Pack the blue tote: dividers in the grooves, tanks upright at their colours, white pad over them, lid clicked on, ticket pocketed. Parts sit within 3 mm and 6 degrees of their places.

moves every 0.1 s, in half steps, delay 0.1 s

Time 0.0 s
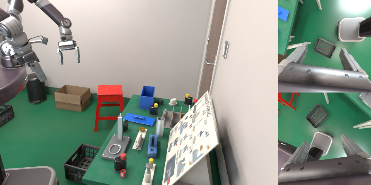C524 R393585478519592534565515425094e324496466 L400596566516594470402518504094e342498566

hold
R498494499 L498494499
R498484499e500484500 L498484499e500484500
R500468500e503466500 L500468500e502468501
R500456500e500458500 L499456502e500458500
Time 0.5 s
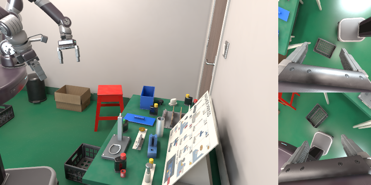C524 R393583478519592534565515425094e324495466 L400593566516594470402518504094e341497565

R497448500e493460500 L499446502e494456498
R497448500e494460501 L498448499e494456498
R498454499e500458500 L498456499e500458500
R500460500e503458500 L498460499e502460501
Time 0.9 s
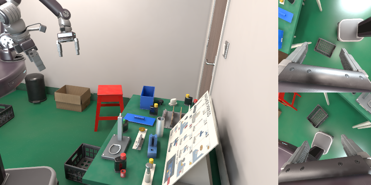C524 R393572478518592534565515425094e323486466 L400583566516594470402518504094e340488565

R500460500e500460500 L500460500e500460500
R500462500e500460500 L500460500e502460501
R498460499e500460500 L498460499e502460501
R498458499e500458500 L498460499e500460500
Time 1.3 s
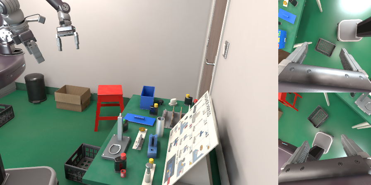C524 R394564478519592534565515425094e323477466 L400574566516594470402518504094e341479565

R498462499e503458500 L500462500e502460501
R500474500e508460499 L500474500e508464503
Re506478499 L500488500e506480502
hold
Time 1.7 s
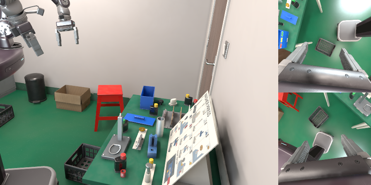C524 R393557478519592534565515425094e324468466 L400567566516594470402518504094e341471565

hold
hold
hold
hold
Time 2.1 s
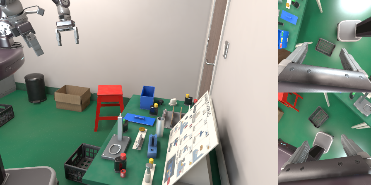C524 R394557478519592534565515425094e324468466 L400567566516594470402518504094e342470566

B505500494
B514501484
B525501472
B535501461
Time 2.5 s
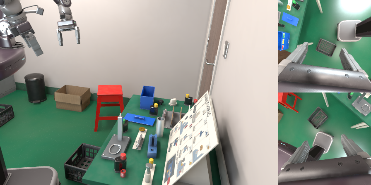C524 R395557476520592534562514423094e326468467 L404567564515594469402518507094e345470565

B543502451
B550502443
B557501436
L498498499 B562500431
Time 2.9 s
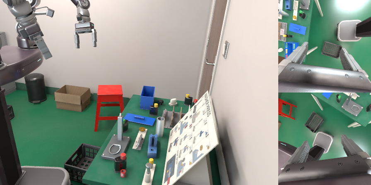C524 R410557468525592530550515414094e338468468 L432567552510594467404518522094e371470563

B565500427
B566500425
B566500425
B564500427
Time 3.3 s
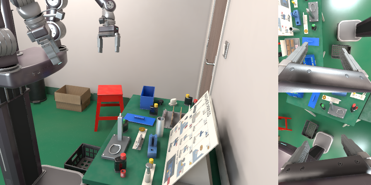C524 R426557451531592524529515406094e356468467 L467567528502594466411518543094e409470553

B561501431
B556501436
B550501443
B542501452
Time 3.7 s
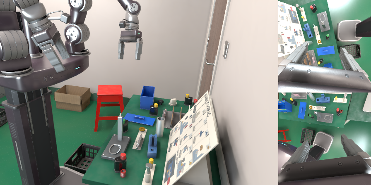C524 R438557432535592517510515402094e372468463 L494568500495594466422517560094e442470535

B533501462
B523501473
B513501485
hold
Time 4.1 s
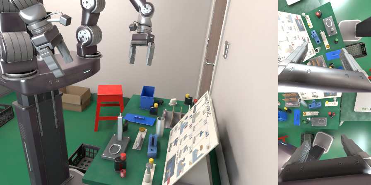C524 R442557421536592514499515401094e381468459 L505568483491594467429517568094e459470522

hold
hold
hold
hold
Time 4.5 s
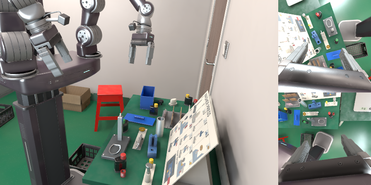C524 R441557422537592513499515401094e382468458 L504567483492594467429518568094e460470521

hold
hold
hold
L515506506501514496460
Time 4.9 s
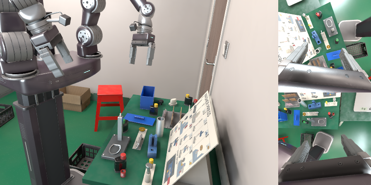C524 R442557421536592513499515401094e382468458 L505567483492594467429518568094e460470521

L537516510501528488460
L559528513503544482460
L575538520504558478460
L584544527505566476466
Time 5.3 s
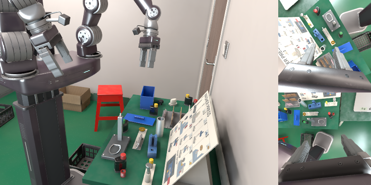C524 R442557422537592513499515401094e382468458 L514572485492595470450522584038e467472520

L588548529506570475500
L584554534505574476500
L582558537506574477500
L577562541506574477500
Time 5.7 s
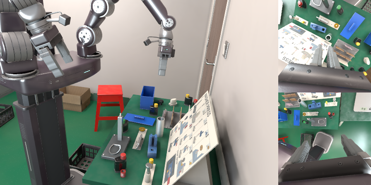C524 R442557422537592513499515401094e382468458 L533583492494597477504523597018e484481518

L574566544507574480500
L569570548509574481500
L564572551507574483500
L559574555509574484500
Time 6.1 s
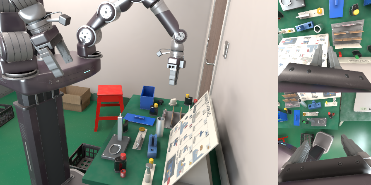C524 R442557422536592513499515401094e382468458 L549598501496599485558515580018e499494518

L553576556508574486500
L548580557508576489500
L543582561508576489500
L536584563510576490500
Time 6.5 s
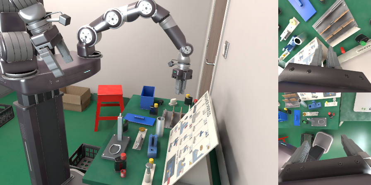C524 R442557422536592513499515401094e382468458 L561615513497600492593505537018e510510522

L530584564510574493500
L523584554509562494500
L515580541506548495500
L507564525504530495500
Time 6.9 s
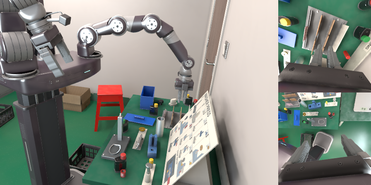C524 R442557422536592513499515401094e382468458 L567634526499600498599501488018e517528527

L502546511502512497500
L499522502501504498500
hold
hold
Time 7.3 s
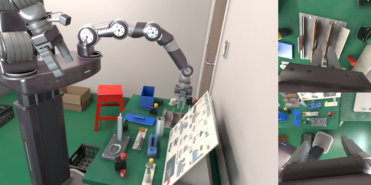C524 R442557422536592513499515401094e382468458 L568642528500600500598500478018e519538528

L498498499
L500500500501500498497
L503514500
L504528501
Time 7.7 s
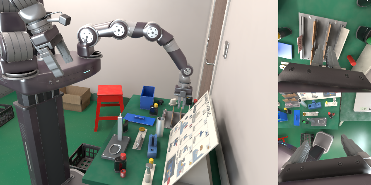C524 R442557422536592513499515401094e382468458 L569643528500600500598500478015e519538528

L504534501
L502532501
L498526499
L498520499
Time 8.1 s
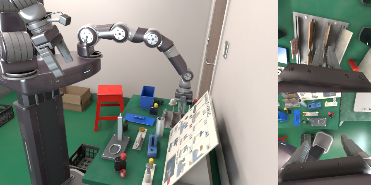C524 R442557422536592513499515401094e382468458 L570650528500600500598500478015e519546528

L498510499
L497502500
hold
hold
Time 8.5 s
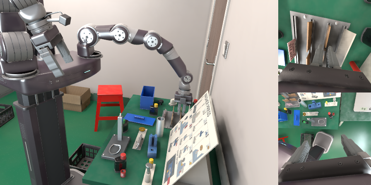C524 R442557422536592513499515401094e382468458 L570653528500600500598500478015e519549528

L497498500500498500485
hold
hold
hold
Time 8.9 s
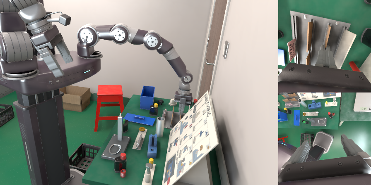C524 R442557422536592513499515401094e382468458 L570653528500600500598500479002e519549528

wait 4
L496496499
hold
hold
hold
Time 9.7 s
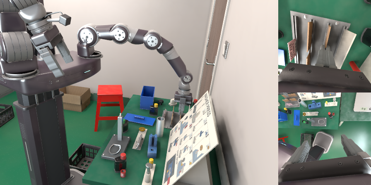C524 R442557422536592513499515401094e382468458 L570653528500600500598500479002e519548528

L496478499
L497460500
L497442500
L496428502
L488410513
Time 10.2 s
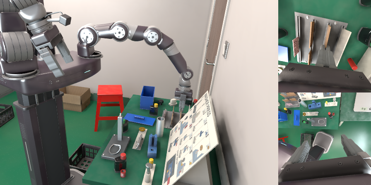C524 R442557422536592513499515401094e382468458 L570646528500600500598500479002e519541528

L474402528499500502500
L452420552499498502500
L432448574498496503500
L421472588498496503500
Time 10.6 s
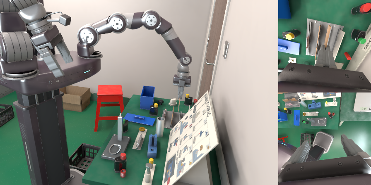C524 R442557422536592513499515401094e382468458 L564628534501600500598499480002e515522532

L419490592499496502500
L419498592499494502500
L417498593499494502500
L416498592499496502500
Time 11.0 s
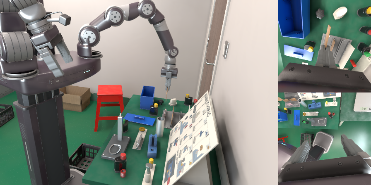C524 R442557422536592513499515401094e382468458 L547624554500600497599500483002e508512545

L417498591499496502500
L423498585499496502500
Re500502500 L432500574500496500500e471488558
L450506555
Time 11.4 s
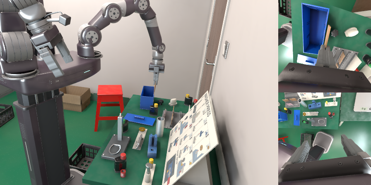C524 R442557422536592513499515401094e382468458 L530624573500600495599500487002e500508560

L468510534502498501500
L484506515
hold
L498498499500500500500
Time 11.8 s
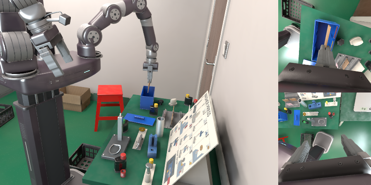C524 R442557422536592513499515401094e382468458 L523626581500600496599500488002e497508566

hold
hold
hold
L498502499
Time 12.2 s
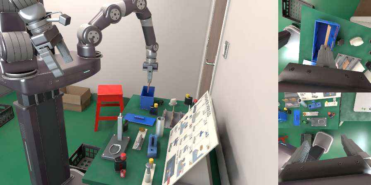C524 R442557422536592513499515401094e382468458 L523626581499600496599500488002e497508566

L498508499
L498510496
L498508496
L497508498
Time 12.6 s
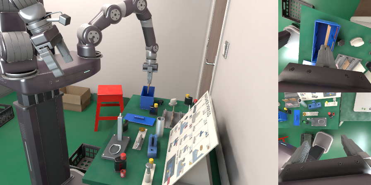C524 R442557422536592513499515401094e382468458 L523628581499600496599500488002e498509567

L497510498
L498510499
L498508499
L498508499
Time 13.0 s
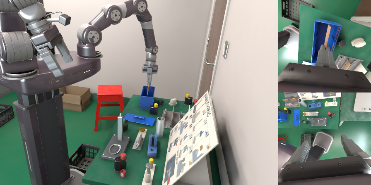C524 R442557422536592513499515401094e382468458 L523630581499600496599500488002e499511567

L497506500
L499502502
L499500502
L499502502503500500500
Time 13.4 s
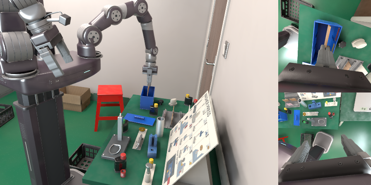C524 R442557422536592513499515401094e382468458 L523632581499600495599500488002e499512568

L498502499506500499500
L500502497
L500502497503500500500
L497502498503500500500
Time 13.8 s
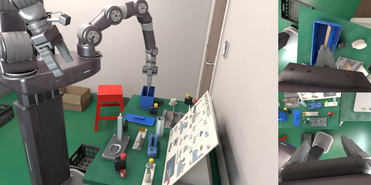C524 R442557422536592513499515401094e382468458 L523633582500600498599500488002e499513567

L497504498503500500500
L500506497503500500500
L500508497
L497508498
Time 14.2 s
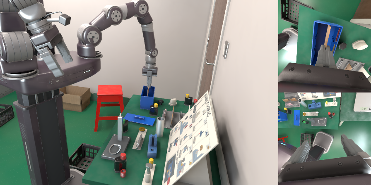C524 R442557422536592513499515401094e382468458 L523634581500600500599500488002e500514567

L497510498
L498510499
L500510497
L500508497
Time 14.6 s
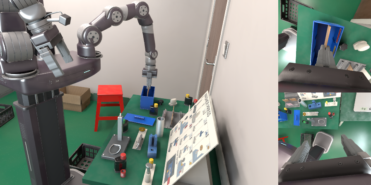C524 R442557422536592513499515401094e382468458 L523637581500600500599500488002e501516567

L498508499
L498510499
L497510498
hold
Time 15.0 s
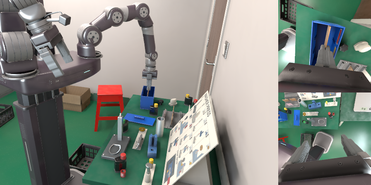C524 R442557422536592513499515401094e382468458 L523639581500600500599500488002e502518567

hold
hold
hold
hold
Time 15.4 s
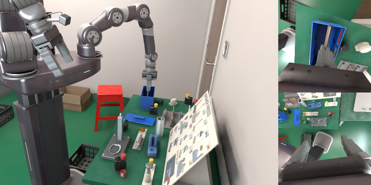C524 R442557422536592513499515401094e382468458 L523640581500600500599500488002e502518567

L498500499
L497502500
L497504500
L500504500
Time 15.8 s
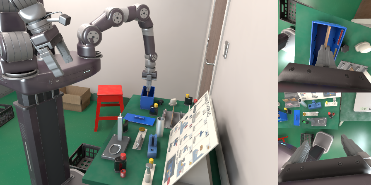C524 R442557422536592513499515401094e382468458 L523641581500600500599500488002e502519568

L498504499
L498506499
L498508499
L498508499
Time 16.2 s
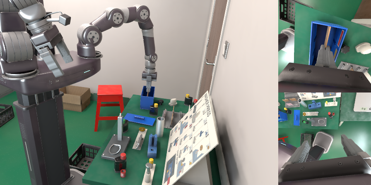C524 R442557422536592513499515401094e382468458 L523642581500600500599500488002e502520568

L498508499
L498510499
L498510499
L498510499
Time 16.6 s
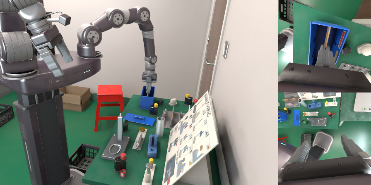C524 R442557422536592513499515401094e382468458 L523645581500600500599500488002e503523568

L498508499
L498508499
L498508499
L498510499
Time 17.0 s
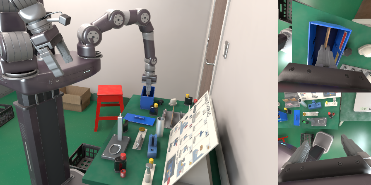C524 R442557422536592513499515401094e382468458 L523647581500600500599500488002e503525569

L498510499
L498510499
L498508499
L498508499
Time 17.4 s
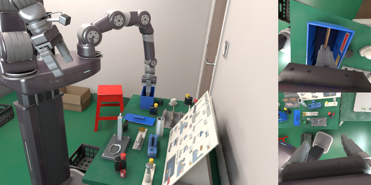C524 R442557422536592513499515401094e382468458 L523650581500600500599500488002e504527569

L498510499
L498510499
L498508499
L498508499
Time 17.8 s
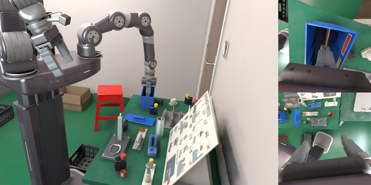C524 R442557422536592513499515401094e382468458 L523652581500600500599500488002e504529569

hold
hold
L498498499
hold
hold
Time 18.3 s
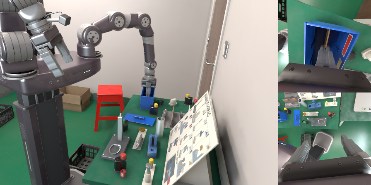C524 R442557422536592513499515401094e382468458 L523653581500600500599500488002e505530569

hold
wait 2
L498498499500498500514
hold
hold
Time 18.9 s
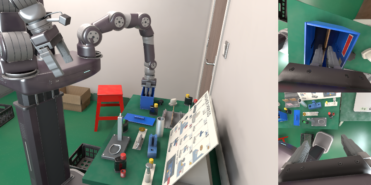C524 R442557422536592513499515401094e382468458 L523653581500600500599500489016e505530569

hold
hold
hold
hold
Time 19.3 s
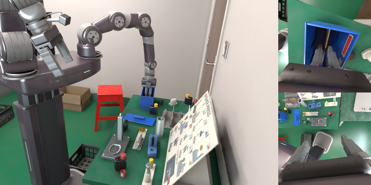C524 R442557422536592513499515401094e382468458 L523653581500600500599500489016e505530569

L498480499
L498464499
L498456499
L498456499
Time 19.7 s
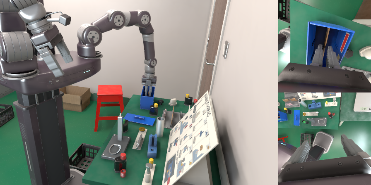C524 R442557422536592513499515401094e382468458 L522647581500600500599500489016e503525569

L500456500
L501454498
L505450489500502500500
L512450474500502500503
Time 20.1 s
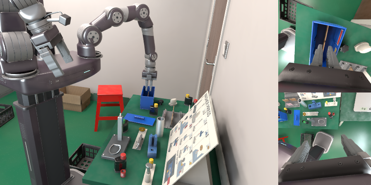C524 R442557422536592513499515401094e382468458 L523639581500600500599500489016e502518568

L522468442500502500500
L537486411500504500500
L545496394
L548498389498504499500
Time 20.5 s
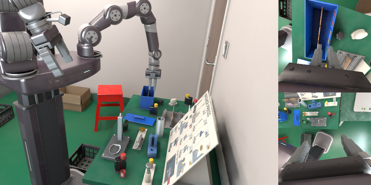C524 R442557422536592513499515401094e382468458 L530633564500600501599500486019e505512553

L548498389498506499500
L547498388
L548498386498504499500
L546500385498504499500
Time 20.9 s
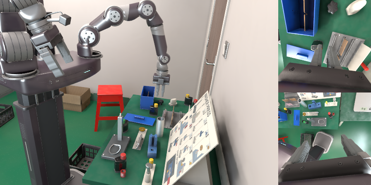C524 R442557422536592513499515401094e382468458 L539633543500600501599500483019e509513540

L547500388498506499500
L547502391
L543510400497504500500
L534520416
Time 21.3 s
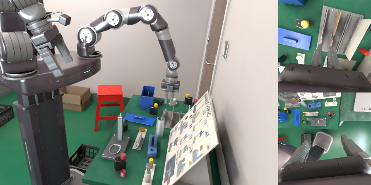C524 R442557422536592513499515401094e382468458 L550633519500600501598500480019e512517523

L520530448498502499500
L509534477
L502522494
hold
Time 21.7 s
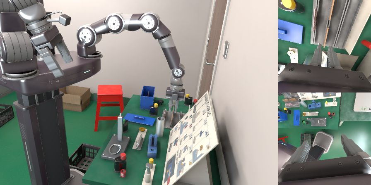C524 R442557422536592513499515401094e382468458 L554640509500600500598500479019e514526516

hold
hold
L498518499500500500497
L500538500
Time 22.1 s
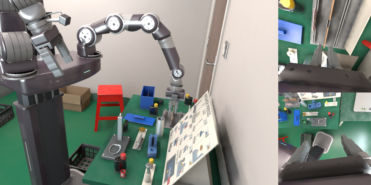C524 R442557422536592513499515401094e382468458 L554640509500600500598500479019e514526516

L499544502
L499540502
L497534500
L496526499
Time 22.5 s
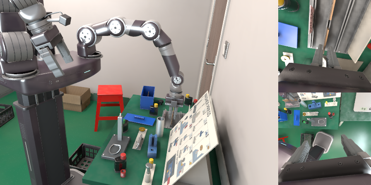C524 R442557422536592513499515401094e382468458 L554650509500600500598500479016e516535515

L497514500
hold
hold
L498496499500500500484
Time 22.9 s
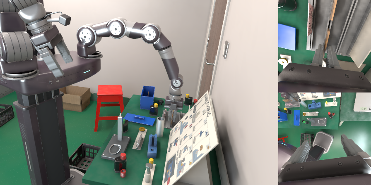C524 R442557422536592513499515401094e382468458 L554653509500600500598500479016e517538515

hold
hold
hold
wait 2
L497482500
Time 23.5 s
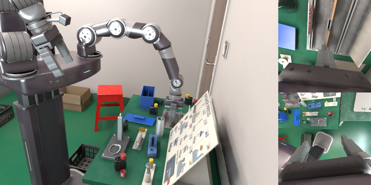C524 R442557422536592513499515401094e382468458 L554653509500600500598500479002e517538515

L499462502
L499442502
L496426505500498500500
L488410521500484500500
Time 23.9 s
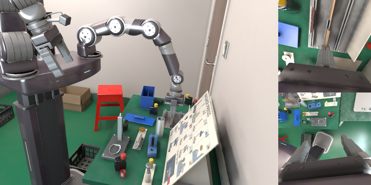C524 R442557422536592513499515401094e382468458 L554646509500600500598500479002e516532516

L477406542500464497500
L465428569500444497500
L455458589498430499500
L450482597497422498500
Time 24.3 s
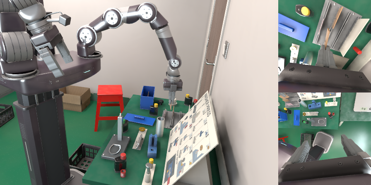C524 R442557422536592514499515401094e382468458 L549627520503600499599497510002e509511525

L450494600497420498500
L450498600497420498500
L450500600497420498500
L448498598497420498500
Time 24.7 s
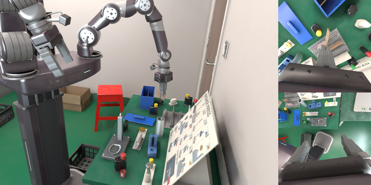C524 R442557422536592513499515401094e382468458 L540626539506600498581497558002e506507536

L450498597497422498500
L453500592495426496500
L457502583495434496500
L467506560497452498500
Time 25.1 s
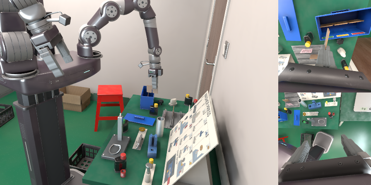C524 R442557422536592513499515401094e382468458 L530626560509600498537498593002e501505551

L479510536498470499500
L488506516500486500500
hold
hold
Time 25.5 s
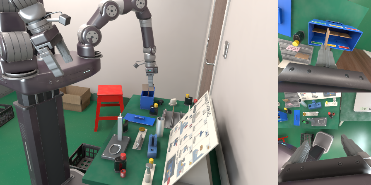C524 R442557422536592513499515401094e382468458 L525627569511599498512500599002e498506558

L498500499
hold
L500502497500498500500
L501506496
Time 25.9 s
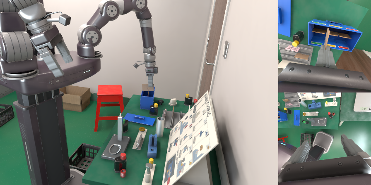C524 R442557422536592513499515401094e382468458 L525628569511599499512500599002e498506558

L501508496
L500508497
L496506499502500501500
L494504501
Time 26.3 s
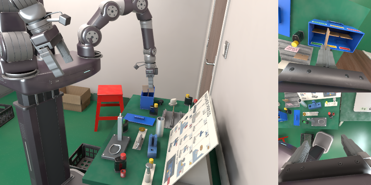C524 R442557422536592513499515401094e382468458 L526630568510599499511500599002e499508558

L496502499
L496502499499500502500
L497500498500500503500
L498500499500500503500
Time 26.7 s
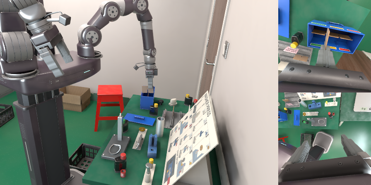C524 R442557422536592513499515401094e382468458 L525631569509600499511500599002e499509559

L498502499499500504500
L498502499501500506500
hold
L498500499500500503500
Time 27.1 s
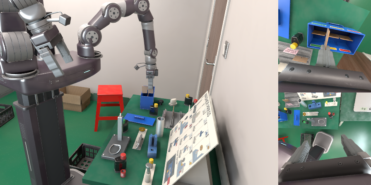C524 R442557422536592513499515401094e382468458 L525631569506600499511500599002e501509559

L498500499499500504500
L501500498
L501500498502500504500
L498502499502500504500
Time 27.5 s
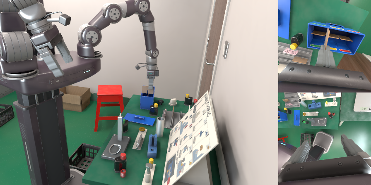C524 R442557422536592513499515401094e382468458 L525632568504600499511500599002e502510558

L498502499500500503500
L498500499500500503500
L498502499500500503500
L500504497500500503500
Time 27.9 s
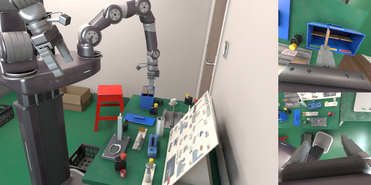C524 R442557422536592513499515401094e382468458 L526632569501600500511500599002e503511558

L500506497
L498508499
L498510499
L498510499
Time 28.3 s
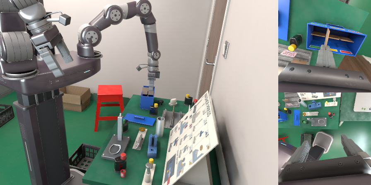C524 R442557422536592513499515401094e382468458 L526634568500600500511500599002e504513558

L498508499
L498508499
L498508499
L498510499
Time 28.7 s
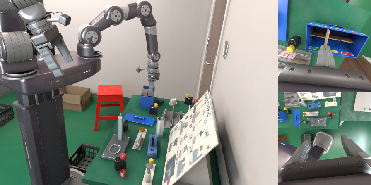C524 R442557422536592513499515401094e382468458 L526637568500600500511500599002e505515558

L498510499
L498508499
hold
hold
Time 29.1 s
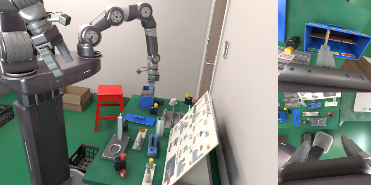C524 R442557422536592513499515401094e382468458 L526639568500600500511500599002e505517558

hold
L498500499
L497502500
L499504502
L500504500
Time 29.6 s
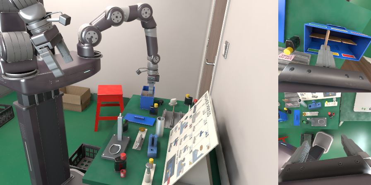C524 R442557422536592513499515401094e382468458 L526640568500600500511500599002e506517559

L498504499
L498504499
L498504499
L498504499
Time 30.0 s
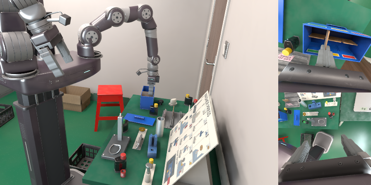C524 R442557422536592513499515401094e382468458 L526641569500600500511500599002e506519559

L498506499
L498508499
L497508498
L498508499
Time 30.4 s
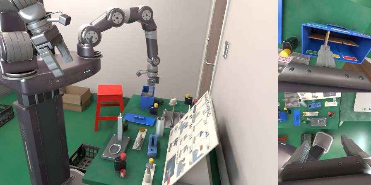C524 R442557422536592513499515401094e382468458 L526643569500600500511500599002e507520559

L498510499
L498510499
L497508498
L497508498
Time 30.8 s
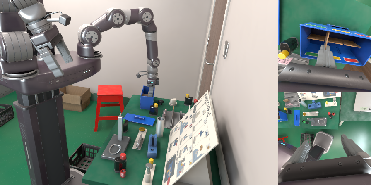C524 R442557422536592513499515401094e382468458 L526646569500600500511500599002e507523559

L498510499
L498510499
L498508499
L498508499
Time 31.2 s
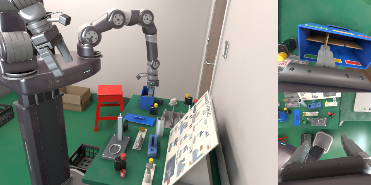C524 R442557422536592513499515401094e382468458 L526648568500600500511500599002e508525560

L498508499
L497510500
L497510500
L498508499
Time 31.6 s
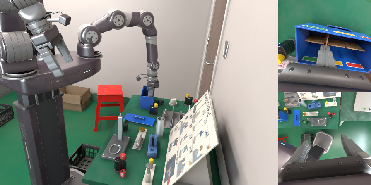C524 R442557422536592513499515401094e382468458 L526651569500600500511500599002e508527560

L498508499
L498508499
L498506499
hold
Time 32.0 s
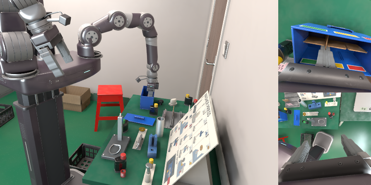C524 R442557422536592513499515401094e382468458 L526653569500600500511500599002e509529560

L498498499
hold
hold
hold
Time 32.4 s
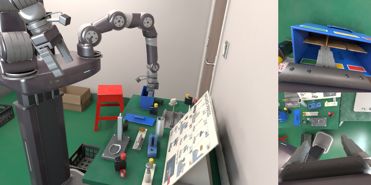C524 R442557422536592513499515401094e382468458 L526653569500600500511500599002e509529560

hold
hold
L498498499500500500514
hold
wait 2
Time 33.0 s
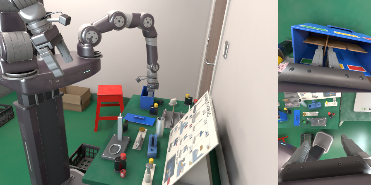C524 R442557422536592513499515401094e382468458 L526653569500600500511500599016e509529560

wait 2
L497480498
L498464499
L498456499
L498456499
L498456499
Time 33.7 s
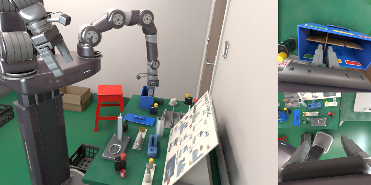C524 R442557422536592513499515401094e382468458 L526647568500600500511500599016e507524559

L498456499
L506452495500492500500
L517452487500480500503
L534468473500458500500
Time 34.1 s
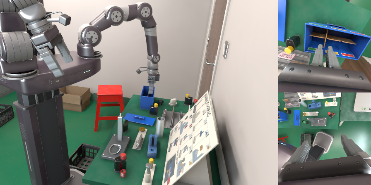C524 R442557422536592513499515401094e382468458 L526637568500600500509500600016e505515558

L549484459500440500500
L560496452500430500500
L561498450500424500500
L561498450498422499500
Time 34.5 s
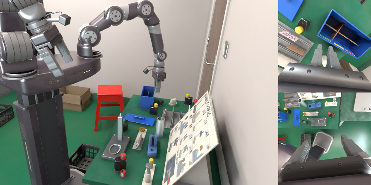C524 R442557422536592513499515401094e382468458 L538633559499600501462499593019e509515548

L561498450498424499500
L562498451500424497500
L560500452501424498500
L555510456500430500500
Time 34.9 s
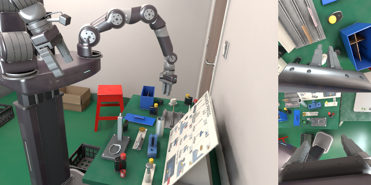C524 R442557422536592513499515401094e382468458 L550633550500600500422500563019e512519542

L548520461498440499500
L530530475500460497500
L511532488500482497500
L501520498
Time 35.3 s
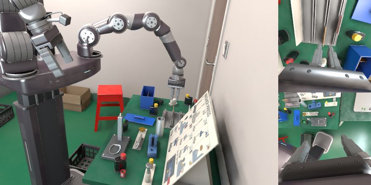C524 R442557422536592513499515401094e382468458 L560637541499600500403499524019e516528537

hold
L497498500
L498498499500498500500
L498498499
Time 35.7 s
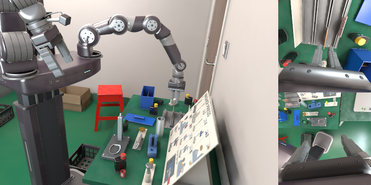C524 R442557422536592513499515401094e382468458 L561640541500600500402500522019e517530536

hold
L497500500500502500497
L496516502
L498532503
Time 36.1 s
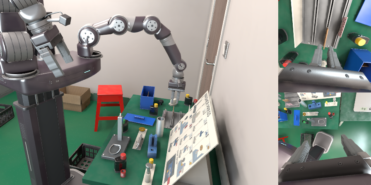C524 R442557422536592513499515401094e382468458 L561641541500600500402500522016e517532537

L498542503
L499540502
L497534500
L496524499
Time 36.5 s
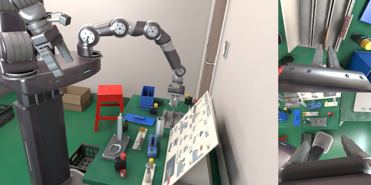C524 R442557422536592513499515401094e382468458 L561650542499600500402499522016e518540537

L496512499
hold
hold
L498498499500500497484
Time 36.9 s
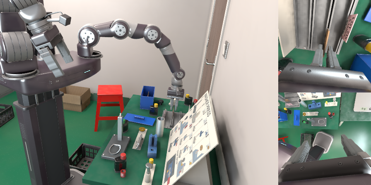C524 R442557422536592513499515401094e382468458 L561653542499600500402499522016e518542537

hold
L497496500500500500500
hold
hold
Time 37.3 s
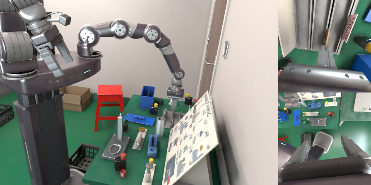C524 R442557422536592513499515401094e382468458 L561653542500600500402500522002e518541537

hold
L498480499
L498462499
L497442500
L495428504500496500500
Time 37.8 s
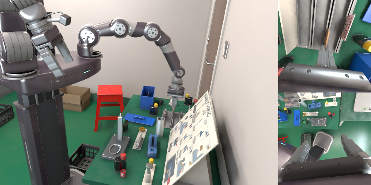C524 R442557422536592513499515401094e382468458 L561649542500600500402500522002e518538537

L483412517500480503500
L465406531500462503500
L448428548502444504500
L434456563503430507500
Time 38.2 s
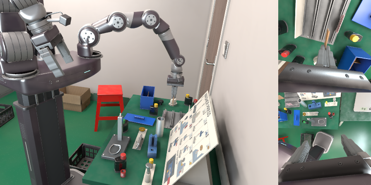C524 R442557422536592513499515401094e382468458 L556629547500600500400500502002e512518541

L430480570503422507500
L430492570504422505500
L429498567504422505500
L429498567505422506500
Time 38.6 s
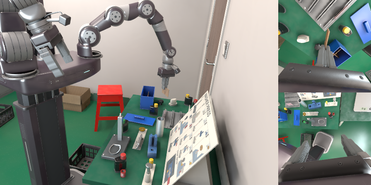C524 R442557422536592513499515401094e382468458 L542626561496600500415497448002e506511551

L428498569505422506500
L429500567508422506500
L434500563508426506500
L442500557506436505500
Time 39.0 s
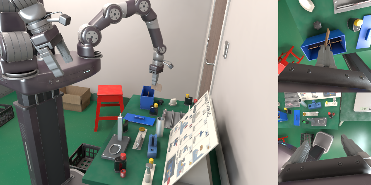C524 R442557422536592513499515401094e382468458 L529626574493600500451497413002e502510559

L456504540505452504500
L472508524505470504500
L486506512503486502500
hold
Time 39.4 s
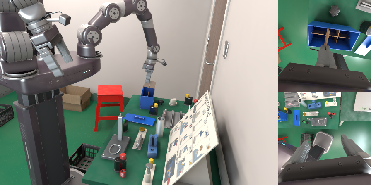C524 R442557422536592513499515401094e382468458 L520627584490599500486499401002e498510565

hold
hold
L497500498
L497506498501498498500
L495508496
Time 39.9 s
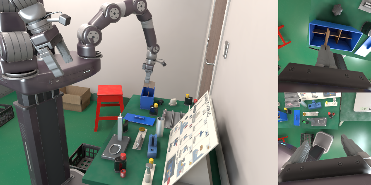C524 R442557422536592513499515401094e382468458 L519628584490599501487499401002e498510566

L497508498
L498508496
L500508497
L501506498
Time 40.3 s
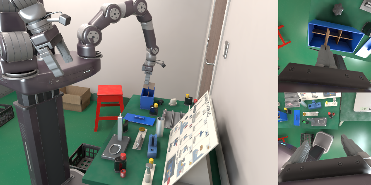C524 R442557422536592513499515401094e382468458 L519630584490600501488500401002e498512566

L501502498
L501500498500500497500
hold
L498500499500500497500
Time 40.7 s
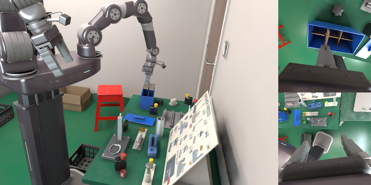C524 R442557422536592513499515401094e382468458 L519631584491600501488500401002e499513566

L498500499499500494500
L498500499
L498500499501500496500
L497502498501500496500
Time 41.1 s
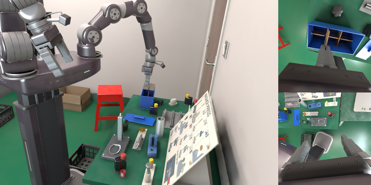C524 R442557422536592513499515401094e382468458 L519632584494600500488500401002e498512567

L496502499499500494500
hold
L498500499500500497500
L498500499501500496500
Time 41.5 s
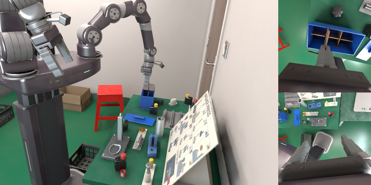C524 R442557422536592513499515401094e382468458 L519632584496600500488500401002e497512568

L498500499499500494500
L497500498
L497502498500500497500
L497506498
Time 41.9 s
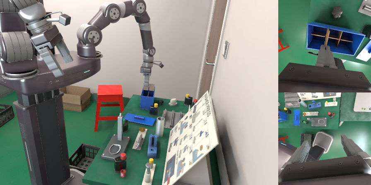C524 R442557422536592513499515401094e382468458 L518633584499600500488499401002e497512568

L497508498
L498508499
L497510500
L497510498
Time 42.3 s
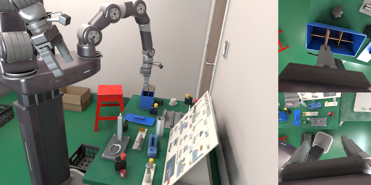C524 R442557422536592513499515401094e382468458 L518635584500600500488499401002e497514569

L497510498
L498508499
L498508499
L498510499
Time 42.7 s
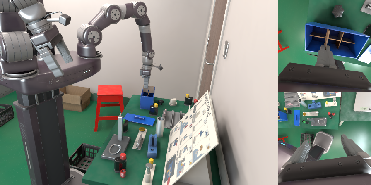C524 R442557422536592513499515401094e382468458 L518637584500600500488500401002e498516569

L498510499
L498506499
L498502499
hold
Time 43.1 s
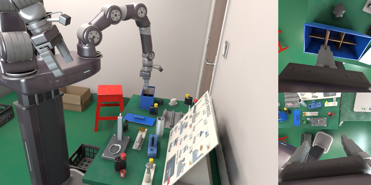C524 R442557422536592513499515401094e382468458 L518640584500600499488499401002e498518570

hold
hold
L498500499
L497502500
L497504500
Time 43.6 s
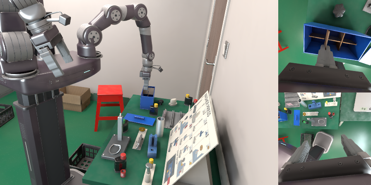C524 R442557422536592513499515401094e382468458 L518640584500600500488500401002e498518570

L498506499
L498504499
L498502499
L498504499
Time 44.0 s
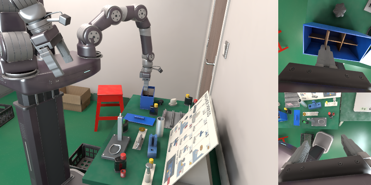C524 R442557422536592513499515401094e382468458 L518641584500600499488499401002e499519570

L498506499
L500508500
L498508499
L498510499
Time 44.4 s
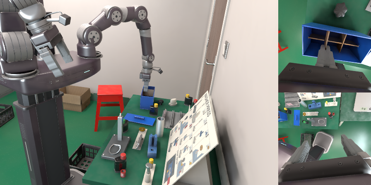C524 R442557422536592513499515401094e382468458 L518643584500600499488499401002e499521570

L498510499
L498508499
L498508499
L498510499
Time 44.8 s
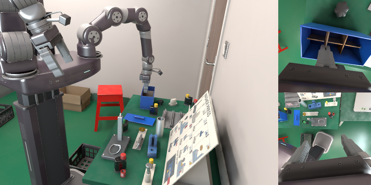C524 R442557422536592513499515401094e382468458 L518646584500600500488500401002e500523571

L498510499
L498508499
L498508499
L500510497
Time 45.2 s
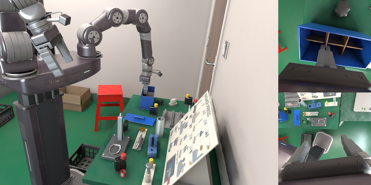C524 R442557422536592513499515401094e382468458 L518648584500600499488499401002e500525571

L500510497
L498508499
L498508499
L498510499
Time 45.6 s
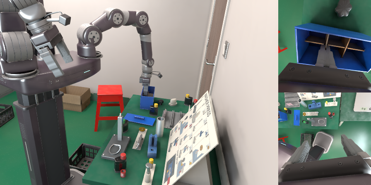C524 R442557422536592513499515401094e382468458 L518651584500600500488500401002e501528571

Re499500502 L498510499e508508506
L498508499
L498508499
hold
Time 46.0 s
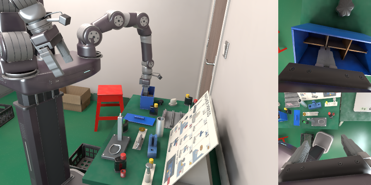C524 R442557422536592513499515401094e382468458 L518653584500600499488499401002e502530572

L498498499
hold
hold
hold
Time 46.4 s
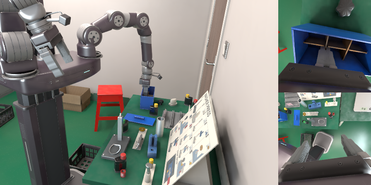C524 R442557422536592513499515401094e382468458 L519653584500600499488499401002e502530572

hold
hold
L497498498500500500514
hold
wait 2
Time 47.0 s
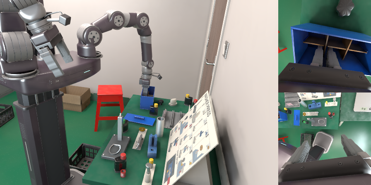C524 R442557422536592513499515401094e382468458 L518653584500600499488499401016e502530572

hold
hold
hold
L498480499
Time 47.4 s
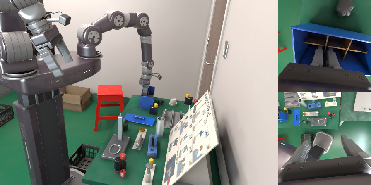C524 R442557422536592513499515401094e382468458 L518653584500600499488499401016e502530572

L500460500
L500452500
L498452499
L498452499
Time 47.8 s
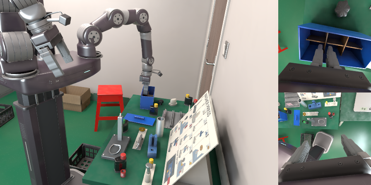C524 R442557422536592513499515401094e382468458 L518646584500600500488500401016e501524571

L498454496500502500500
L493456483500518500500
L487458466500536500520
L483474445500558500500
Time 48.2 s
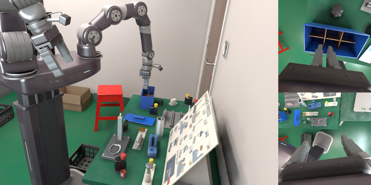C524 R442557422536592513499515401094e382468458 L518637583500600500483500402016e498515569

L479490430500574500500
L475498425500580500500
L475498425499582502500
L475498425499582502500
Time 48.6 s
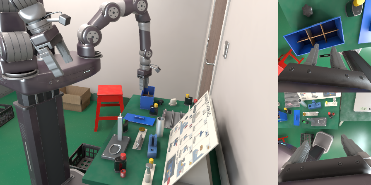C524 R442557422536592513499515401094e382468458 L514633569501600500437501423036e499509561

L475498425500582500500
Re499500502 L475498425500580500500e519494450
L474500424500580500500e520496445
L474500424500582500500e516498440
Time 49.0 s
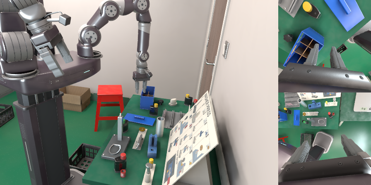C524 R442557422536592513499515401094e382468458 L508633551500600500402500481036e503507547

L474500424500582500500e510500438
L475498425499582502500e508500434
L475498425499582502500e504500429
L475500425498582499500e501502427
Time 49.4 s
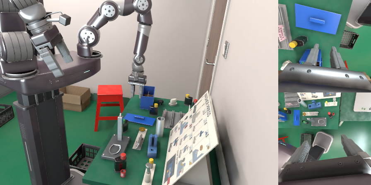C524 R442557422536592513499515401094e382468458 L503633537500600501406500535036e504507536

L475500425498582499500e496504423
L475498425499582502500e490502421
L475500425499582502500e487502419
L475500425497582500500e480502419
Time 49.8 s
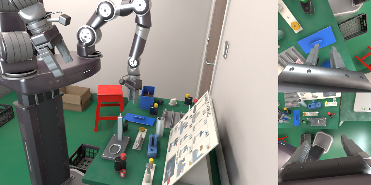C524 R442557422536592513499515401094e382468458 L498633520500600501445499583036e503507518

L475500425497580500500e474502420
L475500425499582502500e469500420
L477500426500580500500e464500424
L477500429498576499500e462500433
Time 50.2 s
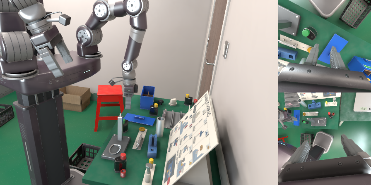C524 R442557422536592513499515401094e382468458 L491634502500600501511499599036e495508496

L479502438497568500500e467502444
L486514455499550502500e483514458
L493524475499530502500
L498516489
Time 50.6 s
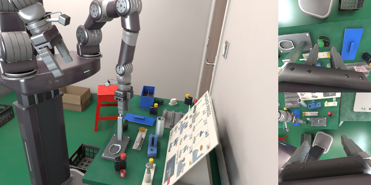C524 R442557421536592513499515401094e382468458 L487636490500600501553499585036e490510487

L500504497
L500500500500500500500
hold
hold
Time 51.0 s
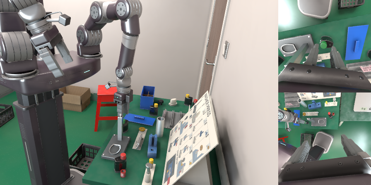C524 R442557422536592513499515401094e382468458 L487637489500600501556499583036e490511486

hold
hold
L500498503
L500500503
hold
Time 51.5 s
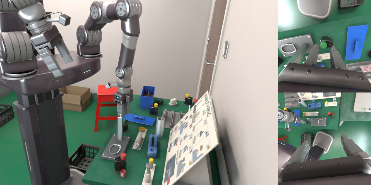C524 R442557421536592513499515401094e382468458 L488637489500600501556499583036e490511486

hold
hold
L500520497
L499540494
L498542496
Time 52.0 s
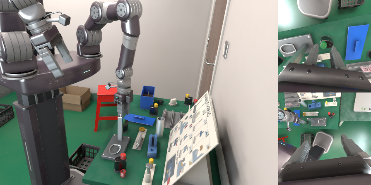C524 R442557422536592513499515401094e382468458 L488639489500600501556499583036e491513485

L498534499
L499520502
hold
hold
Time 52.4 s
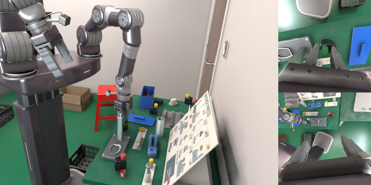C524 R442557421536592513499515401094e382468458 L488647488500600501556499583036e493521483

L497498500498500499464
hold
L500498500500500500500
hold
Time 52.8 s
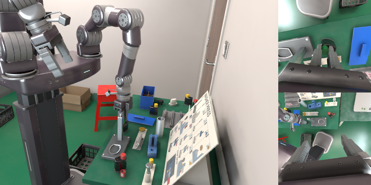C524 R442557421536592513499515401094e382468458 L488647488500600500556500583021e493521483

hold
hold
L499480502
L499460502
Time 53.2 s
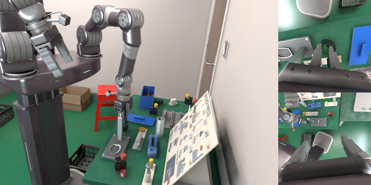C524 R442557421536592513499515401094e382468458 L488647488500600500556500583020e493521483

L500444500
L500430503500496500500
L508414516500476500500
L517406532500454500500
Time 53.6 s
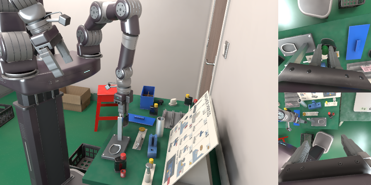C524 R442557421536592514499515401094e382468458 L488635489501600500555500584020e489509487

L522426548502436501500
L527454559502424501500
L528478560500420500500
L527494562500418500500
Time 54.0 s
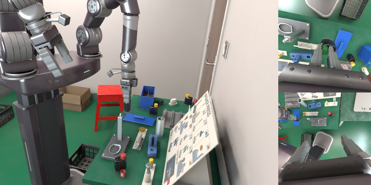C524 R442557422536592514499515401094e382468458 L494619499500600500506500600020e487493504

L525500560501418498500
L525502560501418498500
L524504562501418498500
L527502562500418500500
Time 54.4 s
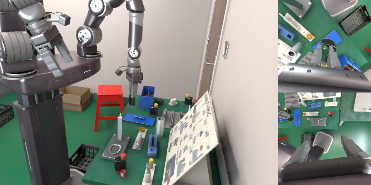C524 R442557422536592514499515401094e382468458 L499618510500600500455500589020e491493513

L527500562500418500500
L527502559503420500500
L519502546503438500500
L513502534503456500500
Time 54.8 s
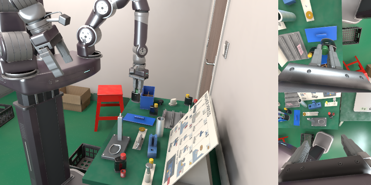C524 R442557422537592513499515401094e382468458 L505618523500600499412500548020e496493524

L508502526501464498500
L508502523500466500500
L511498525500462500500
L519496539500446500500
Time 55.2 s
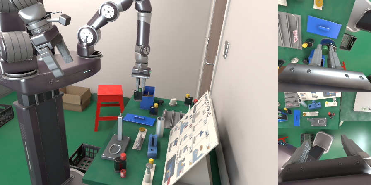C524 R442557422536592513499515401094e382468458 L508619529500600500402500520020e499493529

Re500500500 L526498553502428501500e501504540
L531498560502420501500e492508541
L527496572504408501500e487508545
L529492573503408500500e494504545
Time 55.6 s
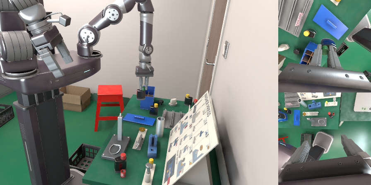C524 R442557422536592513499515401094e381469459 L514619541500600499406500466020e499494540

L527498562501416498500e499508542
L528498557501420498500e499510536
L526498556503420500500
L526498553502424501500
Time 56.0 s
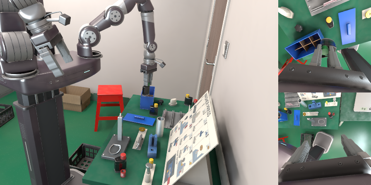C524 R442557422536592513499515401094e382468458 L520619553500600500438500422020e499496547

L522498548500434500500
L515504533501452498500
L509508521501470498500
L504504508501486498500
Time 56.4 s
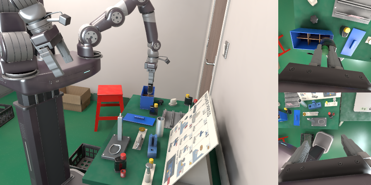C524 R442557422536592513499515401094e381469458 L525619563500600500482500402020e500499553

hold
L497498498
hold
hold
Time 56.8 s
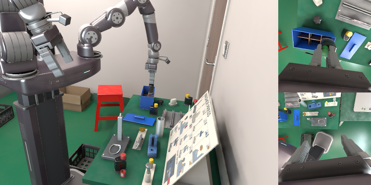C524 R442557422536592513499515401094e381469458 L526620564501600500488500401020e500500554

hold
L498498496
L498496496
L497496498
hold
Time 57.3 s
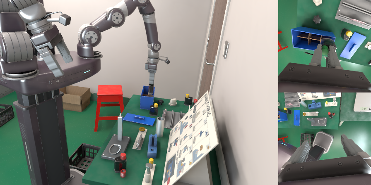C524 R442557422536592513499515401094e381469458 L525620564501600500488500401020e500500553

hold
L498500499
L500510497500498500500
L501524496500496500500
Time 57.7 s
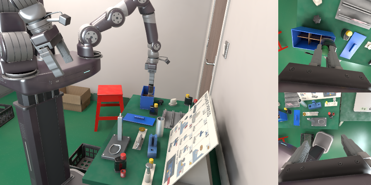C524 R442557422536592513499515401094e381469458 L525621564501600500488500401020e500500553

L500536497
L498544499
L500546500
L498546499
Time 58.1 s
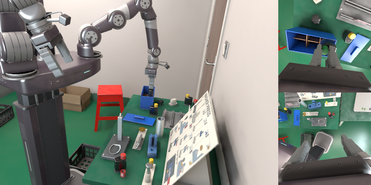C524 R442557422536592513499515401094e381469459 L526629564500600500490500401020e504506555

L498546499
L497544498
L498538499
L498530499
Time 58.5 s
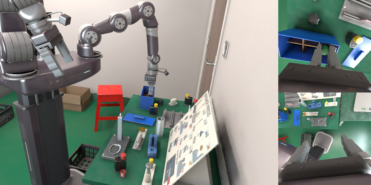C524 R442557422536592513499515401094e381469458 L526640564500600500490500401020e508515556

L497522500
L497516500
L498508499
hold
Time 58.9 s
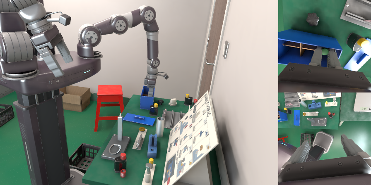C524 R442557422536592513499515401094e381469458 L526645564500600500490500401020e510521557

hold
hold
L498498499500500500510
L498498499500500500505
hold
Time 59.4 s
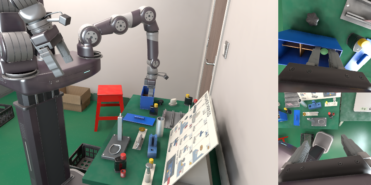C524 R442557422536592513499515401094e381469458 L526645564500600500490500401026e510521557

hold
hold
hold
hold
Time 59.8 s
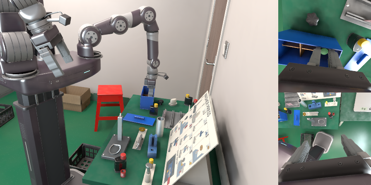C524 R442557422536592513499515401094e381469458 L526645564500600500490500401025e510521557

hold
hold
L498480499
L498462499
L495452496500502500500
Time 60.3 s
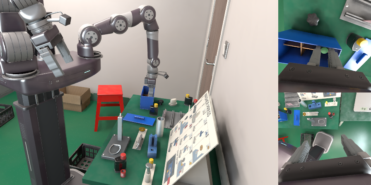C524 R442557422536592513499515401094e381469458 L526642564501600500490500401025e510520557

L494452491500508500511
L490466466500528500500
L486480438499550502500
L482490420500566500500
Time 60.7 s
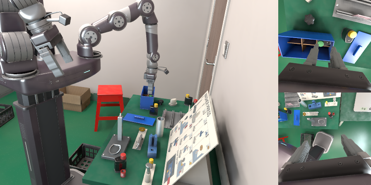C524 R442557422536592513499515401094e381469458 L525634559501600500475500403036e507511554

L479496410500576500500
L475500405500580500500
L475498405500578500500
L475498405499578502500
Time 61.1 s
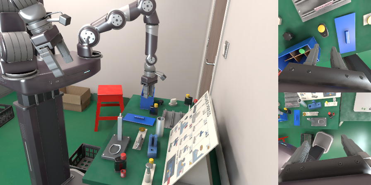C524 R442557422536592513499515401094e381469459 L520634540501600500427501432036e509509540

L477500406500580500500
L474502407500580500500
L471502407500578500500
L471502407500578500500
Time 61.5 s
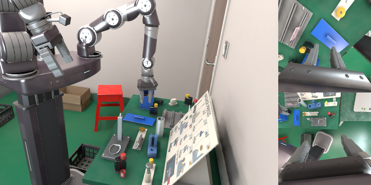C524 R442557422536592513499515401094e381469459 L516634519500600500401500485036e509508522

L473502408500580500500
L474502410501580498500
L474502410501580498500
L473502408500580500500
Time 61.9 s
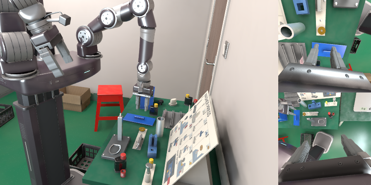C524 R442557422536592513499515401094e381469459 L511634499500600500410500543036e504508504

L471502410500578500500
L473502408500578500500
L474502410498580499500
L474502410497580500500
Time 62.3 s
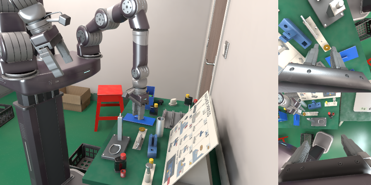C524 R442557421536592513499515401094e381469459 L506634479500600501449499586036e496509488

L475502408499580502500
L477500406499580502500
L478500405499578502500
L477500406499578502500
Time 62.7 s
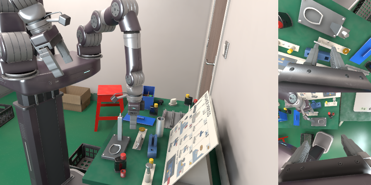C524 R442557421536592513499515401094e381469459 L501634459500600501506499600036e487511476

L477500406497580500500
L478500405497580500500
L478500408499578502500
L479498413499574502500
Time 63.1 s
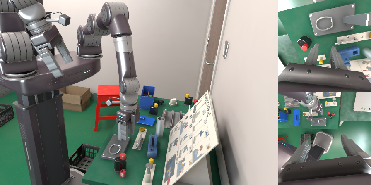C524 R442557421536592513499515401094e381469459 L495634438500600501562499579036e479516467

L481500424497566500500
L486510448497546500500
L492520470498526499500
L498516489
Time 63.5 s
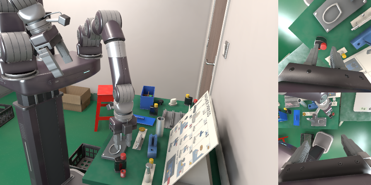C524 R442557421536592513499515401094e381469459 L492636424500600501588499547036e473523461

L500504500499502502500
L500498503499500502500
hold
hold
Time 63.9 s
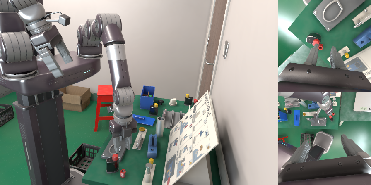C524 R442557421536592514499515401094e381469458 L492637423500600501590500544036e473525460

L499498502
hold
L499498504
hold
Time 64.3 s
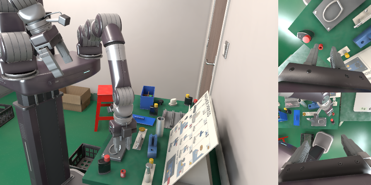C524 R442557421536592514499515401094e381469458 L492637423500600500590500544036e473525460

hold
hold
L482498497500504500500
L463498490500508500500
L449496485500510500500
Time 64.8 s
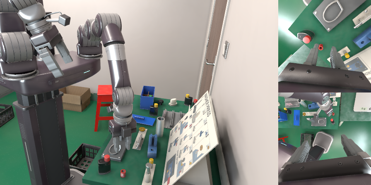C524 R442557421536592514499515401094e381469458 L491637423500600501590500543036e472525460

L441496482498512499500
L451498486500510500500
L465498490500508500500
L484498495
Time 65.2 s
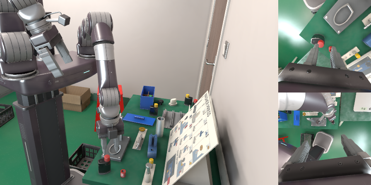C524 R442557421536592514499515401094e381469458 L479637419500600501593499536036e464524457

L494498501
hold
hold
hold
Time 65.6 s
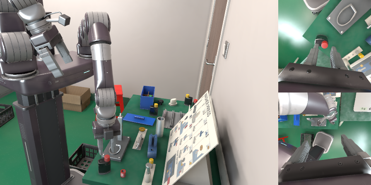C524 R442557421536592514499515401094e381469458 L477637418500600500594499535036e463524456

hold
L499520502
L499540502500502500500
L500544503
L500534503
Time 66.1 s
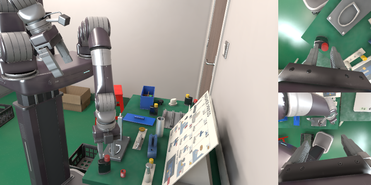C524 R442557421536592513499515401094e381469459 L477643418500600501594499534036e464528455

L500518503
hold
hold
L498498503500500500464
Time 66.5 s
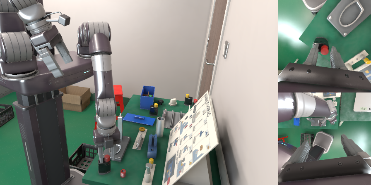C524 R442557421536592514499515401094e381469459 L477646418500600501594499534036e464532455

hold
hold
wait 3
L499480502
L499460502
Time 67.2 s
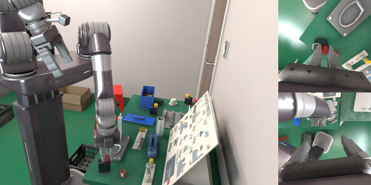C524 R442557421536592514499515401094e381469458 L477646418500600501594499534020e464532455

L502438501
L502424501
L500408503
L499400502
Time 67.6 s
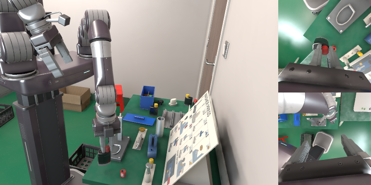C524 R442557421536592514499515401094e381469458 L477632418500600500594499534020e463522457

L499416502
L499442502
L500470503
L500490503
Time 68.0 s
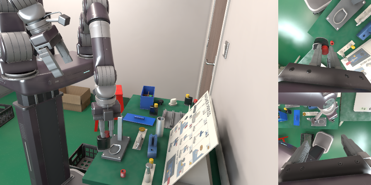C524 R442557421536592514499515401094e382469458 L477617418500600500594499534020e462510462

hold
hold
B501500501
B504502509
B511505524
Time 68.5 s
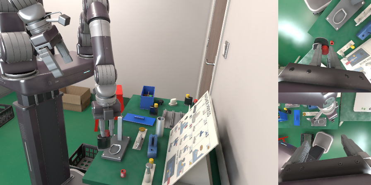C524 R442557421536592514499515401094e382469458 L477616418500600501594499534020e462509462

B520509541
L508500503499500502500 B526512555
B529514563
B531515566
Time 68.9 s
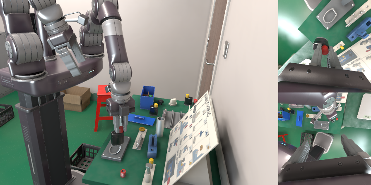C524 R457557425535592517510515402094e394469456 L493616426501600501590499544020e474509469

B530514562
B526512555
B519509542
B512506526
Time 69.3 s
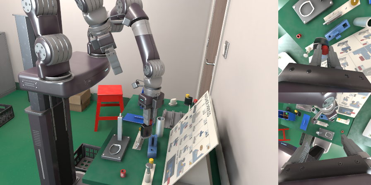C524 R486557436530592524528515405094e416469454 L520617444500600500580500560020e492509481

B506502510
B512501501
B526501499
B539502500
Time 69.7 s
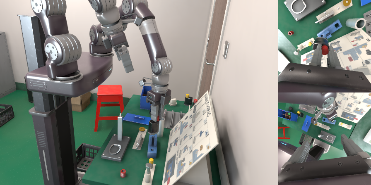C524 R491557440530592525533514407094e423469454 L526616449500600500577499564020e497509485

B542502500
B537502500
B523501500
hold
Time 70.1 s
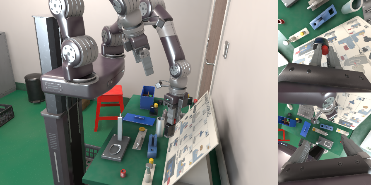C524 R511558436529592525533515407094e440469451 L545617446499600501577500564020e514509482

hold
hold
hold
hold
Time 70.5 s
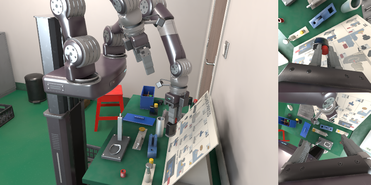C524 R509557436531592525533514407094e440469451 L543616446501600500577499564020e515508482

hold
hold
hold
hold
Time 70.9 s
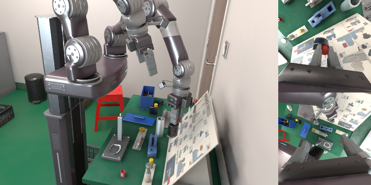C524 R512557436529592525533515407094e442469451 L546617445500600501577500564020e516509482

hold
L499498522500486500500
L497498542500468500500
L493498564500450500500
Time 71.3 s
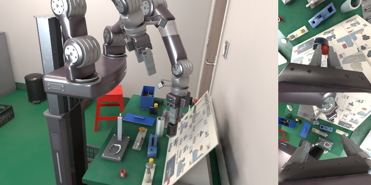C524 R511557436530592525533515407094e442469451 L545616448500600500572500569020e516507484

L487498582500438500500
L486496594500430500500
L487498599500424500500
L487498599502422501500
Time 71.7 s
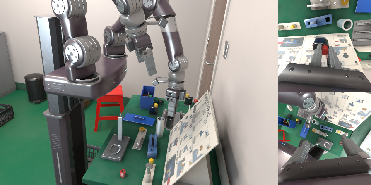C524 R511557436530592525533515407094e442469451 L543616463500600500539500592020e517501490

L487498599502422501500
L487498599503424500500
L487498599503424500500
L487498599500422500500
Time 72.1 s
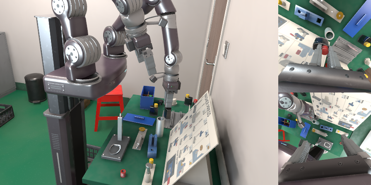C524 R511557436530592525533515407094e442469451 L541617485500600500481500598020e520496500

L487498599500422500500
L486498601503422500500
L487498599503422500500
L486498598500424500500
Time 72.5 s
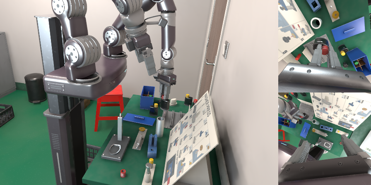C524 R511557436530592525533515407094e442469451 L538617509500600500425500566020e524492516

L487498599500424500500
Re500498500 L490498599500424500500e497498579
Re500496500 L487500599502422501500e487502582
L484500600502422501500e488502581
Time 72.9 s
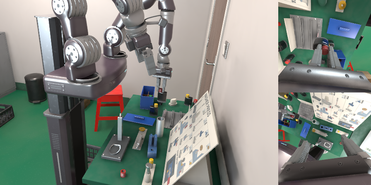C524 R511557436530592525533515407094e442468451 L536616527500600500402500521020e525491529

L484502600501422498500e494502580
L486502598501424498500e494502580
L486500598502424501500e492502579
L486502598502422501500e488502581
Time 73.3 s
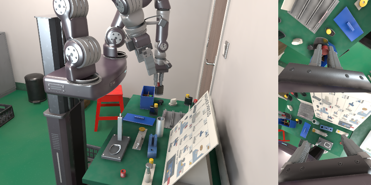C524 R511557436530592525533515407094e442469451 L533616548500600500407500463020e522491546

L484504600502422501500e484506577
L487502599502424501500
L488498598502424501500
L489498593503430500500
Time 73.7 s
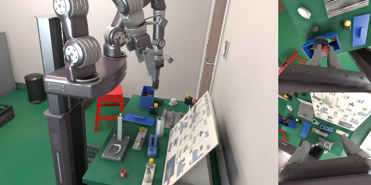C524 R511557437530592525533515407094e442469451 L531617570500600499443499418020e519492563

L490502582503438500500
L492514556502458501500
L498524530502476501500
L501518513
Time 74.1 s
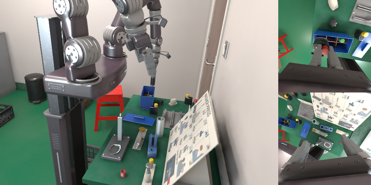C524 R511557437530592525533515407094e442469451 L528618586500600499484499401020e515495574

L500504503501498498500
hold
hold
L498510496
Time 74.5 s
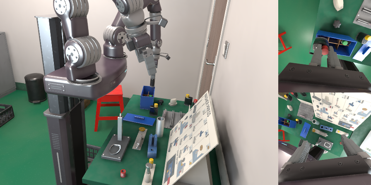C524 R511557437530592525533515407094e442469451 L529621588500600500488500401020e515497576

L496524495
L498536496
L500544497
L500548497
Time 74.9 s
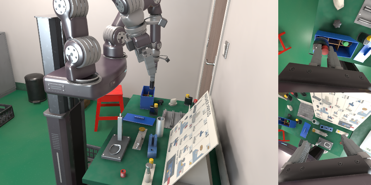C524 R511557437530592525533515407094e442469451 L528625587500600500488500401020e518501578

L498548499
L498548499
Re500498500 L498546499e508548506
Re500496500 L498540499e500542500
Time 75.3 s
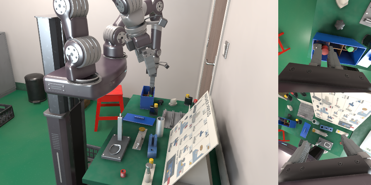C524 R511557437530592525533515407094e442469451 L528637587500600500488500401020e522511581

Re501496498 L498532499e498536499
Re501496498 L498524499e498526499
L500516497e500516500
L500508497e500510500
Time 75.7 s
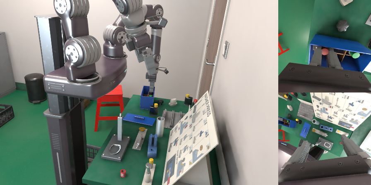C524 R511557437530592525533515407094e442468450 L528645588500600500488500401020e522519581

hold
hold
hold
L498500499500500500510
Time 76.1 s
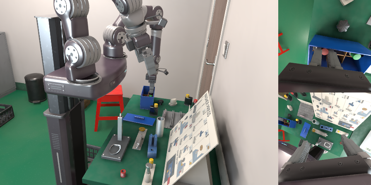C524 R511557437530592525533515407094e442468451 L528646587500600500488500401020e522520581

L498500499500500500505
hold
hold
hold
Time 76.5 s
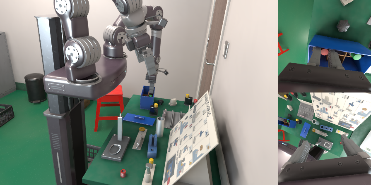C524 R511557437530592525533515407094e442468451 L528646587500600500488500401025e522520581

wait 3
L501498498
hold
L500498497
hold
hold
L498482499
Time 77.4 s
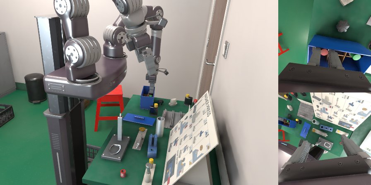C524 R511557437530592525533515407094e442468451 L529646587500600500488500401025e522520581

L500464500e487466488
L501454498e480462480
Re501498498 L506454495500504500511e484464478
L531464485500518500500
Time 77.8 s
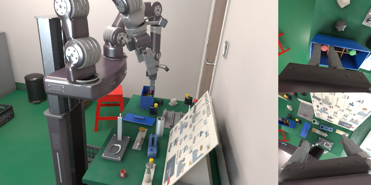C524 R511557437530592525533515407094e441469451 L529639587500600500488500401025e520515579

L563478474499536502500
L590490464499552502500
L606496456500560500500
L611500452498564499500
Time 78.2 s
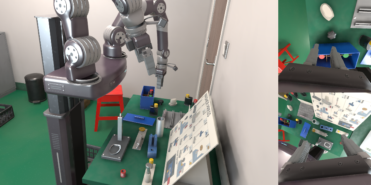C524 R511557437530592525533515407094e442468451 L544634581499600500459500409036e525511571

L611500452498564499500
L610498454500564497500
L612498455500564497500
L613500453498564499500
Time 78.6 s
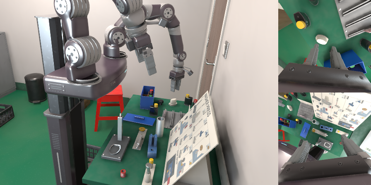C524 R511557437530592525533515407094e442468451 L568634571499600501422500438036e535516560

L610500454498564499500
L603500456498560499500
L589502463500552497500
L562510473498536496500
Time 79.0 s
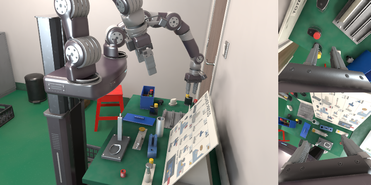C524 R511557436530592525533515407094e442468451 L591634562499600500402499479036e544526552

L535516486498522496500
L515510493
hold
L498498499500500500500
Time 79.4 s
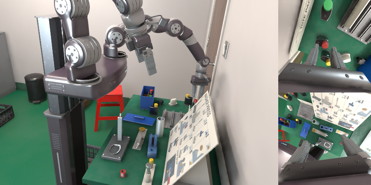C524 R511557437530592525533515407094e441468451 L598637559500600500400500493036e547534550

hold
hold
L498520503500504500500
L495542504500506500500
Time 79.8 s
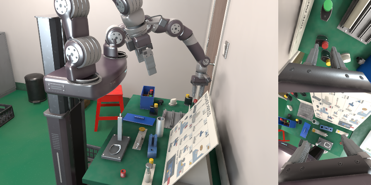C524 R511557436530592525533515407094e442468451 L598637559500600500400500493036e547534550

L496546502
L497534500500502497500
L497518500
hold
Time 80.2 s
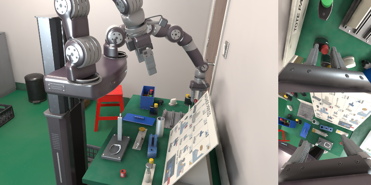C524 R511557437530592525533515407094e442468451 L598646559500600500400500496036e548542550

hold
L498498499500500500464
L498498499
hold
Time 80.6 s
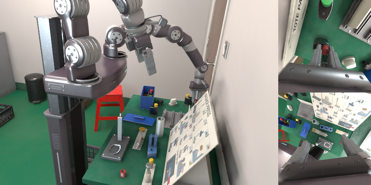C524 R511557437530592525533515407094e442468451 L598647559500600500400500496021e548542550

hold
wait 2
L498480499
L498462499
L498444499
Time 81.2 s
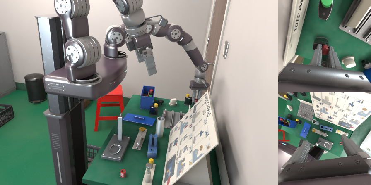C524 R511557437530592525533515407094e442468451 L598643559500600500400500496020e548539550

L494432501
L481414506502492501500
L463404513502480501500
L432420525499466502500
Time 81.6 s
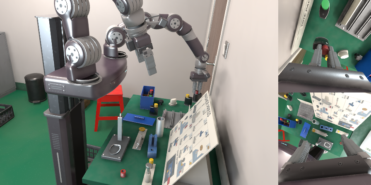C524 R511557437530592525533515407094e442468451 L595628560501600500400501492020e546528550

L404448534499452502500
L387474539499444502500
L382490540500442503500
L381498542500440503500
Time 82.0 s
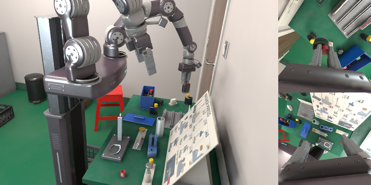C524 R511557437530592525533515407094e442468451 L575619568501600499410501457020e535510554

L381498542500440503500
L381498542500440503500
L381498542500440503500
L381498542500440503500
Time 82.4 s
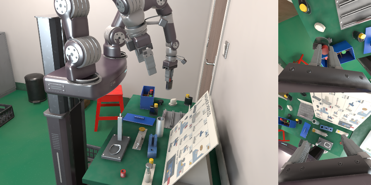C524 R511557437530592525533515407094e442468451 L547619578501600499441500419020e521500564

L382498540502442501500
L390498536502446501500
L403500531500450503500
L429504523500464503500
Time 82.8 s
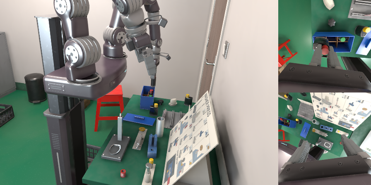C524 R511557437530592525533515407094e442468451 L526619585501600499474500403020e511497570

L455510514502478501500
L478508506
hold
hold
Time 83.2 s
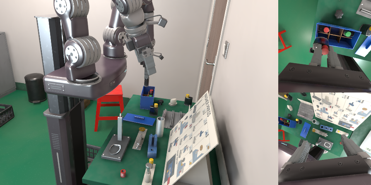C524 R511557437530592525533515407094e442468451 L518621588500600500488500401020e506497574

hold
L498512499500498500500
L498526499
L500538500
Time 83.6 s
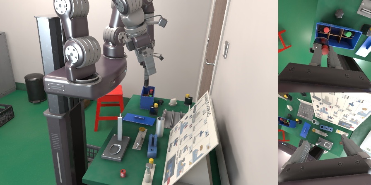C524 R511557437530592525533515407094e442468451 L518623588500600500488500401020e506498575

L501544498
L501546498
L498546499
Re500500500 L498544499e507544510
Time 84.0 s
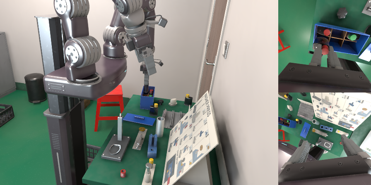C524 R511557437530592525533515407094e442468451 L518634589500600500489500401020e511509580

Re500500500 L498544499e503544502
Re502500501 L500538497e500540500
Re501500498 L500530497e498532499
L498522499e500524500
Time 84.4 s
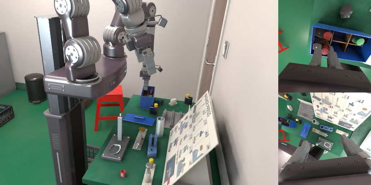C524 R511557437530592525533515407094e442468451 L518642589500600500488500401020e512516581

Re499502502 L498514499e498518499
L498506499e498510499
L498500499e500502500
Le500502500
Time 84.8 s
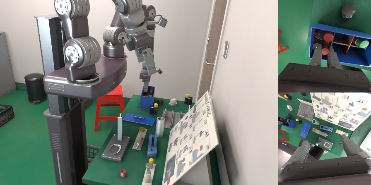C524 R511557437530592525533515407094e441469451 L518645589500600500488500401020e511520580

L500498497
L501498498500500500510
L498498499500500500505
L498498499
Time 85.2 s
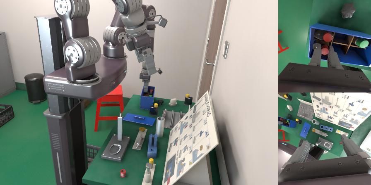C524 R511557437530592525533515407094e441469451 L519645589500600500488500401031e512520580

hold
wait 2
L498482499e493484490
L501464498e484468481
L503452500500502500500e484460478
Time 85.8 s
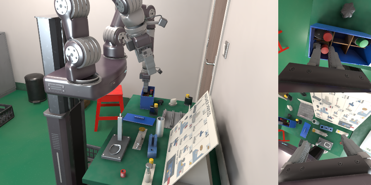C524 R511557437530592525533515407094e441469451 L518644589500600500489500401025e511519580

L510454497500508500511e489462477
L539468494500528500500
L570484489500550500500
L595494485500566500500
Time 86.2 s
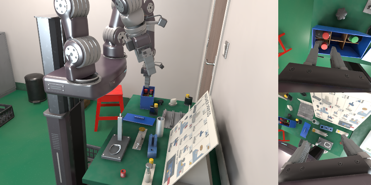C524 R510557437530592525533515407094e442468451 L522635588500600500479500402036e510512575

L606498483500576500500
L610500481498580499500
L610500481498580499500
L610500481498580499500
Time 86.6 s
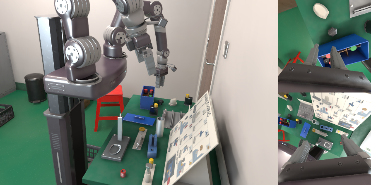C524 R511557437530592525533515407094e442468451 L547635584499600500426500432036e524516567

L612500482498580499500
L611500484500580497500
L609500483500578497500
L602500482498574499500
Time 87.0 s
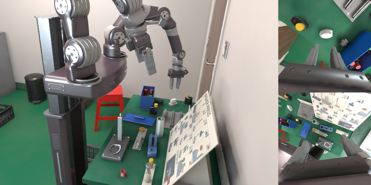C524 R511557437530592525533515407094e442468451 L571635580499600500401499485036e534524563

L591502484498566499500
L564508490500548497500
L536514494500528497500
L515510496500512497500
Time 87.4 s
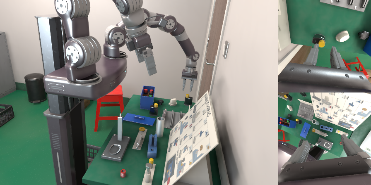C524 R511557437530592525533515407094e442468451 L587635578499600500403499525036e540531561

hold
hold
L497500500
L497504500
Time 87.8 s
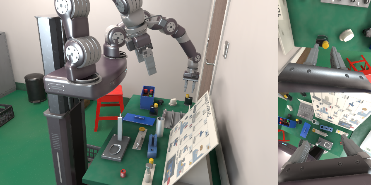C524 R511557437530592525533515407094e442468451 L589637577500600500405500530036e541534560

L496520502
L493538503
L493544503
L496536502
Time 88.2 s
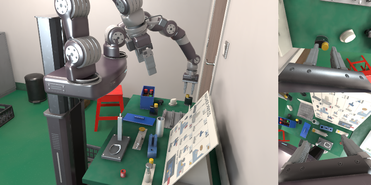C524 R511557437530592525533515407094e442468451 L589642578500600500405500530036e542538561

L497518500
hold
hold
hold
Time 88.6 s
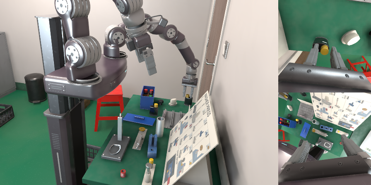C524 R511557437530592525533515407094e442468451 L589647578500600500405500530036e542542561

hold
L498498499500502500464
hold
hold
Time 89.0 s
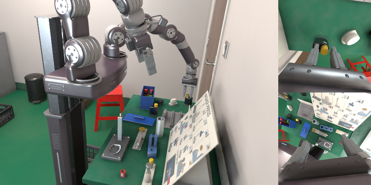C524 R511557437530592525533515407094e442468451 L589647578500600500405500531022e542542561

hold
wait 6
L498478499
L498458499
L497442500
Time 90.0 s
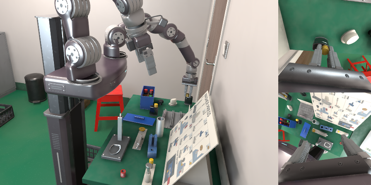C524 R511557437530592525533515407094e442468451 L589643578500600500405500531021e541538561

L491428499500502500500
L474410498500514500500
L451402499500530500500
L417424499499552502500
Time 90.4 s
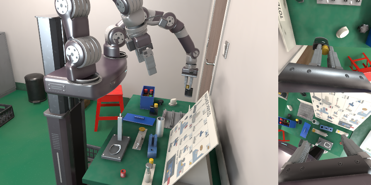C524 R511557437530592525533515407094e442468451 L585628578501600500408501538021e538526561

L390454499500568503500
L375478498500578503500
L372492499500582503500
L371498498500582503500
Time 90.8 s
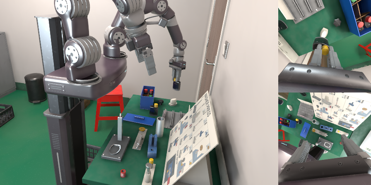C524 R511557437530592525533515407094e442468451 L562619578501600500438501579021e526508560

L372498499500580503500
L380498499499576502500
L391500497499568502500
L418506497500550503500
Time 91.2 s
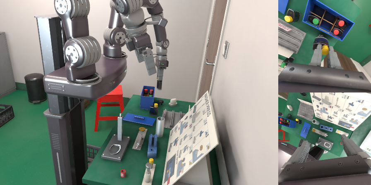C524 R511557437530592525533515407094e442468451 L536619578501600499491501600021e512500562

L450508498500532503500
L478506499500516503500
L493502500
L498500499500502500500
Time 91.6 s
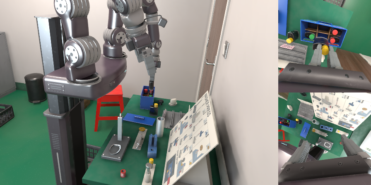C524 R511557437530592525533515407094e442468451 L527621578500600500512500599021e508499563

hold
hold
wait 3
L500500500
hold
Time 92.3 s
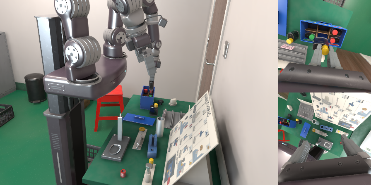C524 R511557437530592525533515407094e442468451 L527621578500600500512500599021e508499563

hold
hold
L500512497
L500528497
Re498500499 L500538497e514534508
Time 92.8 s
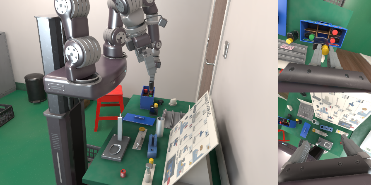C524 R511557437530592525533515407094e442468451 L527622578500600500512500599021e508500564

L500544497
L500546500
L500544500
L498544499
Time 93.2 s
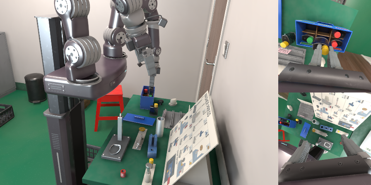C524 R511557437530592525533515407094e442468451 L527633578500600500512501599021e513511567

L498544499
L498538499
L498530499
L498522499
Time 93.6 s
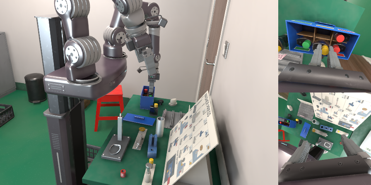C524 R511557437530592525533515407094e442468451 L527642578500600500512500599021e516517569

L500516500
hold
hold
hold
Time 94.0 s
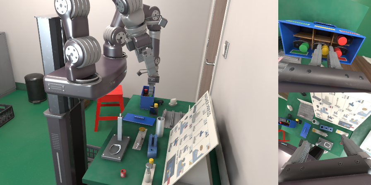C524 R511557437530592525533515407094e442468451 L527646578500600500512500599021e517521570

hold
L500498497500500500510
L500498497500500500505
hold
hold
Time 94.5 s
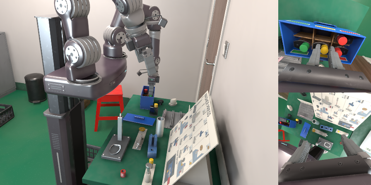C524 R511557437530592525533515407094e442468451 L527646578500600500512500599026e517521570

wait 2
L500482500
L500462500
L500452497500502500500
L500454490500508500511
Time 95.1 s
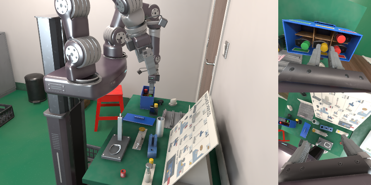C524 R511557437530592525533515407094e442468451 L527640578500600500512500599026e515515569

L504466471500530500500
L508480451500554500500
L510490435500570500500
L510496428500578500500
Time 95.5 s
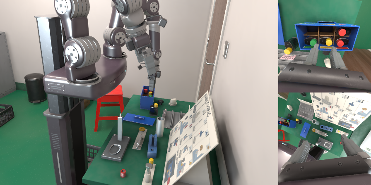C524 R511557437530592525533515407094e442468451 L528634570500600500540500592037e516509561

L510500425500580500500
L512500425498582499500e516500445
L511500424497582500500e512500442
L510500425499580502500e509500443
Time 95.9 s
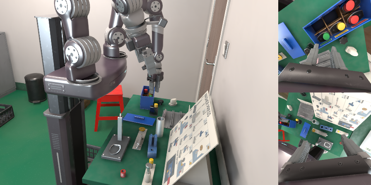C524 R511557436530592525533515407094e441469451 L531634555500600500585500553037e519509549

L511498431500576500500e506500445
L510500438498568499500e505502452
Re500498500 L506510455498548499500e506512467
Re500496500 L503518472498530499500e502520480
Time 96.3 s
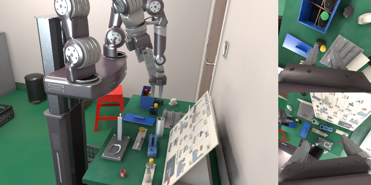C524 R511557436530592525533515407094e441469451 L533634542500600501600500507037e520509540

L501514488498514499500e501516491
Le502506497
L498500499500500500500
hold
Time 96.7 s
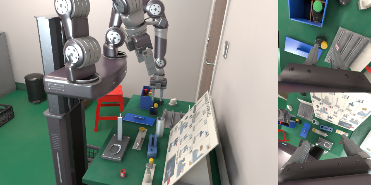C524 R511557436530592525533515407094e442468451 L533637538500600500600500493037e521512538

hold
Re501500498 L500520497500502500500e497522498
Re501500498 L499540494500506500500e498542496
Re502500501 L498544496e500544497
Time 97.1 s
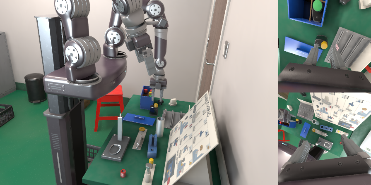C524 R511557436530592525533515407094e442468451 L533639538500600500600500493037e520514537

L498534499e498534499
Re496506502 L497518500e497520500
hold
hold
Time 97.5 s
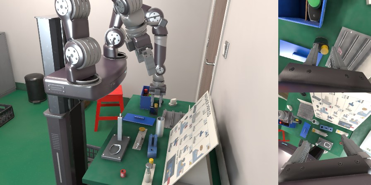C524 R511557436530592525533515407094e441469451 L533647537500600500600500490037e520521537

hold
L500500500500500500464
hold
hold
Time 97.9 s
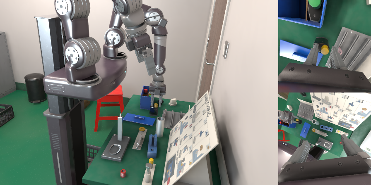C524 R511557436530592525533515407094e441469451 L533647537500600500600500491035e520521537

L498498499
hold
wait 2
L500482500
L500464500
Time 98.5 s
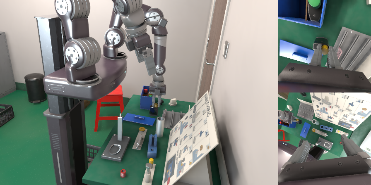C524 R511557436530592525533515407094e441469451 L533646537500600500600500490020e520521537

L500450500
L498440503500498500500
L493420513500488500500
L488408526499472502500
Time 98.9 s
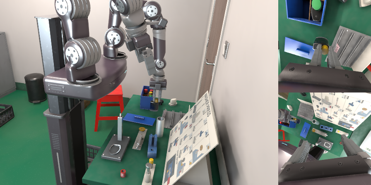C524 R511557436530592525533515407094e441469451 L533636538501600500600499491020e516512537

Re500498500 L484422545499452502500e467432528
L477446562500434503500e486448537
Re501496498 L474472570502426501500
L474488573502424501500
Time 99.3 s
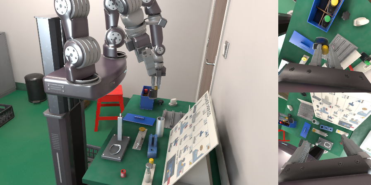C524 R511557436530592525533515407094e442468450 L530620547500600499597500524020e508498543

L472496573502424501500
L470498572502424501500
L471500570502424501500
L474500570502426501500
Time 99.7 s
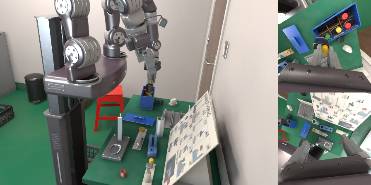C524 R511557437530592525533515407094e442468451 L523619564501600499564500577020e502496555

L475500566500430503500
L478502558500438503500
L482506541503456502500
L488510526502472501500
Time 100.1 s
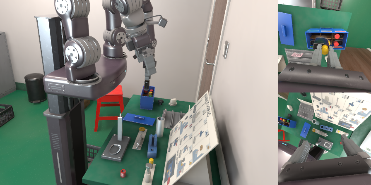C524 R511557437530592525533515407094e442468451 L519619576500600499524501597020e501497561

L493506513502486501500
L498502503
hold
hold
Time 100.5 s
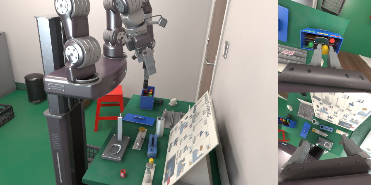C524 R511557437530592525533515407094e442468451 L517621580500600500512500599020e501498563

L500510497
L498526496
L498538496
L501544498
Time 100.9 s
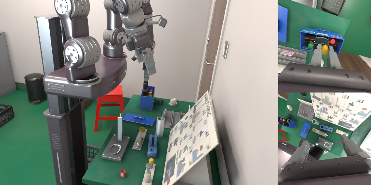C524 R511557437530592525533515407094e442468451 L517623579499600500512500599020e502501565

L500546500
L498546499
L498546499
Re500498500 L498546499e510544510
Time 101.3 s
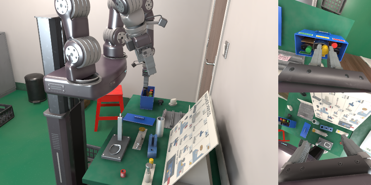C524 R511557437530592525533515407094e442468451 L518634579499600500512500599020e507509569

L498538499e504538505
Re497504500 L500530497e500530503
Re499500502 L500522497e500524500
L498516499e502518501
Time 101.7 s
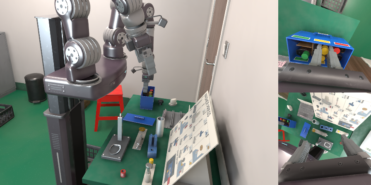C524 R511557437530592525533515407094e441469451 L518643579499600500512500599020e509518570

L498508499e499510502
Le498502499
hold
hold
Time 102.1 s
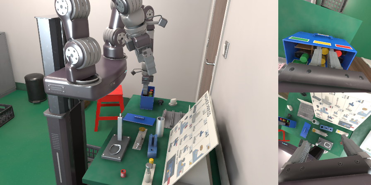C524 R511557437530592525533515407094e441469451 L517645579500600500512500599020e509520570

L500498500500500500510
L500498500500500500505
hold
hold
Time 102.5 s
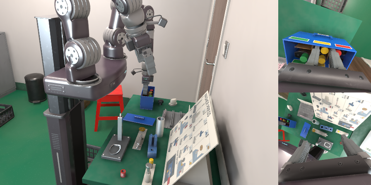C524 R511557437530592525533515407094e441469451 L518645579499600500512500599025e509520570

hold
hold
L501480498
L501462498
L502454497
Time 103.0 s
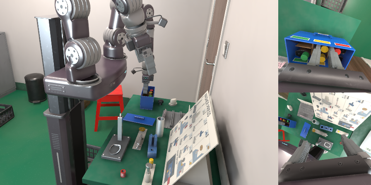C524 R511557437530592525533515407094e441469451 L518642579500600500512500599025e508519570

L509454491498498499511
L542468476
L577484459500498497500
L602494445500496497500
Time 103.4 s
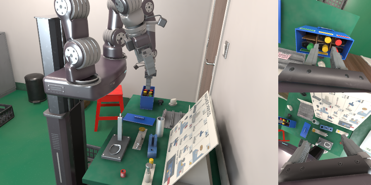C524 R510557437530592525533515407094e441469451 L524635576501600500511500599036e508511565

L612500438500496497500
L616500436501496496500
L616500436499496494500
Re500498500 L614500435e543528455
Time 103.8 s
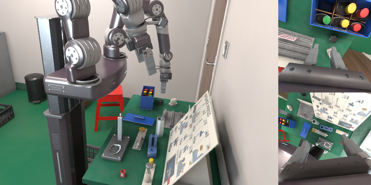C524 R511557437530592525533515407094e441469451 L548634563502600501508499600036e520513555

L614500435498496496500
L614500435497496493500
L615500437497496493500
L615500437499496494500
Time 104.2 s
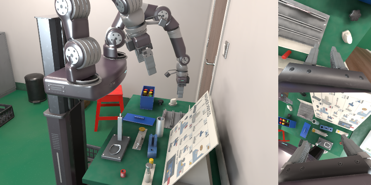C524 R511557436530592525533515407094e441469451 L572634549505600500505500600036e530519545

L613500436499496494500
L605500440499496494500
L595502448
L567512462498498496500
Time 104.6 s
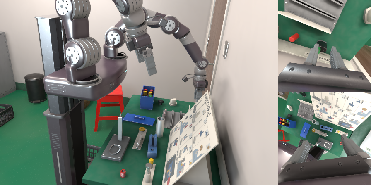C524 R511557436530592525533515407094e441469451 L596634536507600500502499600036e540529537

L538520478
L516514492
hold
hold
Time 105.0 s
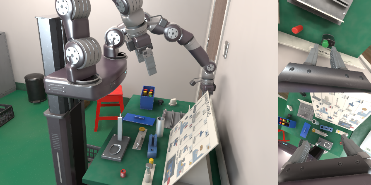C524 R511557436530592525533515407094e441469451 L604637532508600500502500600036e544538534

hold
Re509484494 L499522502501502498500
L500542503501504498500
L500546503500504500500
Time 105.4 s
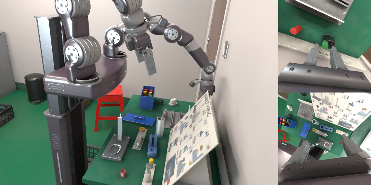C524 R511557436530592525533515407094e442468451 L604640532508600500503500600036e544539534

L499538502
L499516502
L497502500
hold
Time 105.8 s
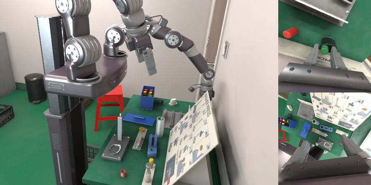C524 R511557437530592525533515407094e442467450 L604647532508600500504500600036e546546534

hold
L498500499500500500464
hold
hold
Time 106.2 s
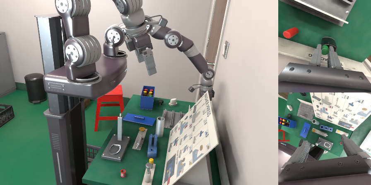C524 R511557436530592525533515407094e442467450 L604647532508600500504500600021e546546534

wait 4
L497498500
L496498502
hold
hold
hold
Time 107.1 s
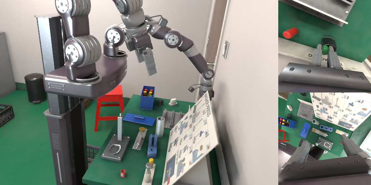C524 R511557436530592525533515407094e442467450 L604647532508600500504500600020e545546534

L500480500
L500460500
L497442500
L494430501500504500500
L481412506502520501500
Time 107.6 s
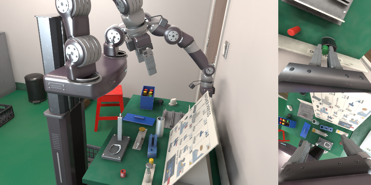C524 R511557436530592525533515407094e442467450 L604640532509600500504500600020e545540534

L462402515503538502500
L442422522505558504500
L427452526505572506500
L423476528505580506500
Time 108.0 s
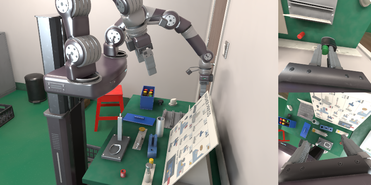C524 R511557436530592525533515407094e442467450 L597622535508600500531498595020e538521536

L423490528505580506500
L423496528505580506500
L421498527504580505500
L420498528504582505500
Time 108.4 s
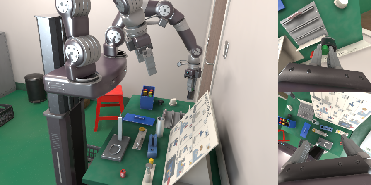C524 R511557436530592525533515407094e442467450 L580619541504600500579497562020e531512539

L420496528504582505500
L420496528501580506500
L423498528501580506500
L423500528501580506500
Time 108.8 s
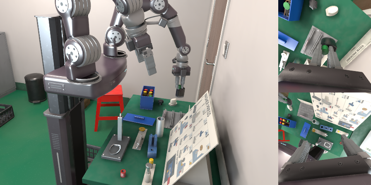C524 R511557436530592525533515407094e442467450 L564619547501600500600499506020e523506543

L423498528501580506500
L423498528499580504500e464484516
L423498528498580506500e464486516
L421498527498580506500e464486516
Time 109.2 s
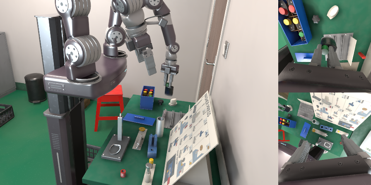C524 R511557437530592525533515407094e442467450 L547619553498600500586502448020e516501546

L427498526498576506500
L447498518499554504500
L470498510499530502500
L481498506499520502500
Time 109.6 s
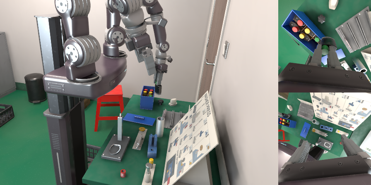C524 R511557437530592525533515407094e442467450 L533619559495600501548503413020e510499549

Re498500499 L484498508500518503500e521486515
Re499500502 L484498508499518502500e560474529
Re500502500 L481502506499518502500e559478531
Re502502501 L481502506499518502500e532490521
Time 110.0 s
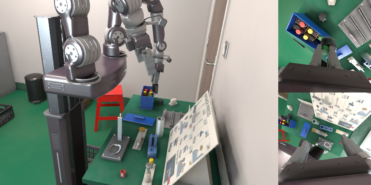C524 R511557436530592525533515407094e442467450 L529619560494600501535503406020e515495553

L482498504500520500500e511496513
Re503496500 L470498508497530500500e501496516
L452498515496548502500e486496522
L450500518498550503500e479500522
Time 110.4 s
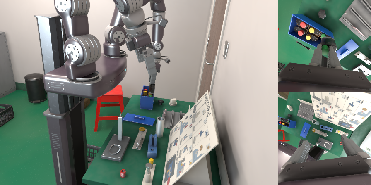C524 R511557436530592525533515407094e442467450 L523619562493600500513501401020e518494559

L462506515498538503500e484506515
L478508506498522503500
hold
L498498499500502500500
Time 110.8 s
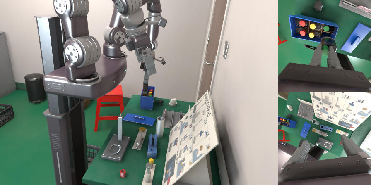C524 R511557437530592525533515407094e442468451 L516621565491600501489500401020e516495561

hold
hold
L499512502500502500500
L498526503
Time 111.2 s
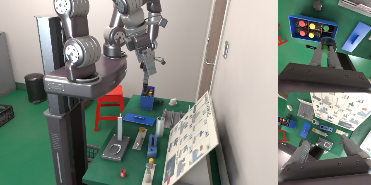C524 R511557437530592525533515407094e442468450 L516621565491600501488500401020e515495561

L499536502
L500542500
L500546497
L498546499
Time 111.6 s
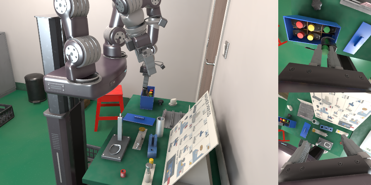C524 R511557437530592525533515407094e442468450 L516629565491600501487499401020e516503562

Re500498500 L500546500e508548503
L500546500500500500500
L500540497
L500530497
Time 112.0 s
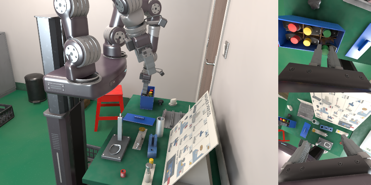C524 R511557437530592525533515407094e442468450 L516639566491600501487499401020e518513563

L500522500
L500516500
L498508499
hold
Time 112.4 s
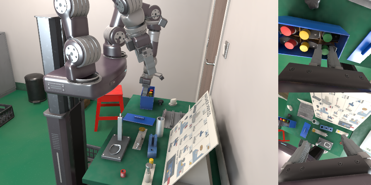C524 R511557437530592525533515407094e442468450 L516645566491600501487499401020e518519563

L500498500
hold
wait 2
L501498498
hold
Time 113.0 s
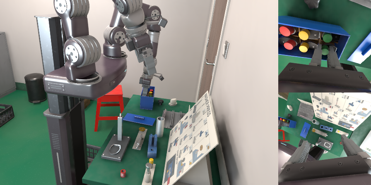C524 R511557437530592525533515407094e442468450 L516646565491600501487499401020e517520562

hold
hold
L500498500500500500510
L500498500500500500505
hold
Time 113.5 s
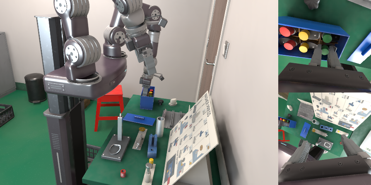C524 R511557437530592525533515407094e442468450 L516645565491600501487499401030e518520562

hold
hold
hold
L498480499
L498462499
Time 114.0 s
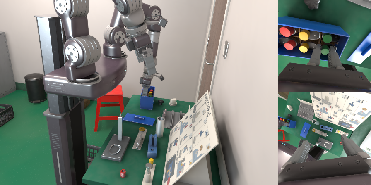C524 R511557437530592525533515407094e442468450 L516645565491600501487499401025e518520562

L500456500502494501500
L502460501503486500500
L504470505503464500500
L506480509504442498500
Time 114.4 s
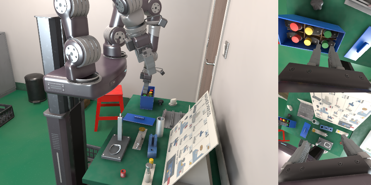C524 R511557437530592525533515407094e442468450 L517636566491600501495501400025e517511562

L507490510507428497500
L510494510507422497500
L510496510507420497500
L509498511506420499500
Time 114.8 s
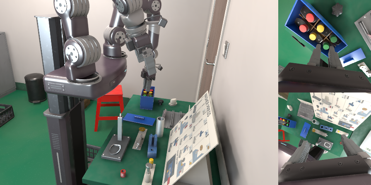C524 R511557437530592525533515407094e442468450 L519634568493600501548504413025e517509563

L509498511504420498500
L509500511505420496500
L509500511507420497500
L509498511504418498500
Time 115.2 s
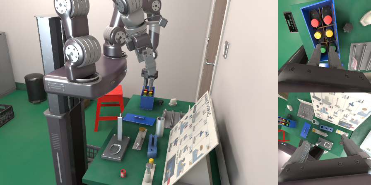C524 R511557437530592525533515407094e442468450 L521635570495600500590505457025e517509565

L509498511504418498500
Re500498500 L509498511504420498500e487504498
L509498511504420498500e487502498
Re500498500 L510498510504420498500e490504500
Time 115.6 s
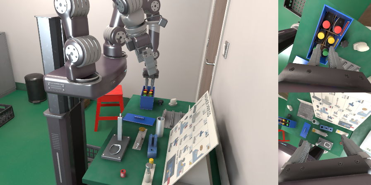C524 R511557437530592525533515407094e442468450 L523634573496600500598504517025e516509566

L510498510502420497500e492502501
L509498511502420497500e492504501
Re502498501 L509500511501418498500e492504501
L509500511501420498500
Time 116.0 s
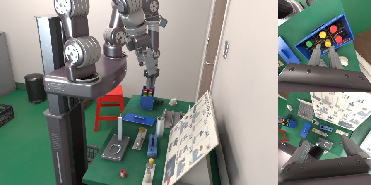C524 R511557437530592525533515407094e442468450 L525634576498600500570501571025e514510566

L509498511501426498500
L507498507501432498500
L505498506501448498500
L504498505501466498500
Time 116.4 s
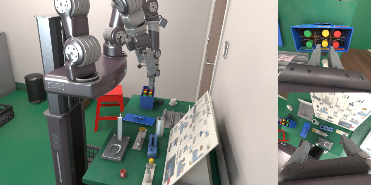C524 R511557437530592525533515407094e442467450 L527634578499600500524500597025e513510567

L502500501500482500500
hold
hold
L498498499
hold
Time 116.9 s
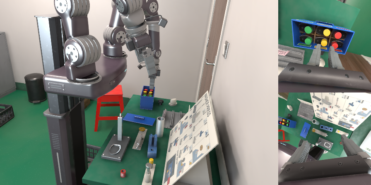C524 R511557437530592525533515407094e442467450 L527634578500600500512500599025e513511567

hold
L497510498501496498504
L494522495501494498500
L494526495500494500500
L497524498
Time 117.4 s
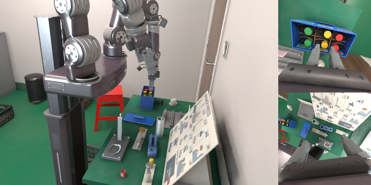C524 R511557437530592525533515407094e442467450 L527638578500600500509500600029e514513568

L498524499
L498524499
L498522499
L498518499
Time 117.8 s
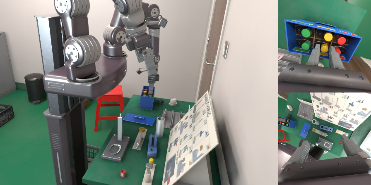C524 R511557437530592525533515407094e442467450 L527643578500600500509500600029e516518569

L498510499
hold
hold
L498498499500500500471
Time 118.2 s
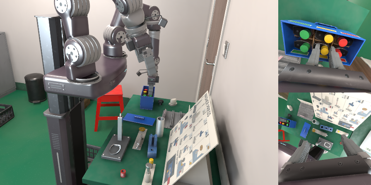C524 R511557437530592525533515407094e442467450 L526646578500600500509500600029e517520570

hold
hold
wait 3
L500496500
L502494501500502500500
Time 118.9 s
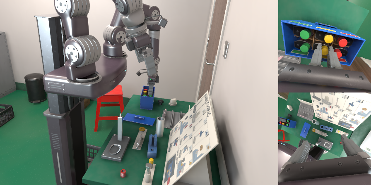C524 R511557437530592525533515407094e442467450 L526646578500600500509500600020e517520570

L502496501500504500500
L503498500500504500500
L503500500500504500500
hold
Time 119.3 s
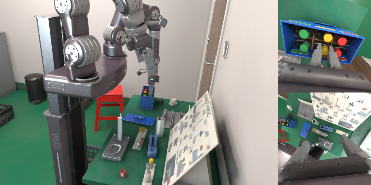C524 R511557437530592525533515407094e442467450 L527645578500600500511500599020e517520570

L500500500
hold
hold
L498498499
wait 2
L498498499500502500510
L498498499500502500507
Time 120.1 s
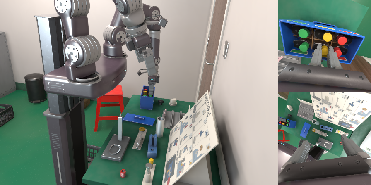C524 R511557437530592525533515407094e442467450 L527645578500600500512500599020e517520570

hold
hold
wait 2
L498482499
L500464500
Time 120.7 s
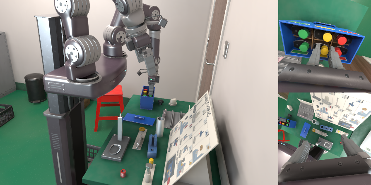C524 R511557437530592525533515407094e442467450 L527645578500600500513500599027e517520570

L501456498
L505456494500504500491
L523464475500522500500
L547476452500542500500
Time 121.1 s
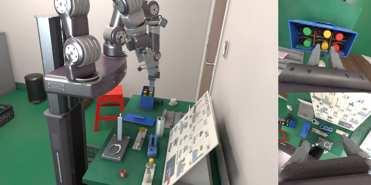C524 R511557437530592525533515407094e442467450 L528637578500600500514500599018e515513568

L568488431500560500500
L582496418498572499500
L585500413498576499500
L585500413498576499500
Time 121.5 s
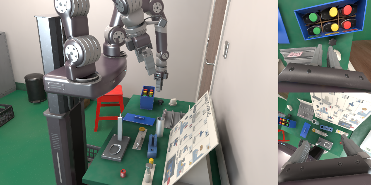C524 R511557437530592525533515407094e442467450 L541634564500600500553500585018e521511556

L583500412498576499500
L583500412498576499500
L583500412498576499500
L585500413498576499500
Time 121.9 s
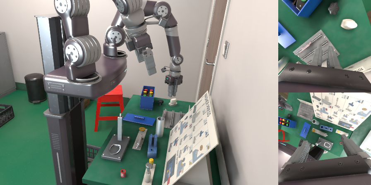C524 R511557436530592525533515407094e442467450 L559634546500600501590500543018e530514542

L578500420498570499500
L569500429498562499500
L552500446497546498500
L534500463497532498500
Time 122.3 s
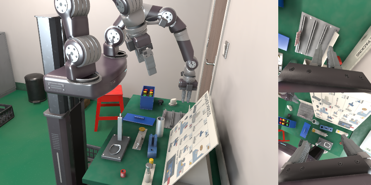C524 R511557436530592525533515407094e442467450 L576634529499600501600501493018e536521531

L516500482498516499500
hold
hold
hold
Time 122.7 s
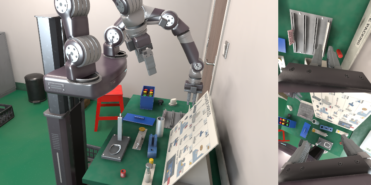C524 R511557436530592525533515407094e442467450 L580634524500600500598500479018e538523528

L500498500
L500500500500500500497
L499518502
L499536502
L499542502
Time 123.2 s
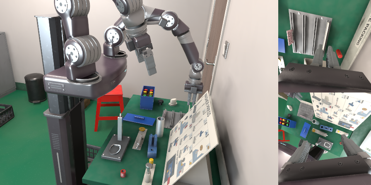C524 R511557436530592525533515407094e442467450 L581636524500600500598500479015e538524529

L500540500
L497534500
L496526499
L497514500
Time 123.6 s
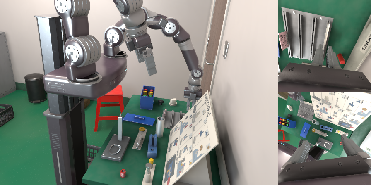C524 R511557436530592525533515407094e442467450 L581645524499600500598501479015e541532528

hold
hold
L497498500500502500485
hold
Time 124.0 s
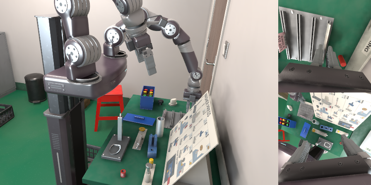C524 R511557436530592525533515407094e442467450 L581647524500600500598500479015e541534528

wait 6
L497498500
hold
hold
L497478500
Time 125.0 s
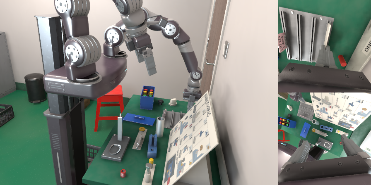C524 R511557436530592525533515407094e442467450 L581647524500600500598500478002e541533528

L497456500
L497436500
L500424500
L500430500
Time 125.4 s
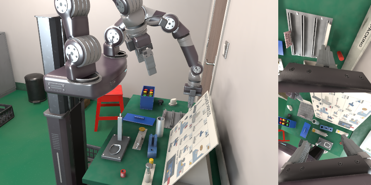C524 R511557436530592525533515407094e442467450 L580637524500600500598500478002e539526529

L500446500
L500470500
L500488500
hold
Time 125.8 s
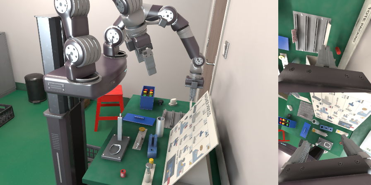C524 R511557436530592525533515407094e442467450 L581627524500600500598500478002e536518529

L497498500
B499500500
B490500503
B475499507
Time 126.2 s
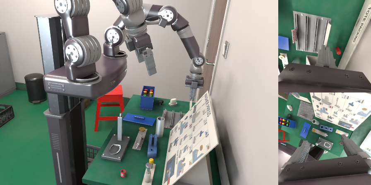C524 R511557436530592525533515407094e442467450 L580627524500600500598500478002e536518529

B461498511
B455498512
B458499511
B470499508
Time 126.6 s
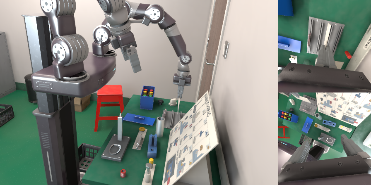C524 R495557442529592526536515408094e428468453 L562627531500600500598500481002e520517534

B486499504
B494496502
B491489504
B482480507
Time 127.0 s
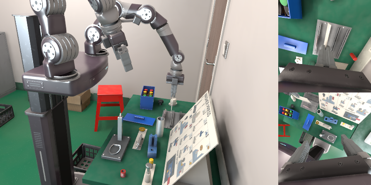C524 R491557443528592526537515408094e422467453 L556628533499600500598501482002e512518536

B473472509
B466465511
B461459514
B458455515
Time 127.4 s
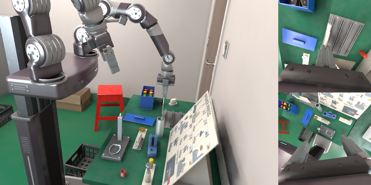C524 R474557432528592527540514410094e405467440 L536626525500600500599500486002e492517526

B456453516
B455453516
B455453516
B457455515
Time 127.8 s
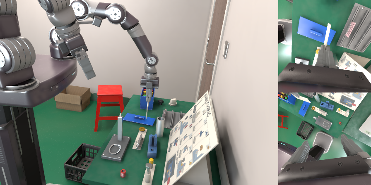C524 R458557419526592529544515411094e391467427 L517627515499600500600501490002e475518516

L497498500 B461459514
B467465512
B473472509
B480479507
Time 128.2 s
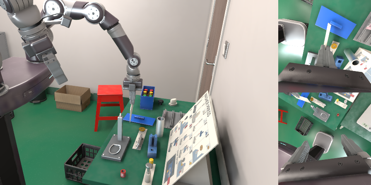C524 R441557406526592530548515413094e374467410 L496627504500600500600500494002e454518503

B487487505
hold
hold
hold
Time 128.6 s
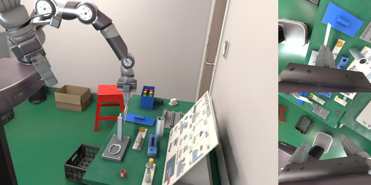C524 R437557402525592530549515414094e368467404 L491627501500600500600500495002e447518498

hold
hold
hold
hold
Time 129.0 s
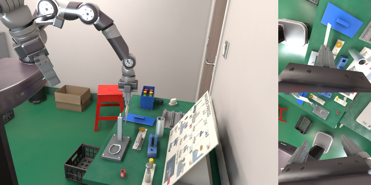C524 R438557403525592530549515414094e368467405 L492627501500600500600500495002e447518498

hold
hold
L501484508500490497500
L506472519497476493500
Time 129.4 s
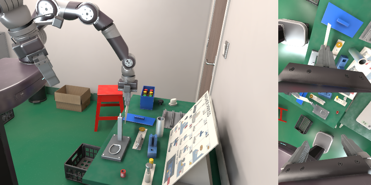C524 R438557403525592530549515414094e368467404 L492627501500600500600500496002e447518498

L510478534497458488500
L515490548496444485500
L517496555493434483500
L521498557490430480500
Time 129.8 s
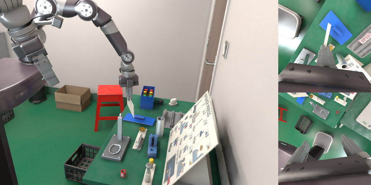C524 R438557403525592530549515414094e368467405 L495623510509600498595491531002e445515503

L519498559487430481500
L519496559484430481500
L519496559481430481500
L519496559480432483500
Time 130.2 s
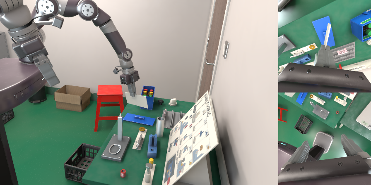C524 R438557403525592530549515414094e368467405 L500623522525597496564486576002e442515511

L519496559477432484500
L518496557473434483500
L518496557471434482500
L518496557469436482500
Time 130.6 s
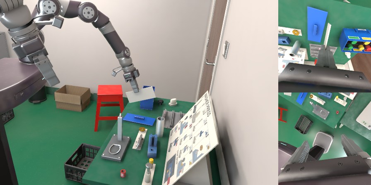C524 R438557403525592530549515414094e368467405 L505623537541591494511501599002e439519521

L519496559466436483500
L519494559465436484500
L518494557462438485500
L519494556460440483500
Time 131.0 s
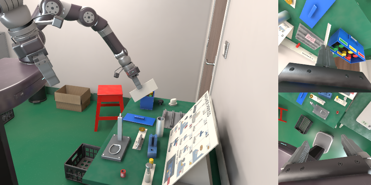C524 R438557403525592530549515414094e368467405 L509622548553585493471526592002e437524526

L521494557457442484500
L519494556455444484500
L518494557452446485500
L518494557450448484500
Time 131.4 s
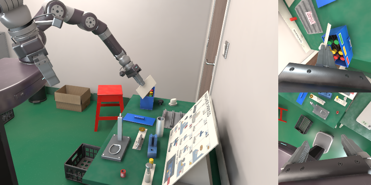C524 R438557403525592530549515414094e368467405 L513622561565576491442557558002e436530534

L517500552452452485500
L514506545458460487500
L510518530471474492500
L504526515484486495500
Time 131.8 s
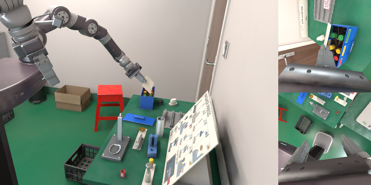C524 R438557403525592530549515414094e368467405 L517623572575566490436575515002e435539542

L499518504494494498500
hold
hold
L498498496500500500500
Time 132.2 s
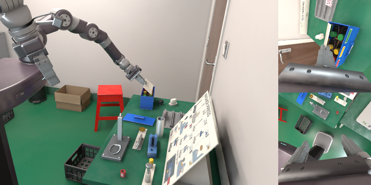C524 R438557403525592530549515414094e368467405 L517626574576564490436577508002e435544544

hold
L500504497500500493500
L500512497499498487500
L500516497499498484500
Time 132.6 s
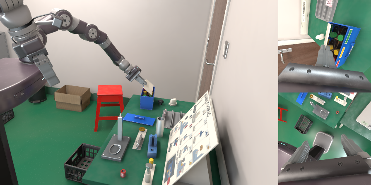C524 R438557403525592530549515414094e368467404 L518627573578562490439579508002e435545544

L501514498499498484500
L498512499499500487500
L497508498499500487500
L497510498500500490500
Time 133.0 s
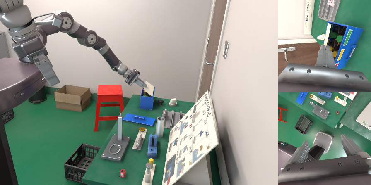C524 R438557403525592530549515414094e368467405 L518631574584554490447584507002e433553544

L497508498499500492500
L496508499499500492500
L497508498499500492500
L498508499500498493500
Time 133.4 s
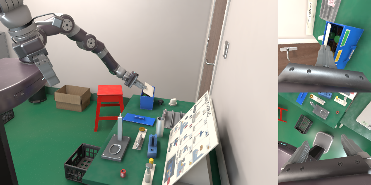C524 R438557403525592530549515414094e368467405 L518633574587548489453588506002e432558544

L497508498500498493500
L497502498499500494500
hold
hold
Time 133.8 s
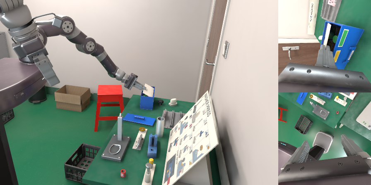C524 R438557403525592530549515414094e368467405 L517635574589544490457590505002e431562544

hold
hold
L500498497
hold
L498496496
L498496496
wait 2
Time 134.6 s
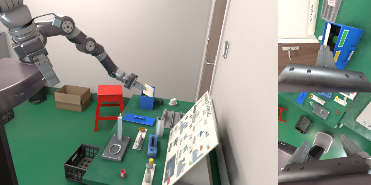C524 R438557403525592530549515414094e368467404 L517635573589544490456590505002e431562544

L498498499500500500510
hold
hold
hold
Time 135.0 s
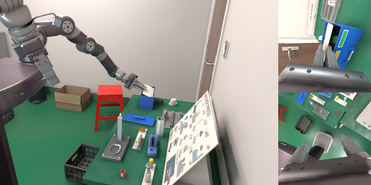C524 R438557403525592530549515414094e368467404 L517635573589544490456590505012e431562544

hold
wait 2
L494494498
L476486500
L458478499497498500540
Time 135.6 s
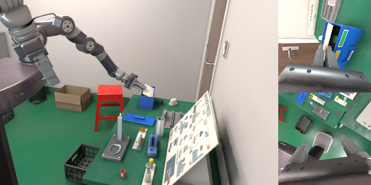C524 R438557403525592530549515414094e368467404 L517634573589544490456590505012e431562544

L463480493483484510540
L476488482469468519540
L492496474462460522526
L498502472459454522500
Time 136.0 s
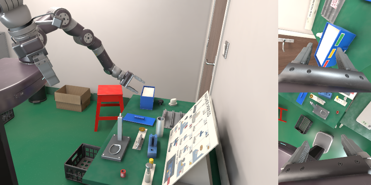C524 R438557403525592530549515414094e368467405 L510632571585552498448583478078e430549541

L501502471460452521500
L500500473463450517500
L500502473465446514500
L500500473467444511500
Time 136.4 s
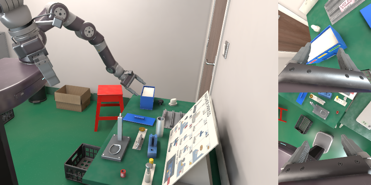C524 R438557403525592530549515414094e368467404 L511632566577563510453566442078e433542536

L500500473469444509500
L500500473473446507500
L501500478480456503500
Re502500501 L499498484487468501500e486516465
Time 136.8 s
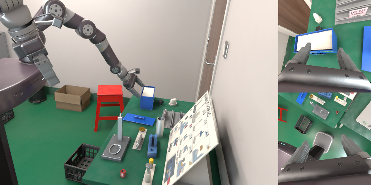C524 R438557403525592530549515414094e368467404 L511633560566571524479547414078e435538526

Re501500498 L500498490490474500500e468536462
L499500487490476500500
L496498485490476500500e463546466
L495494489493476500500e490514480
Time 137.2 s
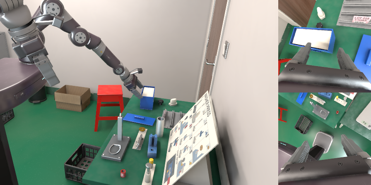C524 R438557403525592530549515414094e368467404 L511634557559575530499538408078e427548516

L500494493494474498500e503504485
L501496488492474497500
L499496487492474497500
L499498484492472497500
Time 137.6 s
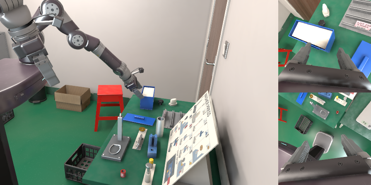C524 R438557403525592530548515414094e368468405 L511633555555576536515534407078e428549513

L499498477490458493500
L499498467488444489500
L498498459488438486500e529496467
L497496453490436483500e534496463
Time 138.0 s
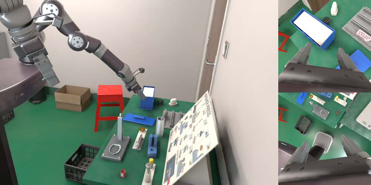C524 R438557403525592530549515414094e368468405 L511633548543576548552523418078e431549507

L496498445494436481500e533500457
L494498434495438479500e535502451
L490498411498442479500e536500440
L488504397501448478500e539502432
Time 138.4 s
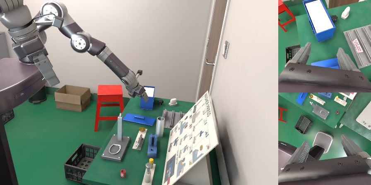C524 R438557403525592530549515414094e368467405 L510633536530573561583511446078e437549499

L489526406503460482500e539518439
L490548429501472488500
L494552461500486493500
Re500496500 L497542488e513532489
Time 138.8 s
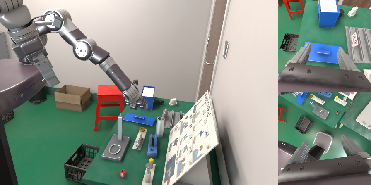C524 R438557402525592530548515414094e367468405 L508640518521570569595501470078e444554486

L497524498498500499500
hold
L497500500
hold
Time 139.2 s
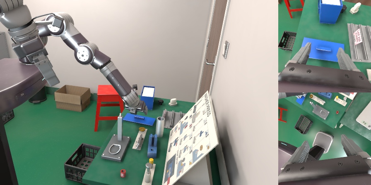C524 R438557403525592530549515414094e368468405 L508645517521570569596500471078e446558484

hold
hold
L500498503
hold
hold
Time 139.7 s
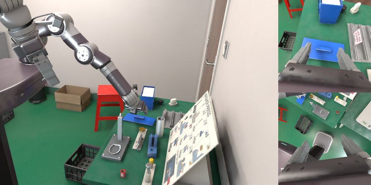C524 R438557403525592530549515414094e368468405 L508645517521570568596500470078e446558485

L498502503
L502514514
L507528525
L507536525
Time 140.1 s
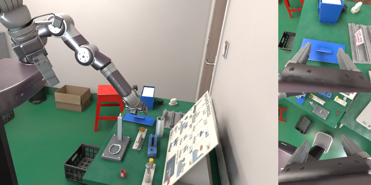C524 R438557403525592530549515414094e368468405 L509647519521570569596500470078e446560485

Re500498500 L503540520e513532509
L502534511
L499528504
L500514500
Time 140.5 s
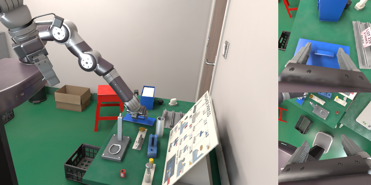C524 R438557403525592530549515414094e368468405 L510655523521570569596500471078e448567487

hold
hold
L497498500500498500460
L497498500500498500460
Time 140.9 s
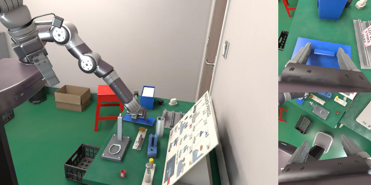C524 R438557403525592530549515414094e368468405 L510657523521570569596500471073e448569488

L497498500500500500460
L499498502500502500490
L499498502500500500490
L497498500500500500490
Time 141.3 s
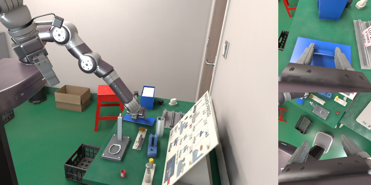C524 R438557403525592530549515414094e368468405 L510657523521570569596500471059e448569488

hold
L498498499
hold
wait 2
L499480502
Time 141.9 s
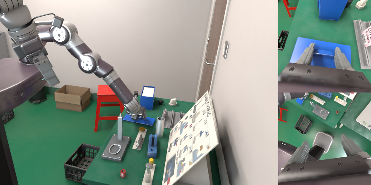C524 R438557403525592530549515414094e368468405 L510657523521570569596500471059e448569488

L499456502
L500430500
L499412504499502502500
L502402524494514505500
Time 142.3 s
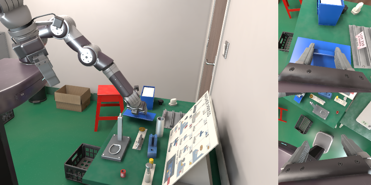C524 R438557403525592530549515414094e368468405 L510646523522570568595500470059e448561488

L503406544487530511500
L504432560486542512500
L502462568485548511500
L506484571487552508500
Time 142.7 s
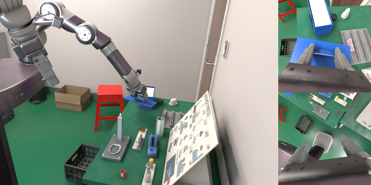C524 R438557403525592530549515414094e368468405 L511630533532577555585503447059e444539496

L507494569489554505500
L505498568492554501500
L503498567493554500500
L502498568494556495500
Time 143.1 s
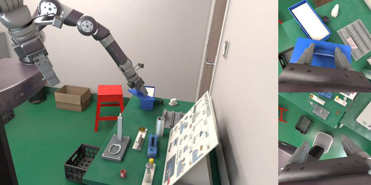C524 R438557403525592530549515414094e368468405 L513629548547582533557501418059e441532512

L504496570497556490500
L504496570499554487500
L505496568502552484500
L504494562503548482500
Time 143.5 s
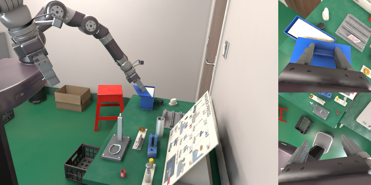C524 R438557403525592530549515414094e368468405 L514629563561578509518497402059e438534529

L503494557504542481500
L501500543505530484500
L501506526503518490500
L500504510502508494500
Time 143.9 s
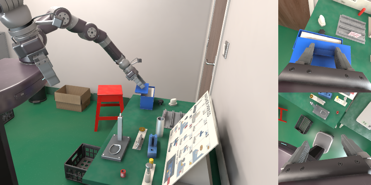C524 R438557403525592530549515414094e368468405 L514629574570571492490499400059e435544542

hold
hold
hold
hold
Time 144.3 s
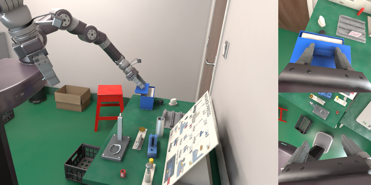C524 R438557403525592530549515414094e368468405 L515629575571570491488500401059e434547543

hold
hold
L498496496
hold
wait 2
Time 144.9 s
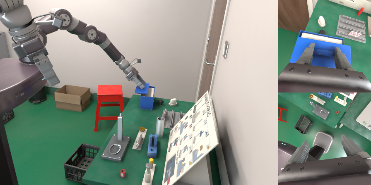C524 R438557403525592530549515414094e368468405 L515629575571570491488500401059e434546543

L514498501500502500500
L532500503
L540502507
L540504507
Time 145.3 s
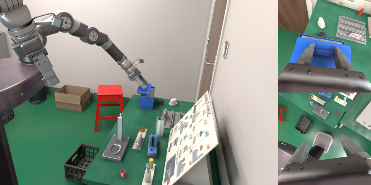C524 R438557403525592530549515414094e368468405 L519630575571570490487499401059e436549544

L528508503501500498500
L513512499
L503508500
hold
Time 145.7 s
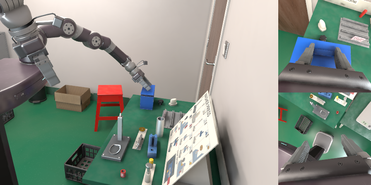C524 R438557403525592530549515414094e368468405 L525633576571570490487500401059e439555544

hold
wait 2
L498500499
L498504499
L498506499
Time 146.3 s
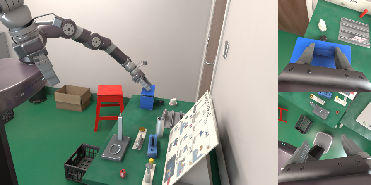C524 R438557403525592530549515414094e368468405 L525633577571570491487500401059e439556544

L500504497
L498508496
L498510496
L498508499
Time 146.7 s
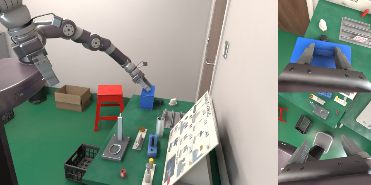C524 R438557403525592530549515414094e368468405 L525634576571570492488501401059e439558544

L498510499499502502500
L498514499
L498516499
L498520499
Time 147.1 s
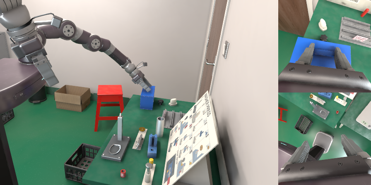C524 R438557403525592530549515414094e368468405 L525635577572569492487501401059e439559544

L498522499
L498526499
L498526499
L498530499
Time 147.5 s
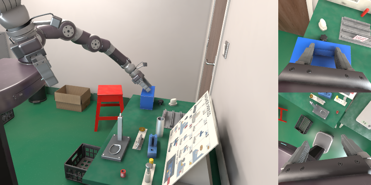C524 R437557402525592530549515414094e368468405 L525635576572569492487501401059e439559544

L498532499
L504504505500500500500
hold
hold
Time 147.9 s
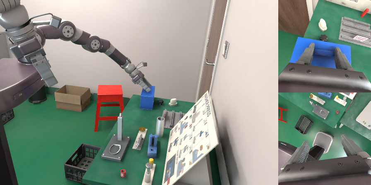C524 R437557402525592530549515414094e368468405 L525635576572569492487501401059e439559544

hold
L502504501
hold
L500500500
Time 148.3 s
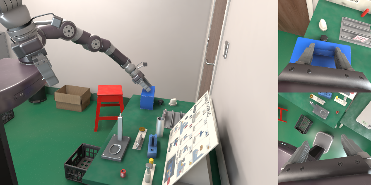C524 R438557403525592530549515414094e368468405 L525635577572569491487501401059e439559544

hold
hold
hold
L498498499
hold
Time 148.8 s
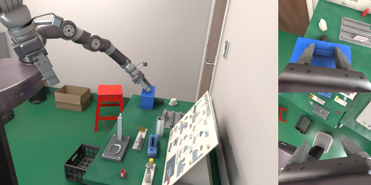C524 R438557403525592530549515414094e368468405 L525635577572569491487501401059e439558544

hold
hold
hold
L498498499500500500517
hold
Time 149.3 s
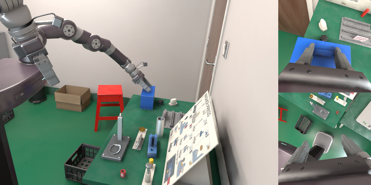C524 R438557403525592530549515414094e368468405 L525635577572569492487501401059e439558544

hold
hold
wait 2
L500482500
L502470497
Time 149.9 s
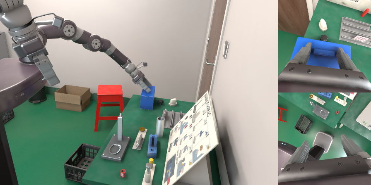C524 R438557403525592530549515414094e368468405 L525635577572569491487501401076e439558544

L508468476499502502500
L514474451500502503500
L524482419502504504500
L529492395501506506500
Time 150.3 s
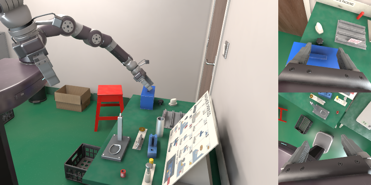C524 R438557403525592530549515414094e368468405 L528629570571570491487501401076e441551541

L533498383500508507500
L533502383498508506500
L532508387499506504500
L530518398499506504500
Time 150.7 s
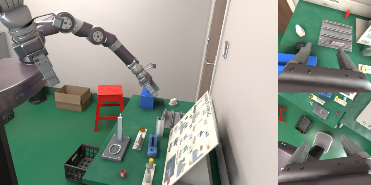C524 R438557403525592530549515414094e368468405 L535629545567573487481500402076e447546529

L520540421500506503500
L512556447
L506556472500502500500
L500544490
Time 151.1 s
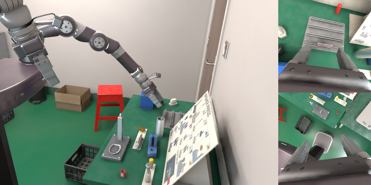C524 R438557403525592530549515414094e368468405 L540639530565575486478500402076e451551520

L498522499
hold
L497496500500500500500
hold
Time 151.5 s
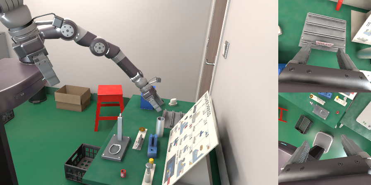C524 R438557403525592530549515414094e368468405 L540644530565574485478500402076e452558520

hold
hold
hold
L497498500
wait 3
L507512497500500500496
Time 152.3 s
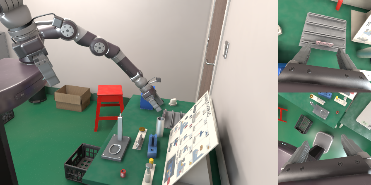C524 R438557403525592530549515414094e368468405 L540644530565575485478500402076e452557520

L516524495
L519532494
L516530495
L510526497
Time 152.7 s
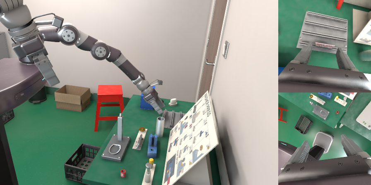C524 R438557403525592530549515414094e368468405 L543648529565575485478499402072e453564519

L506518499
L501510498
hold
hold
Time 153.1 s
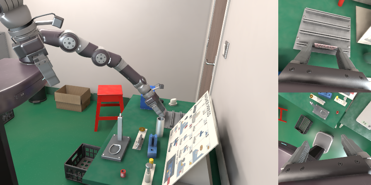C524 R438557403525592530549515414094e368468405 L545653529565575485478499402072e453571519

hold
L498496499500500500485
hold
hold
hold
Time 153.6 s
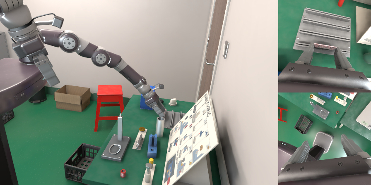C524 R438557403525592530549515414094e368468405 L545653529565575485478499402059e454571519

hold
L498498499501500498497
hold
hold
L497480500
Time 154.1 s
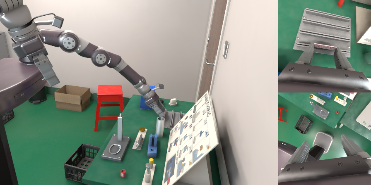C524 R438557403525592530549515414094e368468405 L545653529565574485478500402059e453571519

L497460500
L500440500
L498424499
L495402504
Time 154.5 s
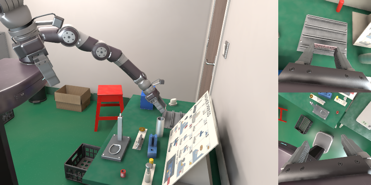C524 R438557403525592530549515414094e368468405 L545644529565574486478500402059e454563519

L487388515
L466398540498498499500
L445422566498496496500
L431454586498496496500
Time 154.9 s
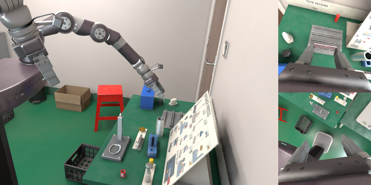C524 R438557403525592530549515414094e368468405 L540623535567573486479500402059e452541521

L424482595498496496500
L422494601499496494500
L421498598499496494500
L422500597499494494500
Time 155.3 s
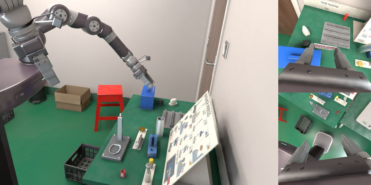C524 R438557403525592530549515414094e368468405 L522619558570570488483500401059e439534535

Re498500499 L426506592499494494500e452518549
L436524577498496496500
L449542560500498497500
L467552538501498498500
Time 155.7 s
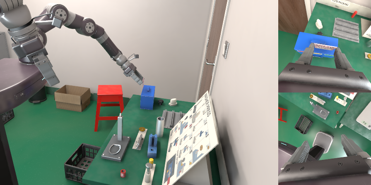C524 R438557403525592530549515414094e368468405 L510623574573568489486499401059e432538543

L480556520
L490554507
L494548501
L496542499
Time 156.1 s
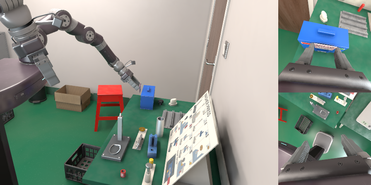C524 R438557403525592530549515414094e368468405 L506637579573567490486500401059e430551547

L497532500
L498518499
hold
hold
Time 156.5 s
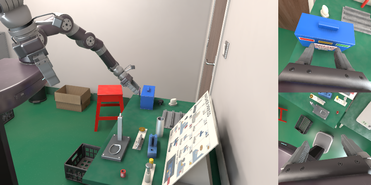C524 R438557403525592530549515414094e368468405 L506641579573567490487500401059e430556547

hold
hold
hold
L500498497501500498500
L502500497506498499500
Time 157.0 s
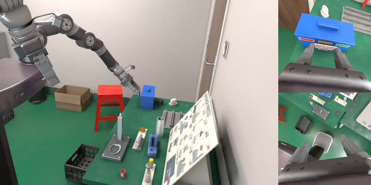C524 R438557403525592530549515414094e368468405 L506641579573567490487500401059e430556547

L508500496507498500500
L508500496509498501500
L508502496510500500500
L507504497510500500500
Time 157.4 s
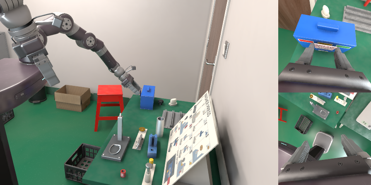C524 R438557403525592530549515414094e368468405 L508642579573568495488506401059e431556546

L505506496507498500500
L504504498
L502506497
L500506497
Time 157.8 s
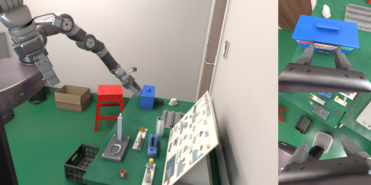C524 R438557403525592530549515414094e368468405 L510644578573568498489509401059e431558544

L498504496
L499502494
L499500494
L497500498496500499500
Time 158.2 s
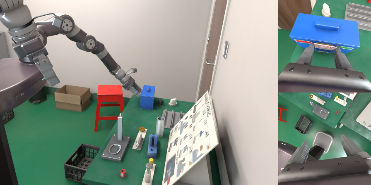C524 R438557403525592530549515414094e368468405 L510645578573568498489509401059e431559543

L497500500492502501500
L497502500492502501500
L498502499492500501500
L498502499492500501500
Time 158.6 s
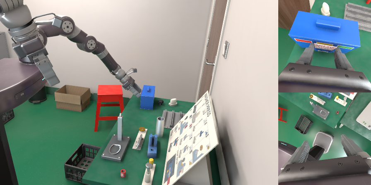C524 R438557403525592530549515414094e368468405 L510646578573568494488504401059e432560545

L500502500494500501500
L500506500497500500500
L500506500
L498508499
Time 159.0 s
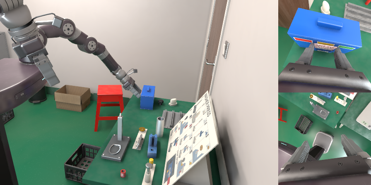C524 R438557403525592530549515414094e368468405 L510648578572569491488500401059e432563547

L498508499500500500500
L498508499499500502500
L498508499
L498506499502500501500
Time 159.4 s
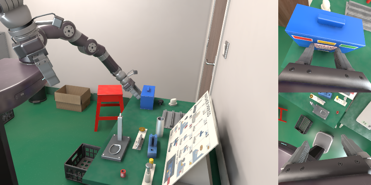C524 R438557403525592530549515414094e368468405 L510650579572569491488499401059e432564547

L498492499500500500500
hold
hold
hold
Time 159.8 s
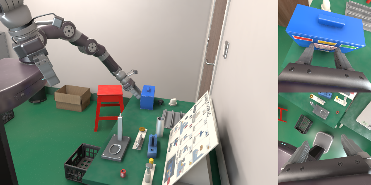C524 R438557403525592530549515414094e368468405 L510649579572569490488499401059e433564547

hold
hold
L500498497500500500509
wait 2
L498498499
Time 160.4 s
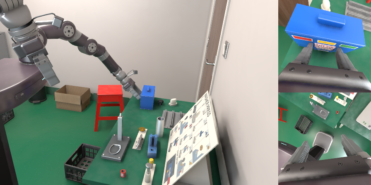C524 R438557403525592530549515414094e368468405 L510650579572569490488499401068e433564547

hold
hold
hold
hold
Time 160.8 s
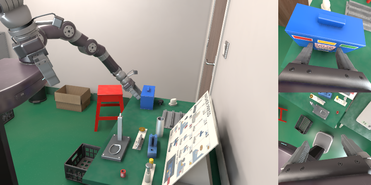C524 R438557403525592530549515414094e368468405 L510650579572569490488499401068e433564547

hold
L498496496
hold
hold
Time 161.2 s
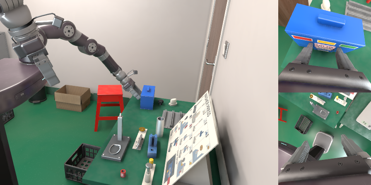C524 R438557403525592530549515414094e368468405 L510650578572569490488499401068e433564547

hold
L484480498
L472458502
L479436502
L490424500
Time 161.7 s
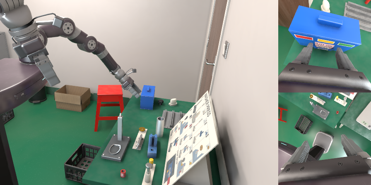C524 R438557403525592530549515414094e368468405 L507646579572569491488499401068e431559547

L483418500
L469422502500500500526
L460448503
L460474503500502500500
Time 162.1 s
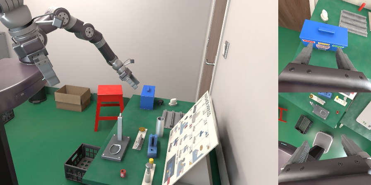C524 R438557403525592530549515414094e368468405 L503630579572569491488500401077e428543547

L474490501
hold
hold
hold
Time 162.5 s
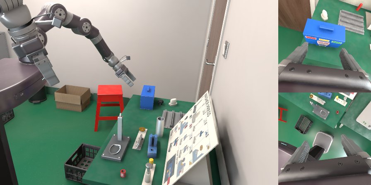C524 R438557403525592530549515414094e368468405 L497627580572569491487500401094e425539548

hold
hold
hold
hold
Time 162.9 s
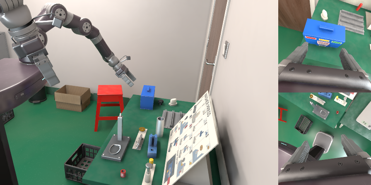C524 R438557403525592530549515414094e368468405 L498627580572569490487499401094e425539548

hold
hold
hold
hold
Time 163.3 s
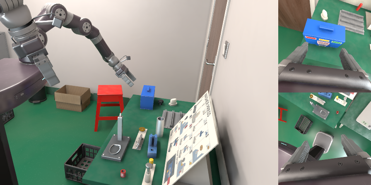C524 R438557403525592530549515414094e368468405 L498627580572569490487499401094e425539548

done
